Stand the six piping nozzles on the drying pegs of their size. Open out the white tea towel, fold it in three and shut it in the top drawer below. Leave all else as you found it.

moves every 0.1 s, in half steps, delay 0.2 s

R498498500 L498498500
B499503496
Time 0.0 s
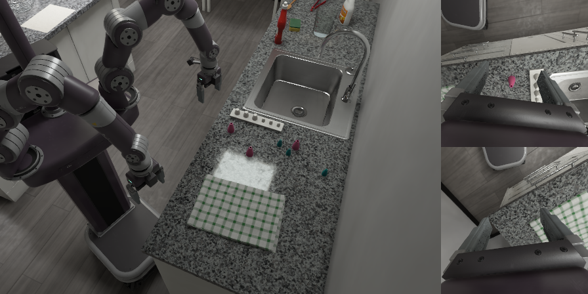C553 R443731377500600500565500576094e405615378 L489736497499600500566501576094e459618479

B497512487
B495523475
B493534464
B491542454
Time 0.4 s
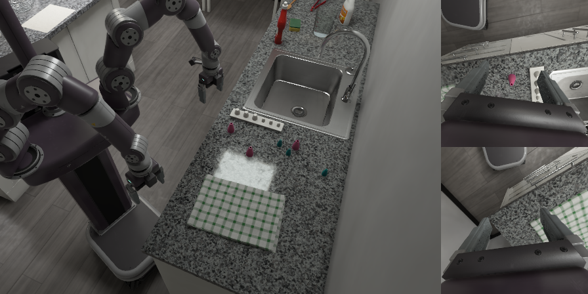C553 R443731377501600501567499574094e405616380 L492736496499600500568500574094e461618480

B490549446
B490554442
B489557439
B489555440
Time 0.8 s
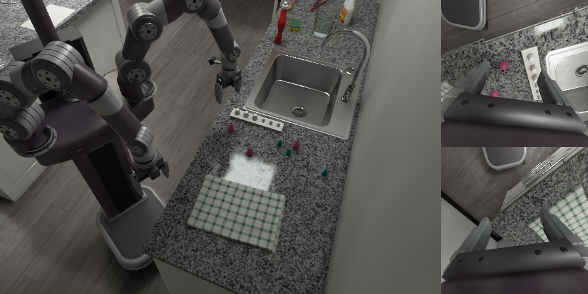C553 R446731385501600500578500563094e408616391 L512736495499600500578501563094e476618483

R497500497 B490552442
B491547449
B492540457
B494530467
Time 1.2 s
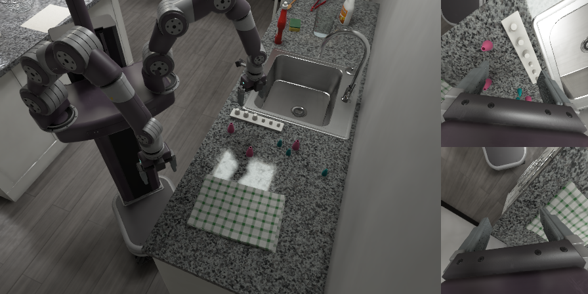C553 R450731393500600500588500548094e414615406 L536736490499600500588501548094e498618483

B496519478
B498508490
hold
hold
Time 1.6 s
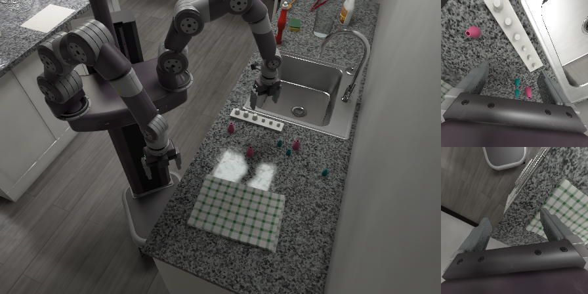C553 R453731397500600500592500540094e419615413 L547736485499600500592501540094e510618481

hold
hold
hold
hold
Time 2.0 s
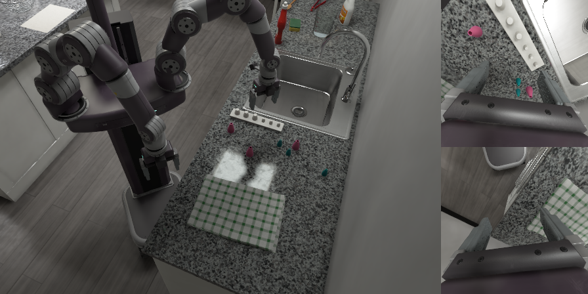C553 R452731396501600500592499540094e419616414 L546736484499600500592501540094e511618481

hold
hold
R496502499 L496500501
R498514501e502518500 L498514501e502518500
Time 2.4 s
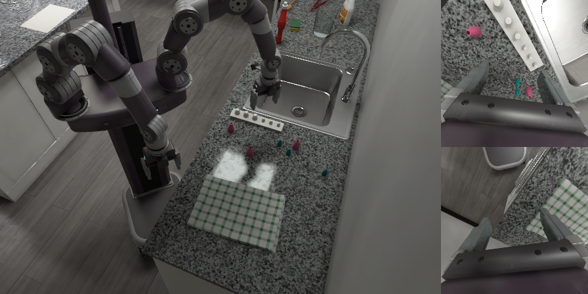C553 R453731396500600500592500540094e419615414 L546736484499600500592501540094e511618481

R500532502e501534502 L500532502e502536500
R500542502e502544500 L500542500e502544500
R498542500e502542500 L498540500e502542500
R496534499e498538501 L496534499e498538500
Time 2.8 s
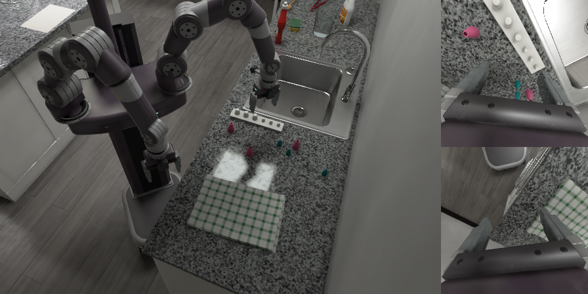C553 R453736396500600500592500540094e419619414 L546741485499600500592501540094e511622481

R496520501e497524503 L496518501e498524500
hold
R498498501 L498498501
hold
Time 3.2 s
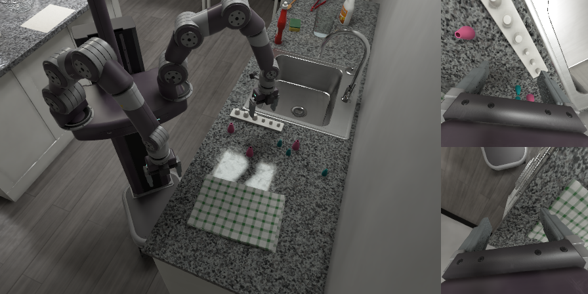C553 R453743396500600500592500540094e419627414 L546748484499600500592501540094e511630481

hold
hold
L503500495500492500500
L511500490499484498493
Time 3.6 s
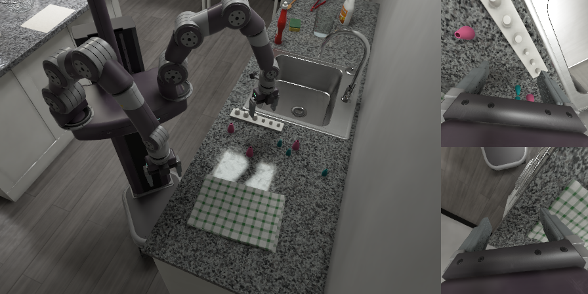C553 R453742396500600500592500540094e419627414 L546748484499600500592501540094e511630481

L520500484497476495500
L528500478497468495495
L529500476499464496500
L529500476497464495495
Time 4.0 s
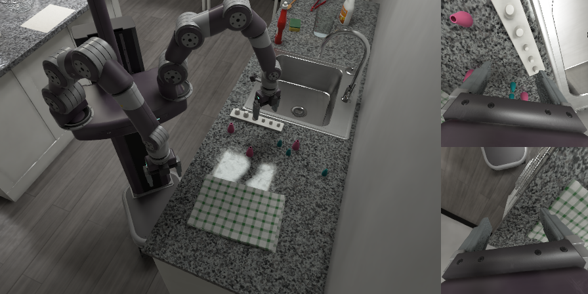C553 R453742396500600500592500540094e419627414 L550748482501600499585500553082e512631480

L531500477497464495500
L531500477497464495495
L529500476497464495500
L529500476497464495495
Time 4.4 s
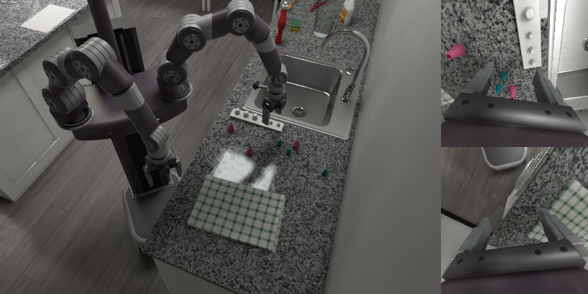C553 R453742396500600500592500540094e419627414 L557749476504600499567498574072e515633477

L531500477497462495500
L528500478497464495495
L528500478497464495500
L528502478497464495495
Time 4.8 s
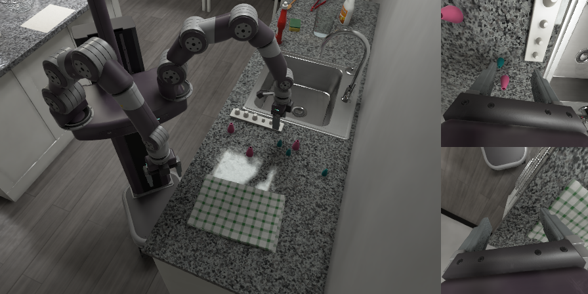C553 R453743396500600500592500540094e419627414 L565749470508600499540498592062e518636473

L530500479498464493500
L528500478498464493495
L526502480497464495500
L525506482497464495500
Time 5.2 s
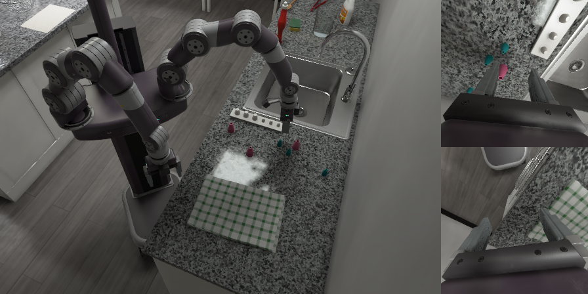C553 R453743396500600500592500540094e419627414 L571750466512599500516498599052e520639471

L533516475497472495500
L541528469497482497500
L536534472499490498500
L526532480500498498497
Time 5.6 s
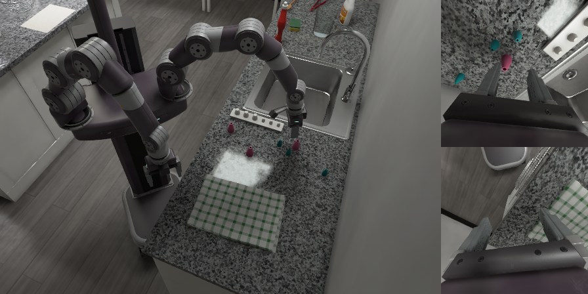C553 R453742396501600500592500540094e419627414 L580754459514599501491500600052e525646466

L513516489
hold
hold
L496498501
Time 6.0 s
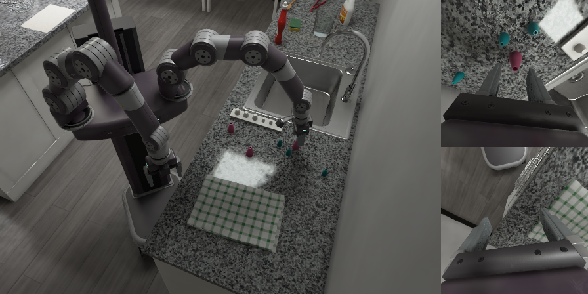C553 R453743396500600500592500540094e419627414 L584759456514599502490499599049e527652464

hold
hold
hold
hold
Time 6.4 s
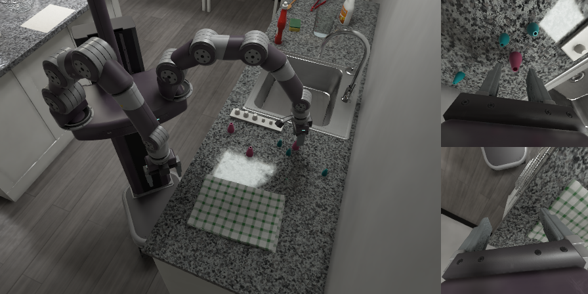C553 R453743396500600500592500540094e419627414 L584759456515599502490500600049e527652464

hold
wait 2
L495494503
hold
hold
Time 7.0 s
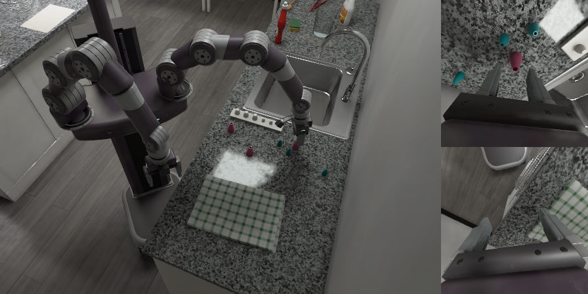C553 R453743396500600500592500540094e419627414 L584759456515599502490500600049e527652464

hold
L500512502
L501528502
L501542502
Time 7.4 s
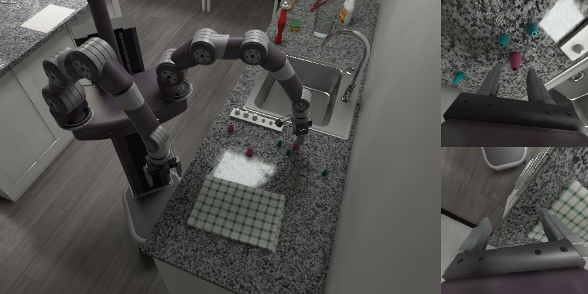C553 R453742396500600500592500540094e419627414 L584759457515599502490500600049e527651464

L500550500
L498542500
L498528501498500500478
L496514501
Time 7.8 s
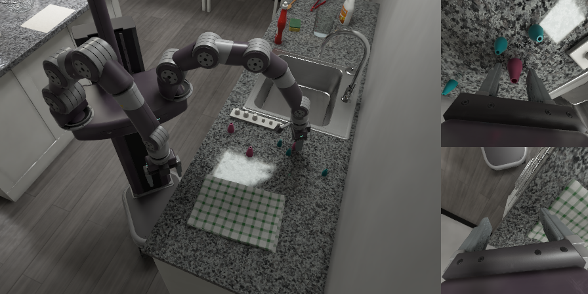C553 R453743396500600500592500540094e419627414 L584769457514599502490499600049e530659464

L498506501
hold
L498502501500500500496
hold
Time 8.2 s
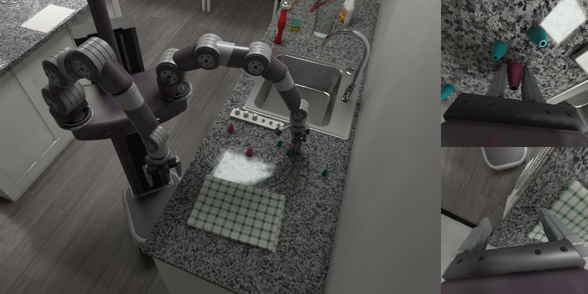C553 R453742396501600500592500540094e419627414 L584772457515599501490500600030e531662464

hold
L498482501
L493460504
L477438517500504500500
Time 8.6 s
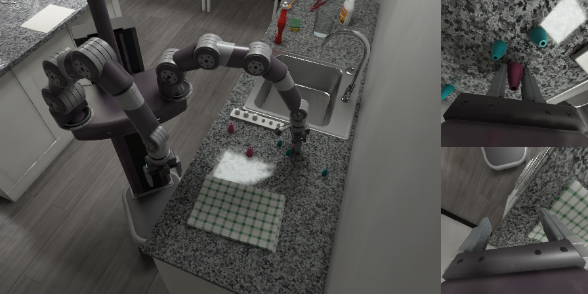C553 R453743396500600500592500540094e419627414 L584772457514599501490500600030e531662464

L457434533502508500500
L436454550502514500500
L421482563500518500500
L415498568500518500500
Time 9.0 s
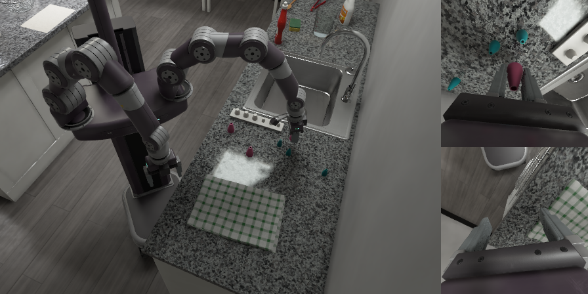C553 R453743396500600500592500540094e419627414 L578760461515599501495500600030e526651466

L415500568501518502500
L414498565501520502500
L409498566502520500500
L408498564502518500500
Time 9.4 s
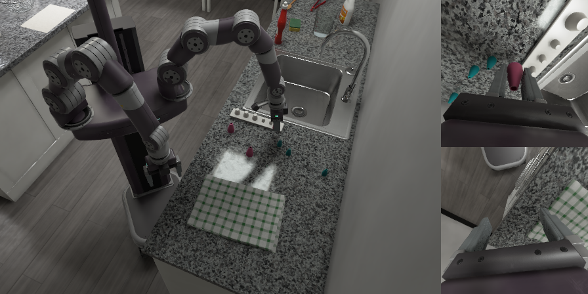C553 R453743396500600500592500540094e419627414 L560759476515599498509500600030e520641475

L408500564500518502500
L413500569500520502500
L419500570502520500500
L420500565502520500500
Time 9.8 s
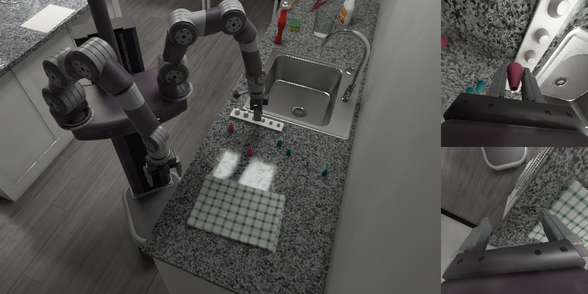C553 R453742396500600500592500540094e419627414 L540759491515599495525501597030e504638488

L421502554501516502500
L431502536501510502500
L446502518
L469502507
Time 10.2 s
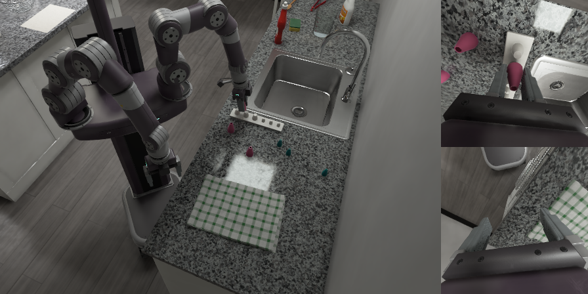C553 R453742396500600500592500540094e419627414 L525759502515599494536500593030e493638493

L489500501
hold
hold
hold
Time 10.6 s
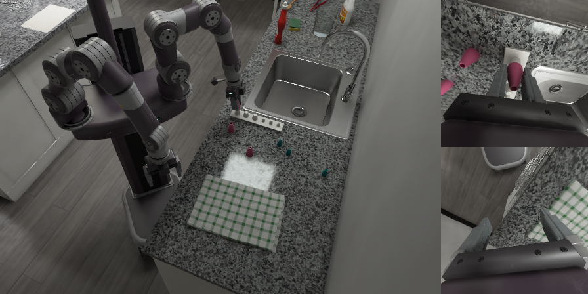C553 R453742396500600500592500540094e419627414 L520760504514599494537500593030e488638494

hold
L496498499
hold
hold
L502508499
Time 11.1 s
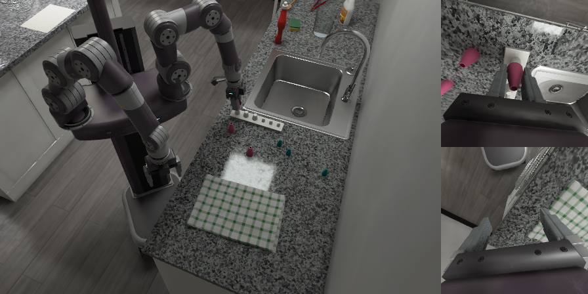C553 R453742396500600500592500540094e419627414 L520760504514599494537500593030e488638494

L504518499
L502522499
L500524500
L498522500
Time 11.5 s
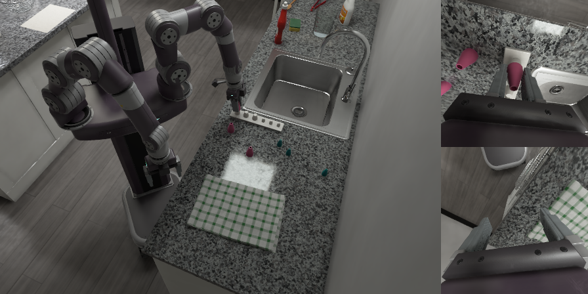C553 R453742396500600500592500540094e419627414 L521763503513599494537501593030e489640494

L498520500500500498514
L498512500
L498504501
hold
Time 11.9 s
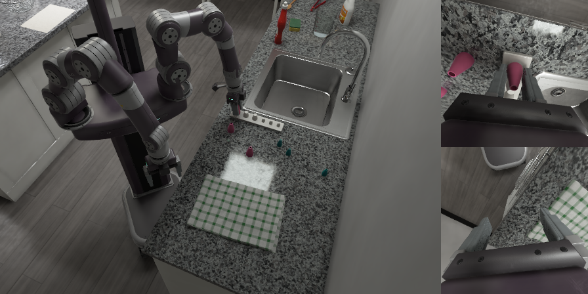C553 R453742396500600500592500540094e419627414 L521768503514599494537500593044e490646494

hold
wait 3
L498478500
L500456498
Re498500500 L512436495e509440496
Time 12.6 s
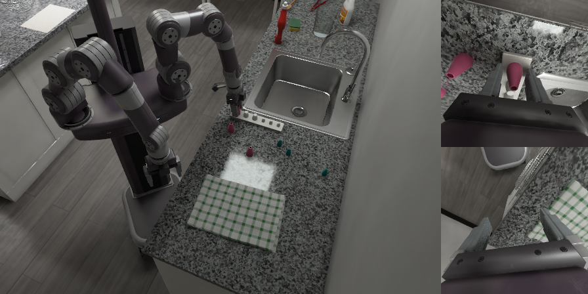C553 R453742396500600500592500540094e419627414 L521768503514599494537500593044e490646495

L527426490
L550450473498500500500
L567482453499498498500
L565496430497498495500
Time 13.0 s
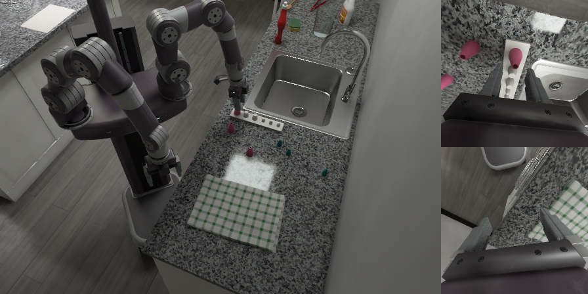C553 R453742396501600500592500540094e419627414 L524755502515599495537500593044e491634493

L556496415498500493500
L560494416498500493500
L571496423495500495497
L578498427495500495497
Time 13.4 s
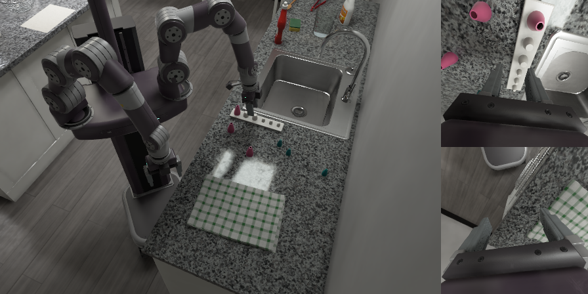C553 R453742396500600500592500540094e419627414 L538753489517598494536499593044e499633486

L578498427496500493500
L578496427496500493500
L579494425498500493500
L577496424498500493500
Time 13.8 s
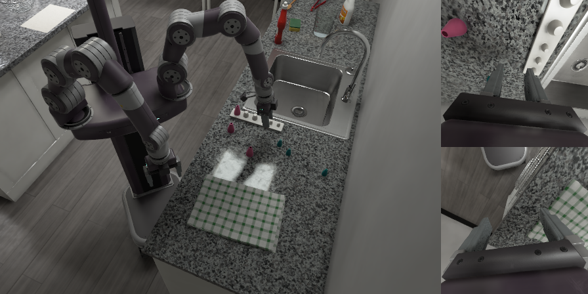C553 R453742396500600500592500540094e419627414 L557753471521597492536500593041e512636475

L576496426496498493500
L576496426496498493500
L576496426498500493500
L576496428498500493500
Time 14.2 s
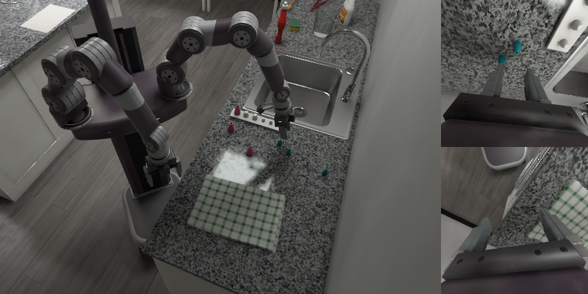C553 R453743396501600500592500540094e419627414 L572753457525596491535500594041e518639468

L576496428496500493500
L576498428496500493500
L576500428498500493500
L571514431497498495500
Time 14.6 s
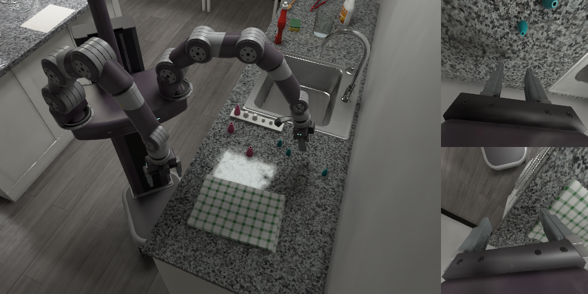C553 R453743396501600500592500540094e419627414 L589753441528595490535500594041e524648459

L564530440497498495500
L546534456
L528532472
L510518486
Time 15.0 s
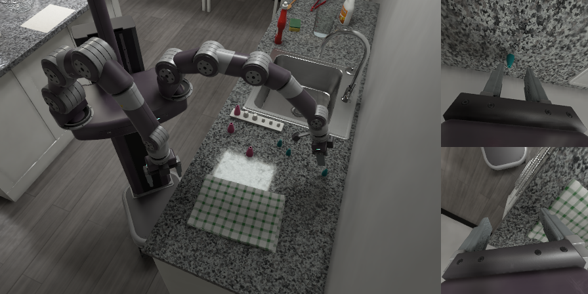C553 R453743396501600500592500540094e419627414 L605756426531594489534500594041e530666452

hold
L498496501
hold
L498500501
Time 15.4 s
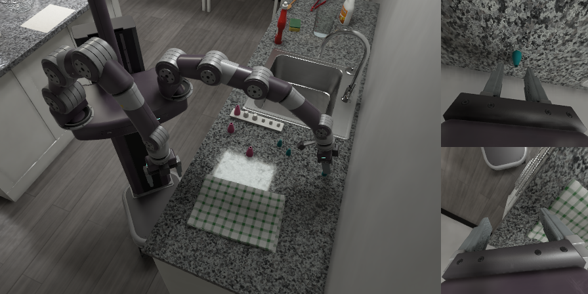C553 R453743396500600500592500540094e419627414 L609761422532594489534500594041e532675450

L498510500
L498520500
L498530501
L498538501
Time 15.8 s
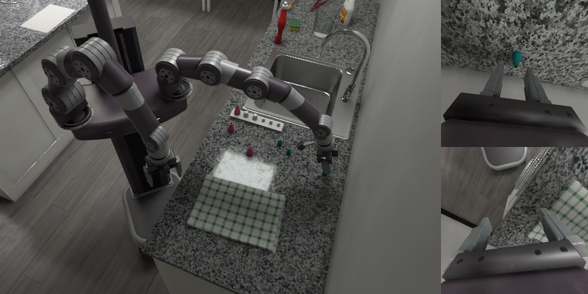C553 R453743396500600500592500540094e419627414 L609762422532594489534500594041e532677450

L498532501
L496524501500500500477
L496512501
L496504501
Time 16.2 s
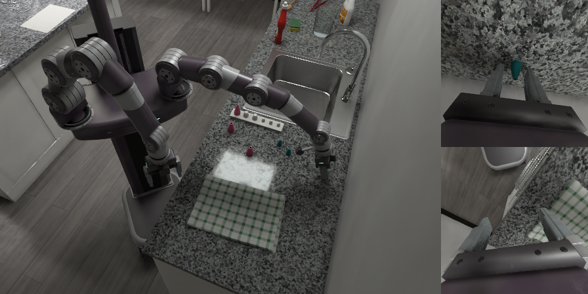C553 R453743396500600500592500540094e419627414 L610770422532594489534500594041e532684450

hold
hold
L495482503500500500497
L495460505
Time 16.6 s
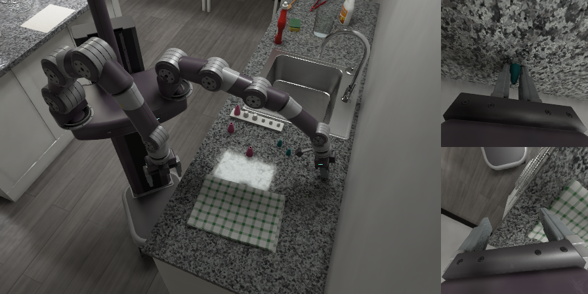C553 R453742396500600500592500540094e419627414 L610772422532594489534500594020e532687450

L483438518
L468432537500498500500
L450454560500494500500
L438482577500492500500
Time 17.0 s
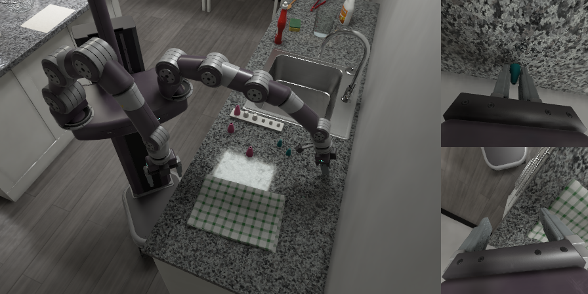C553 R453743396500600500592500540094e419627414 L608765423532594489534500594020e532676451

L434496583500492502500
L434498584501492502500
L432498584501492502500
L430498584502492500500
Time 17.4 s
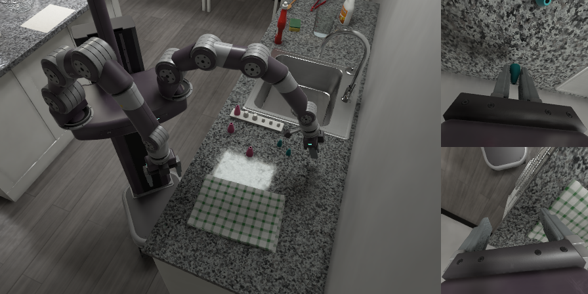C553 R453742396500600500592500540094e419627414 L596759438533594489529500596020e528657458

L430498582502492500500
L430500582500492502500
L428500581500492502500
L426500583502492500500
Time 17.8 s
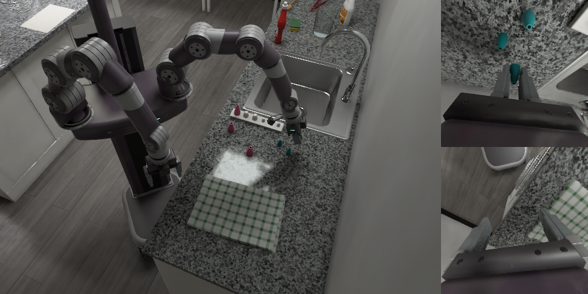C553 R453743396500600500592500540094e419627414 L582759456534594492523500597020e522647467

L426500583502492500500
L426500581500492500500
L427500579500490502500
L430502573501492502500
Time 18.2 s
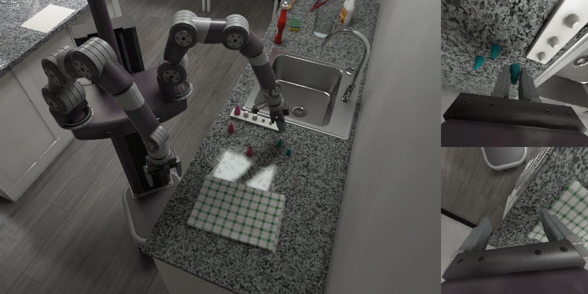C553 R453743396500600500592500540094e419627414 L567759473534594494517500598020e509646477

L446506561502494500500
L463508540
Re498500500 L480504522e495500511
hold
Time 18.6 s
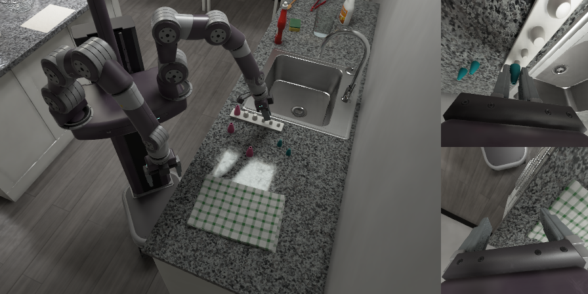C553 R453742396500600500592500540094e419627414 L553759489534594496512500599020e495647484

L496500501
hold
L496500499
L500506500
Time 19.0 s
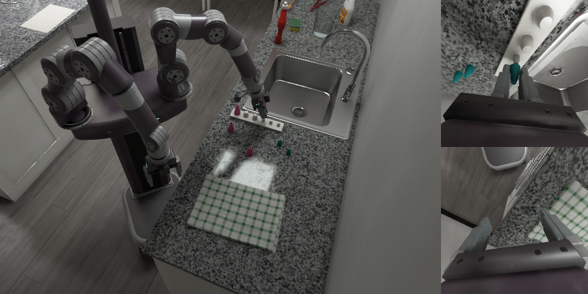C553 R453743396500600500592500540094e419627414 L551760491534594496512500599020e494647485

L502516500
L502520500
L500520500
L498518500e508518502
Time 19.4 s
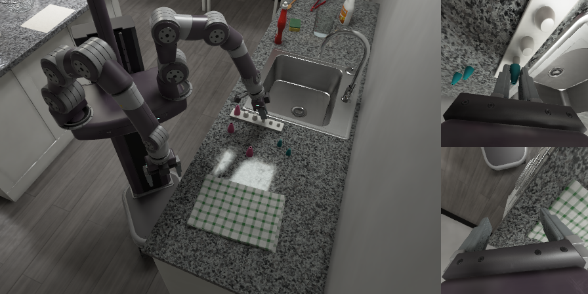C553 R453742396500600500592500540094e419627414 L551763491534594496511500599020e495650485

L496516501500500500513e508514502
L496510499e506512501
L498504500e504504501
Le504502501
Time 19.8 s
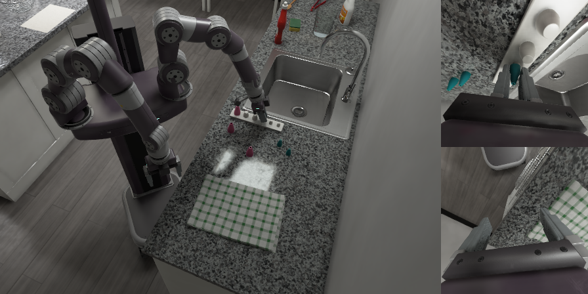C553 R453743396500600500592500540094e419628414 L551767491534594496512500599025e496653486

hold
hold
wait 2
L498480500
L498458500
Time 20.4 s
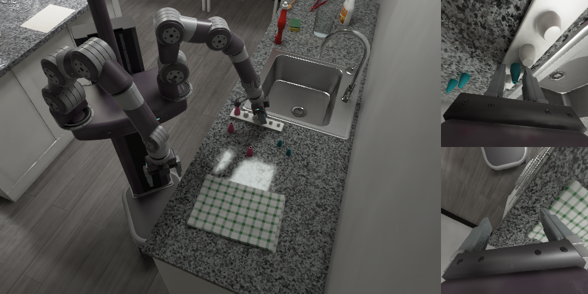C553 R453742396500600500592500540094e419628414 L551768491534594496511500599033e497653486

L500438494
L503426486501502502503
L511448472503508511500
L517478457503514519500
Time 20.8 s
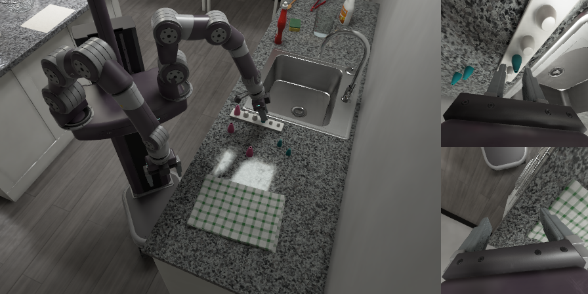C553 R453742396500600500592500540094e419628414 L552760491534594496511500599033e496646485

L524498444504518526500
Re498500500 L527502434504520526503e580490462
L527502433506520526500
L526498438508520525500
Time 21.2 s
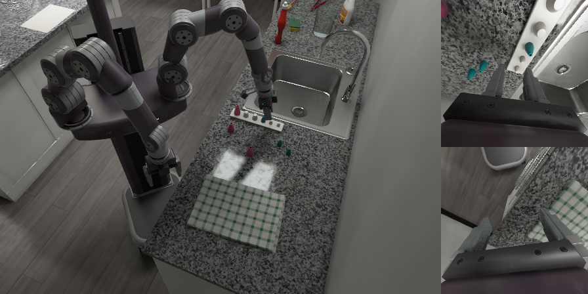C553 R453742396501600500592500540094e419628414 L555753482521598497521499598036e512634482

L523510440505516520500
L527526441501510511500
L527536451501506504500
L519534466500502502500
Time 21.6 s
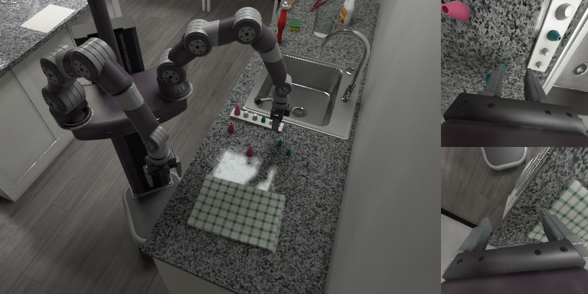C553 R453742396501600500592499540094e418628414 L561755468502600500535499594039e521639471

L509520482
L501506494
hold
hold
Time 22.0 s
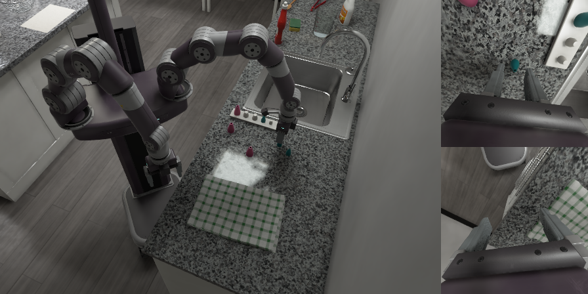C553 R453743396500600500592500540094e418628414 L566762460499600501537500593039e526647466

hold
hold
hold
hold
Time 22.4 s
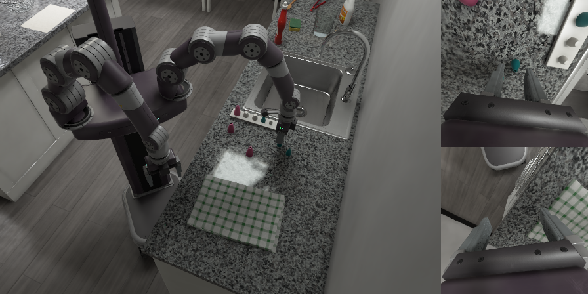C553 R453742396500600500592500540094e418628414 L566762460500600500537500593039e526647466

L497496503
hold
L498498501
hold
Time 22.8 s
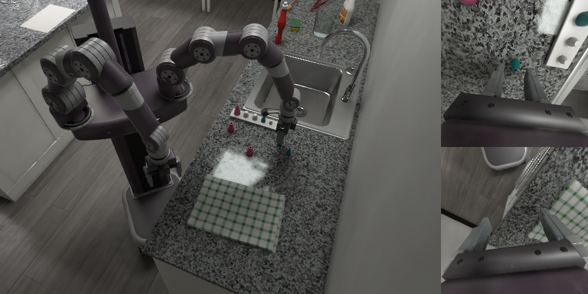C553 R453743396500600500592500540094e418628414 L566762460500600500537500593039e526647466

L498500500
L500510502
L500522502
L500532502
L498536501
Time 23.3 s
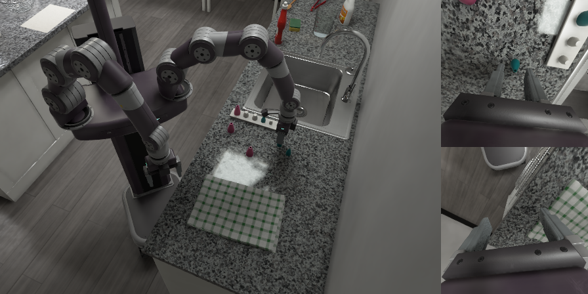C553 R453743396500600500592500540094e418628414 L566763460499600500537500593039e527648466

L498530500
L496522499500500498478
L496514501
hold
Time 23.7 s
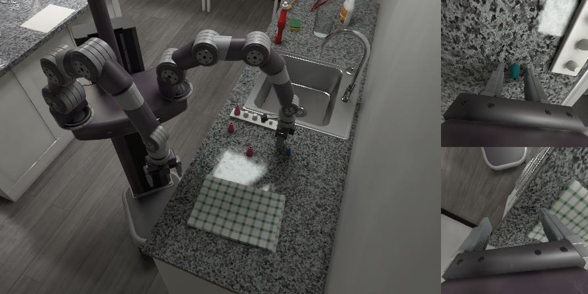C553 R453743396500600500592500540094e418628414 L567771460499600500537500593039e529654466

L498500501
hold
L498500501500500500496
hold
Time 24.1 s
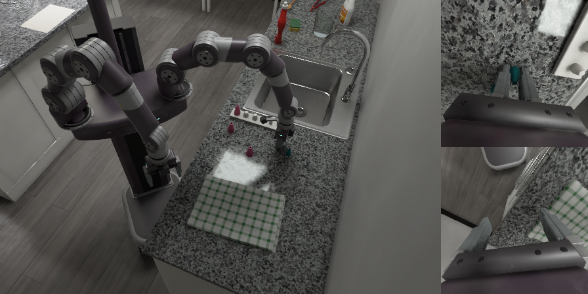C553 R453743396500600500592500540094e418628414 L566773460500600501537499593021e530656465

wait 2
L498480501
L497458503
L494432515
L488420530
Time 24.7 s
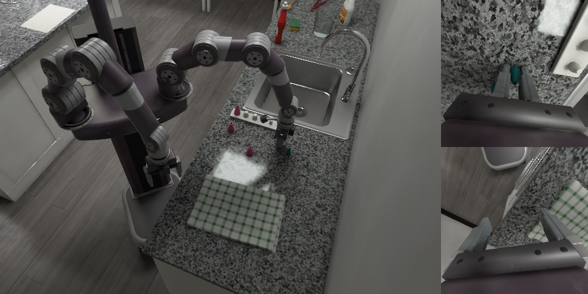C553 R453743396500600500592500540094e418628414 L567770460500600501537499593020e529654466

L481442561
L476474589
L473494600
L474504597
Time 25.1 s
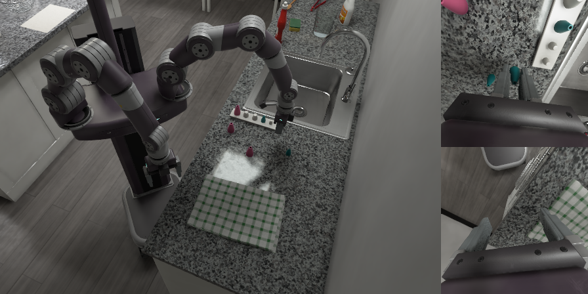C553 R453743396500600500592500540094e418628414 L564757469500600500537500593020e524643471

L479516569
L485522542
L491516520
hold
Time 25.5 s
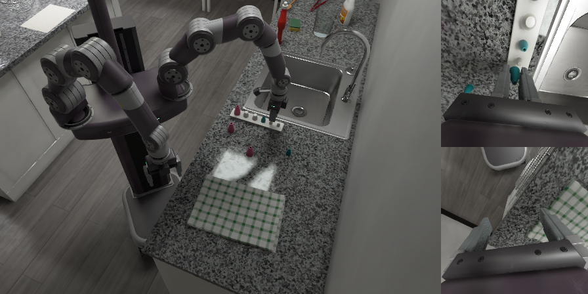C553 R453742396500600500592500540094e418628414 L559760487500600500537500593020e523642483

hold
hold
L498508501
L500516502
L500520502
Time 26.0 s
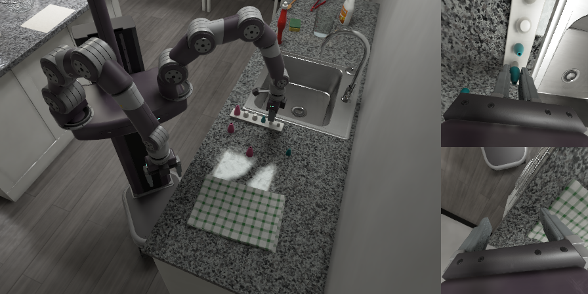C553 R453743396500600500592500540094e418628414 L559761488500600500537500593020e523643484

L498520501
L496520499
L498516500500500500513
L498508501
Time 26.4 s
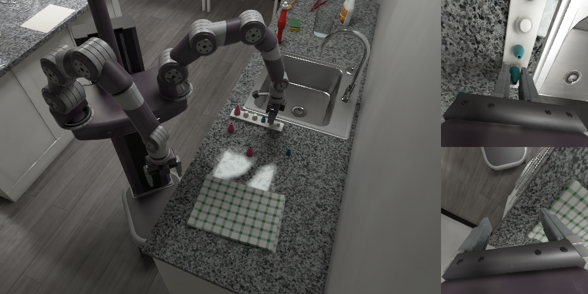C553 R453743396500600500592500540094e418628414 L559766488500600500537500593020e525647484

L498502501
hold
hold
hold
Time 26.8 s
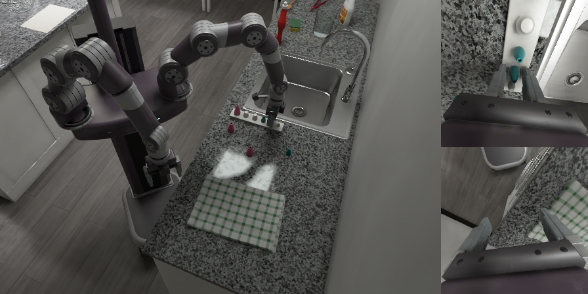C553 R453742396500600500592500540094e418628414 L559768488499600500537500593033e526649485

L498482500
L498462500
L497438495
L501426486500500500503
L513444458
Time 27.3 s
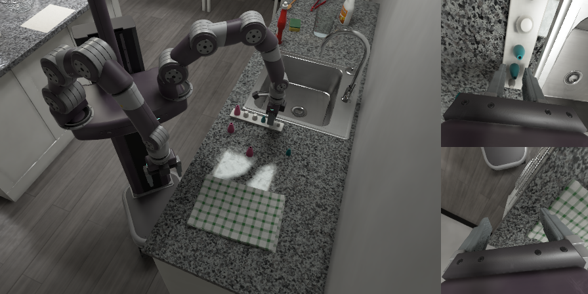C553 R453743396500600500592500540094e418628414 L559765488500600500537500593033e525646484

L526472430500500500503
L533492416
L534498412
L532500411498500500500
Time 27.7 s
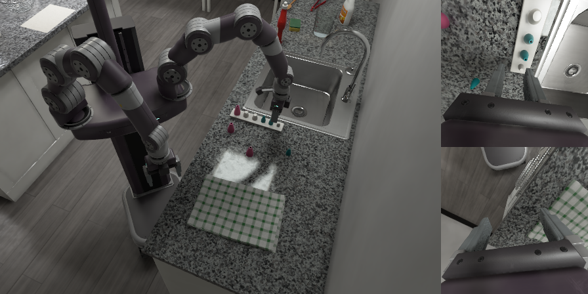C553 R453742396500600500592500540094e418628414 L563753477500600501537499593037e522640475

L530504413
L528518420
L524534430498500500503
L517536449
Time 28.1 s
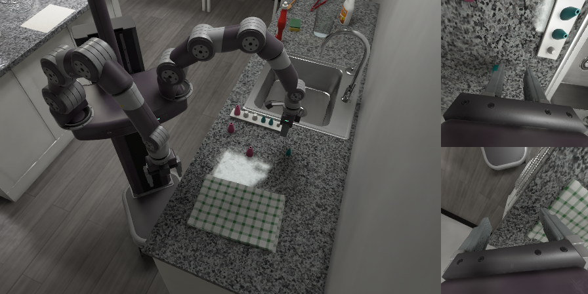C553 R453743396500600500592500540094e418628414 L571754458500600501537499593037e526646464

L510528469
L503514486
hold
L498498501
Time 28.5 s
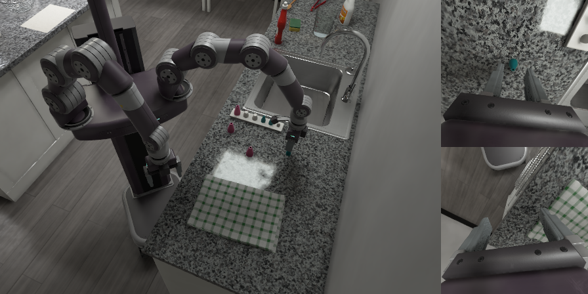C553 R453743396500600500592500540094e418628414 L574761448499600501537500593040e528653460

hold
hold
hold
L498508501
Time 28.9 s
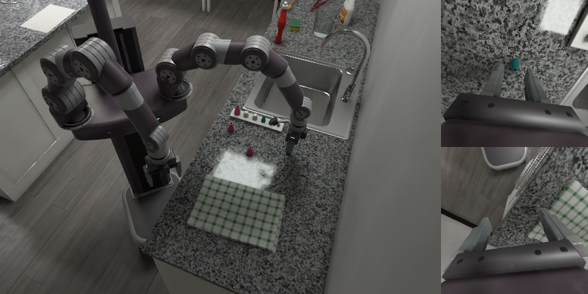C553 R453743396500600500592500540094e418628414 L575762448500600500537500593040e528653459

L498522501
L498532501
L498536501
L498532501
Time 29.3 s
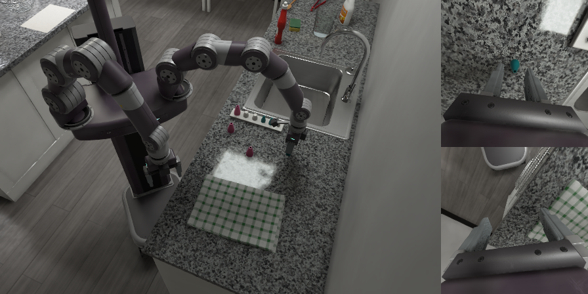C553 R453743396500600500592500540094e418628414 L575765448500600500537500593040e529655459

L498524501500500500477
L498512500
L498506501
hold
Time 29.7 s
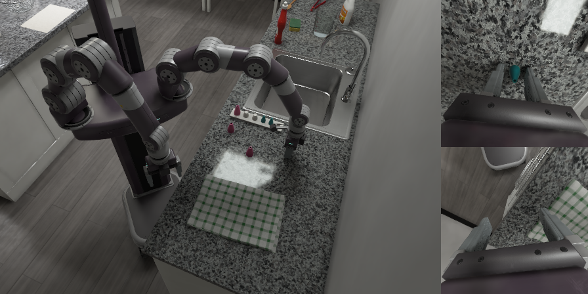C553 R453743396500600500592500540094e418628414 L575772448499600500537500593022e531662459

hold
L496500501500500500496
hold
hold
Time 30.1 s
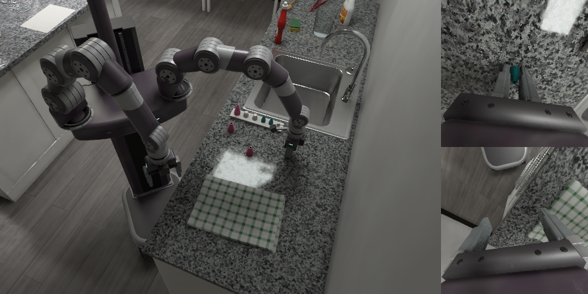C553 R453743396500600500592500540094e418628414 L575773448500600500537500593021e531662459

hold
L496482501
L495462503
L495436511
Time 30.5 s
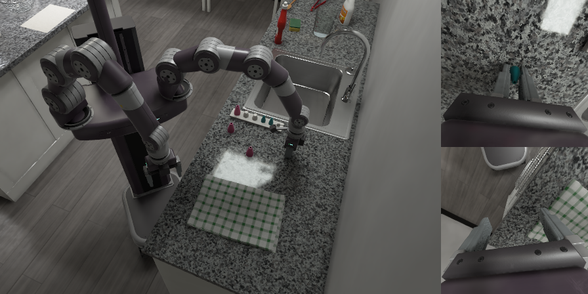C553 R453743396500600500592500540094e418628414 L575772448499600500537500593020e531662459

L492422525
L486440554500500500500
L479470583
L478488598
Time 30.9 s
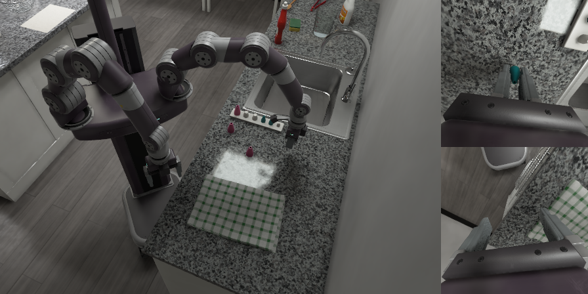C553 R453743396500600500592500540094e418628414 L574759452500600500537500593020e528652461

L479496600
L478500598
L477506591
L484514566
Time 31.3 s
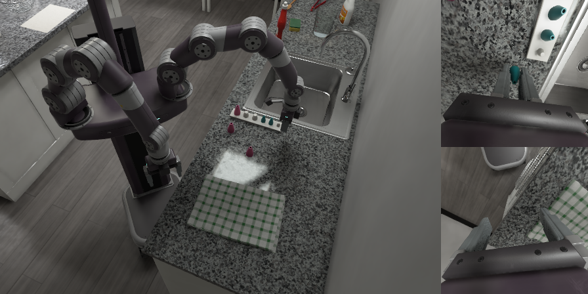C553 R453742396500600500592500540094e418628414 L570757472500600499537500593020e526645473

L490520541
L493516519
hold
hold
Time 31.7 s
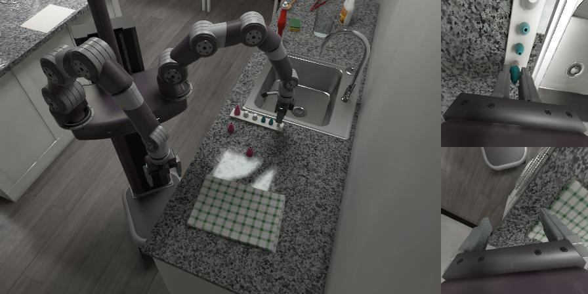C553 R453742396500600500592500540094e418628414 L567761485500600500537500593020e526647482

hold
hold
hold
L500508502
L501518502
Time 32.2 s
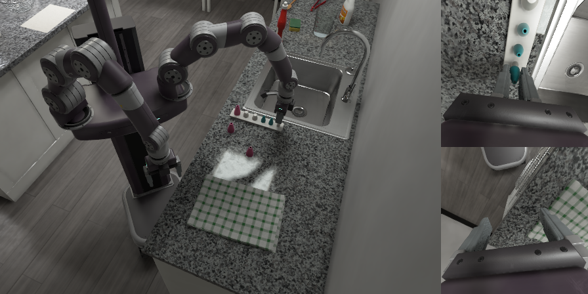C553 R453743396500600500592500540094e418628414 L567761485500600500537500593020e526647482

L502520500
L500520500
L498520501
L498516501500500498513
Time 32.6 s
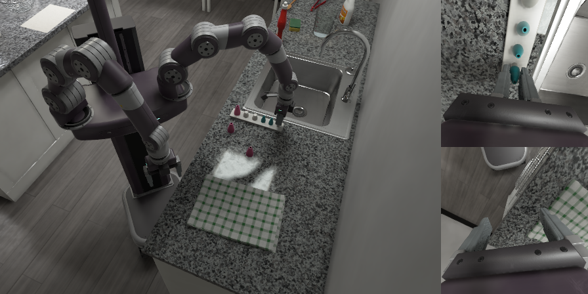C553 R453743396500600500592500540094e418628414 L568765485500600500537500593020e528651482

L498508501
L498502500
hold
L498498501
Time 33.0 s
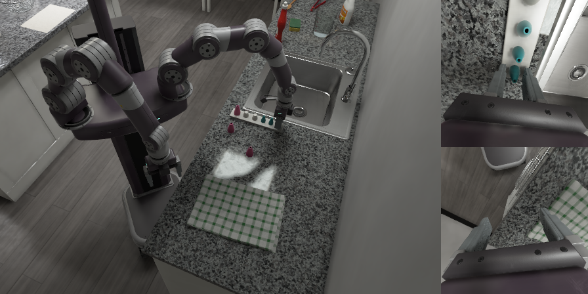C553 R453743396500600500592500540094e418628414 L568768485500600500537500593033e529653482

hold
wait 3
L498484500
L498466500
L496448501
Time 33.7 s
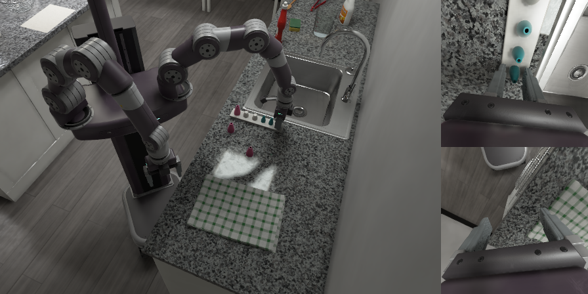C553 R453743396500600500592500540094e418628414 L568769485500600500537500593033e529653482

L496438501
L498444501
L498462501
L498480501
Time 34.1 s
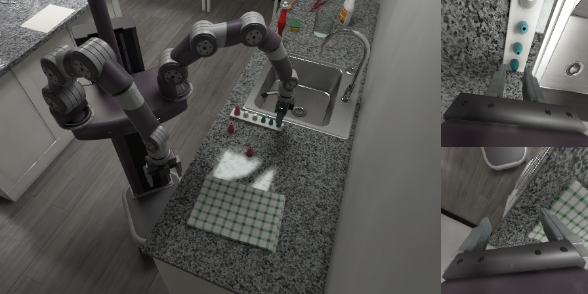C553 R453743396500600500592500540094e418628414 L568757485501600500537499593033e524643482

hold
hold
hold
hold
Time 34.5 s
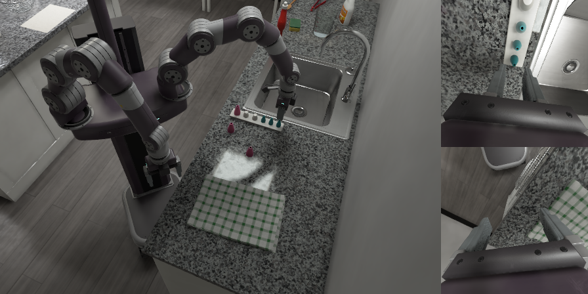C553 R453743396500600500592500540094e418628414 L568753485500600500537500593033e523642482

B501499506
B503496516
B505493528
B506490539
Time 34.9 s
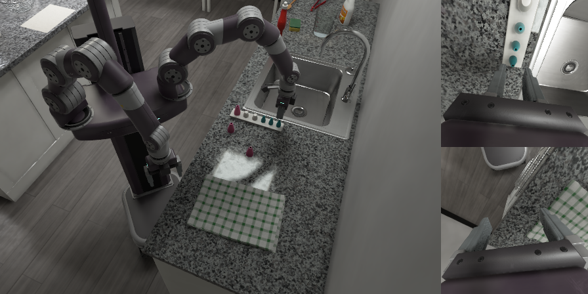C553 R454742396500600500591500541094e419628414 L567754487500600500535500594033e523642482

B508488548
B510486557
B511485565
B512484570
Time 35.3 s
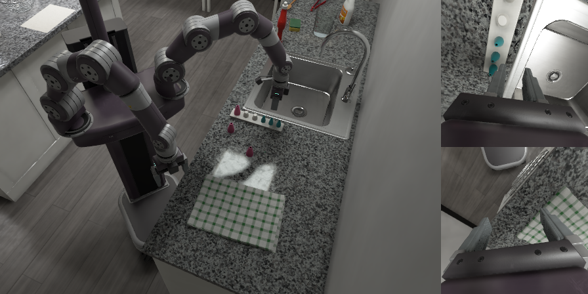C553 R460742398500600500585500552094e422628411 L561753502500600500523500597033e519641491

B513483573
B513482576
B513482576
B513482575
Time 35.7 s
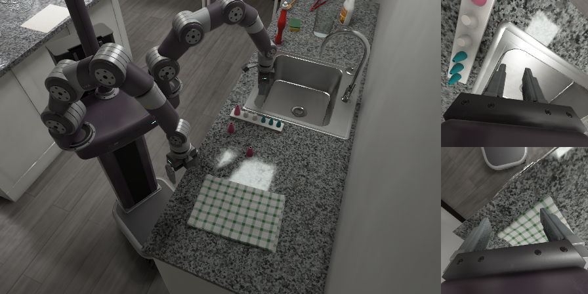C553 R471742403500600500572500570094e431628408 L547754527500600500501500600033e508642506

B513483572
B511484566
B510486560
B509488552
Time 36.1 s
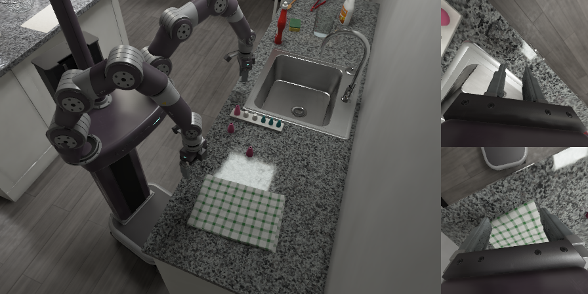C553 R480742410500600500554500584094e440628406 L526753548500600500479500598033e493642519

B507490542
B505492532
B503495521
B502498510
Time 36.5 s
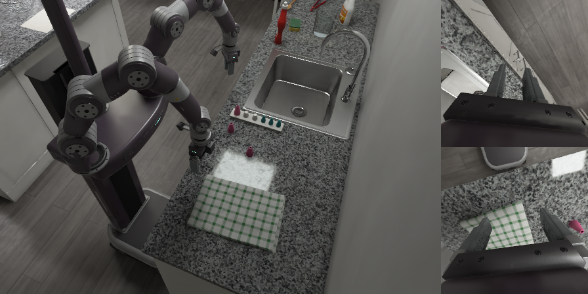C553 R485743416500600500541500591094e447628406 L510754559500600500464500593033e481642527

hold
hold
hold
hold
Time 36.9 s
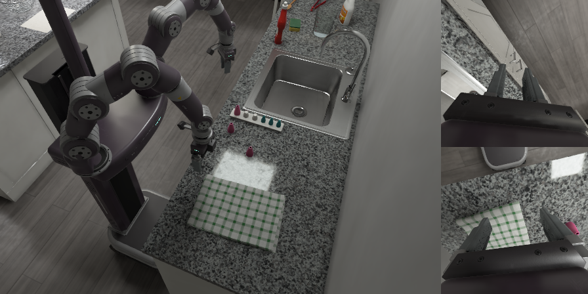C553 R486743418500600500538500592094e449628407 L507754561500600500462500592033e478642528

L499496481500502500500
L500498459500506502503
L502498435500510502500
L505498415500512502500
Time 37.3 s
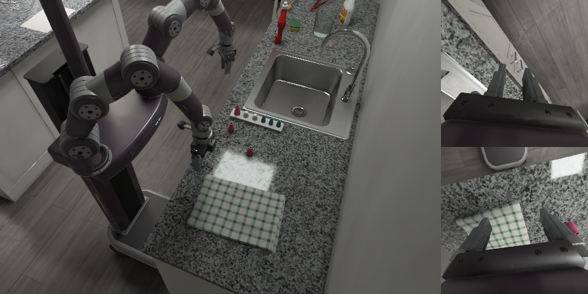C553 R486742418500600500538500592094e449628406 L508754557499600500464499593037e479640526

L505498406499514504500
L504498402499514504505
L504498402497514503500
L504498402497514503500
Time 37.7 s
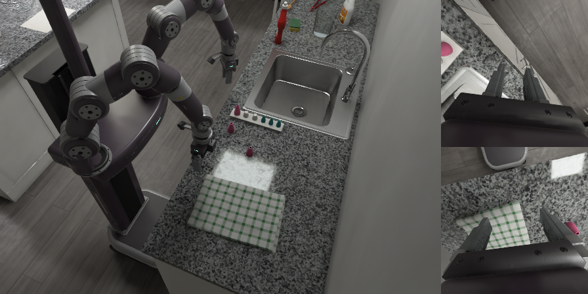C553 R486743418500600500538500592094e449628407 L509754537497600501473498596041e482636515

L506498402497514503500
L504498400497516503504
L504498400497516503500
L504498402497514503503
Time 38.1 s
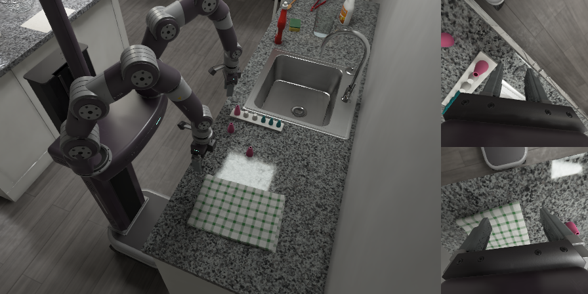C553 R486743418500600500538500592094e449628407 L510753519494600500483499599046e485634506

L504498402497514503500
L504502400497514503500
L505508404498512501500
L503516412498508501500
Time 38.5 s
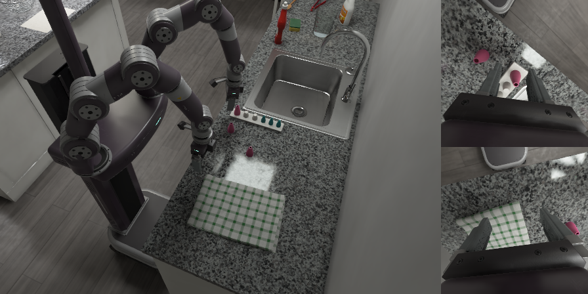C553 R486743418500600500538500592094e449628407 L511754497491600501494499600048e488632493

L503520431498504501500
L503520455
L501512480
hold
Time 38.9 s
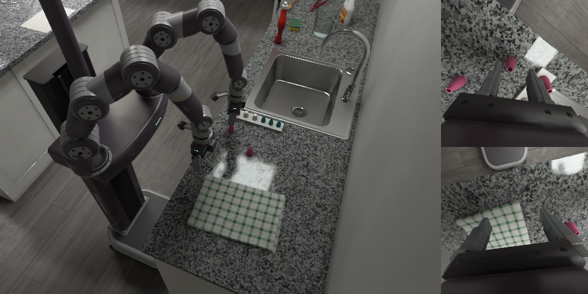C553 R486743417500600500538500592094e449628407 L512757481490599501499499600048e492635481

hold
hold
L499512498
L500528498
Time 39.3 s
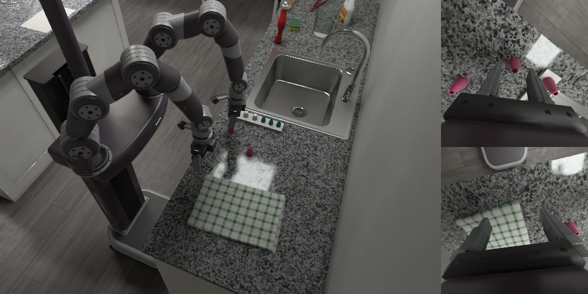C553 R486742418500600500538500592094e449628407 L513759480490599500499500600048e493636479

L500542500
L500550502
L498544500
L498530500500500498479
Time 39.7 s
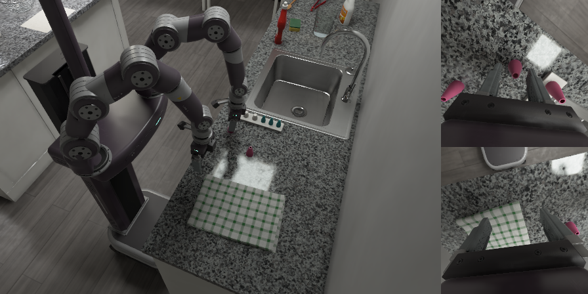C553 R486743418500600500538500592094e449628407 L513768480490599500499500600048e498644479

L496516499
hold
L496500499500500500496
hold
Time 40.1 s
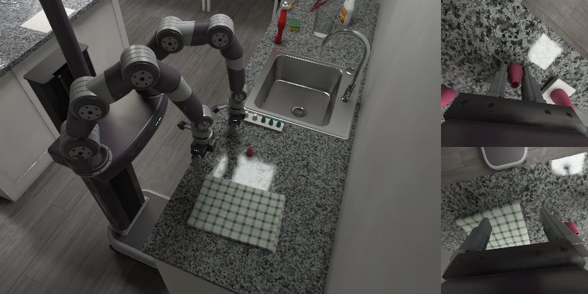C553 R486742418500600500538500592094e449628407 L513772480490600500499500600030e499647479

hold
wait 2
L496480499
L498456500
L501428502
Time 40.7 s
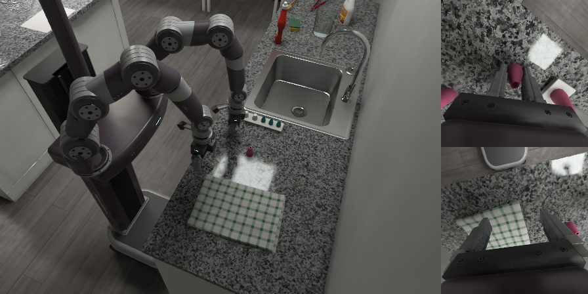C553 R486743418500600500538500592094e449628407 L513771480490600500499500600030e499646479

L506414510500504500500
L518430525500516500500
L531460541500528502500
L543484552501532502500
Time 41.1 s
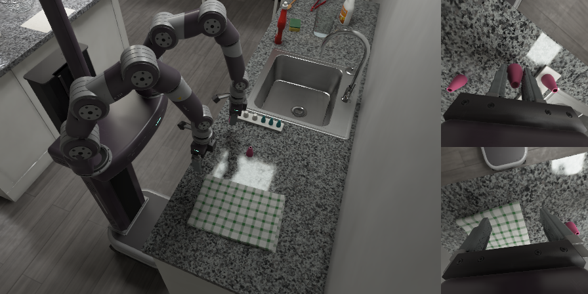C553 R486742418500600500538500592094e449628407 L515757481491600500502500600030e493636480

L550494556502534500500
L546502555500534498500
L540510547500530498500
L529522534502518499500
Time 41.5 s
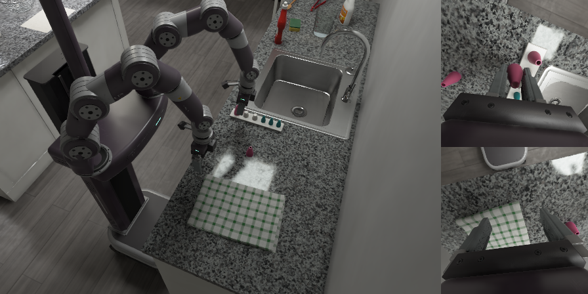C553 R487743418500600500538500592094e449628407 L525754493490599502527501596030e494636486

L516530520
L506520510
L501506502
hold
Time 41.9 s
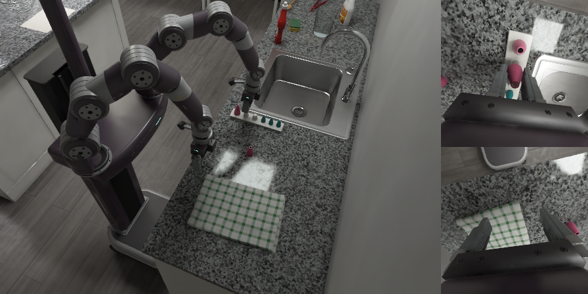C553 R486743418500600500538500592094e449628407 L530759500490599503537500593030e498642490

hold
hold
hold
L499510498
L499520498
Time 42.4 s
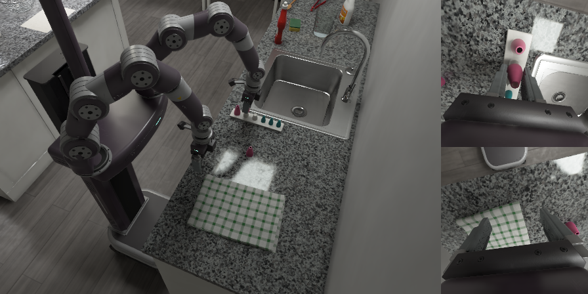C553 R486743418500600500538500592094e449628407 L531759500491599504537500593030e499643491

L499524498
L496524499
L498524500
L498520500500500498514
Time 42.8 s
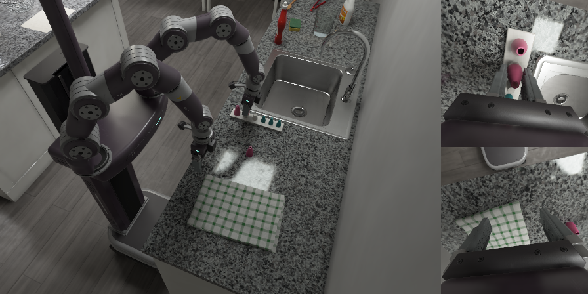C553 R486743418500600500538500592094e449628407 L531764499490599504537500593030e500646491

L498512500
hold
L499500498
hold
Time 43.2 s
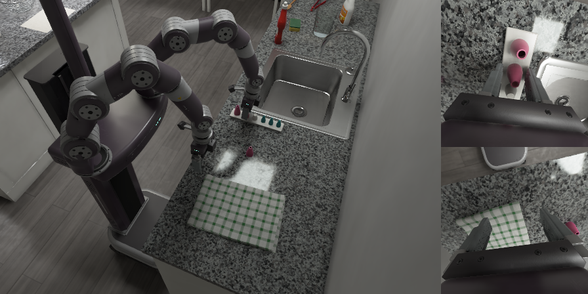C553 R486743418500600500538500592094e449628407 L531768500491600504537500593044e502650491

hold
hold
L496478499
L497454497
L497432487
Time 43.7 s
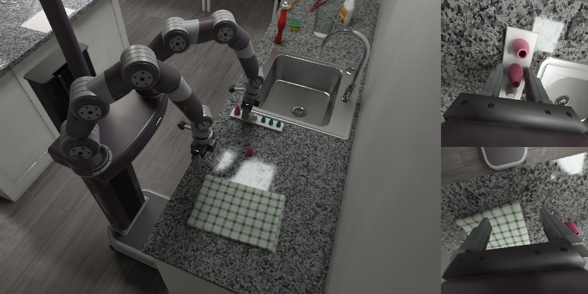C553 R486743418500600500538500592094e449628407 L531767499491600504537500593044e501649491

L497424470498500500500
L499448438499500498500
L500480407497500495503
L502496393497500495500
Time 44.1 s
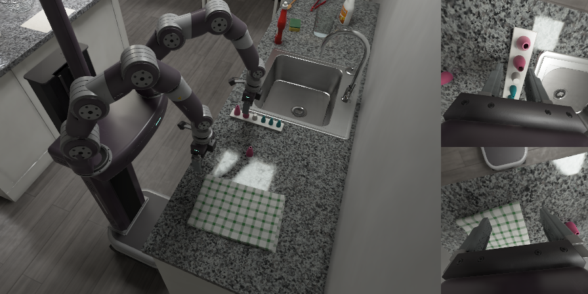C553 R486742418500600500538500592094e449628407 L531754495492600503537500593044e497640489

L504500392497500495500
L502500393496500493500
L500500393496500493503
L499508395495500495500
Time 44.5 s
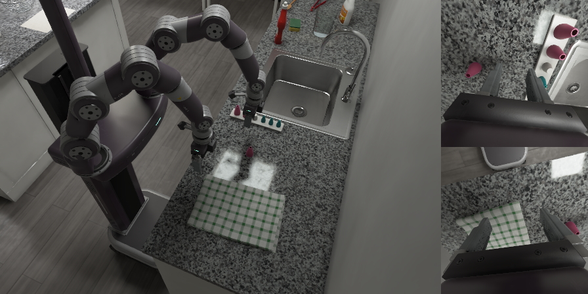C553 R486743417500600500538500592094e449628407 L532753472496600502537499593047e496638476

L500516401
L500522424497500497500
L500524451
L498514475
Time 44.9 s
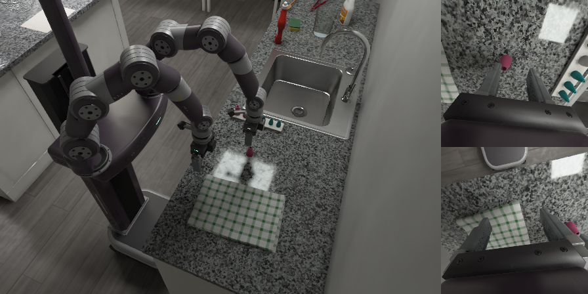C553 R486742418500600500538500592094e449628407 L533756451500600501537499593050e495640463

hold
hold
L498498500
L498502500
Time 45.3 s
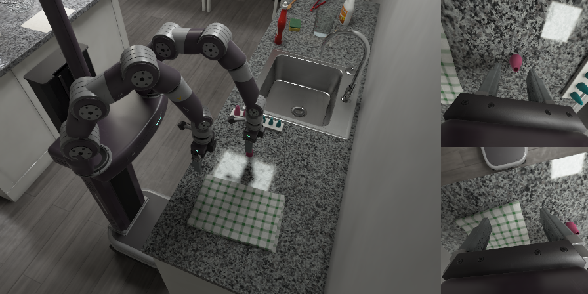C553 R486743418500600500538500592094e449628407 L533759446500600500537500593050e496643459

L498514500
L500528500
L500542502
L498550501
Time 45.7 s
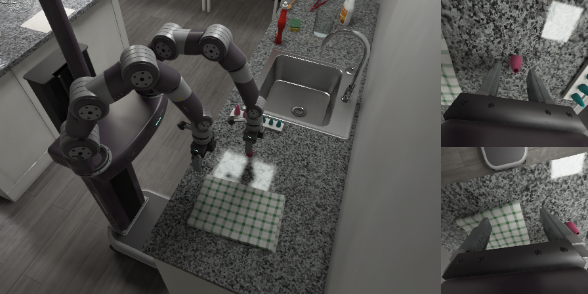C553 R486743417500600500538500592094e449628407 L533762446500600500537500593050e497645458

L496542499
L496530499500500500477
L498516500
L498506500
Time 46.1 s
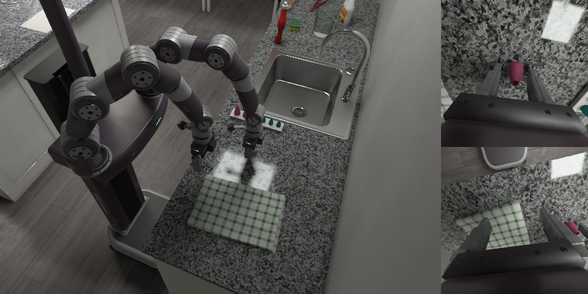C553 R486743418500600500538500592094e449628407 L533771447500600500537500593050e500652457

hold
hold
L498502500500500500496
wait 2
L498482500
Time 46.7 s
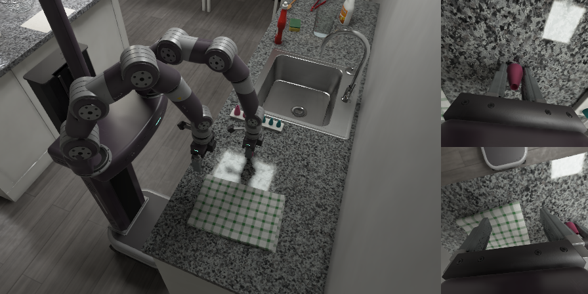C553 R486742418500600500538500592094e449628407 L533772447500600500537500593030e501654457

L498458501
L499428506
L498412516
L502430548
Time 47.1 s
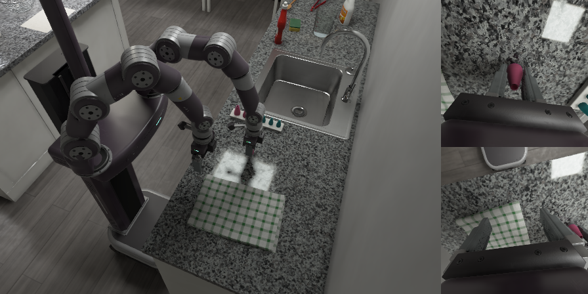C553 R487743417500600500538500592094e449628407 L533767447500600499537501593030e499650458

L510460583502500500500
L516482601
L516494603
L515498605
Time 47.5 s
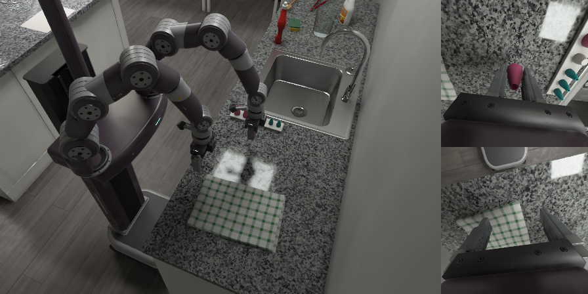C553 R486742417500600500538499592094e449628407 L536754463500600499537501593030e496639469

L515498605
L514502602
L512510594
L508522568
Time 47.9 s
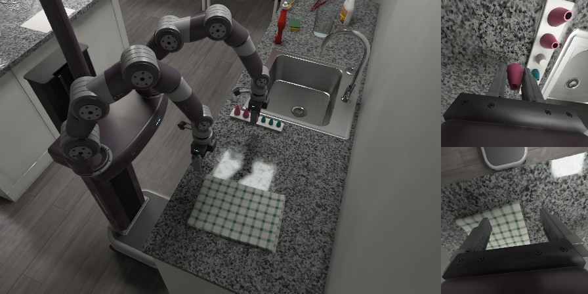C553 R486742418500600500538500592094e449628407 L540754485500600499537501593030e498640483

L503530538
L500522515
hold
hold
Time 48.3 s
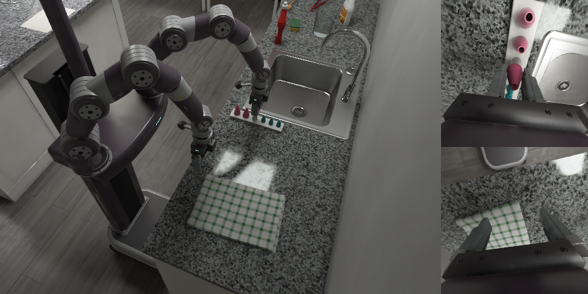C553 R486743418500600500538500592094e449628407 L541760495500600499537501593030e500645489

hold
L498508501
L498520501
L500526502
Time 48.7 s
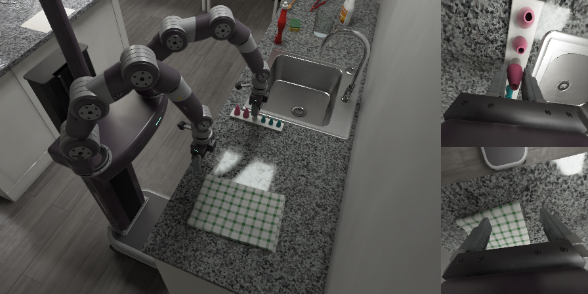C553 R486742418500600500538500592094e449628407 L541760495500600500537500593030e500645489

L498526500
L496522499
L496518499500500498513
L498512500
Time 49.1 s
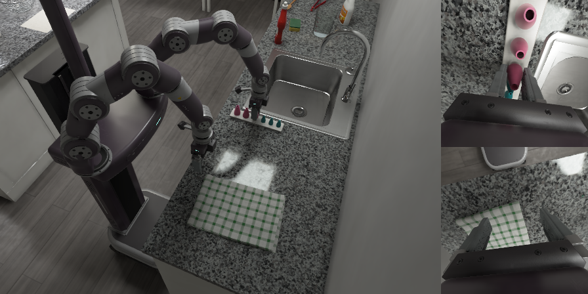C553 R486743418500600500538500592094e449628407 L541767496500600500537500593030e502651490

L499504498500500500500
L499500498
hold
hold
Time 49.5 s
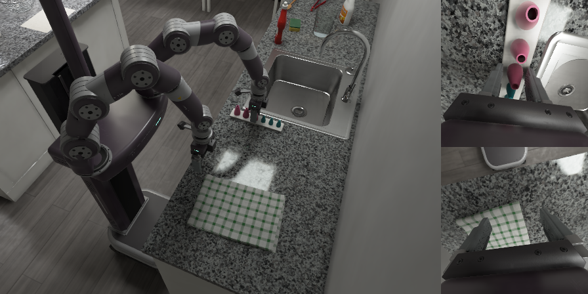C553 R486743418500600500538500592094e449628407 L541769495500600500537500593043e503652490

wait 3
R501500494500494500500 L498478500
R508504485500486500500 L496456499
R514506477500476500500 L496438491500498500500
R519508472500468500500 L498430483500494500500
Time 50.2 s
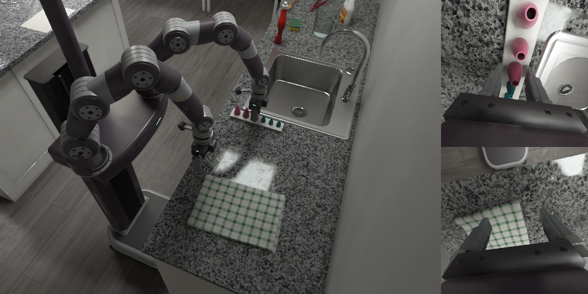C553 R487743416500600500533500594094e450628406 L541764496500600500537500593043e502649489

R522508470500464500500 L499446479500482500500
R524510471500464498500 L499474477500470500500
R524510469500466498500 L502490474500466502500
R524510469500466500500 L503494470500464502500
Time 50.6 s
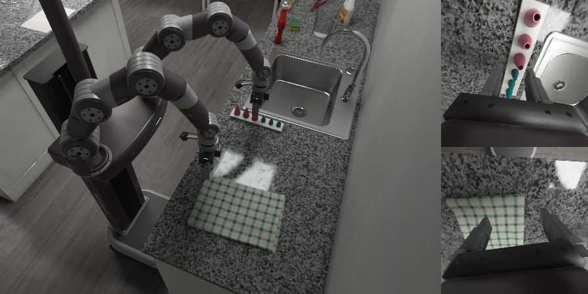C553 R492745411500600500511500599094e453630403 L541754492501600500528500596043e498642487

R522510468498464500500 L502496467500464500500
R522508468499464498500 L500496467498466500500
R522508470500466498500 L500496467498466500500
R522508470500466500500 L500496467500466500500
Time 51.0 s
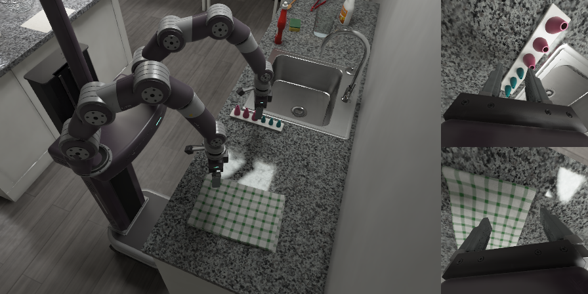C553 R498748404500600500484500599094e457634399 L542753486500600500501500600043e498641483

R522510468500464500500 L500496467500466500500
R522510468500464500500 L502496467500466500500
R522510468500466500500 L502496467500466500500
R522510470500466498500 L500496467498466500500
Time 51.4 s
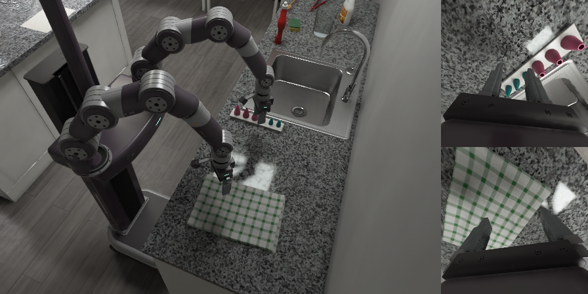C553 R503750397499600501457499591094e460638395 L543753479500600500474500597043e499641479

R522508470499464498500 L500496467499464498500
R522508468498464500497 L500496465500464498497
R522510468500466500500 L500496467500466500500
R524510469500464498500 L502496467498466500500
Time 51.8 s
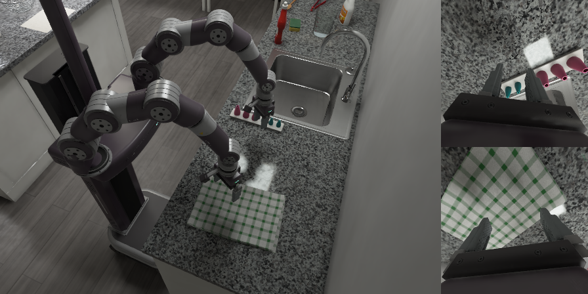C553 R509752391500600500435500576093e463642392 L544752471500600500449500586043e499641475

R522510470500464498500 L502496467498466500500
R519510472500466500500 L500496467500466500500
R519510474500466500500 L500496467500466500500
R519512474500466498500 L500498467498466500500
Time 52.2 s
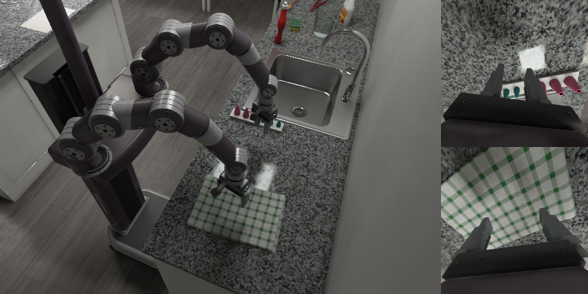C553 R515755384500600500416499555091e466647388 L545752464500600500428500569040e499642471

R519522474500470498500 L500496467498466500500
R516532477498478500500 L501496469500468500500
R508538485498488500500 L501496478500474500500
R501538494 L498498483500482500500
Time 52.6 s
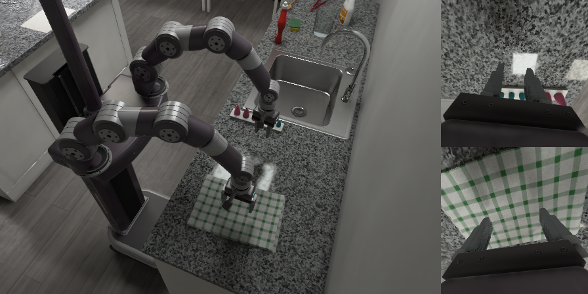C553 R520760378499600500405499532091e470655384 L546752456500600500411500546040e499643466

R498524500500500498500 L498498491
L499498498498498500500
hold
L496498501500500500500
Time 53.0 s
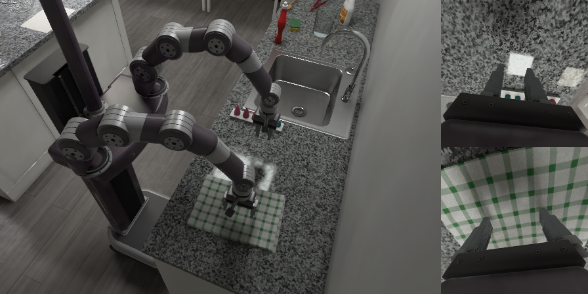C553 R520766377500600500405500530091e472660383 L546752454500600501408500538040e499643464

hold
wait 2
R496498499
R496496499 L498496500
R496496499
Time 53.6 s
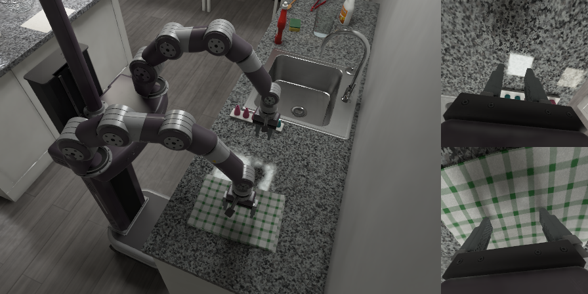C553 R520766377500600500405500530091e472659383 L546752454500600500407500538040e499643465

L498498500
hold
hold
R498506500
R498520500
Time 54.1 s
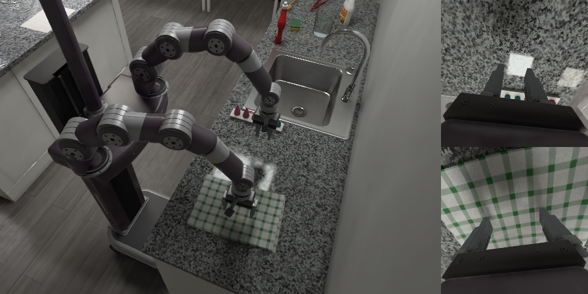C553 R520766377500600500405500530091e471659383 L546752454500600500407500538040e499643465

R496524499
R496518501
R498510500
R498506500
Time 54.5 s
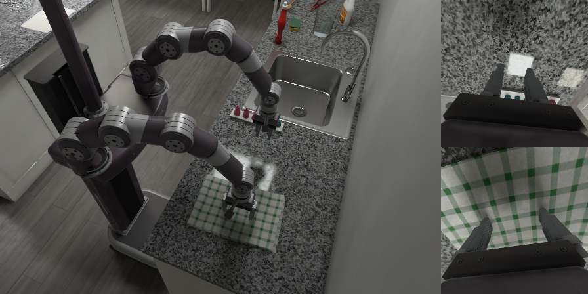C553 R520770377500600500405500530091e472663383 L546752454500600500407500538040e499643465

R498504500
R498506501
R496506499500500500497
hold
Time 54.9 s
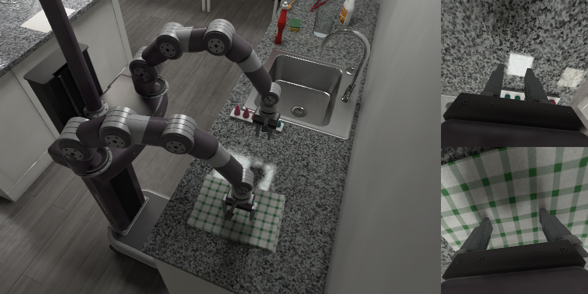C553 R520771377500600500405500530091e473664383 L546752454500600500407500538040e499643465

R496506509
R491504527
R485504544500502502500
R482504555500504502500
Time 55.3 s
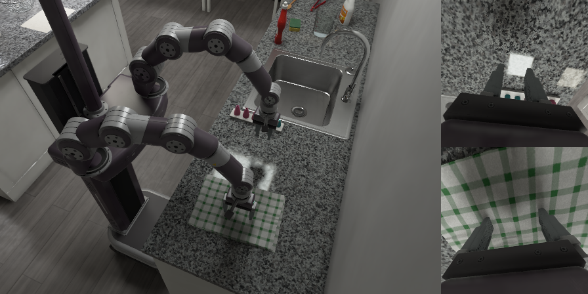C553 R520771379501600500405501530088e473664383 L546752454500600500407500538040e499643465

R481504561502504500500
R482504564502504500503
R481504561
R483504562500502500500
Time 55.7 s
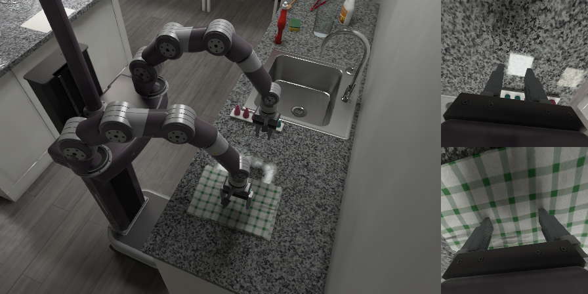C553 R518771390500600500405501533088e472662390 L546752454500600500407500538040e499643465

R483504562500504500497
R480504563501504502500
R483504562502504500500
R483504562
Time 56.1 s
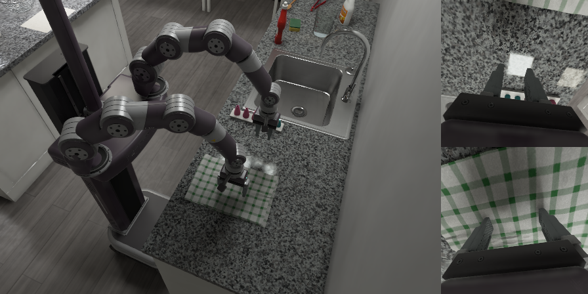C553 R515771404500600499406501535088e471660399 L546752454500600500407500538040e499643465

R482504557502502500500
R484504548501504502500
R487504534500502500503
R492504515500500500500
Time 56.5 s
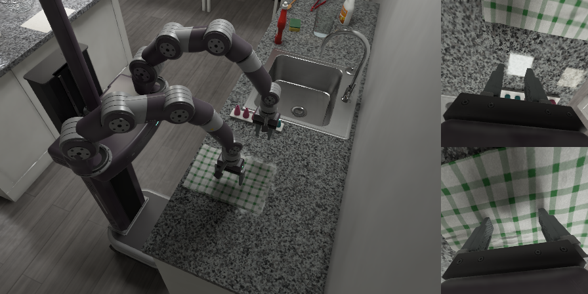C553 R512771417500600500407500537088e470660407 L546752454500600500407500538040e499643465

R495504503
R496504499502502500497
hold
hold
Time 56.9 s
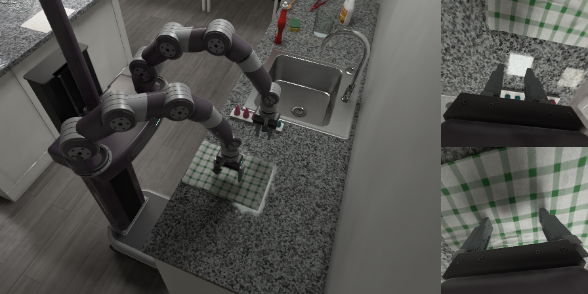C553 R511771420500600500407500538091e469660410 L546752454500600500407500538040e499643465

hold
hold
R496486499
R495464495500500500497
R495444478
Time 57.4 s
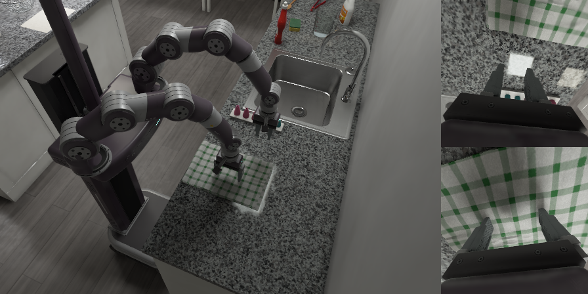C553 R511770420500600500408500538088e469659409 L546752454500600500407500538040e499643465

R492436457500500502494 L495496497
R488452431 L490498481
R488476408500500500493 L485502459
R488490400 L479506435
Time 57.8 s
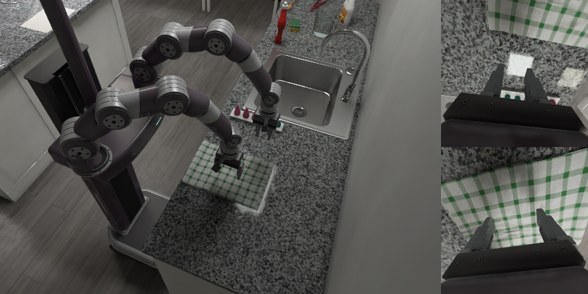C553 R510760413500600500407500538081e467651406 L545751454500600500407500538040e499643464

R488492398500500502494 L472508415
R486490400 L467508407
R486490400498500500494 L468508405
R486490400 L466508405
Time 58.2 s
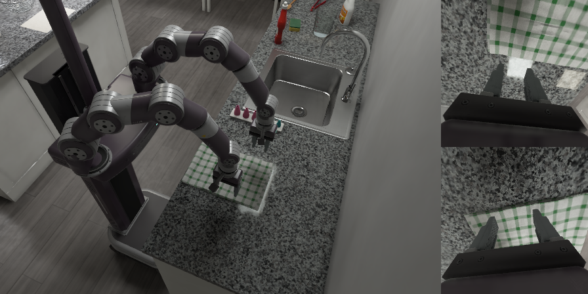C553 R508757391499600501407499538068e465646393 L541753438500600501407500538040e497644456

R486490400498500500493 L466508405
R488492400 L468508405
R488492400500500502494 L466510403
R488490400 L466510403
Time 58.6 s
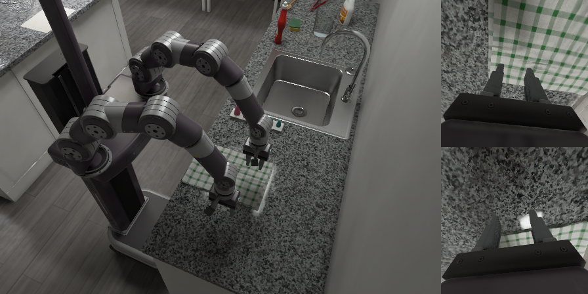C553 R506755370500600500407500538055e463644380 L534755418500600501407500538040e493647444

R490490401498500500494 L469512408
R489492403 L474532423
R488492408498500500497 L478550439
R491492428 L487554468
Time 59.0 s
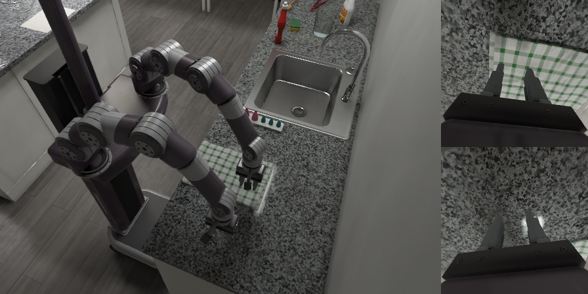C553 R504754347500600500407500538043e461645367 L528759397500600501407500538040e489653432

R494494451 L498542493
R495496478 L500522502
L499506504
hold
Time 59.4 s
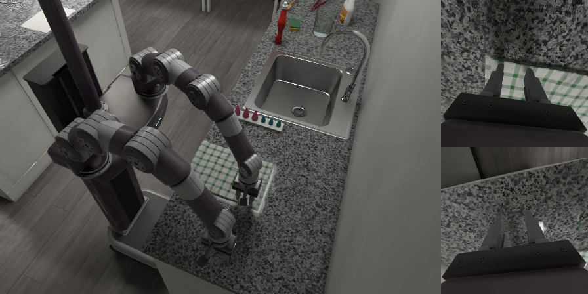C553 R502753333500600500407500538040e458647358 L525769390500600501407500538040e488664426

R500498502
hold
hold
R499498504 L499498504
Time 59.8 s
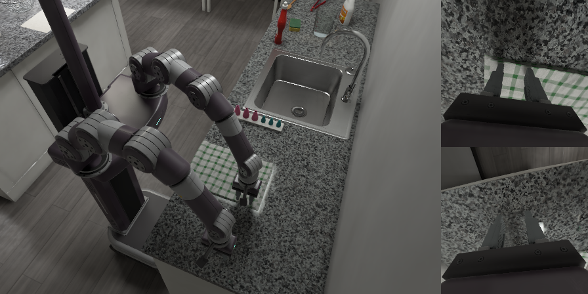C553 R502753333500600500407500538040e458648358 L525770391500600501407500538040e488665426

L500498506
R499498504
hold
hold
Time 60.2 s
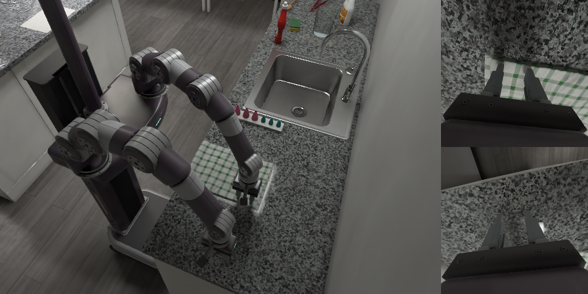C553 R502753333500600500407500538040e458648358 L526770391500600501407500538040e489665426

hold
L499500504
L500502506
L501504511
L503504511
L503504511
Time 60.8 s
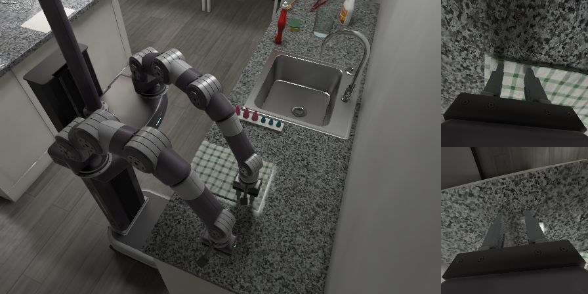C553 R502753333500600500407500538040e458648358 L526770392500600501407500538040e489665427

L502506509
L500506506
L499506504
L499506504
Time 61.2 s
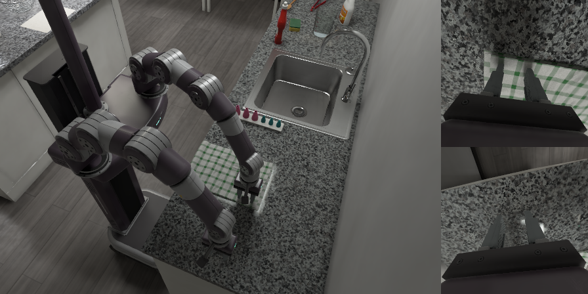C553 R502753333500600500407500538040e458648358 L527772393500600501407500538040e490666427

L499506504
L498498501
hold
hold
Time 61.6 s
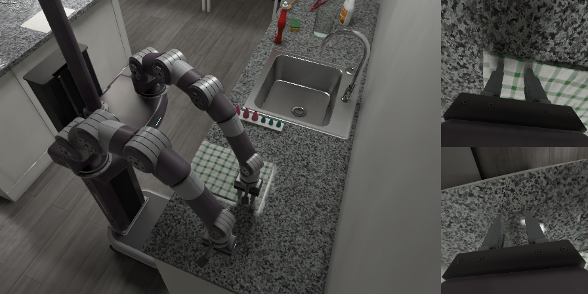C553 R502753333500600500407500538040e458648358 L527773393500600500407500538040e490667427

hold
hold
hold
L499500504500500500490
L500502506500500500490
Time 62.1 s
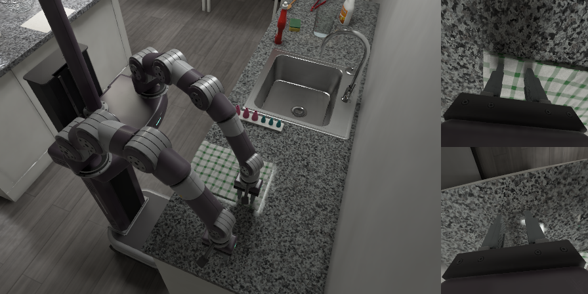C553 R502753333500600500407500538040e458648358 L527773393500600501407500538040e490666427

L500502506500500500490
L499500506500500500490
L499500506500500500490
L500502506500500500490
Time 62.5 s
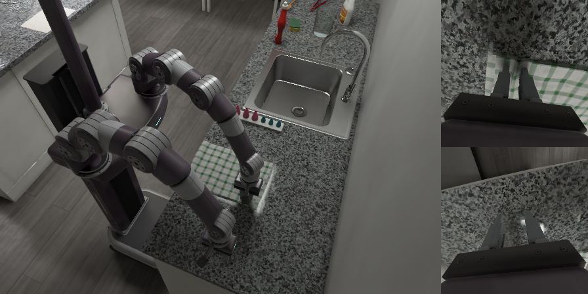C553 R502753333500600500407500538040e458648358 L527773394500600500407500538021e490666428

L501500504500500500495
L499498504500500500495
L497490505
L496478509
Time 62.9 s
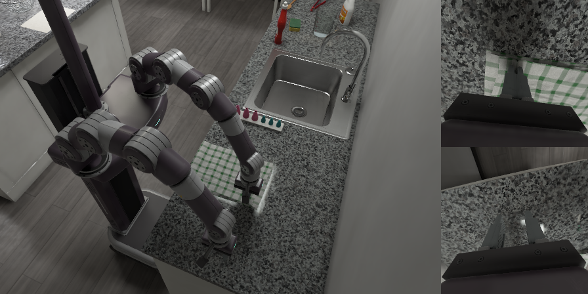C553 R502753333500600500407500538040e458648358 L527773394500600500407500538003e490666428

L488448524
L477422544
L463430567
L454452587
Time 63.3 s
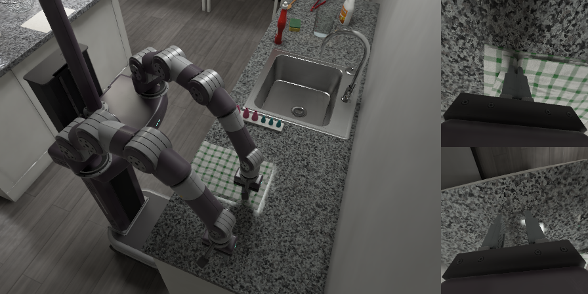C553 R502753333500600500407500538040e458648358 L526767397500600500407500538003e489660430

L451482597
L452504593
L469508558
L489502520
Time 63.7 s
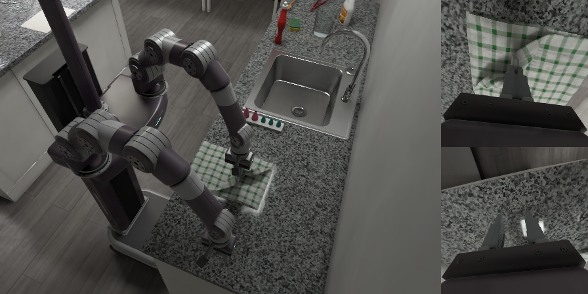C553 R502753333500600500407500538040e458648358 L517757414501600500408501538003e485642439

hold
hold
hold
hold
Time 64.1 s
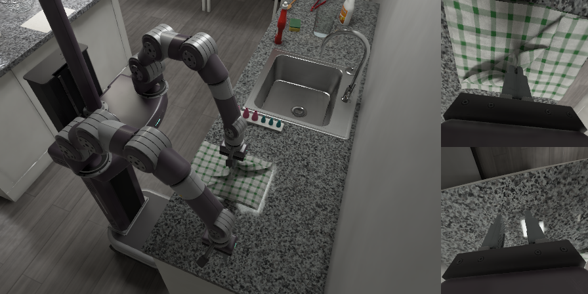C553 R502753333500600500407500538040e458648358 L514758421500600500407500538003e484640442

hold
L486510523
L473526543
L469538550
L472544547500500500537
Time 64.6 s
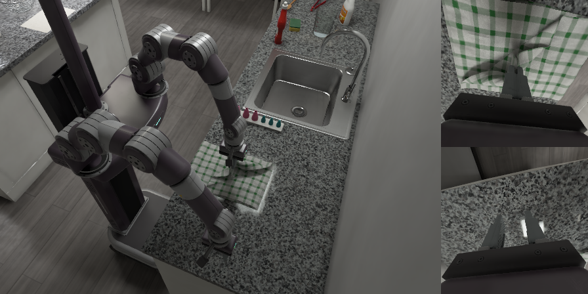C553 R502753333500600500407500538040e458648358 L512760424500600500407500538003e485641444

L480528530
L493502511
L498480501
L499466496
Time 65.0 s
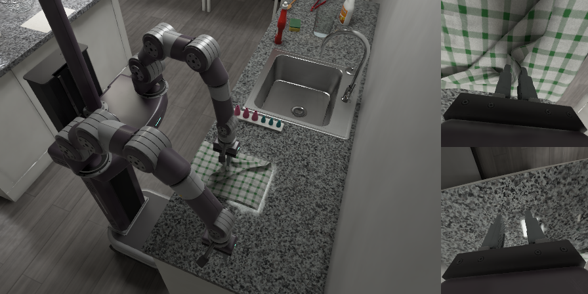C553 R502753333500600500407500538040e458648358 L507767432500600500407500538032e486644445

L510458478
L524458454
L533474434
L538492423
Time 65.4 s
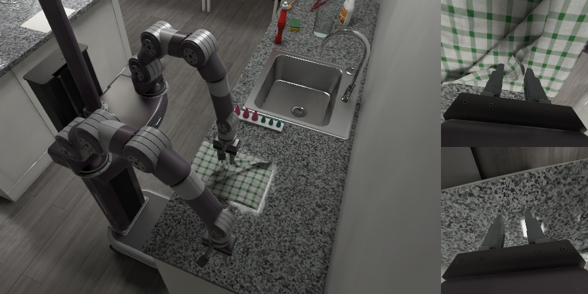C553 R502753333500600500407500538040e458648358 L508761430500600500407500538040e484639445

L543500420498500500500
L543502420
L541502419
L538508423
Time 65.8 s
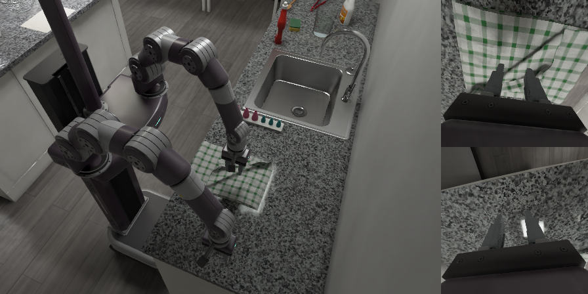C553 R502753333500600500407500538040e458648358 L517758413500600501407499538040e485643438

L530530435
L524550454
L512550476
L503540495
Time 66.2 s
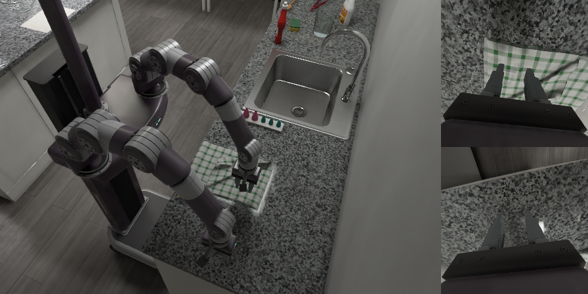C553 R502753333500600500407500538040e458648358 L525761396499600501407499538040e488655430

L499520504
hold
hold
L500500502
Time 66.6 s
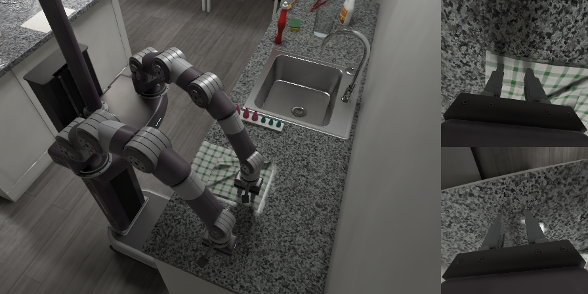C553 R502753333500600500407500538040e458648358 L527770393500600500407500538040e489664428

hold
L499502504
L499504506
L499506506
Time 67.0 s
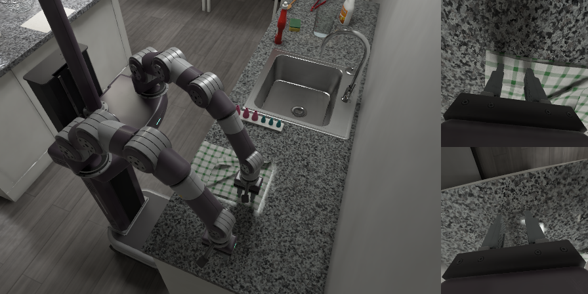C553 R502753333500600500407500538040e458648358 L527770393500600500407500538040e489664428

L499506506
L499508504
L498508501
L498506501
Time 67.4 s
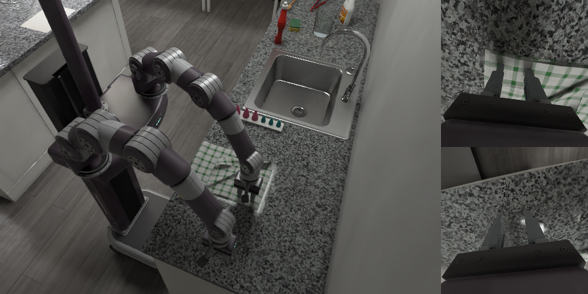C553 R502753333500600500407500538040e458648358 L527772394500600500407500538040e490665428

L500506502
L499508504
L498498501
hold
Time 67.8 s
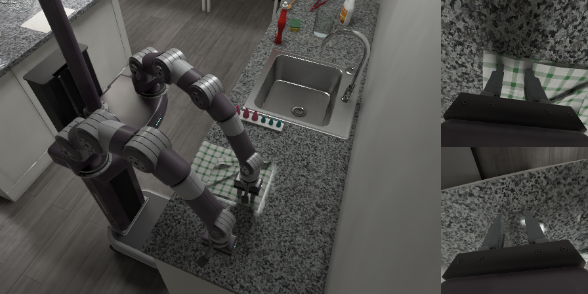C553 R502753333500600500407500538040e458648358 L527773394500600500407500538040e490666428

L500500502
hold
hold
hold
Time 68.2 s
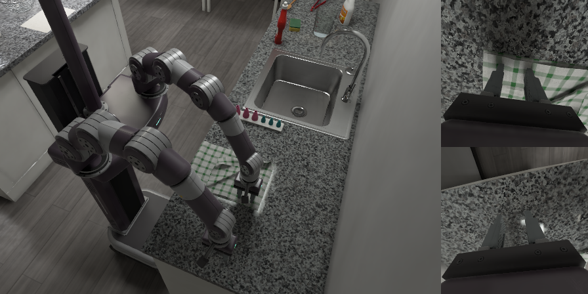C553 R502753333500600500407500538040e458648358 L527773394500600500407500538040e490666428

L499500504500500500490
L501500504500500500490
L500500506500500500490
L499500506500500500490
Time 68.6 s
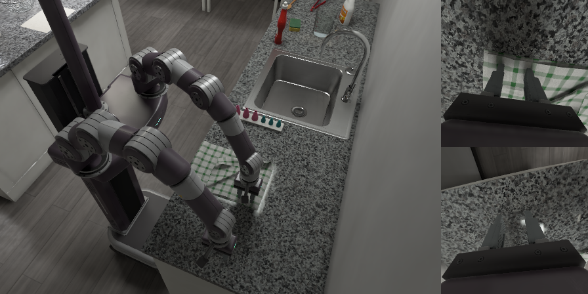C553 R502753333500600500407500538040e458648358 L527773394500600500407500538030e490666428

L499500504500500500490
L501500504500500500490
L500500506500500498495
L499500506500500498495
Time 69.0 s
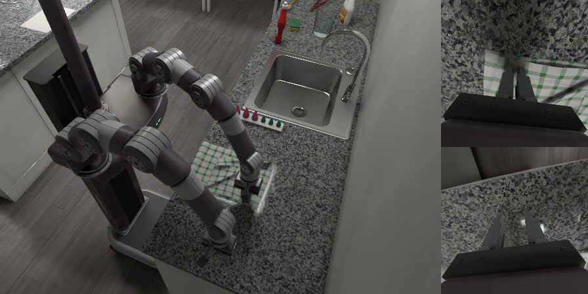C553 R502753333500600500407500538040e458648358 L527773395500600500407500538011e490666428

L499500504500500500500
L499500506
L498490508
L496478509
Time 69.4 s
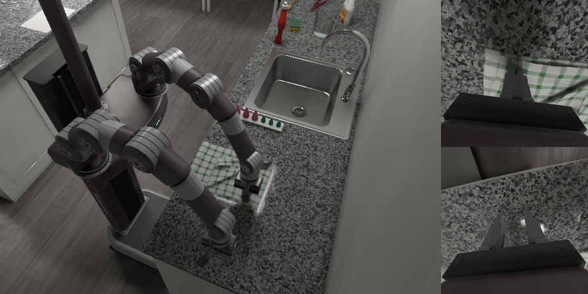C553 R502753333500600500407500538040e458648358 L527773395500600500408500538003e490666428

L492458515
L488440524
L480434538
L474442547
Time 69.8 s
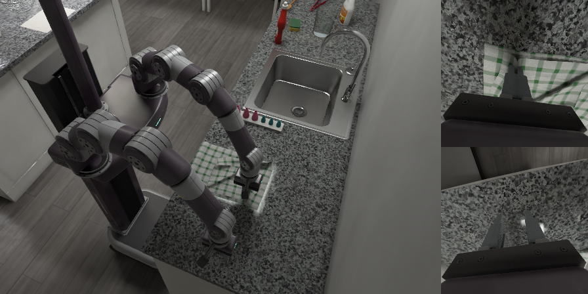C553 R502753333500600500407500538040e458648358 L527768397500600500407500538003e490661430

L482466533
hold
hold
hold
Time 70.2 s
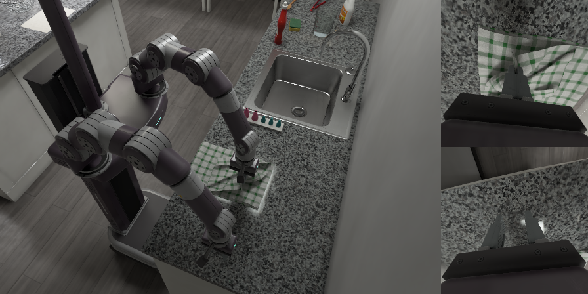C553 R502753333500600500407500538040e458648358 L522757405501600499408501538003e486648435

hold
hold
L497496503
L498496501
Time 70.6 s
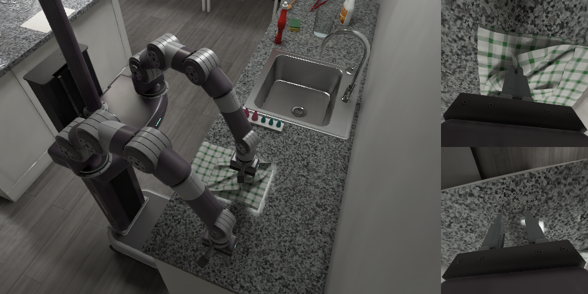C553 R502753333500600500407500538040e458648358 L523757404500600500407500538003e486648435

hold
hold
hold
R506500518 L495488519
R515500539 L490478539
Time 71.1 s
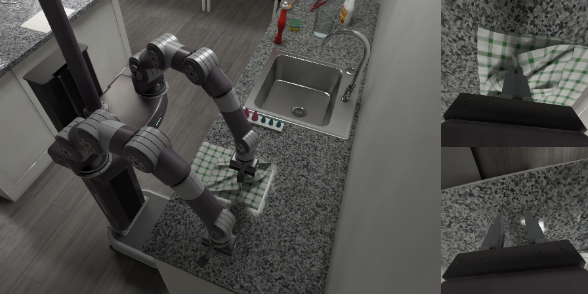C553 R502753333500600500407500538040e458648358 L523757404500600500407500538003e486648435

R525502564 L485466560499500498500
R534504580 L483456578499500498500
R537506590 L480450588499500498500
R539506592 L480452590499500496500
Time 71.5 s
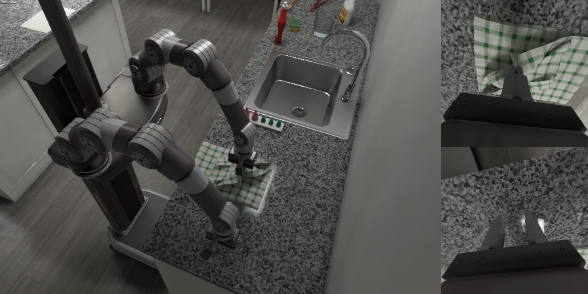C553 R506753340500600500407500538040e461648362 L521753412501600499408501538003e485641440

R541508591 L477454591
R539508590 L475454591500500498500
R540506588 L476456589
R539506590 L475458593
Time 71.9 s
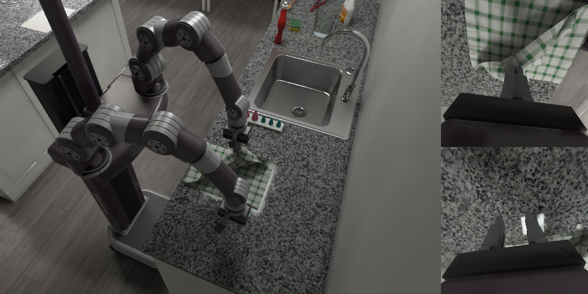C553 R515755361499600499407499538040e466651374 L517742431504600497408505538003e479628453

R539508590 L473462592504500499500
R538510588 L472466588
R535526577500500498500 L477474568
R528544561 L485482546
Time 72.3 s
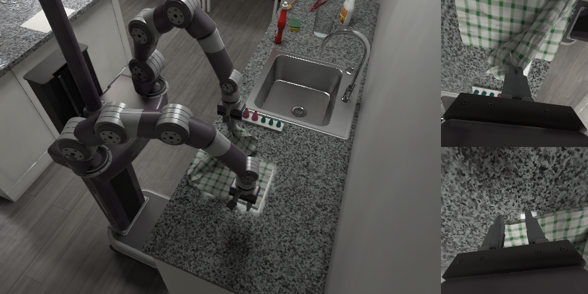C553 R524757381499600499407499538040e471656385 L512733451505600497408506538003e471618466

R514548534 L492490523
R504540509
R499522498
L496496499502500500500
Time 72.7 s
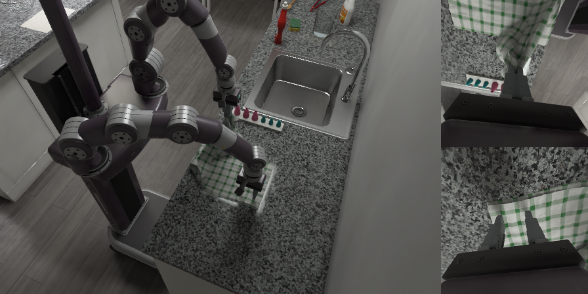C553 R530766394499600499407500538040e475669393 L509729462505600498408506538003e466615472

hold
R498498500
hold
hold
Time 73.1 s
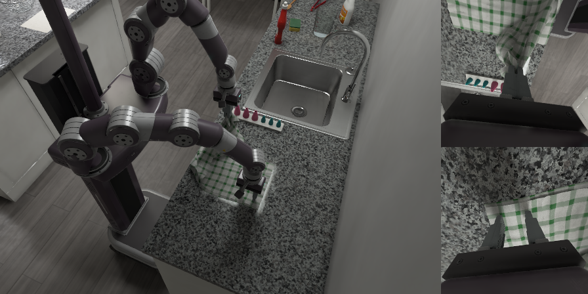C553 R530768394500600500407500538040e475669393 L508729462505600499408505538003e466615472

R497498497 L499500498
R497498495 L499500496
R497498497
hold
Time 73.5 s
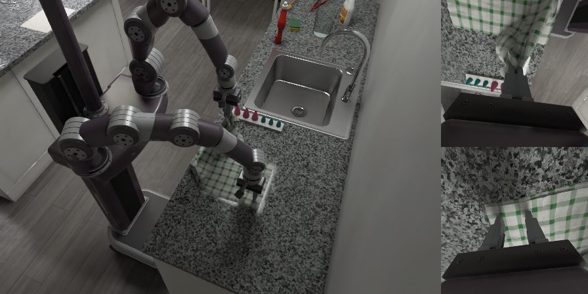C553 R530769394500600500407500538040e475669393 L509729462505600499408505538003e466615471

hold
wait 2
R499500498
R499504496
R499506496
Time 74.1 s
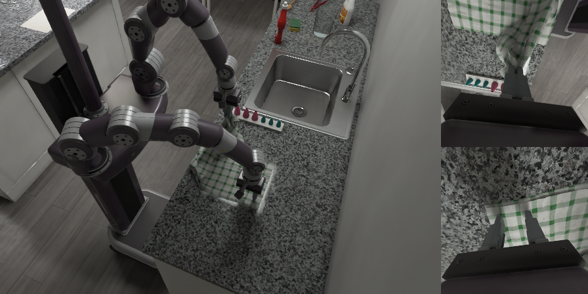C553 R530769394500600500407500538040e475669393 L509729461505600499408505538003e466615471

R499506496
R499506498
R499506498
R498506500
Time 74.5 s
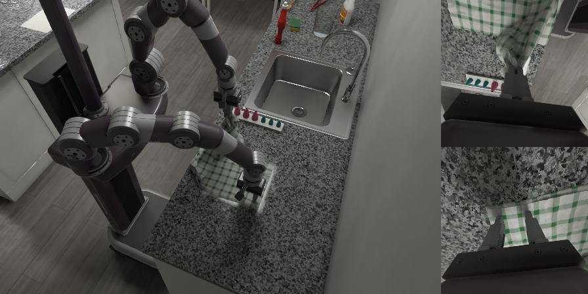C553 R530770393500600500407500538040e475671393 L509729461505600499408505538003e466615471

R498506500
R498506500
R496498499
hold
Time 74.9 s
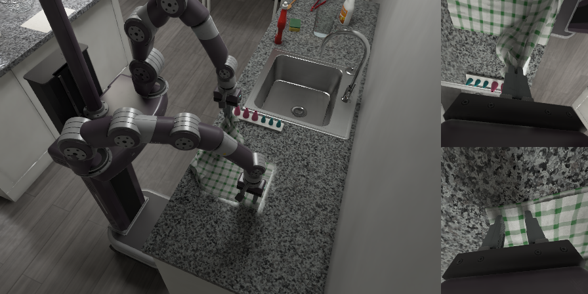C553 R531771393500600500407500538040e475672392 L509729461505600499408505538003e466615471

hold
hold
hold
hold
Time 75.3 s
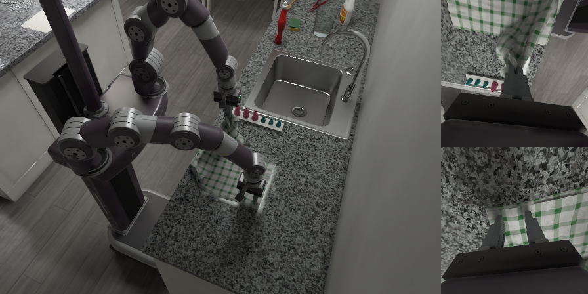C553 R531771393500600500407500538040e475672392 L509729461505600499408505538003e466615471

R498500501500500500490
R498502501500500500490
R498500501500500500490
R500500502500500500490
R499500504500500500490
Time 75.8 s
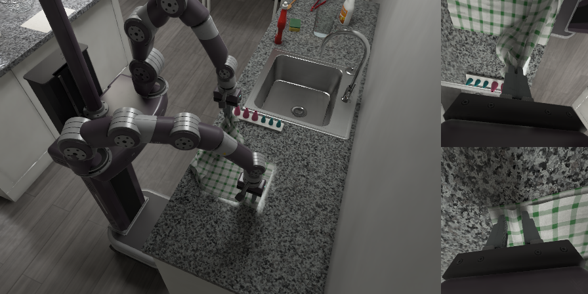C553 R531771393500600500407500538030e475672393 L509729461505600499408505538003e466615471

R497500503500500500490
R498500501500500500492
R498500501500500500495
R498500501
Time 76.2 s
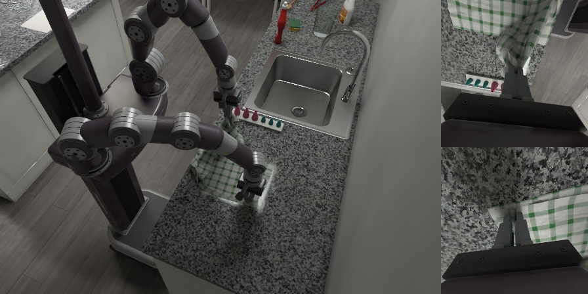C553 R531771394500600499407500538011e476673393 L509729461505600499408505538003e466615471

R498498501
R498490501
R496480501
R493462502
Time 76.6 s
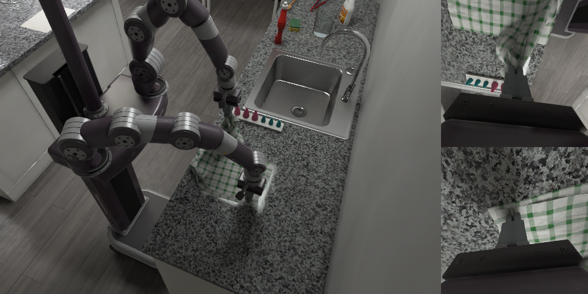C553 R531771394500600499407500538003e476673393 L509729461505600499408505538003e466615471

R489446503
R483440504
R480444505
R484466504
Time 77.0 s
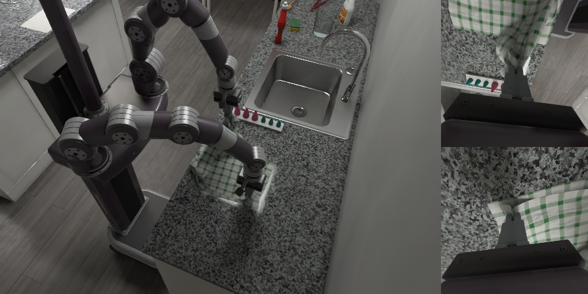C553 R530764395500600499407500538003e474665394 L509729461505600499408505538003e466615471

hold
hold
hold
hold
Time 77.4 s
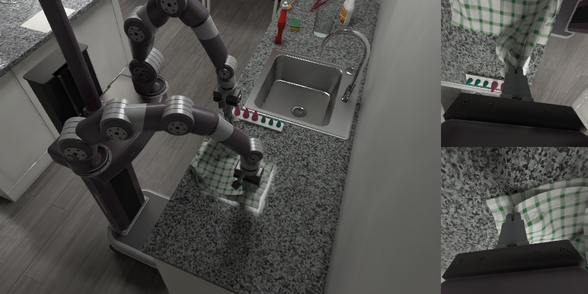C553 R527757396500600499407500538003e472658394 L509729461505600499408505538003e466615471

hold
hold
hold
R496490493502506499500 L502492499500500498500
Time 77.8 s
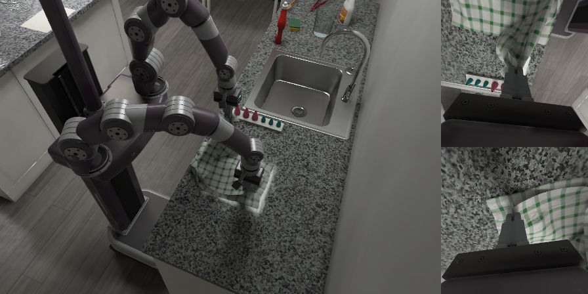C553 R527757396500600499407500538003e472658394 L509729461505600499408505538003e466615471

R494478484503512497500 L511486499
R490464473502520492500 L519476497499500496500
R488454464500530490500 L526468494498500491500
R485448459500534490500 L530466495498500491500
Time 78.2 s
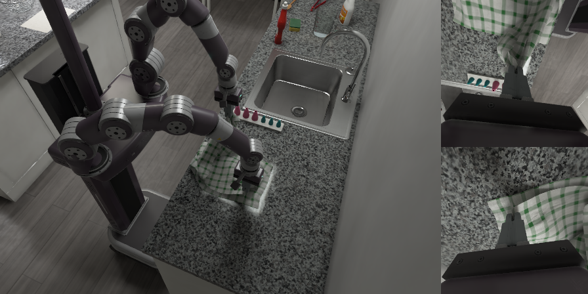C553 R527755394501600500409501542003e471656393 L510728461505600499408505538003e466615471

R485446459500532490500 L532466496498500491500
R487448460502532490500 L532464496498500491500
R488448458502534490500 L532464496498500491500
R486448457500534490500 L532466496500500492500
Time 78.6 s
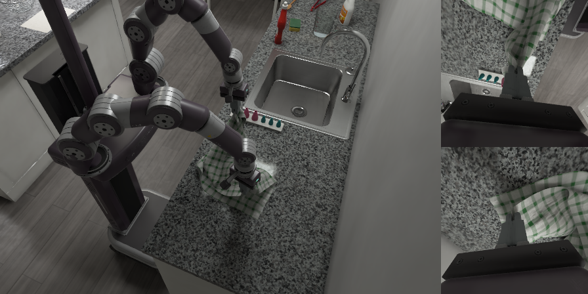C553 R524744386509600500422507562003e465644388 L517721460511599497408512538003e464613472

R485448459501532488500 L532466496500500492500
R492444457503532486500 L537464493497500489500
R497442456503532486500 L540462489497500487500
R501442453502530484500 L545462486498500485500
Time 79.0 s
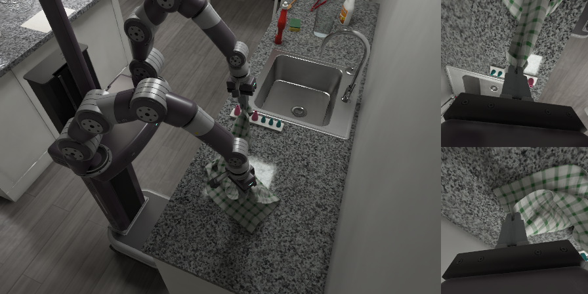C553 R522731375519598498444513582003e455632383 L526713459518598496409518538003e463612473

R508440452500530482500 L551462484496500483500
R508440452500530482500 L552462482495500480500
R508440452503528480500 L549462483495500480500
R508438452503528480500 L551462484497500481500
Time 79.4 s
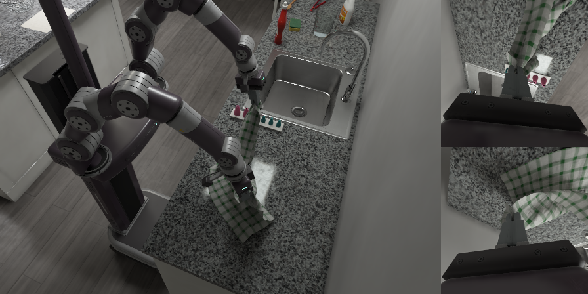C553 R523720366529595495464516592003e450626381 L536706456528596494412528537003e463611472

R508438452503530480500 L552462482496500483500
R506438450503530480500 L552460482494500482500
R506440450503528480500 L549460483495500480500
R506438450503528478500 L549460483495500480500
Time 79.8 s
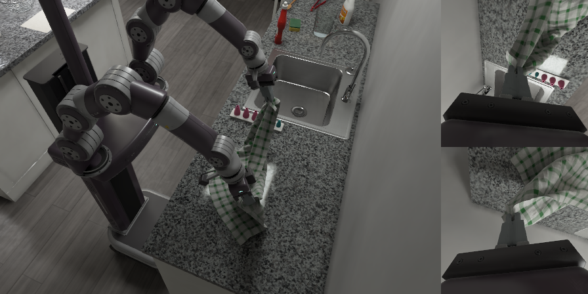C553 R525705354543589488491517598003e441620378 L549697452542590490417543536003e465612472

R506438452505528479500 L551460484494500482500
R506438452505528479500 L551460484496500483500
R506438450505528479500 L551460484497500481500
R506438450505528479500 L550458482495500480500
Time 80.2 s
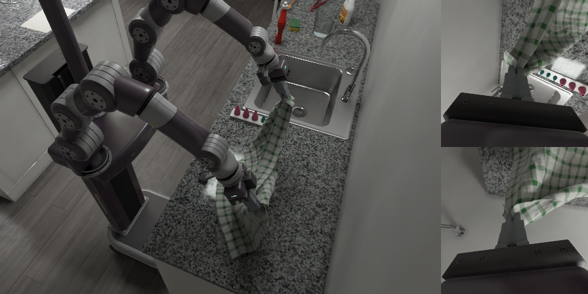C553 R527694345552583482512514598003e437617377 L560690449552584487423554534003e467612471

R508440451505526479500 L552458482495500480500
R528442453500518475500 L561456480494500476500
R552444455495510472500 L572454477493502471500
R573448456489504470500 L583450471491502469500
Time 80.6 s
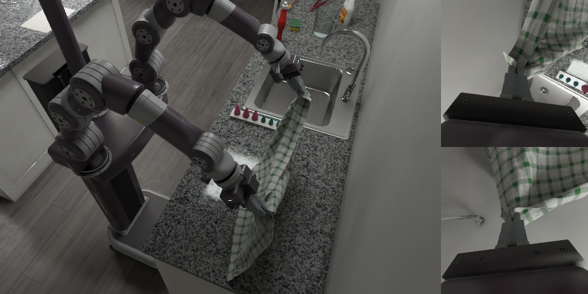C553 R529679332562574473536505593003e434615375 L573680444565574484432566531003e472615469

R584448459485502468500 L588448468490500467500
R588448460483500467500 L590448469488500464500
R586446462483500467500 L588446468489500462500
R586446462484500465500 L586444470490500465500
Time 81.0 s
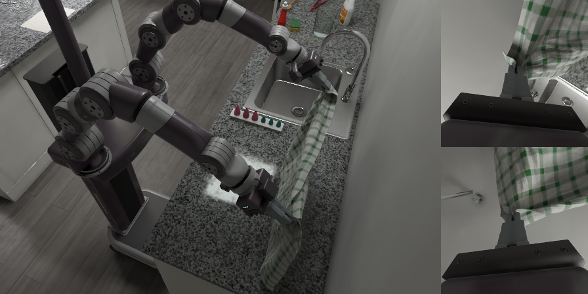C553 R544668324574558466540503592003e440619372 L590671438578559480447580528003e479619467

R581448465483498467500 L581446471490502467500
R560460474488498474500 L561458478493502471500
R537474483492500482500 L538472487495500480500
R514484493494500490500 L514484495
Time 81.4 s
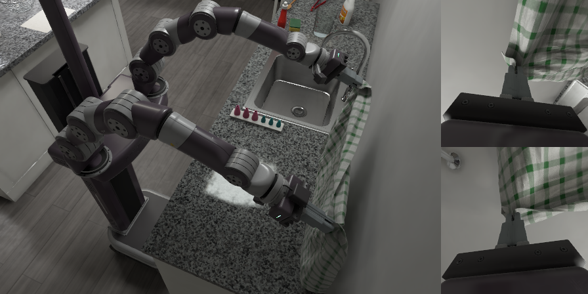C553 R563657315585535461540504591003e451630367 L610660431590536475469593521003e491630464

L498492501499500496500
L493494502
hold
hold
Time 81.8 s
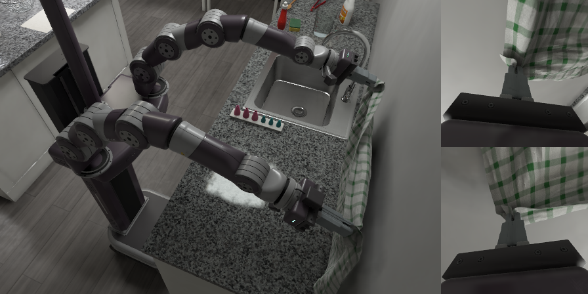C553 R568654312588527460541504591003e454634365 L616656429593527475477595519003e494634462

R500500500
L500500502
hold
hold
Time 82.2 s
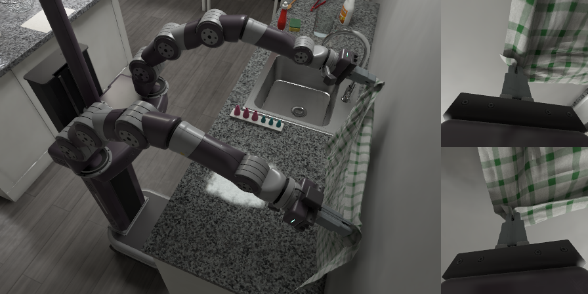C553 R569654312588527460541504591003e455634365 L616656429593527474477596519003e494634462

hold
L497498503
hold
hold
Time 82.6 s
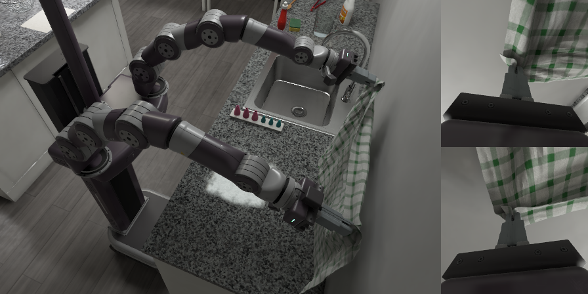C553 R568654312588527460541505591003e455634365 L616656429593527475477596519003e494634462

R484508506499500498500 L486508507499500498500
R473518510497500495500 L472518512500500494500
R464522512498500493500 L465522516500500494500
R462526513498500493500 L463526516500500494500
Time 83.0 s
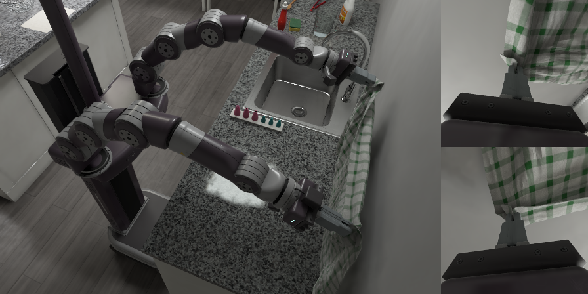C553 R568655313588526460541505591003e454633366 L615658429593526475478596518003e494633463

R462528513497500495500 L463528516500500494500
R464528512497500495500 L466530514500498494500
R470524511499500496500 L472526512499498496500
R475520508499500496500 L477520511499500496500
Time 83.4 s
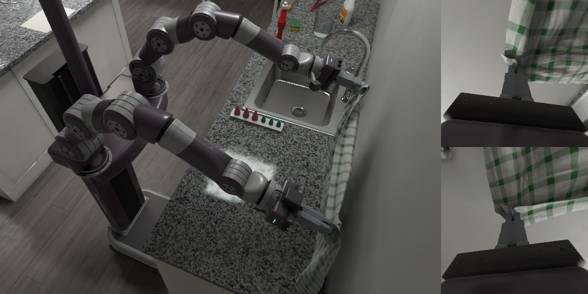C553 R560661316589521459541505591003e449629368 L607663433594521474483597518003e488629465

R477516509 L477516511499500496500
R474516506499502498500 L477516511
R474516506497502497500e498502501 L477516511501498496500e500494502
R477514511497500495500 L477514509
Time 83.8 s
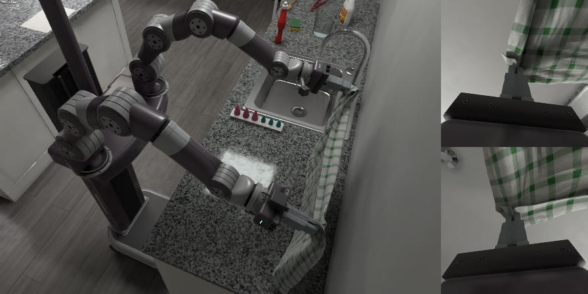C553 R554666318589518458541505591003e445627369 L601669435595518475487598517003e485627466

R474522514 L475520510499500496500
R456540518500500500500 L458540518500500500500
R438558526502500507500 L437560528502498507500
R427568529506500516500 L426570531506498516500
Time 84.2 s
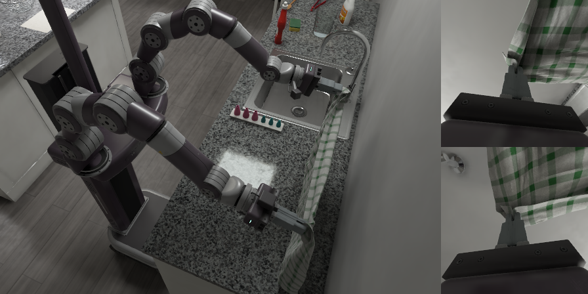C553 R549671320589515458542505591003e444627370 L597673437596515475489598517003e484626466

R424574531510500525500 L426576531508498527500
R425576529513502530500 L427578529511498532500
R427578529515502531500 L427580527511498532500
R425580529515500531500 L427582529510498533500
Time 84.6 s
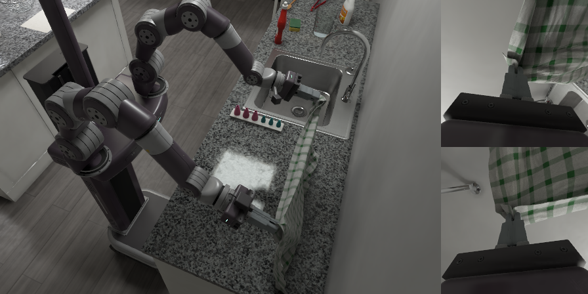C553 R535685326587527459541506591003e438624372 L582688443593527477477595521003e479624468

R425578529513500530500 L427578529510498533500
R422576530513500530500 L424578531509498531500
R422576532512502528500 L424576533508498527500
R422576532510502525500 L424576533508498525500
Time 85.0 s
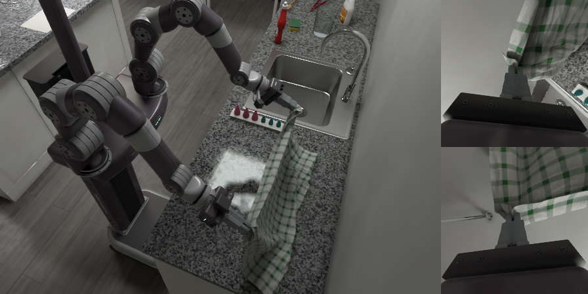C553 R517705333577552463540506591003e433621374 L564708450583553482453584528003e475621470

R424574531511500523500 L426576531508498525500
R425574529509500521500 L426576531509498523500
R424574531509500521500 L426574533507500520500
R422574530509500521500 L424574533507500522500
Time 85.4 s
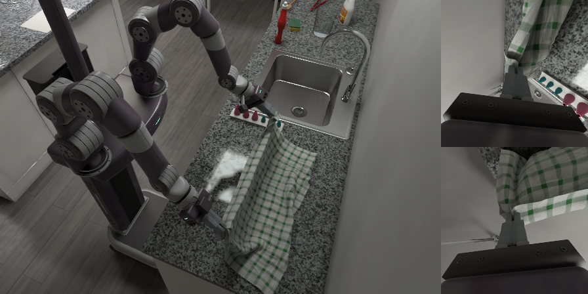C553 R502720339567566466540506591003e432622374 L550723457574566486440574531003e475623471

R422572530509502521500 L424572531507498522500
R422570530510502519500 L426572531507498520500
R423572528509500521500 L426574533507498520500
R423574528509500523500 L424574533508498525500
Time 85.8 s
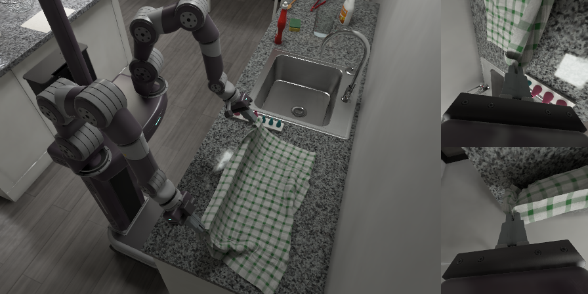C553 R485737346556578471540506592003e434626372 L533739464562578490429561535003e479627472

R423574528510500525500 L424574533507498529500
R423572528512502526500 L428574534507498529500
R423570528512502526500 L428572534507500529500
R430556526511500523500 L432556533506500524500
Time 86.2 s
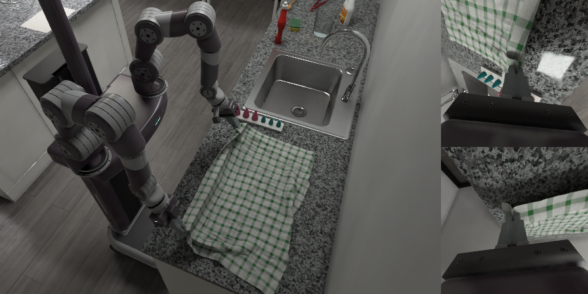C553 R467756353540589478539505592003e440637367 L515758472544590496417543537003e487638475

R439538520509500521500 L441538529503498519500
R453522515507500514500e503510495 L455524522502498515500e519518515
R469512509504500509500 L472514514503500511500
R484506504 L486506507
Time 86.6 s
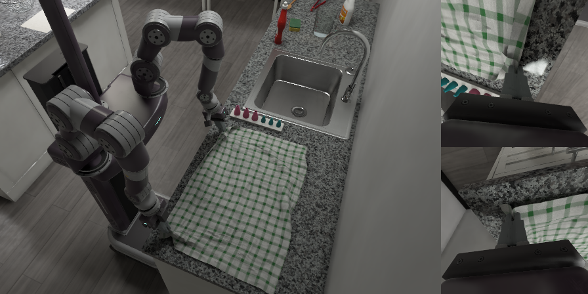C553 R454766357525596485538504592003e442642364 L502769478529596499412528538003e490644478

L493502502
hold
hold
hold
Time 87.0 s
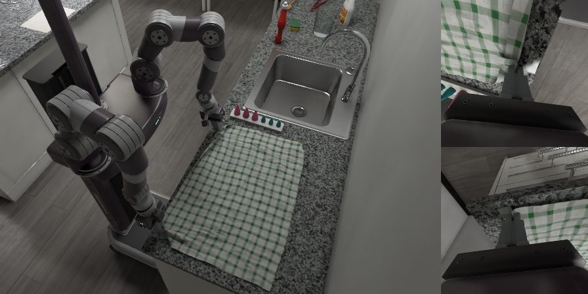C553 R450768359521597487538504592003e442644363 L499771479525597500410523538004e492646480

hold
hold
R498498501
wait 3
R498506500
R498512500500500500517 L498502501500500500516
R496510493 L498500501
R491504485500500500526 L498498500500500502537
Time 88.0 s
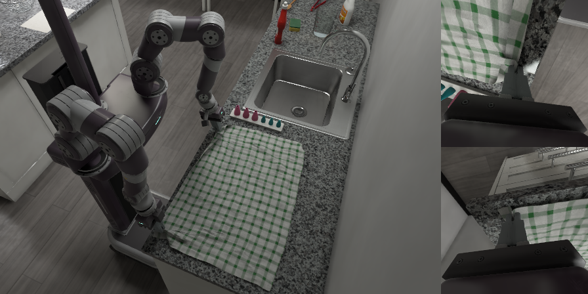C553 R450770359521597487538504592003e443645363 L499771479525597500411523538004e492646480

R490500483 L498494500
R490496483 L498490500
R492478490 L498474500
R500458498 L498456500
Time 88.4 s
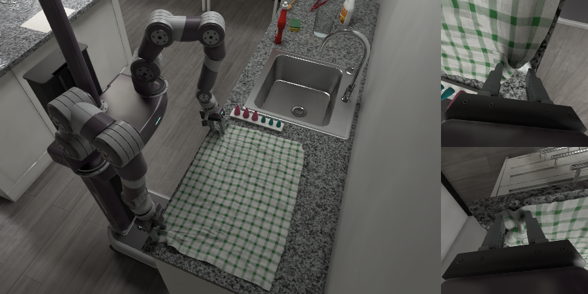C553 R449771356521597487538504592040e441646360 L499771479524597500410522538045e492645480

R520440509499500496500 L496444491500506498500
R542434521498498491500 L494444482500514498500
R567456535497496487500 L495460478504524499500
R588482545496494483503 L497482479506532500500
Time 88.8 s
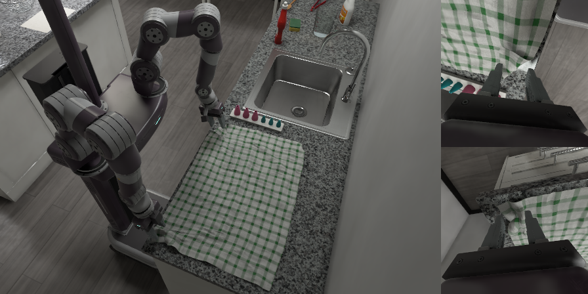C553 R450762355523596487538504592040e438638363 L499762478525597500411523540045e487637479

R599494549495494478500 L498496475506536500500
R603496550495494478500 L497500472506536500500
R600496552495494478500 L493500469504536499500
R597496551495494478500 L491500469505536497500
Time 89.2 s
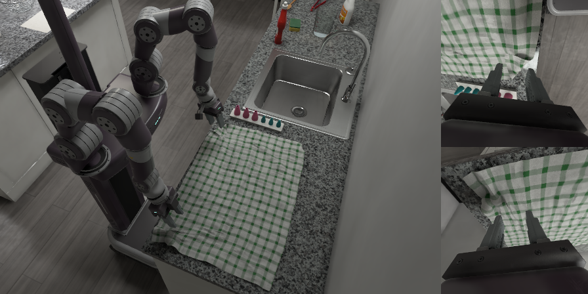C553 R468756364534593484535503593043e442634375 L498757473525597498422522559045e483631475

R597496551497494479500 L491500469505536497500
R599496549497494479503 L491500469504536499500
R599494549496494476500 L493500469506536500500
R597494549495494478500 L493500469506536500500
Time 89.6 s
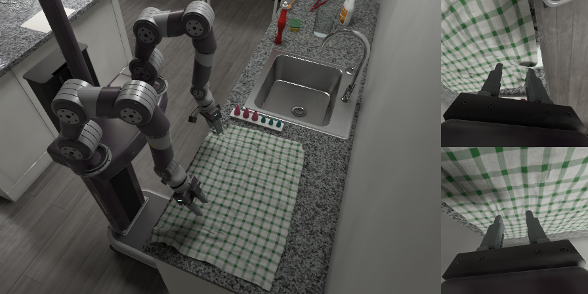C553 R490755375548586482532501595043e450638387 L497757467526596495442519579045e482632469

R598496547496494483500 L493502469504536499500
R598498547499494489500 L491502469505536497500
R598498547500494492500 L491500469505536497500
R596498546500494494500 L491500469504536499500
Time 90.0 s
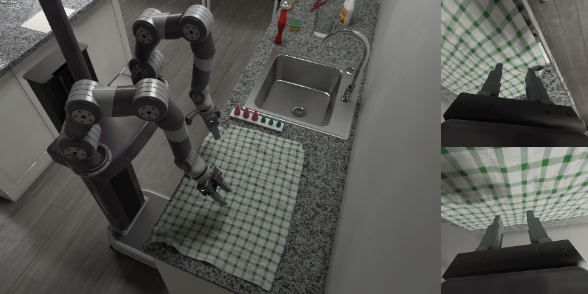C553 R512755386561577481529500596046e456644395 L496758460525597493467516593045e482632464

R596498546500494494500 L491500469506536500500
R598498545500494494500 L491500469507536498500
R596500545500494494500 L493502471505536497500
R596500545500494494500 L494502474505536497500
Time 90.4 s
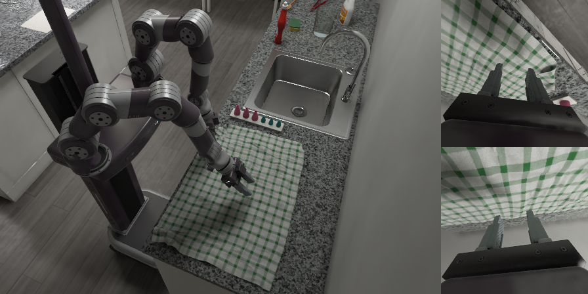C553 R534754396565574483525500597046e463651401 L494758453523597490494511599045e480633459

R596498545498496493500 L494502476507536498500
R596500545498496493500 L492506475509534498500
R589518541499494496500 L492518473509528498500
R574534533499494496500 L493530471507522498500
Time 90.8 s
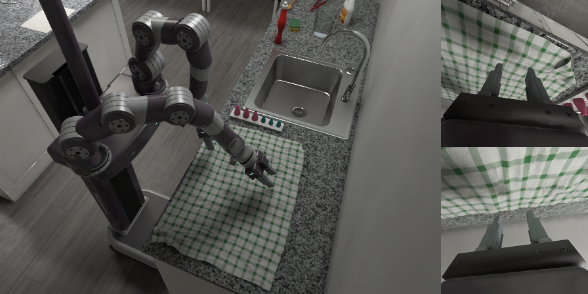C553 R558754407569571485521500598046e473664407 L493759447522597489526505597045e479634453

R542542521 L493540480505512497500
R515542508 L496542493
R501526502 L496524499
L496506501
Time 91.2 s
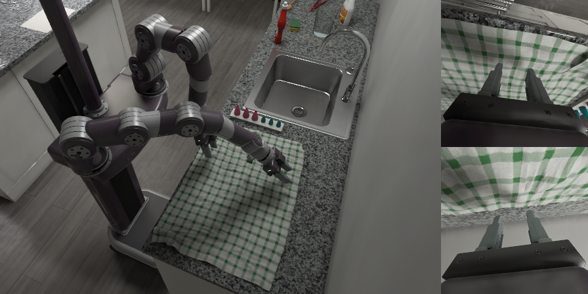C553 R571761412570570486519501598046e476679409 L492766442522597490538500592045e480640447

R496500499
hold
hold
hold
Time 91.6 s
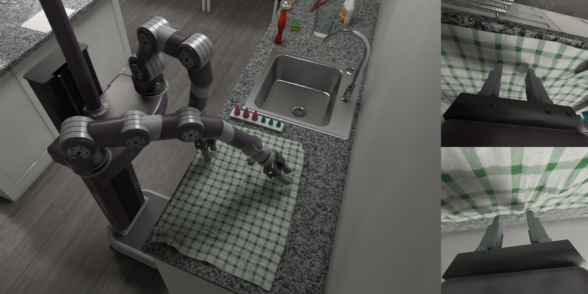C553 R572764413571570487518500598046e476683409 L492769442523597490538500592045e481643446

R497498497 L499498498
L497496497
L497496497
hold
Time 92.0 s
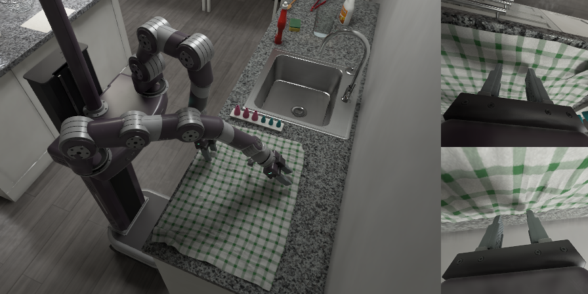C553 R572764412571570487518500598046e476684409 L492769442523597490538500592045e481643446

hold
R496500499 L498500500
R496510499 L491506502
R496520499 L484514504
R496520499 L487514503
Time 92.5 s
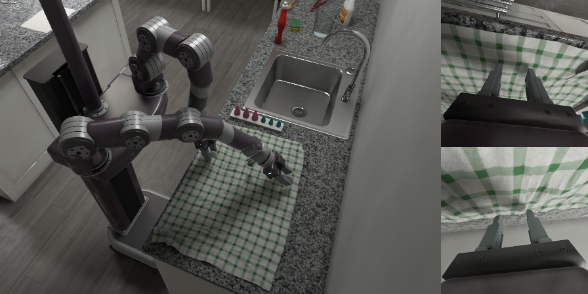C553 R572766412570570487518500598046e476685409 L491769442523597490538500592045e481644445

R496516499 L496510501
R496510499 L498508500
R496508499 L498506500
R494510499500500500497 L496504499
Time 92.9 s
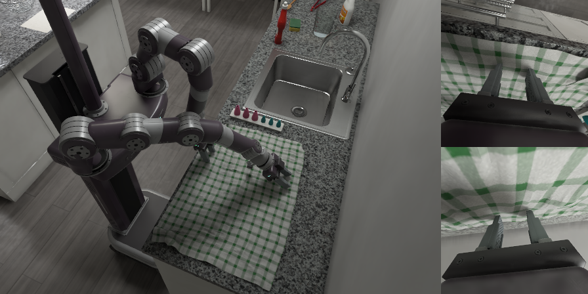C553 R572769412571569487518500598046e476688409 L490772443523597490538500592045e482646444

L498504500
hold
R495510497500500502490 L498504500500500500490
R493510494 L497504495
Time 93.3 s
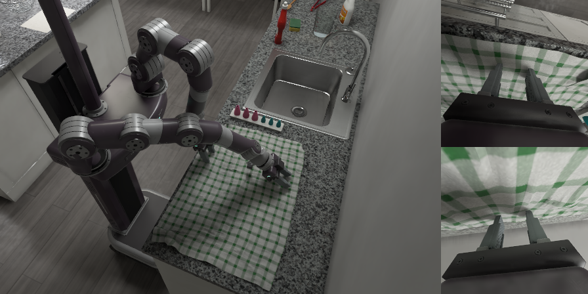C553 R572769413571569487518500598043e475690409 L490772443523597490538500592045e482647444

R492508490501500502490 L496504493500500500490
R491508487 L496504491500500500490
R489508485500500502490 L495504488500500500490
R489508485 L493504486500500500490
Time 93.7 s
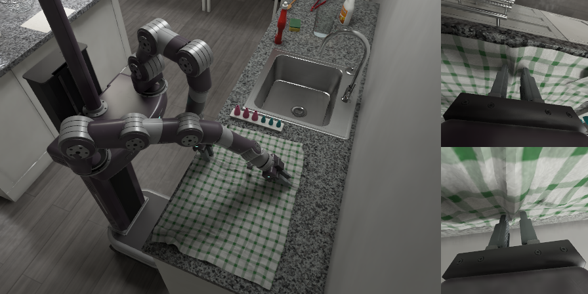C553 R571769412571569487518499598023e476688408 L489772442523597491538500592025e481647443

R489508487500500502493 L495504488500500500492
R487508486500502502493 L495504488500500500492
R489508487 L495502486
R491508487 L497504489
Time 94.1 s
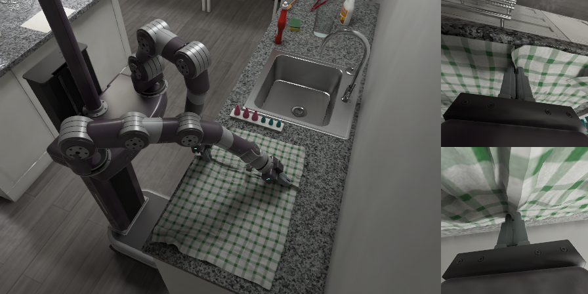C553 R571769409571569487518500598004e476687407 L489772440523597491538500593006e480647441

L500504494500500500495
hold
R495508497
hold
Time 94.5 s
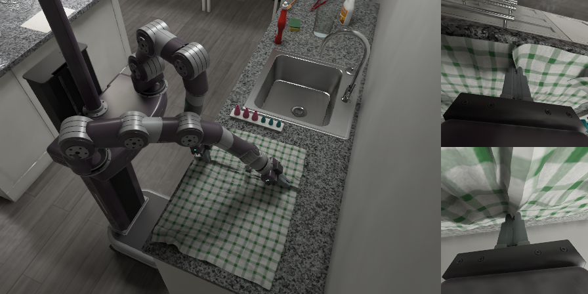C553 R570769408571569487519500598004e476686406 L488772438523597491538499593002e479647440

hold
R493490494500500500500 L500486494495500497500
R490468489499502498500 L499464489492500492500
R489428485498504493495 L494432484489502487500
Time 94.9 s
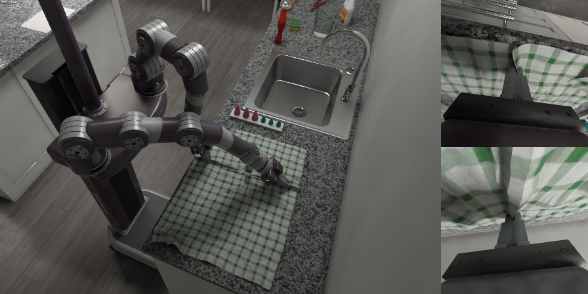C553 R570769408571569487519500598003e476685406 L488771438524597490538500593002e478646440

R481404479498506491500 L489408477484502482500
R475394467497506489500 L484402465478502480500
R472400454497508487500 L481406454475502484500
R473412442497508487500 L477414443470504488500
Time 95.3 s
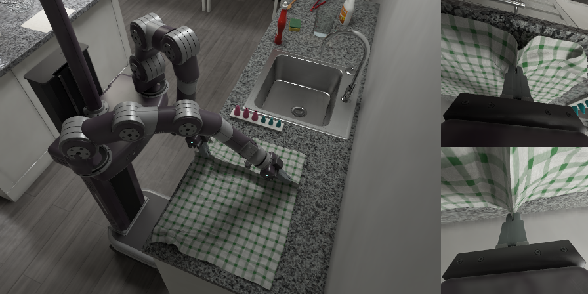C553 R567751403575564483522500598002e473667405 L487754433535591478539507592002e467632444

R474422432497506489500 L475422436467506494500
R472434429497506489500 L473436434465508500500
R469442426497508489500 L470446429465510501500
R465452417497508489500 L465454419468510504500
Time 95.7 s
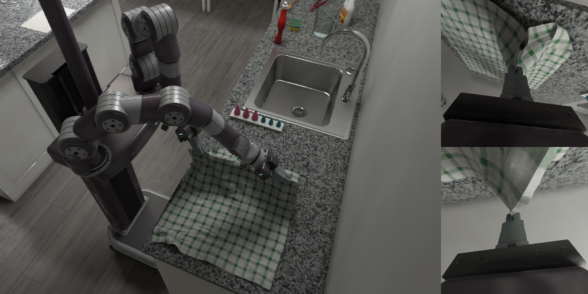C553 R562735391579557479526500597002e469654400 L483738421539583460542523588002e457623449

R461462408496508491500 L459462409473508508500
R457476401499508496500 L458474403481508512500
R456488396500508500500 L457486401488508514500
R458504397500508500500 L457500401492508515500
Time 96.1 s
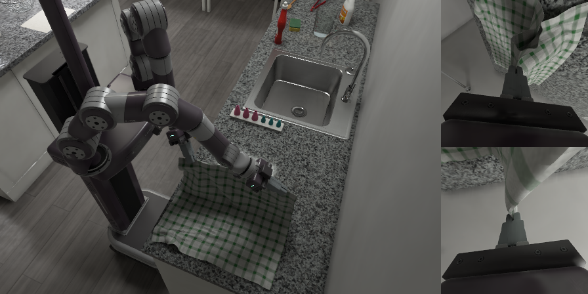C553 R554726373582551473531500595002e463645391 L475730404533573441546542578002e450619450

R459516401498508500500 L458512403492508515500
R460528405500506500500 L459524407495506513500
R459540409500506502500 L460536412495506511500
R462552414501504504500 L461548416495506511500
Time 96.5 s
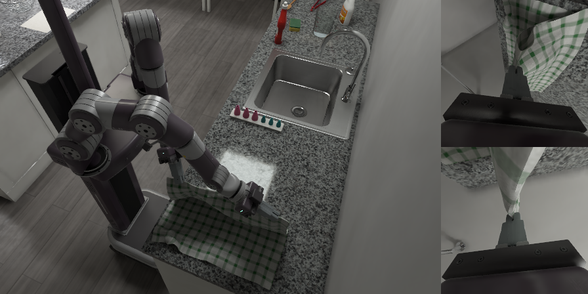C553 R545728350581550469536500593002e458643379 L467731382523573436545551574002e447622442

R465558419503502505500 L464558421498504510500
R466570430502500507500 L468566428500504508500
R470578437504500509500 L472574437500504508500
R476582449503502511500 L476580449499502506500
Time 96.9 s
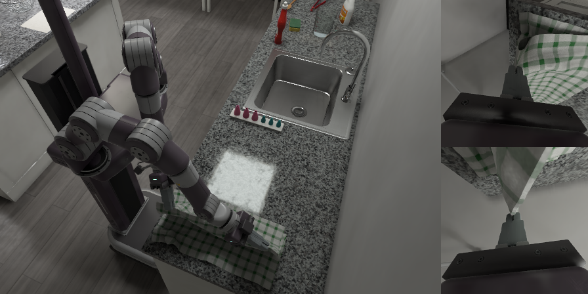C553 R537743329578555469537500593002e458653363 L459745362515574434543555572002e445637424

R481580460502502509500 L481578460499502504500
R486574474502500507500 L484570473499502504500
R489562485502500507500 L490562483
R492544492 L494546490
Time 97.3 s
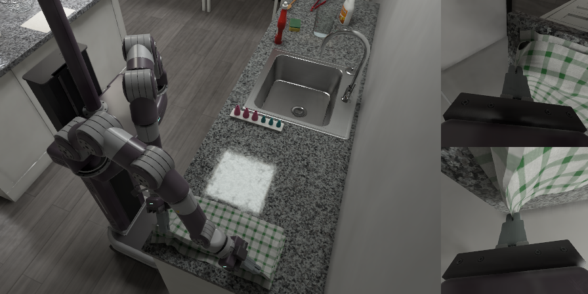C553 R533759320574560470538500593002e459664356 L455760353511574434542556571002e444650415

R493528496501500504500 L495530495
R496512499 L496514499502500500500
hold
hold
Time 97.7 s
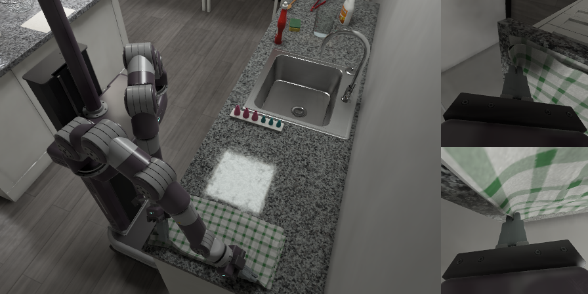C553 R531768317572563471537500593002e459672353 L454770350511574434541557571002e444660411

hold
hold
L499498504
hold
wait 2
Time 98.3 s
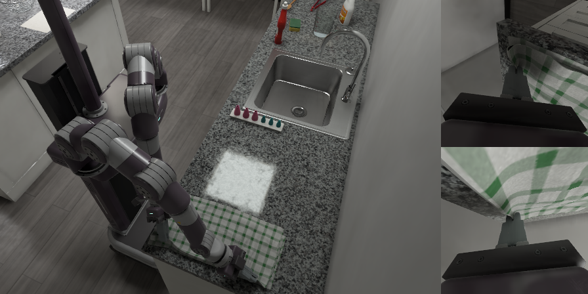C553 R531768317572563471537500593002e459673353 L454770350511575435541556572002e444660411

R500498502498500500518 L499498504500500500518
R500496502498500500533 L499496504500500500533
R501492502 L500494502
R500490502500502500500 L500498508
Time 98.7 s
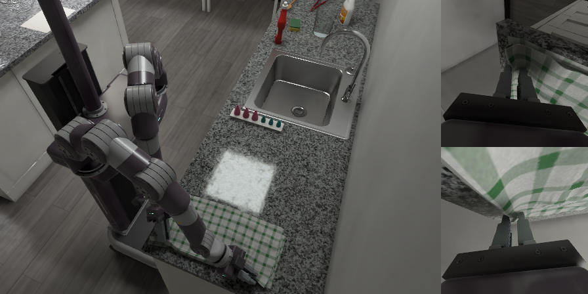C553 R531768317572563471537500593031e459673353 L454769350511575434541557571030e444660411

R496480501499504506500 L497486520
R491470502495506513500 L496470534
R481462510499506522500 L501450554498498500500
R471462516503506528500 L511444573500496500500
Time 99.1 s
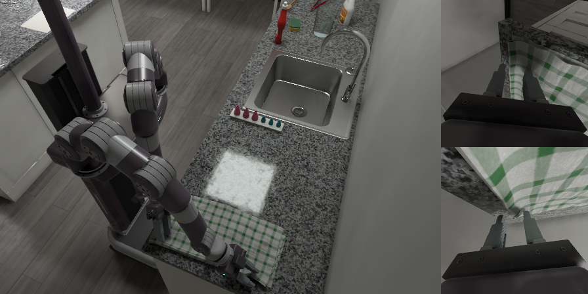C553 R531765317569565469539503592035e459670354 L453766353511575435541556572035e444658412

R470470521511506530500 L533458584500490500500
R469484525519506530500 L554478588500482498500
R469490525524508529500 L567488589500478498500
R467492527524508529500 L568490589500478498500
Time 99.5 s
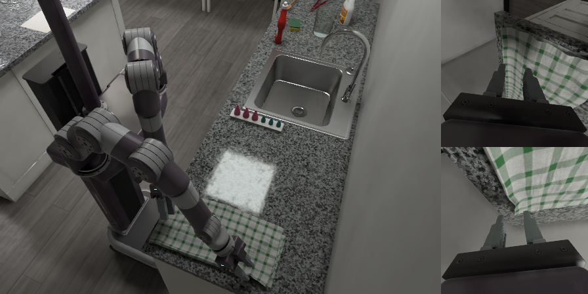C553 R525759321554579470542506590035e459659358 L458757369514575435537557573035e446646419

R466490529521508530500 L568490591501478496500
R465490534521508530500 L568490593500476494500
R466494537519510530500 L566490593500474492500
R468496537518514527513 L568490593502474492500
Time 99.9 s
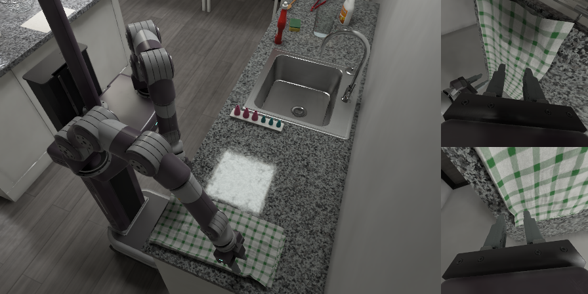C553 R518757326533593482547500588035e458653359 L473754388526574438526556579035e455642427

R470496536516522518500 L568490593502474492500
R472498536514530512511 L569490595502472490500
R476500539512534509500 L567490595502472490500
R475502541510534509512 L566490593502472490500
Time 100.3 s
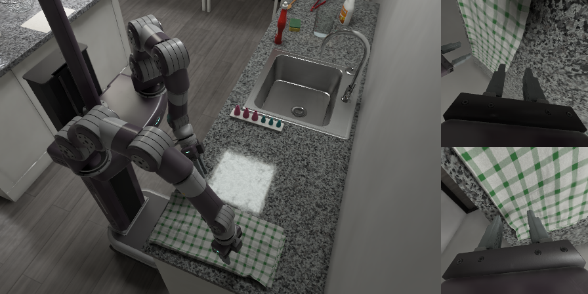C553 R511757335515599493562496579059e459650361 L490752410543573446512554583035e467640439

R475502541510534509500 L565490595505470489500
R475502541510534511511 L567490597505468489500
R478504540508534510500 L567488595505468489500
R480508538506532510508 L565488595505470489500
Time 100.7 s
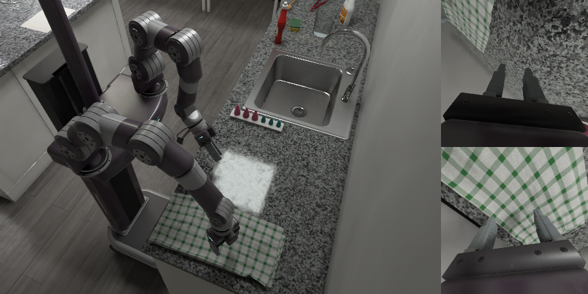C553 R507757343508600497578496562082e460649364 L502750428556571457500553585035e474640447

R481516536504528509500 L563488594504470491500
R479528534504522507500 L562488592506470491500
R486536523503512503500 L550490574506476493500
R494538507 L533494549503484495500
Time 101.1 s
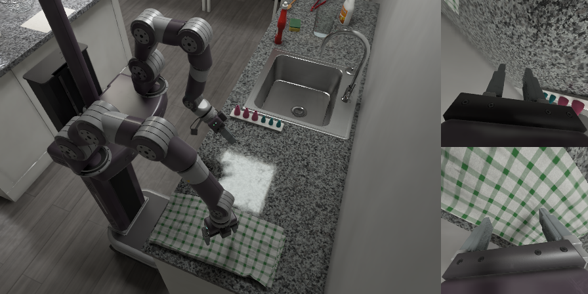C553 R503760352500600500591500542090e461649367 L516748448568567472485551585035e481640461

R498526500 L516496527501490496500
R498508500500500500500
L500498502
hold
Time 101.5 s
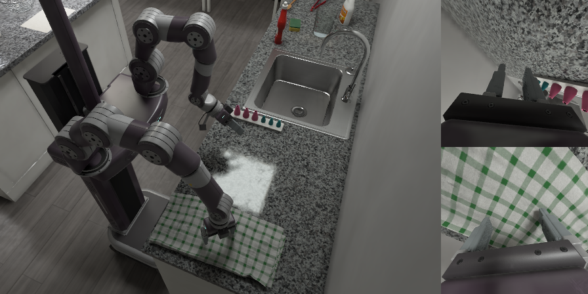C553 R502767353499600501592500539090e463654367 L522747457573566480478550584035e483640467

hold
R498498500
L498498500
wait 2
L498498500
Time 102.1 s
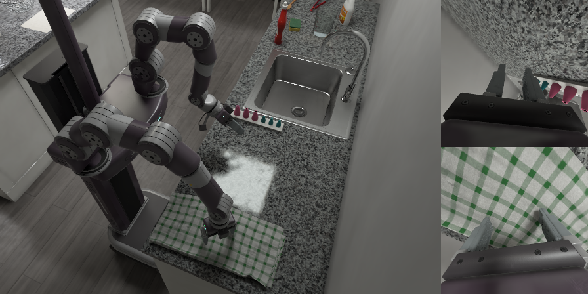C553 R502767353499600501592500539090e463654367 L523747457573565481478550584035e483640467

R498508501
R498518501 L498498500
R498518500
R498514500
R498508500
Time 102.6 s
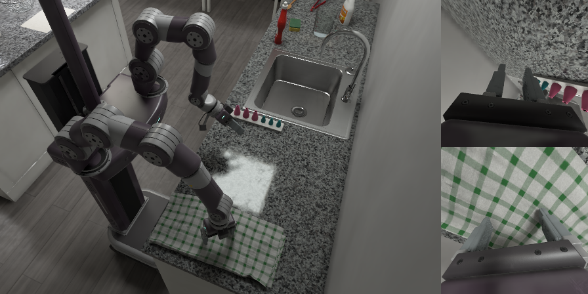C553 R502769354499600501592500539090e464656367 L523747456573565481478550584035e483640467

R498504501
R498502501
R498502501
R502504509500492500500
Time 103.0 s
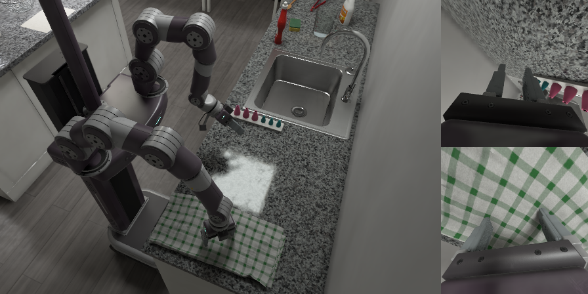C553 R502772353500600501592500539090e464658367 L523747456573565481478550584035e483640467

R506504518500482500500
R509502529500474502500
R513502538500466502500
R512504542502462500500
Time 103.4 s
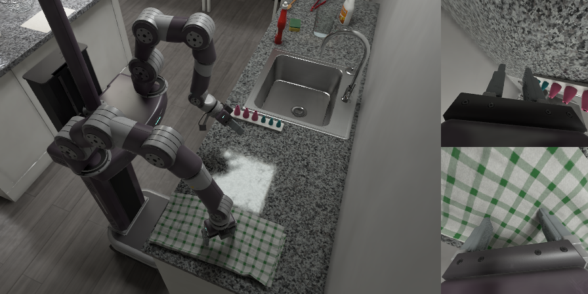C553 R503772355500600501590499545090e465658368 L522747456573565481478550584035e483640467

R508504543502460500500
R504504542500462502500
R503504544500462502500
R499504545502460500500
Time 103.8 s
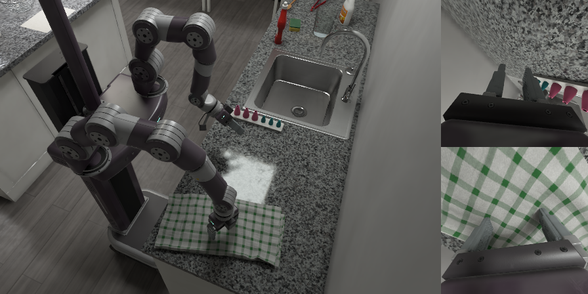C553 R506772363500600501574500567090e467658373 L523747456573565481478550584035e483640467

R495504544502460500500
R493504544500462502500
R493504544500462502500
R489504545501462502500
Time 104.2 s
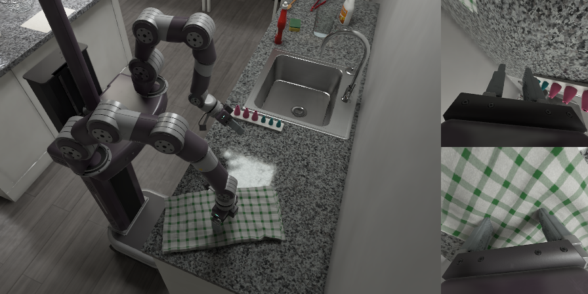C553 R507772372500600501552500585090e468658379 L523747456573565481478550584035e483640467

R486504546501460502500
R483502545500460500500
R481502545500462500500
R478502546500462502500
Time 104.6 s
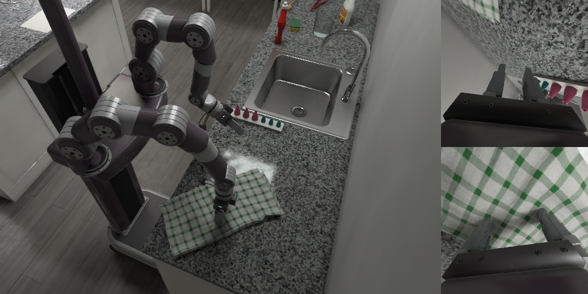C553 R505772383499600500522500598090e467656387 L523747456573565481478550584035e483640467

R476502546500462502500
R472504545500460500500
R470504546502460500500
R466504547501460502500
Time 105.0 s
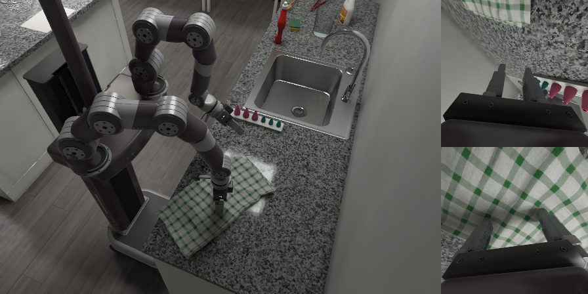C553 R502772392499600500498500600090e467655392 L523747456573565481478550584035e483640467

R467504543500462502500
R469504535500470502500
R475504527500478500500
R484504515500488500500
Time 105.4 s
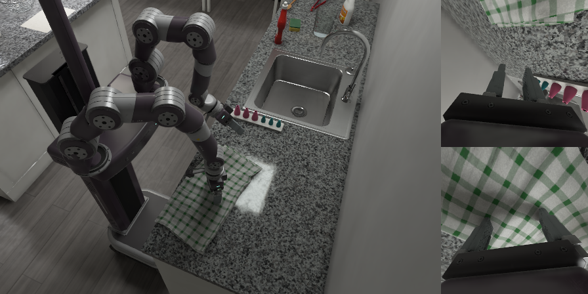C553 R495772402500600500466500594090e464652400 L523747456573565481478550584035e483640467

hold
hold
hold
R494484500 L501500488494498500500
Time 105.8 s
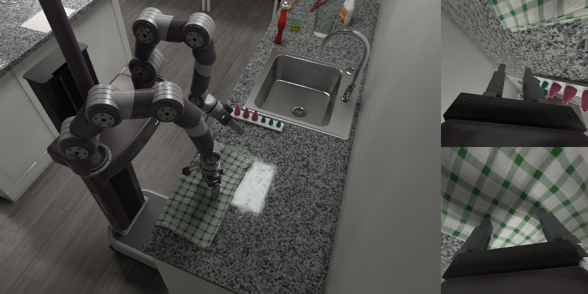C553 R493772405500600500460500592090e464652401 L523747456573565481478550584035e483640467

R495462497500500502497 L504504474487494503500
R498444483500506500500 L506506460479492503500
R494438466500512500496 L509508447470490503500
R493454447500522500500 L511508441468488504500
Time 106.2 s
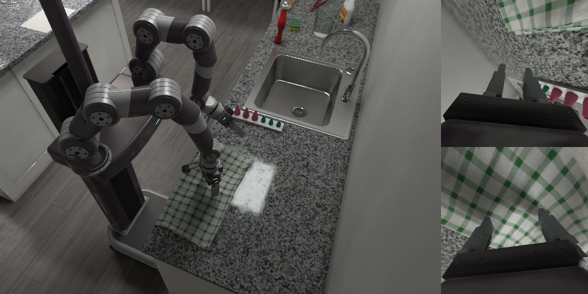C553 R493765404500600500461500592087e461646400 L524748451573565477473557577035e484641464

R493474430500532502496 L513510439466488506500
R493486420500536502500 L513510439466488506500
R492488418500536500495 L513508441466488504500
R489488419500536500500 L513508441466490504500
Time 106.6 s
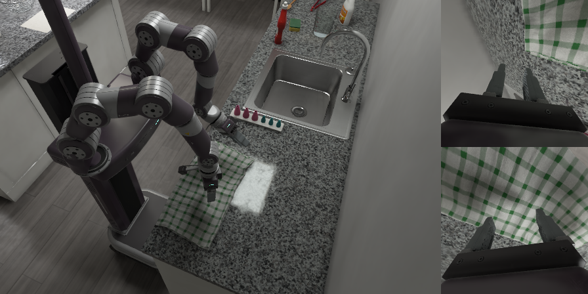C553 R492758392499600500479500598079e459640393 L527750440573561469465572560035e484645459

R489486419498536500495 L513508441464490505500
R491486419498536500500 L512508443464490505500
R492488418498536500495 L511508447466492504500
R493488420498536500500 L510506459474494504500
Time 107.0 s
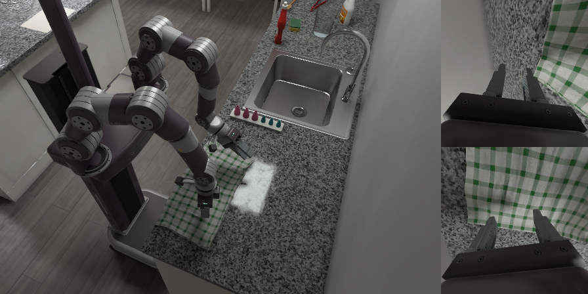C553 R490755374499600501506499600069e456638382 L530752427574555461458583536035e485651452

R492488424498534501500 L507504471483496504500
R492490440500526502500 L501500486489498501500
R496492460498518500500
R497496481498510500500
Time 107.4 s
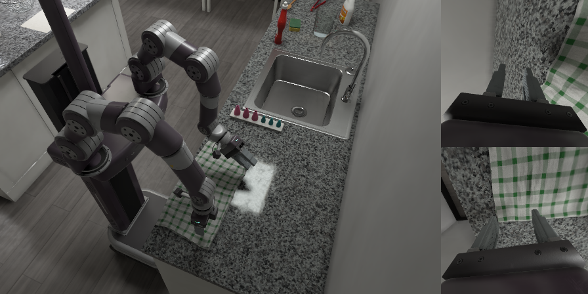C553 R489753357499600501532499595064e454638371 L533754418574550455454586519035e486656447

R497498495498504500497
R498500500500500500497
hold
hold
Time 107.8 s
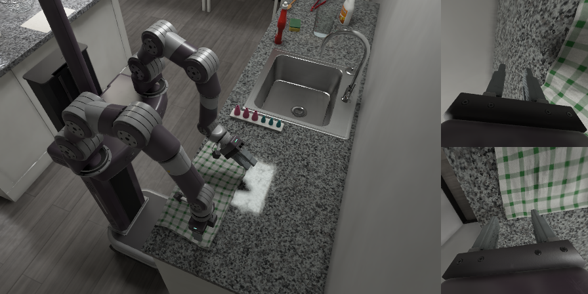C553 R488752353500600501538500593061e453638368 L533754418574549454454587519035e486656447

hold
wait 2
R499498506
hold
hold
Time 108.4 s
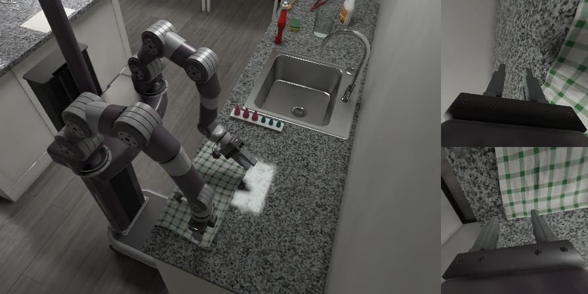C553 R488753352499600501537499593061e453638368 L533754418574549455454587519035e486656447

hold
B498500500
B490500500
B480500500
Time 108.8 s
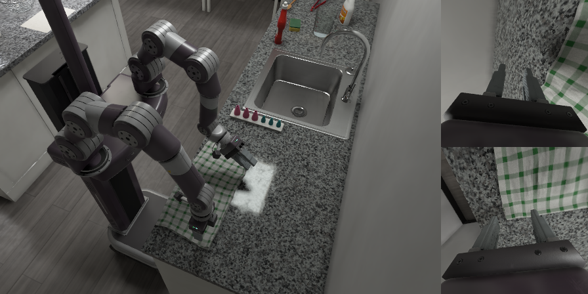C553 R488753353499600501537499593061e453638368 L533754418574549455454587519035e486656447

B469500501
B460499501
B452499501
L498498501 B446499501
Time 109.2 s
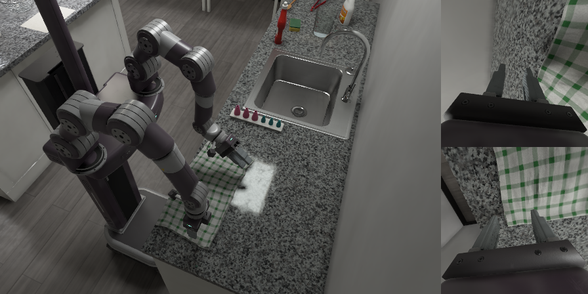C553 R481753356499600501537499593061e445637371 L526754421574550455454587519035e478656451

B440499501
B436499502
B434499502
B434499501
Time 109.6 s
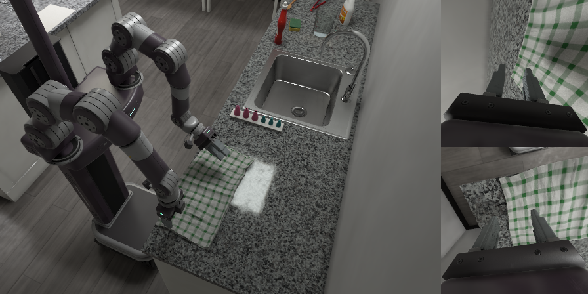C553 R456753366499600501537499593061e417638383 L500754432574549455454587519035e449656462

B435500501
B439500501
B445499501
B450499501
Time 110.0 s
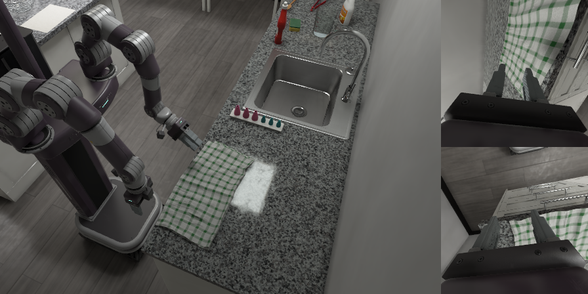C553 R432752376500600501537499593061e397638391 L476754442575549455454587518035e429657471

B458499501
B466500501
B475500501
B487500500
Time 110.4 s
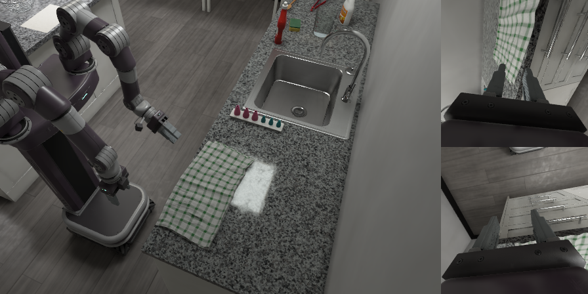C553 R411752385500600501536499593061e376638399 L455754451575549455454587518035e408657479

R504500499
hold
hold
hold
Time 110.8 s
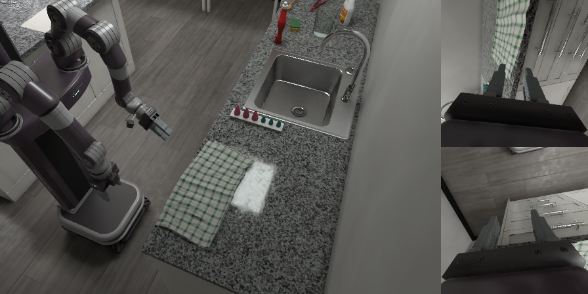C553 R405752388500600501536499593061e370638402 L449754454575549455454587518035e402657482

hold
hold
hold
hold
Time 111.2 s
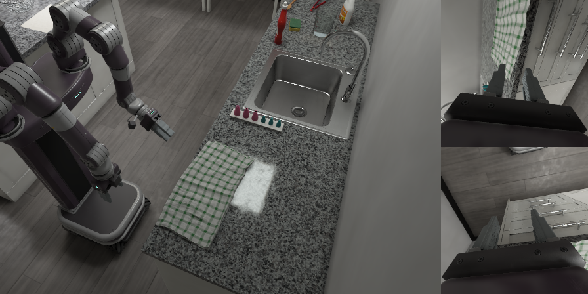C553 R406752387499600501536499593061e370638402 L449754453575549455454587518035e402656482

L502514490
L503530480498502501500
L502550466498506501500
L505564454498508501500
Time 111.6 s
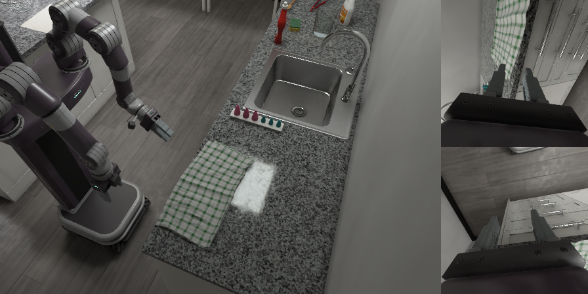C553 R406752387499600501536499593061e370638402 L450756452575549455454587518035e403660480

L507572448497508503500
L507578446497506503500
L507578446498506501500
L509576449498508501500
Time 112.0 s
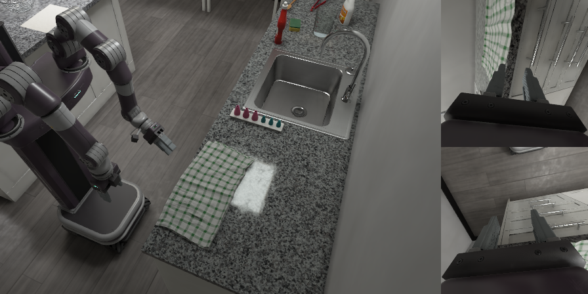C553 R406752387500600501536499593061e370638402 L451769443572550451453586519035e404672475

L511574447497508503500
L517572447497506503500
L531562450
L542548455
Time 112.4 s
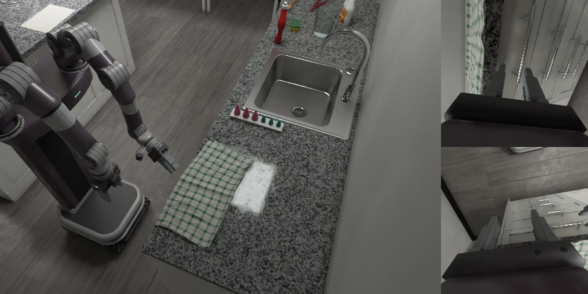C553 R406752387500600501536499593061e370638402 L454787431568550447453586519035e404690470

L538532464
L531522475
L524516479
L518512484
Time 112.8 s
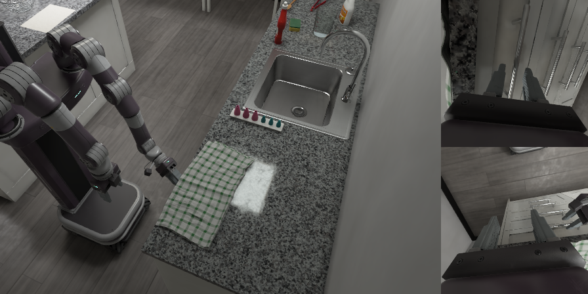C553 R406752387499600501536499593061e370638402 L463799420567550445452586519035e403707469

L510504492
hold
L500498502
L500498502500500500465
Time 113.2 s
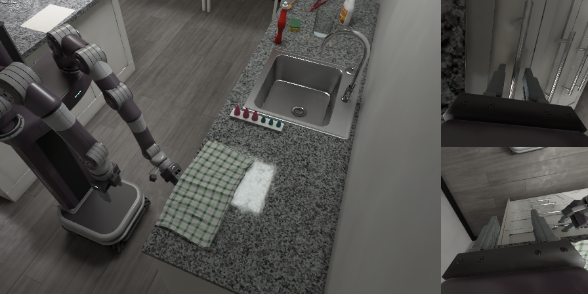C553 R406752387499600501536499593061e370638402 L467802417567550445452586519035e403711469

hold
hold
hold
hold
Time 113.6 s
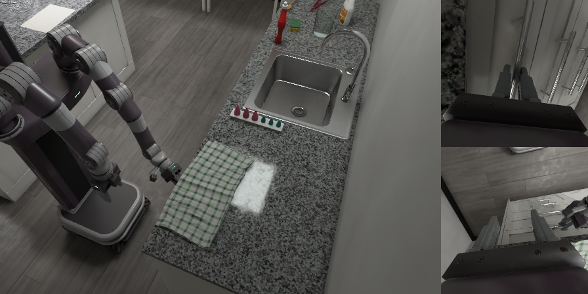C553 R406752387499600501536499593061e370638402 L466802417567550445452586520011e403711469

hold
L482494506500500502500
L461496515499502504500
L434496527500502506500
L404498538501504511500
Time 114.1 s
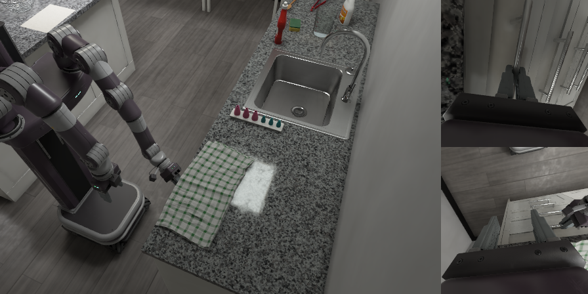C553 R406753387499600501536499593061e370638402 L466802417567551446451585520012e403710469

L390500543501504513500
L406502536501504513500
L423502528501504511500
L425504527500506510500
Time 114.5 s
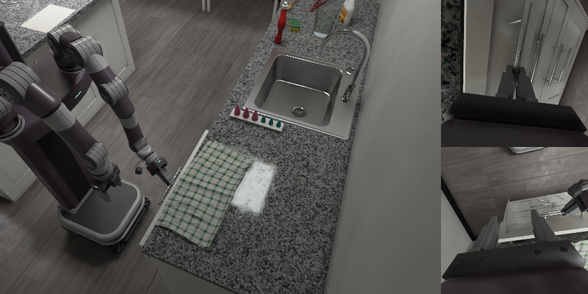C553 R405752387500600501536499593061e370637402 L447802425562556445446581522012e400702467

L420504530499506512500
L416504533500506515500
L409506533502504517500
L407506535505504522500
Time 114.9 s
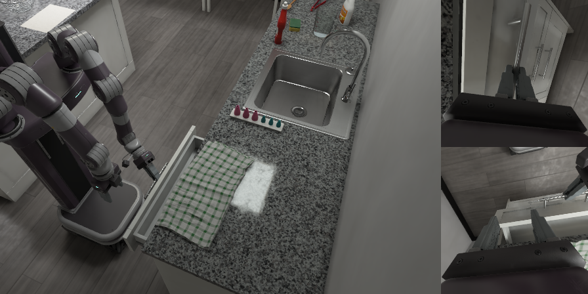C553 R406753387499600501536499593061e370638402 L431802432557560444441578524012e396698466

L409508533504504524500
L412508532505502522500
L409510533506502524500
L407510533506504524500
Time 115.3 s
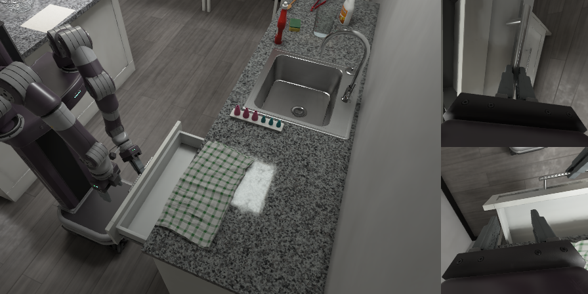C553 R406752387499600501536499593061e370638402 L411801440547570446431567528012e390693463

L407510533504504524500
L410512531504502524500
L425512527505502520500
L444512519502502515500
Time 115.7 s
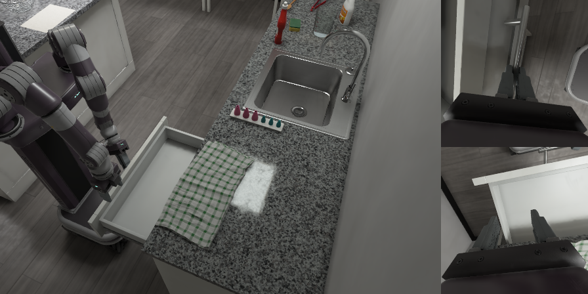C553 R406752388499600501536499593061e370638402 L395801446536577448424557531012e385690461

L467510508501502511500
L485510502
hold
hold
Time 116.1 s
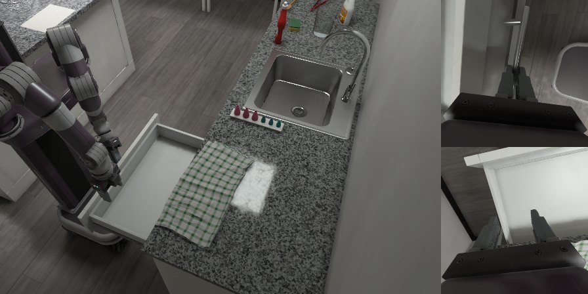C553 R406752387499600501536499593061e370638402 L386801450530581449420551532012e379690459

L498498500500500500500
hold
hold
hold
L498498501
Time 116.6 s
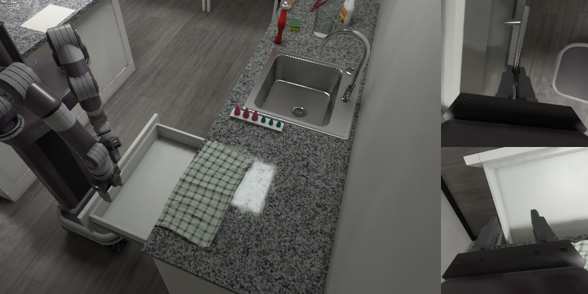C553 R406753387499600501536499593061e370638402 L386801450530581449420550533012e379690459

hold
hold
hold
hold
hold
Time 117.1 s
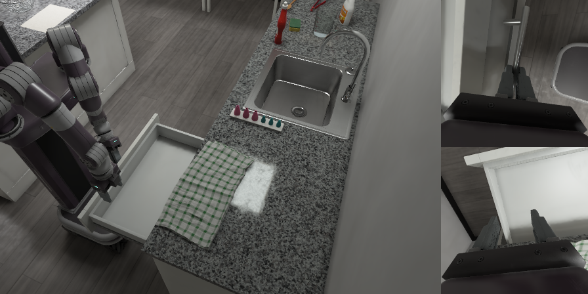C553 R406752387499600501536499593061e370638402 L386801450530581449420550533012e379690459

hold
hold
L498498501500500500516
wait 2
L500500502
L500498502
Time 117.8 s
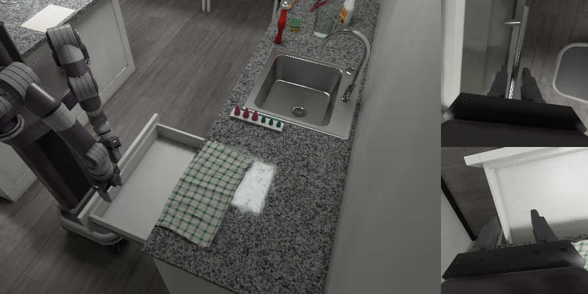C553 R406752387499600501536499593061e370638402 L385801450530581450420550533028e379690459

L492490508499500504500
L485480517501500504500
L484474515510500509500
L485472509519498515500
L489474503524498518500
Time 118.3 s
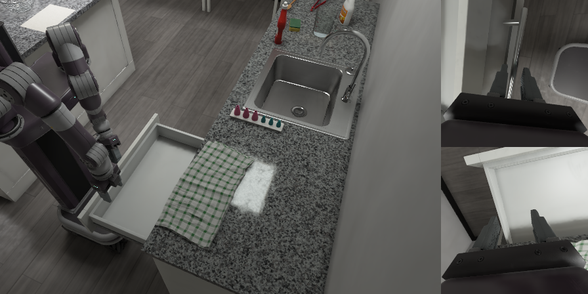C553 R406753387499600501536499593061e370638402 L384799452528582451419548533028e379685459

L492476498528496519500
L492476498530496520500
L494472499531500518500
L498462501530510514500
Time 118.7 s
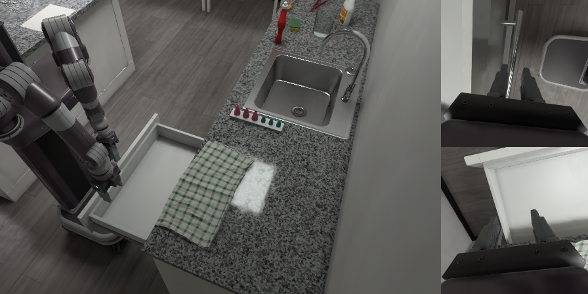C553 R406752387499600501536499593061e370638402 L382794453519592465413532538028e380674456

L501454502529518509500
L509452504527524509500
L517452508523526508500
L534456513516530504500
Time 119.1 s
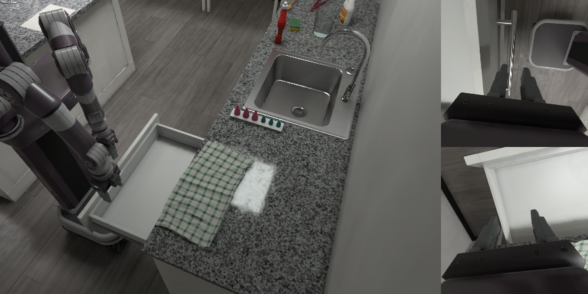C553 R406752387499600501536499593061e370638402 L381786452508599486414514549028e380660456

L550464515506534500500
L560468517502536499500
L564468518503536497500
Re498500500 L567470519503536497500e541474533
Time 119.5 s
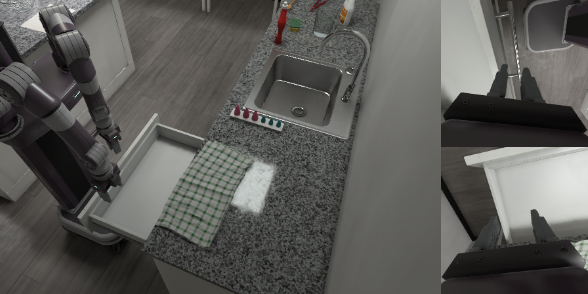C553 R406753387499600501536499593061e370638402 L390776455503600496429505571028e387648463

L574470518503536497504
L571474520501536494500
L566478518500536494506
L562480515500534492500
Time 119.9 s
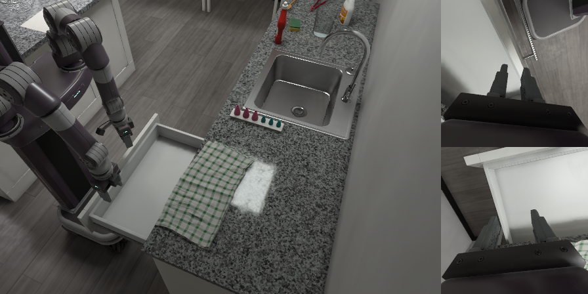C553 R406753387499600501536499593061e370638402 L405770459503600496451505587032e395643470

L558482514499534489506
L558482516499534487500
L560482515499534487505
L560482515501534488500
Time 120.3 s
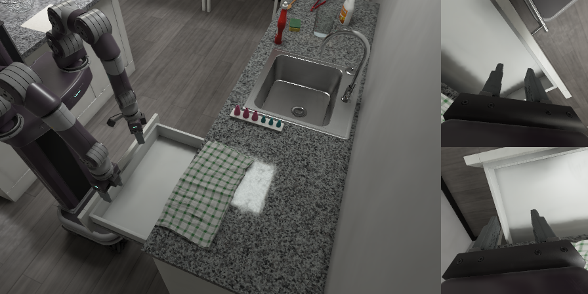C553 R406753387499600501536499593061e370638402 L418766462508599494477508597043e400641477

L562484515501534486505
L563486514504532484500
L563486512504532484505
R512498495499500498500 L563484512504532484500
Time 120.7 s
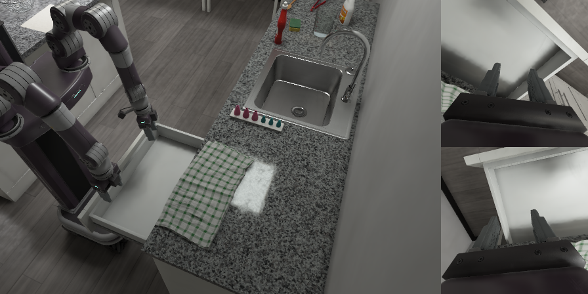C553 R406753387499600501536499593061e370638402 L432763465516598490504509600053e404640482

R530502487497500495500 L564486508506532485504
R553506476496500491500 L569490503505530487500
R572506468495500488500 L570492501505524487500
R561504472496500491500 L558492500502514490500
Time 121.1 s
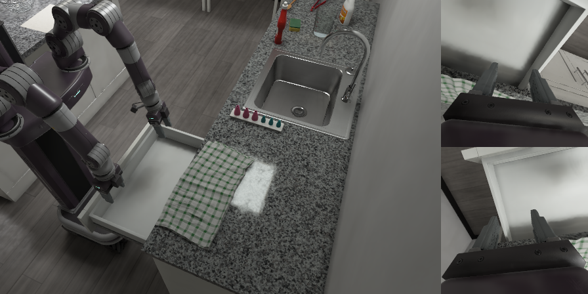C553 R409753386501600500536500593061e371639401 L444761467523597489527505596062e407641485

R535502484498500493500 L539492499501504494500
R523500489498502493500 L527494499
R521498491497502495500 L525496498
R523500489497500495500 L525498498499500498500
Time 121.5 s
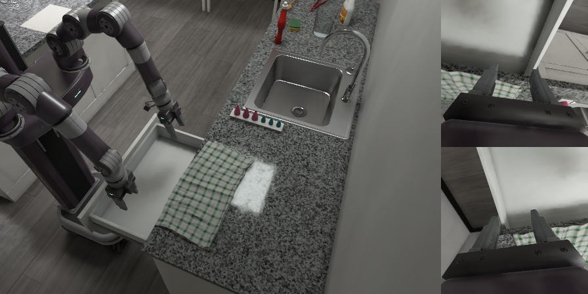C553 R422754380508600497536500593061e375645399 L458760467528595488538500592062e413642485

R523500489497500495500 L528498497
R523500489499500496500 L530496497
R539502483498500493500 L547498493498500500500
R565504471495500488500 L578498484497500497500
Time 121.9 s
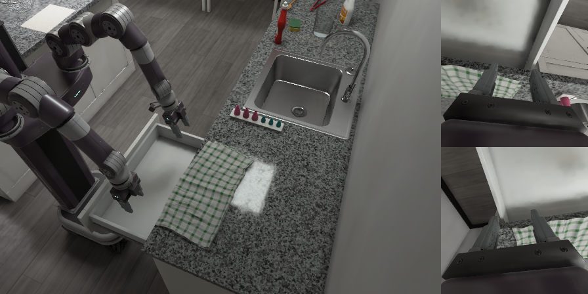C553 R427754378511599495537500593061e377647399 L463760466530595488538499593062e415643485

R585506464493502486500 L596500479497500495500
R591508459494502484500 L602502478500500494500
R584514461496500484500 L600504478498502493500
R575524465498500483500 L597506477494502492500
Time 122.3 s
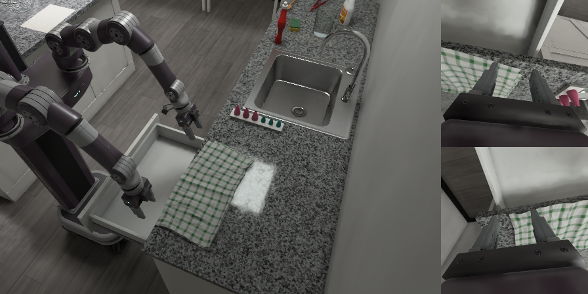C553 R441755372517598493537500593061e381656397 L479760463532594488537499593062e420651486

R553532476501500486500 L574514483493502494500
R521536489502498490500 L539526491494502499500
R502526499503498495500 L513524497496502499500
hold
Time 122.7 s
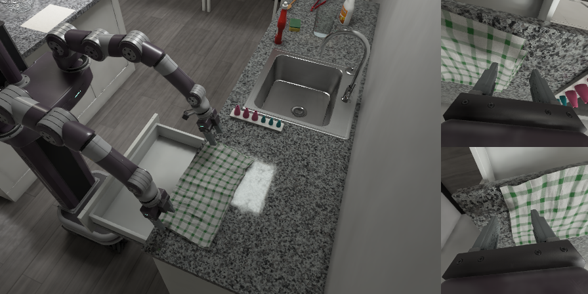C553 R458762364527596492537497593061e386674393 L500764458534593484539502592062e425673487

L497498503499500498500
hold
hold
R500508502 L498508501
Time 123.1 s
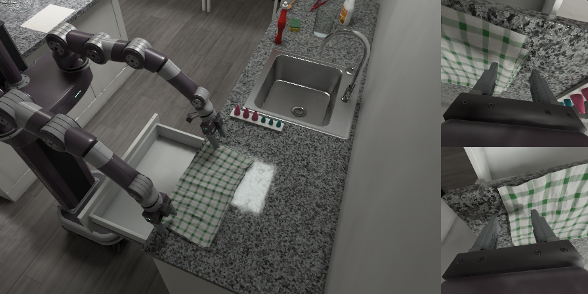C553 R458764364529595494537495593061e385676393 L501766457534592482539503592062e425675487

R503524505 L498522501
R502528507 L498526501
R499520504 L498520501
R498512501 L498512501
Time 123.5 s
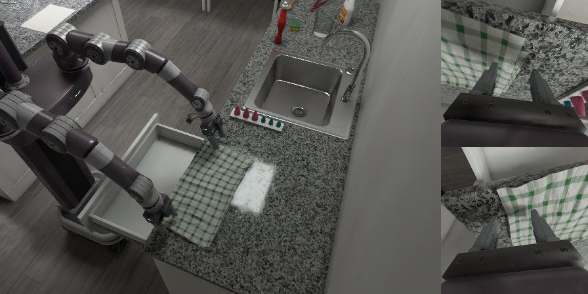C553 R458768365529596494537495593061e386680393 L501770458534592482539503592062e426679487

R496510501 L498506501
R496508501 L496506501
L496508501
L498510500
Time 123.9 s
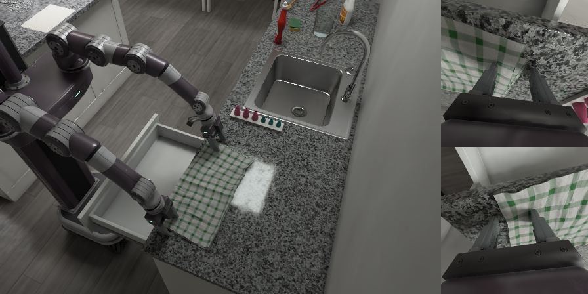C553 R459771365529595493537495593061e386682393 L501772458535592482539503592062e426681487

R496510501
L496510501
R496510501500500502491 L496510501502500500490
R497512503 L496510499
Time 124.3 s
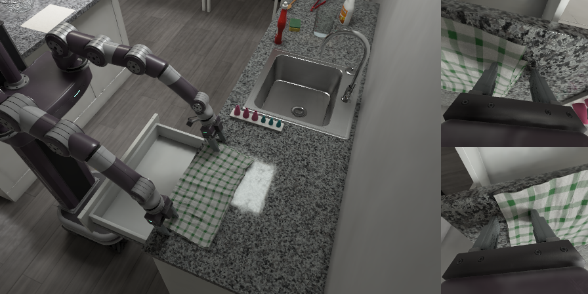C553 R459771365530595493537496593061e386683393 L501773458535592482539503592062e426682487

R500510510502500500488 L495510497502500500489
R501510513 L494510492
R500510510500500502490 L494510492501500502490
R501510513 L492510492
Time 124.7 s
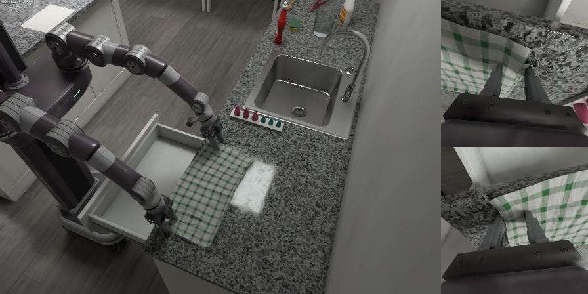C553 R459771365530595493537495593040e386683394 L501773457535592481539503592041e426682487

R500510510500500502490 L492510492502500500490
R499510512 L490510491
R500510510500498502490 L492510492502500500490
R500510515500498502490 L491508487502500500490
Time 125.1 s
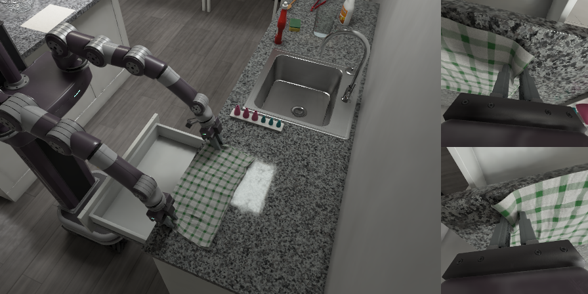C553 R460771368529595493537495593020e387683395 L500772455535592482539504592021e425682485

R502510517500500500494 L489510487501500502494
R500510515500500500494 L490510489500500502494
R500510508 L493510494
L495510497
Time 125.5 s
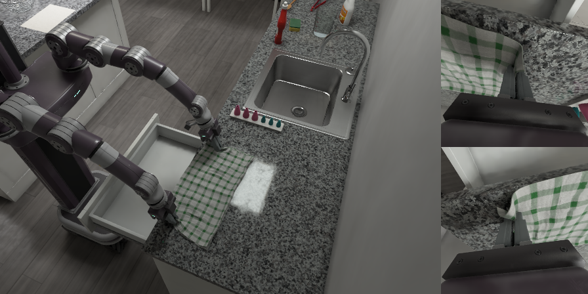C553 R461770370530595493536496593009e387683396 L500772453535592482539503592007e425682484

hold
L496510499
hold
hold
R495502503 L496502501502500500500
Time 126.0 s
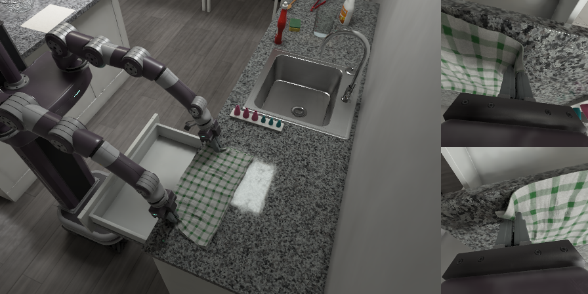C553 R461770370530595493536496593008e388683397 L499772452535592482539503592007e424682484

R493492502501500502500 L493492502
R490470500 L491470504
R486442497500502502500 L488440507501500502500
R482420498498502501500 L477418511505498505500
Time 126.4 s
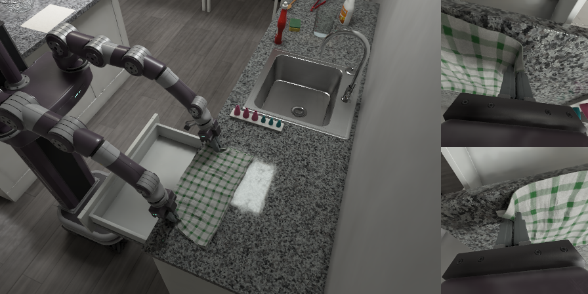C553 R461770371529596493536496593007e388682397 L499772452535592483539503592007e424681484

R482404498495502503500 L465404510508498510500
R478398499 L456400510509500513500
R471402501499500506500 L453402513509500513500
R458408510501500511500 L446408518509498515500
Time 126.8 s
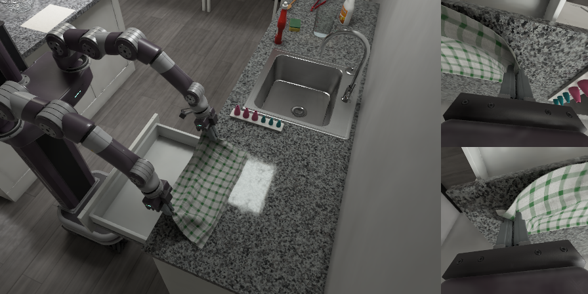C553 R457749370528596491538498593007e384661398 L493751454529595487538501592007e421658484

R444414519503500513500 L436414523506498516500
R445428521503500511500 L443430523505500514500
R459448517504500509500 L458450518504500509500
R475472510502500507500 L475472510502500507500
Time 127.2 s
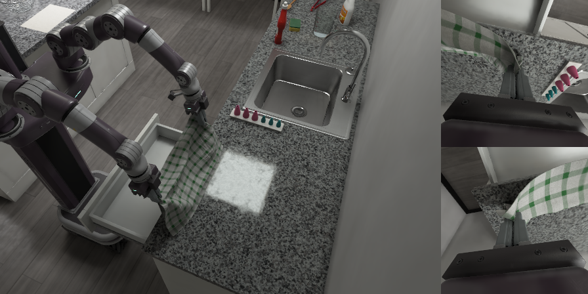C553 R448733372522597492538499593007e379647399 L482734458522597491538500593007e415643485

R491490504 L491490504
hold
hold
hold
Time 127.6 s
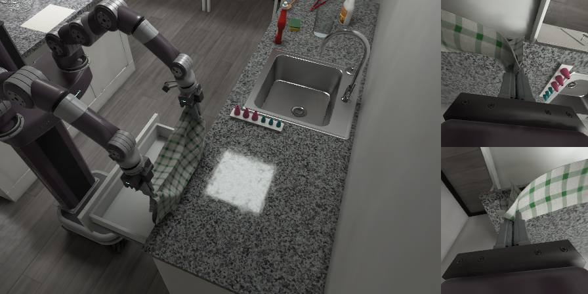C553 R444728374518598493538500593007e376640401 L478729459518598492538500593007e412637487

hold
L496496501
R496498499 L496496501
R496498499
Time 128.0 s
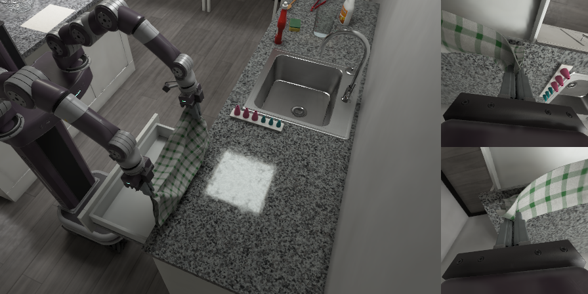C553 R444727374518598493538500593007e376640401 L478729459518598493538500593007e412637487

hold
hold
hold
R482504506501500504500 L481506510501500502500
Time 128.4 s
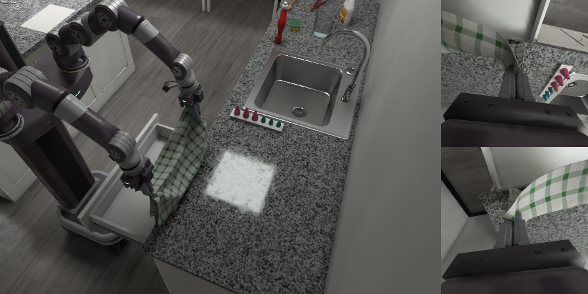C553 R444727374518598493538500593007e376640401 L478729459518598493538500593007e412637487

R465516510502500509500 L467518518504500507500
R452538513503500511500 L457538522505500512500
R449560514505500514500 L457560524505500514500
R465582510505500514500 L469582517505500512500
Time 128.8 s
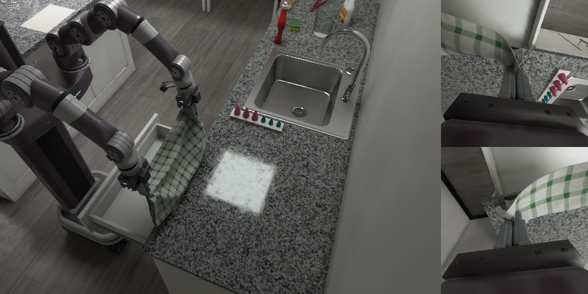C553 R438732376513599495538500593007e375640401 L472734462513599495538500593007e412636487

R482596506505500512500 L484596506506500510500
R482600508504500509500 L482600506504500509500
R470594513504500509500 L470594511503500511500
R454588519504500509500 L454590519503500511500
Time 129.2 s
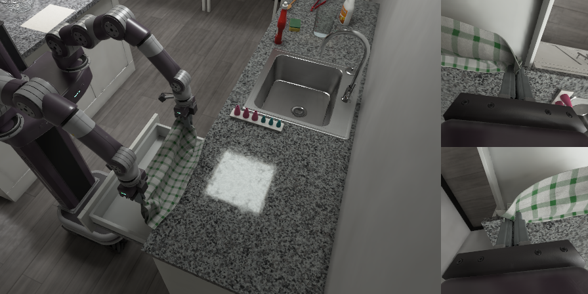C553 R433750377504600498538500593007e379648399 L468751465505600499538500593007e416644486

R443584523504500509500 L447586524504500509500
R438580526503500511500 L440582526506500510500
R436578525505500512500 L436578525505500512500
R441578522505500512500 L441578522503500511500
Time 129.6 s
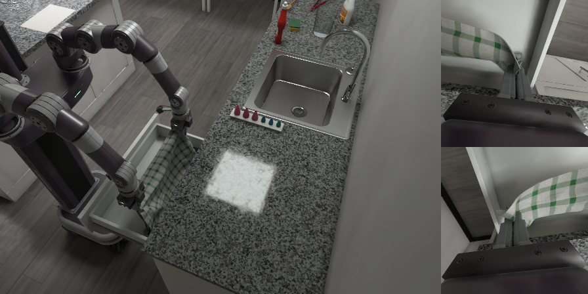C553 R423770381496600502538500593007e382659398 L458772469496600502538500593007e421657484

R450576520503500511500 L450576520503500511500
R456576520503500511500 L456576518505500512500
R461572517504500509500 L463572516504500509500
R461558515502500507500 L464560514502500507500
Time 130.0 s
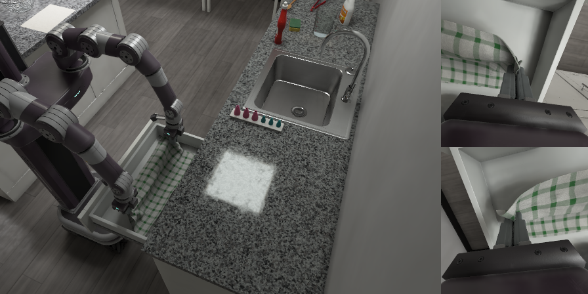C553 R410790387486599506538500592007e384674397 L445791474486599506538500593007e423672483

R462540513501500504500 L464542514
R463532516501500502500 L463534516501500502500
R465530516 L466530514
R475524510 L472524512
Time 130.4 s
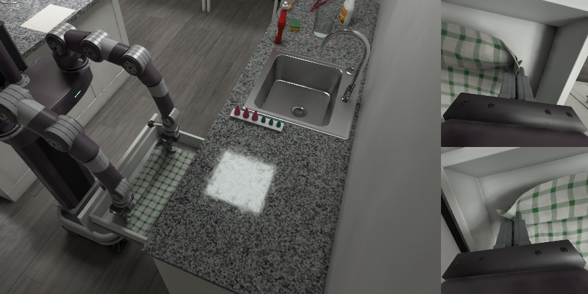C553 R403800389482598507538500592007e384682397 L438802477482598507538500592007e424680483

R482514506500500500513 L484514508500500502513
R486506497 L493506511
R490502489501500502528 L500502515500500500528
R493498486 L504498516
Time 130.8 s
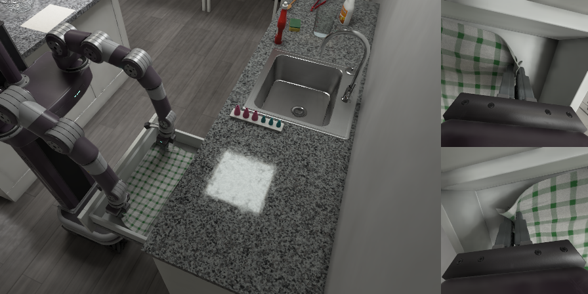C553 R398805391481598508538500592020e383685397 L433807480481598507538501593020e424684484

R493494486500500500500 L504494516
R494478490 L503478511
R497458497500500498500 L501458504
R498432501 L496432501
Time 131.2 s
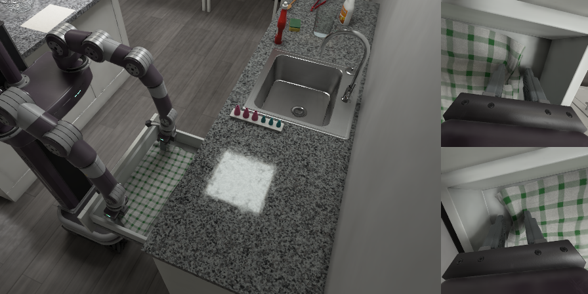C553 R397804388480598508538500592037e382685395 L434806482481598507538501593037e424684486

R495410503 L492410500498500500500
R494400509499500496500 L488400497497500495500
R492400517496500493500 L483400496498500493500
R489402520496500493500 L477402494498500491500
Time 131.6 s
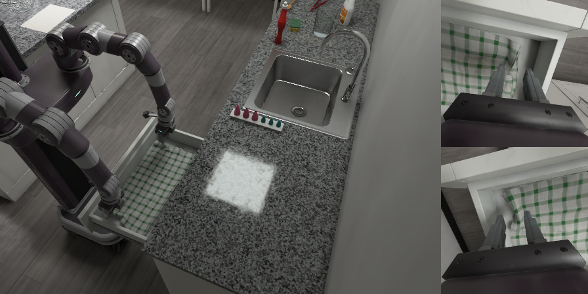C553 R396788388482598508538499592037e381671395 L434790482482598506538501593037e424669486

R489406520496500493500 L477406494498500491500
R490426516497500495500 L483426496499500496500
R495448511499500496500 L488450497499500498500
R499474506 L494474499
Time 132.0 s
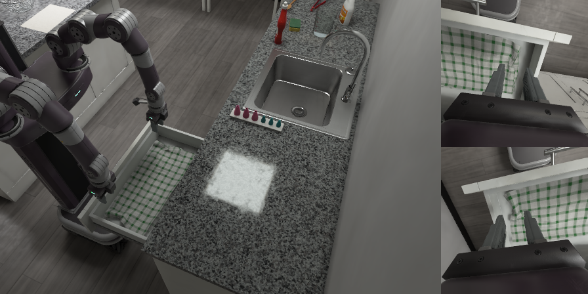C553 R394768392489599504538500592037e375650400 L430769481489599504538500592037e417647486

L498492500500500500500
hold
hold
hold
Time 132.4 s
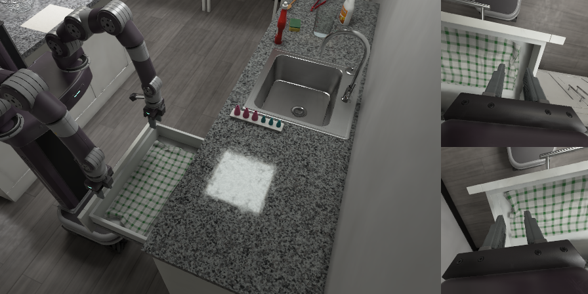C553 R394763393490599504538500592037e372643402 L429765481490599504538500592037e414641487

L496498501
hold
R500498500
hold
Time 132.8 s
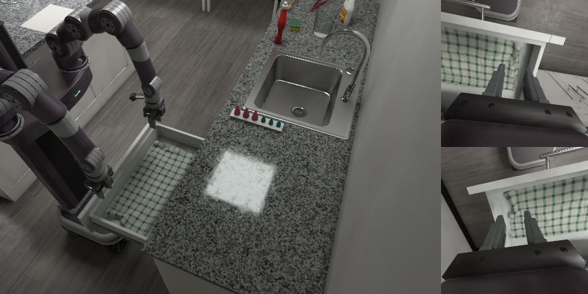C553 R393763393490599504538500592037e372643402 L428765481490599504538500592037e414641487

hold
hold
R486504513499500498494
R471510526496500493482
R454516542495500486500
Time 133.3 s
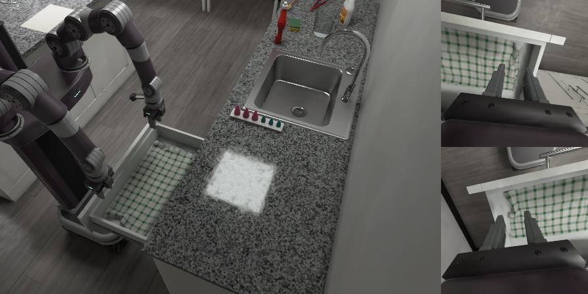C553 R394763393490599504538500592037e372643402 L429765481490599504538500592037e414641487

R443522554496500483489
R443522554496500484500e475506533 Le500504500
R449518547496500484500e444516542 Le502502500
R455518540497500487494e419524544 Le502498499
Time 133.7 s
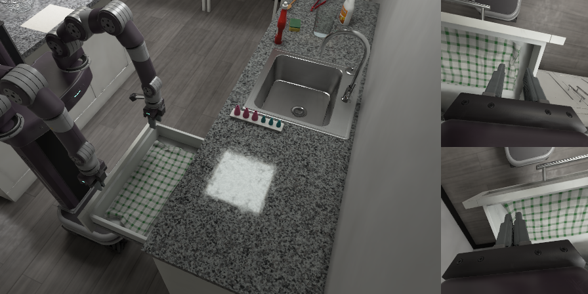C553 R385767402499600501538499592006e370642407 L429765481490599504538500592037e414641487

R464520528499500489500
R470522519500500492500
R474522514500500494500
R475522517500500494500
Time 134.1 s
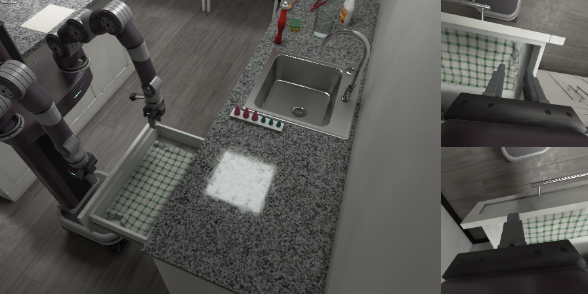C553 R376772410509600498538499592000e356647415 L428765481490599504538500592037e414641487

R475526518500500494500
R473550516501498488500
R476574513499498481500
R490574506497500481500e551584492 Le500500500
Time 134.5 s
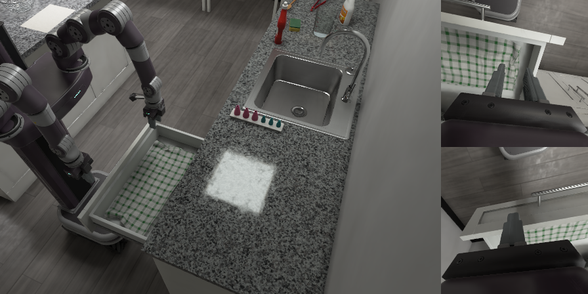C553 R371778414515599497538498592000e351652418 L429765481490599504538500592037e414641487

R505560497496500483500e542576490 Le500498500
R516538492498500485500e532554487
R523520489497500487500e521530489 Le500502502
R521508491e516516492
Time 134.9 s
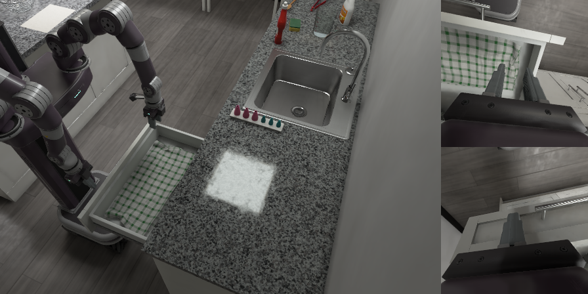C553 R369793415527596495537495593000e361669416 L429765481490599504538500592037e414641487

R516500492499500496500e516506494
R514498493499500496500e514502495
R512498495e511502497
R512500495499500496500e511504499
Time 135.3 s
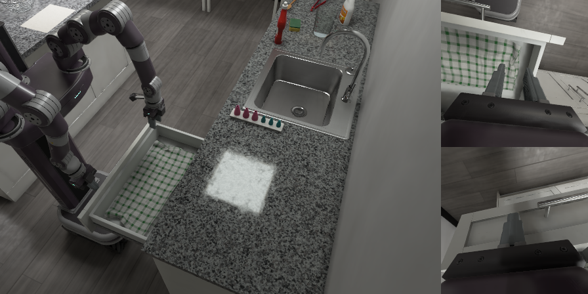C553 R374796413533594493536493593000e365673414 L429765481490599504538500592037e414641487

R516498494497500495500
R521498491498502493500
R532498485498502491500
R548498481497500489500
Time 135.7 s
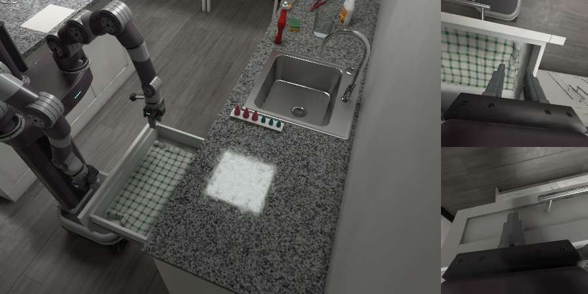C553 R377796411536593492536494593000e367674413 L429765481490599504538500592037e414641487

R555498479495500486500
R562498474494500482500
R569496472492500482500
R576496469493502480500
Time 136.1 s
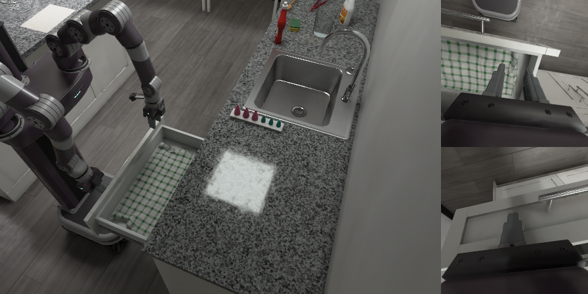C553 R386796408542590490536493593000e367675412 L428765481490599504538500592037e414641487

R582496467493502478500
R589496465491500477500
R592496463490500475500
R592496461492500475500
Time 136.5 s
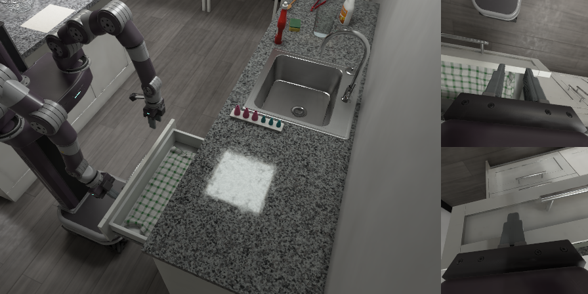C553 R401796401554583486536493593000e369680410 L428765481490599504538500592037e414641487

R590498463491502477500
R589498465491502477500
R587498466491500477500
R580498466491500479500
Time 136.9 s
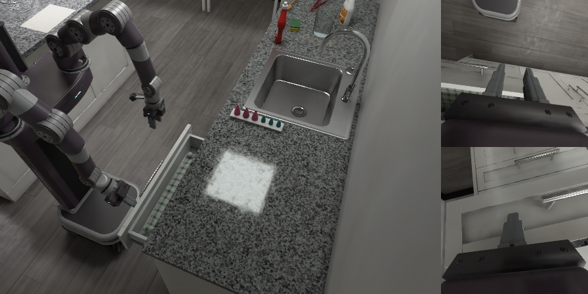C553 R422796393568570480535493593000e371688408 L429765481490599504538500592037e414641487

R572498468492500482500
R560498474497500489500
R550498480499502496500
R541498483
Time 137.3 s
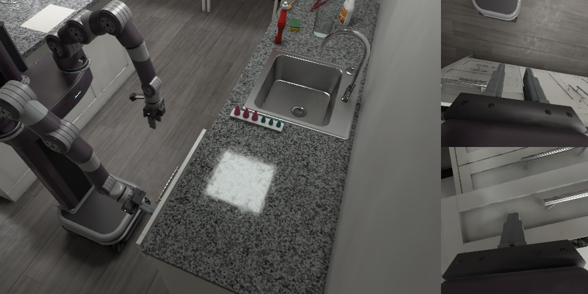C553 R441796385579557476534493594000e374698406 L429765481490599504538500592037e414641487

R532498485498500500500
R525498490
R516498494
R507498496
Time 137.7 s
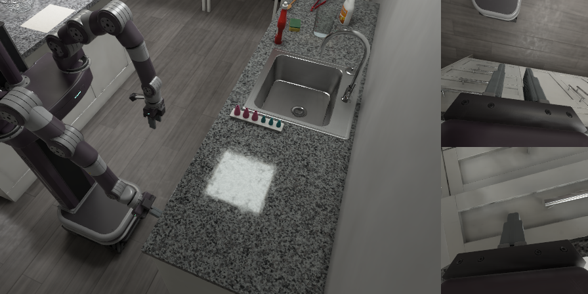C553 R451796381580555475534493594000e376702405 L429765481490599504538500592037e414641487

hold
hold
hold
R504498499
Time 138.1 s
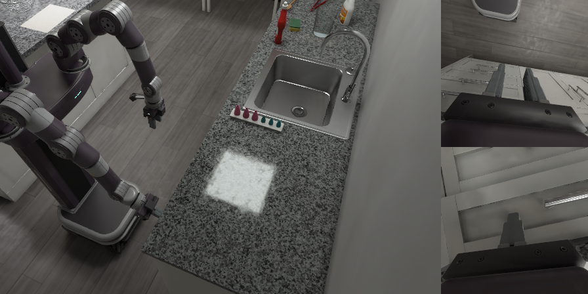C553 R453796380580555475534494594000e376703405 L429765481490599504538500592037e414641487

R509498496
R512498495
R509498496
R507500498
R507498498
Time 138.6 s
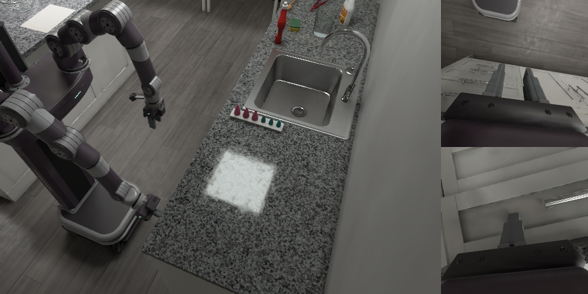C553 R455796380580555474534494594000e376704405 L429765481490599504538500592037e414641487

R507496498
R507498496
R507498496
R507498496
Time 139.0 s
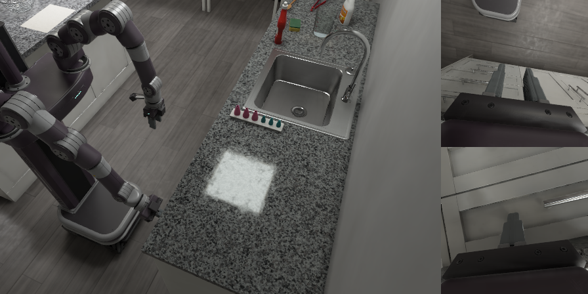C553 R457796379580555475534494594000e377705405 L429765481490599504538500592037e414641487

R511498497
R516498494
R500500498500500500500
hold
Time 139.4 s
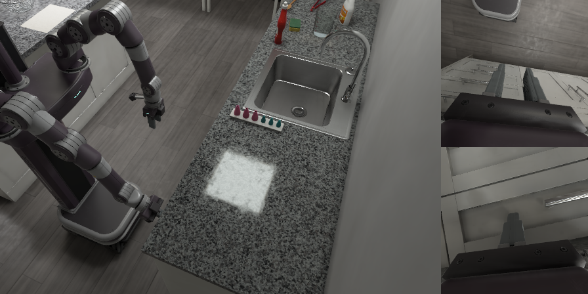C553 R458796378580555475534494594000e377706404 L428765481490599504538500592037e414641487

R502500500
R502498500
hold
hold
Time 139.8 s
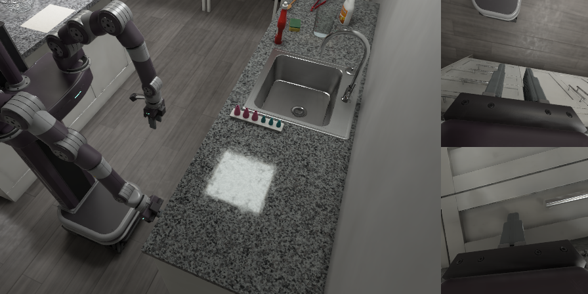C553 R458796378579555474535494594000e377705404 L429765481490599504538500592037e414641487

R493496504
R477496511500500500520
R454494519
R436486527500500498528
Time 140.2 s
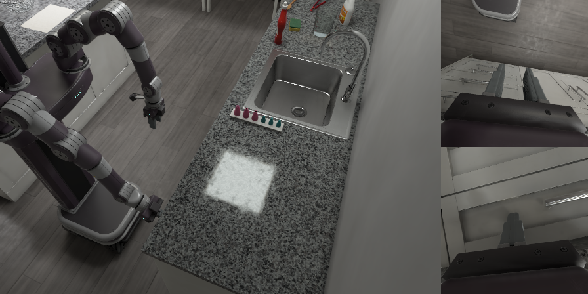C553 R457796379579555474534494594000e377704405 L429765481490599504538500592037e414641487

R420474532
R413464534500500500520
R415456535
R424452533
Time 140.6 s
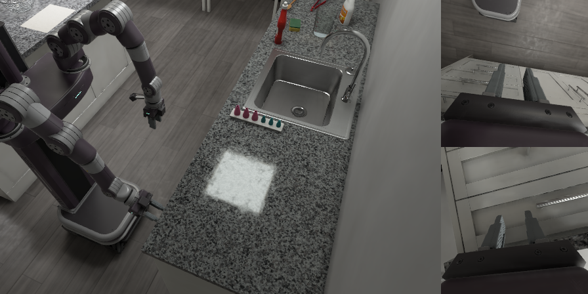C553 R444793384580555475534493594040e374697406 L429765481490599504538500592037e414641487

R442454525
R461464515
R482480508
hold
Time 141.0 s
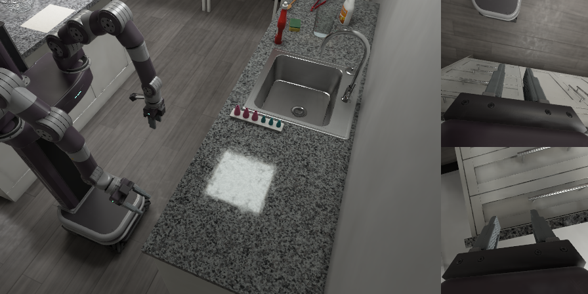C553 R428783391579555474534494594060e370684409 L429765481490599504538500592037e414641487

hold
R498498500
hold
hold
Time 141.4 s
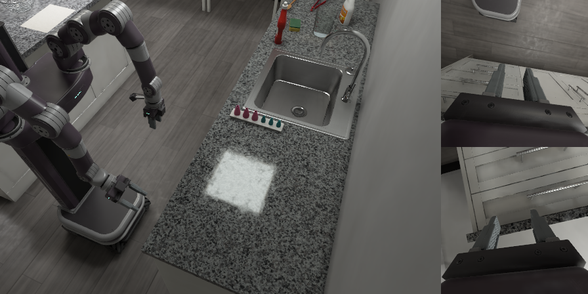C553 R426781392580555474534494594060e370681409 L429765481490599504538500592037e414641487

hold
hold
hold
hold
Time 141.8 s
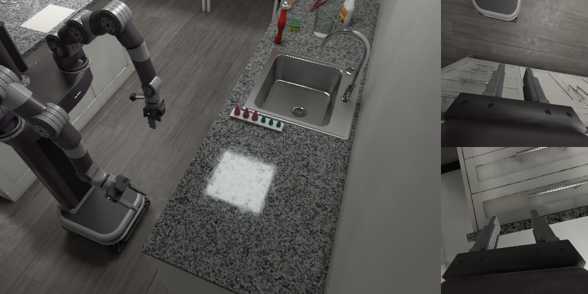C553 R426781392580555474535494594060e370681409 L429765481490599504538500592037e414641487

hold
hold
hold
hold
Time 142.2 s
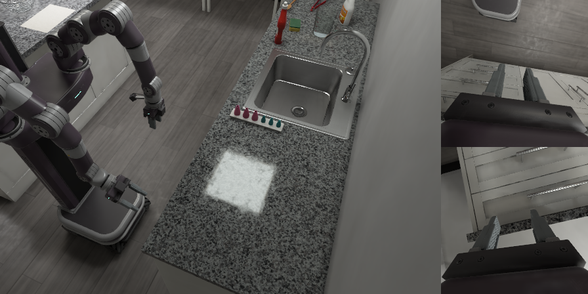C553 R426781392580555474535494594060e370681409 L429765481490599504538500592037e414641487

done
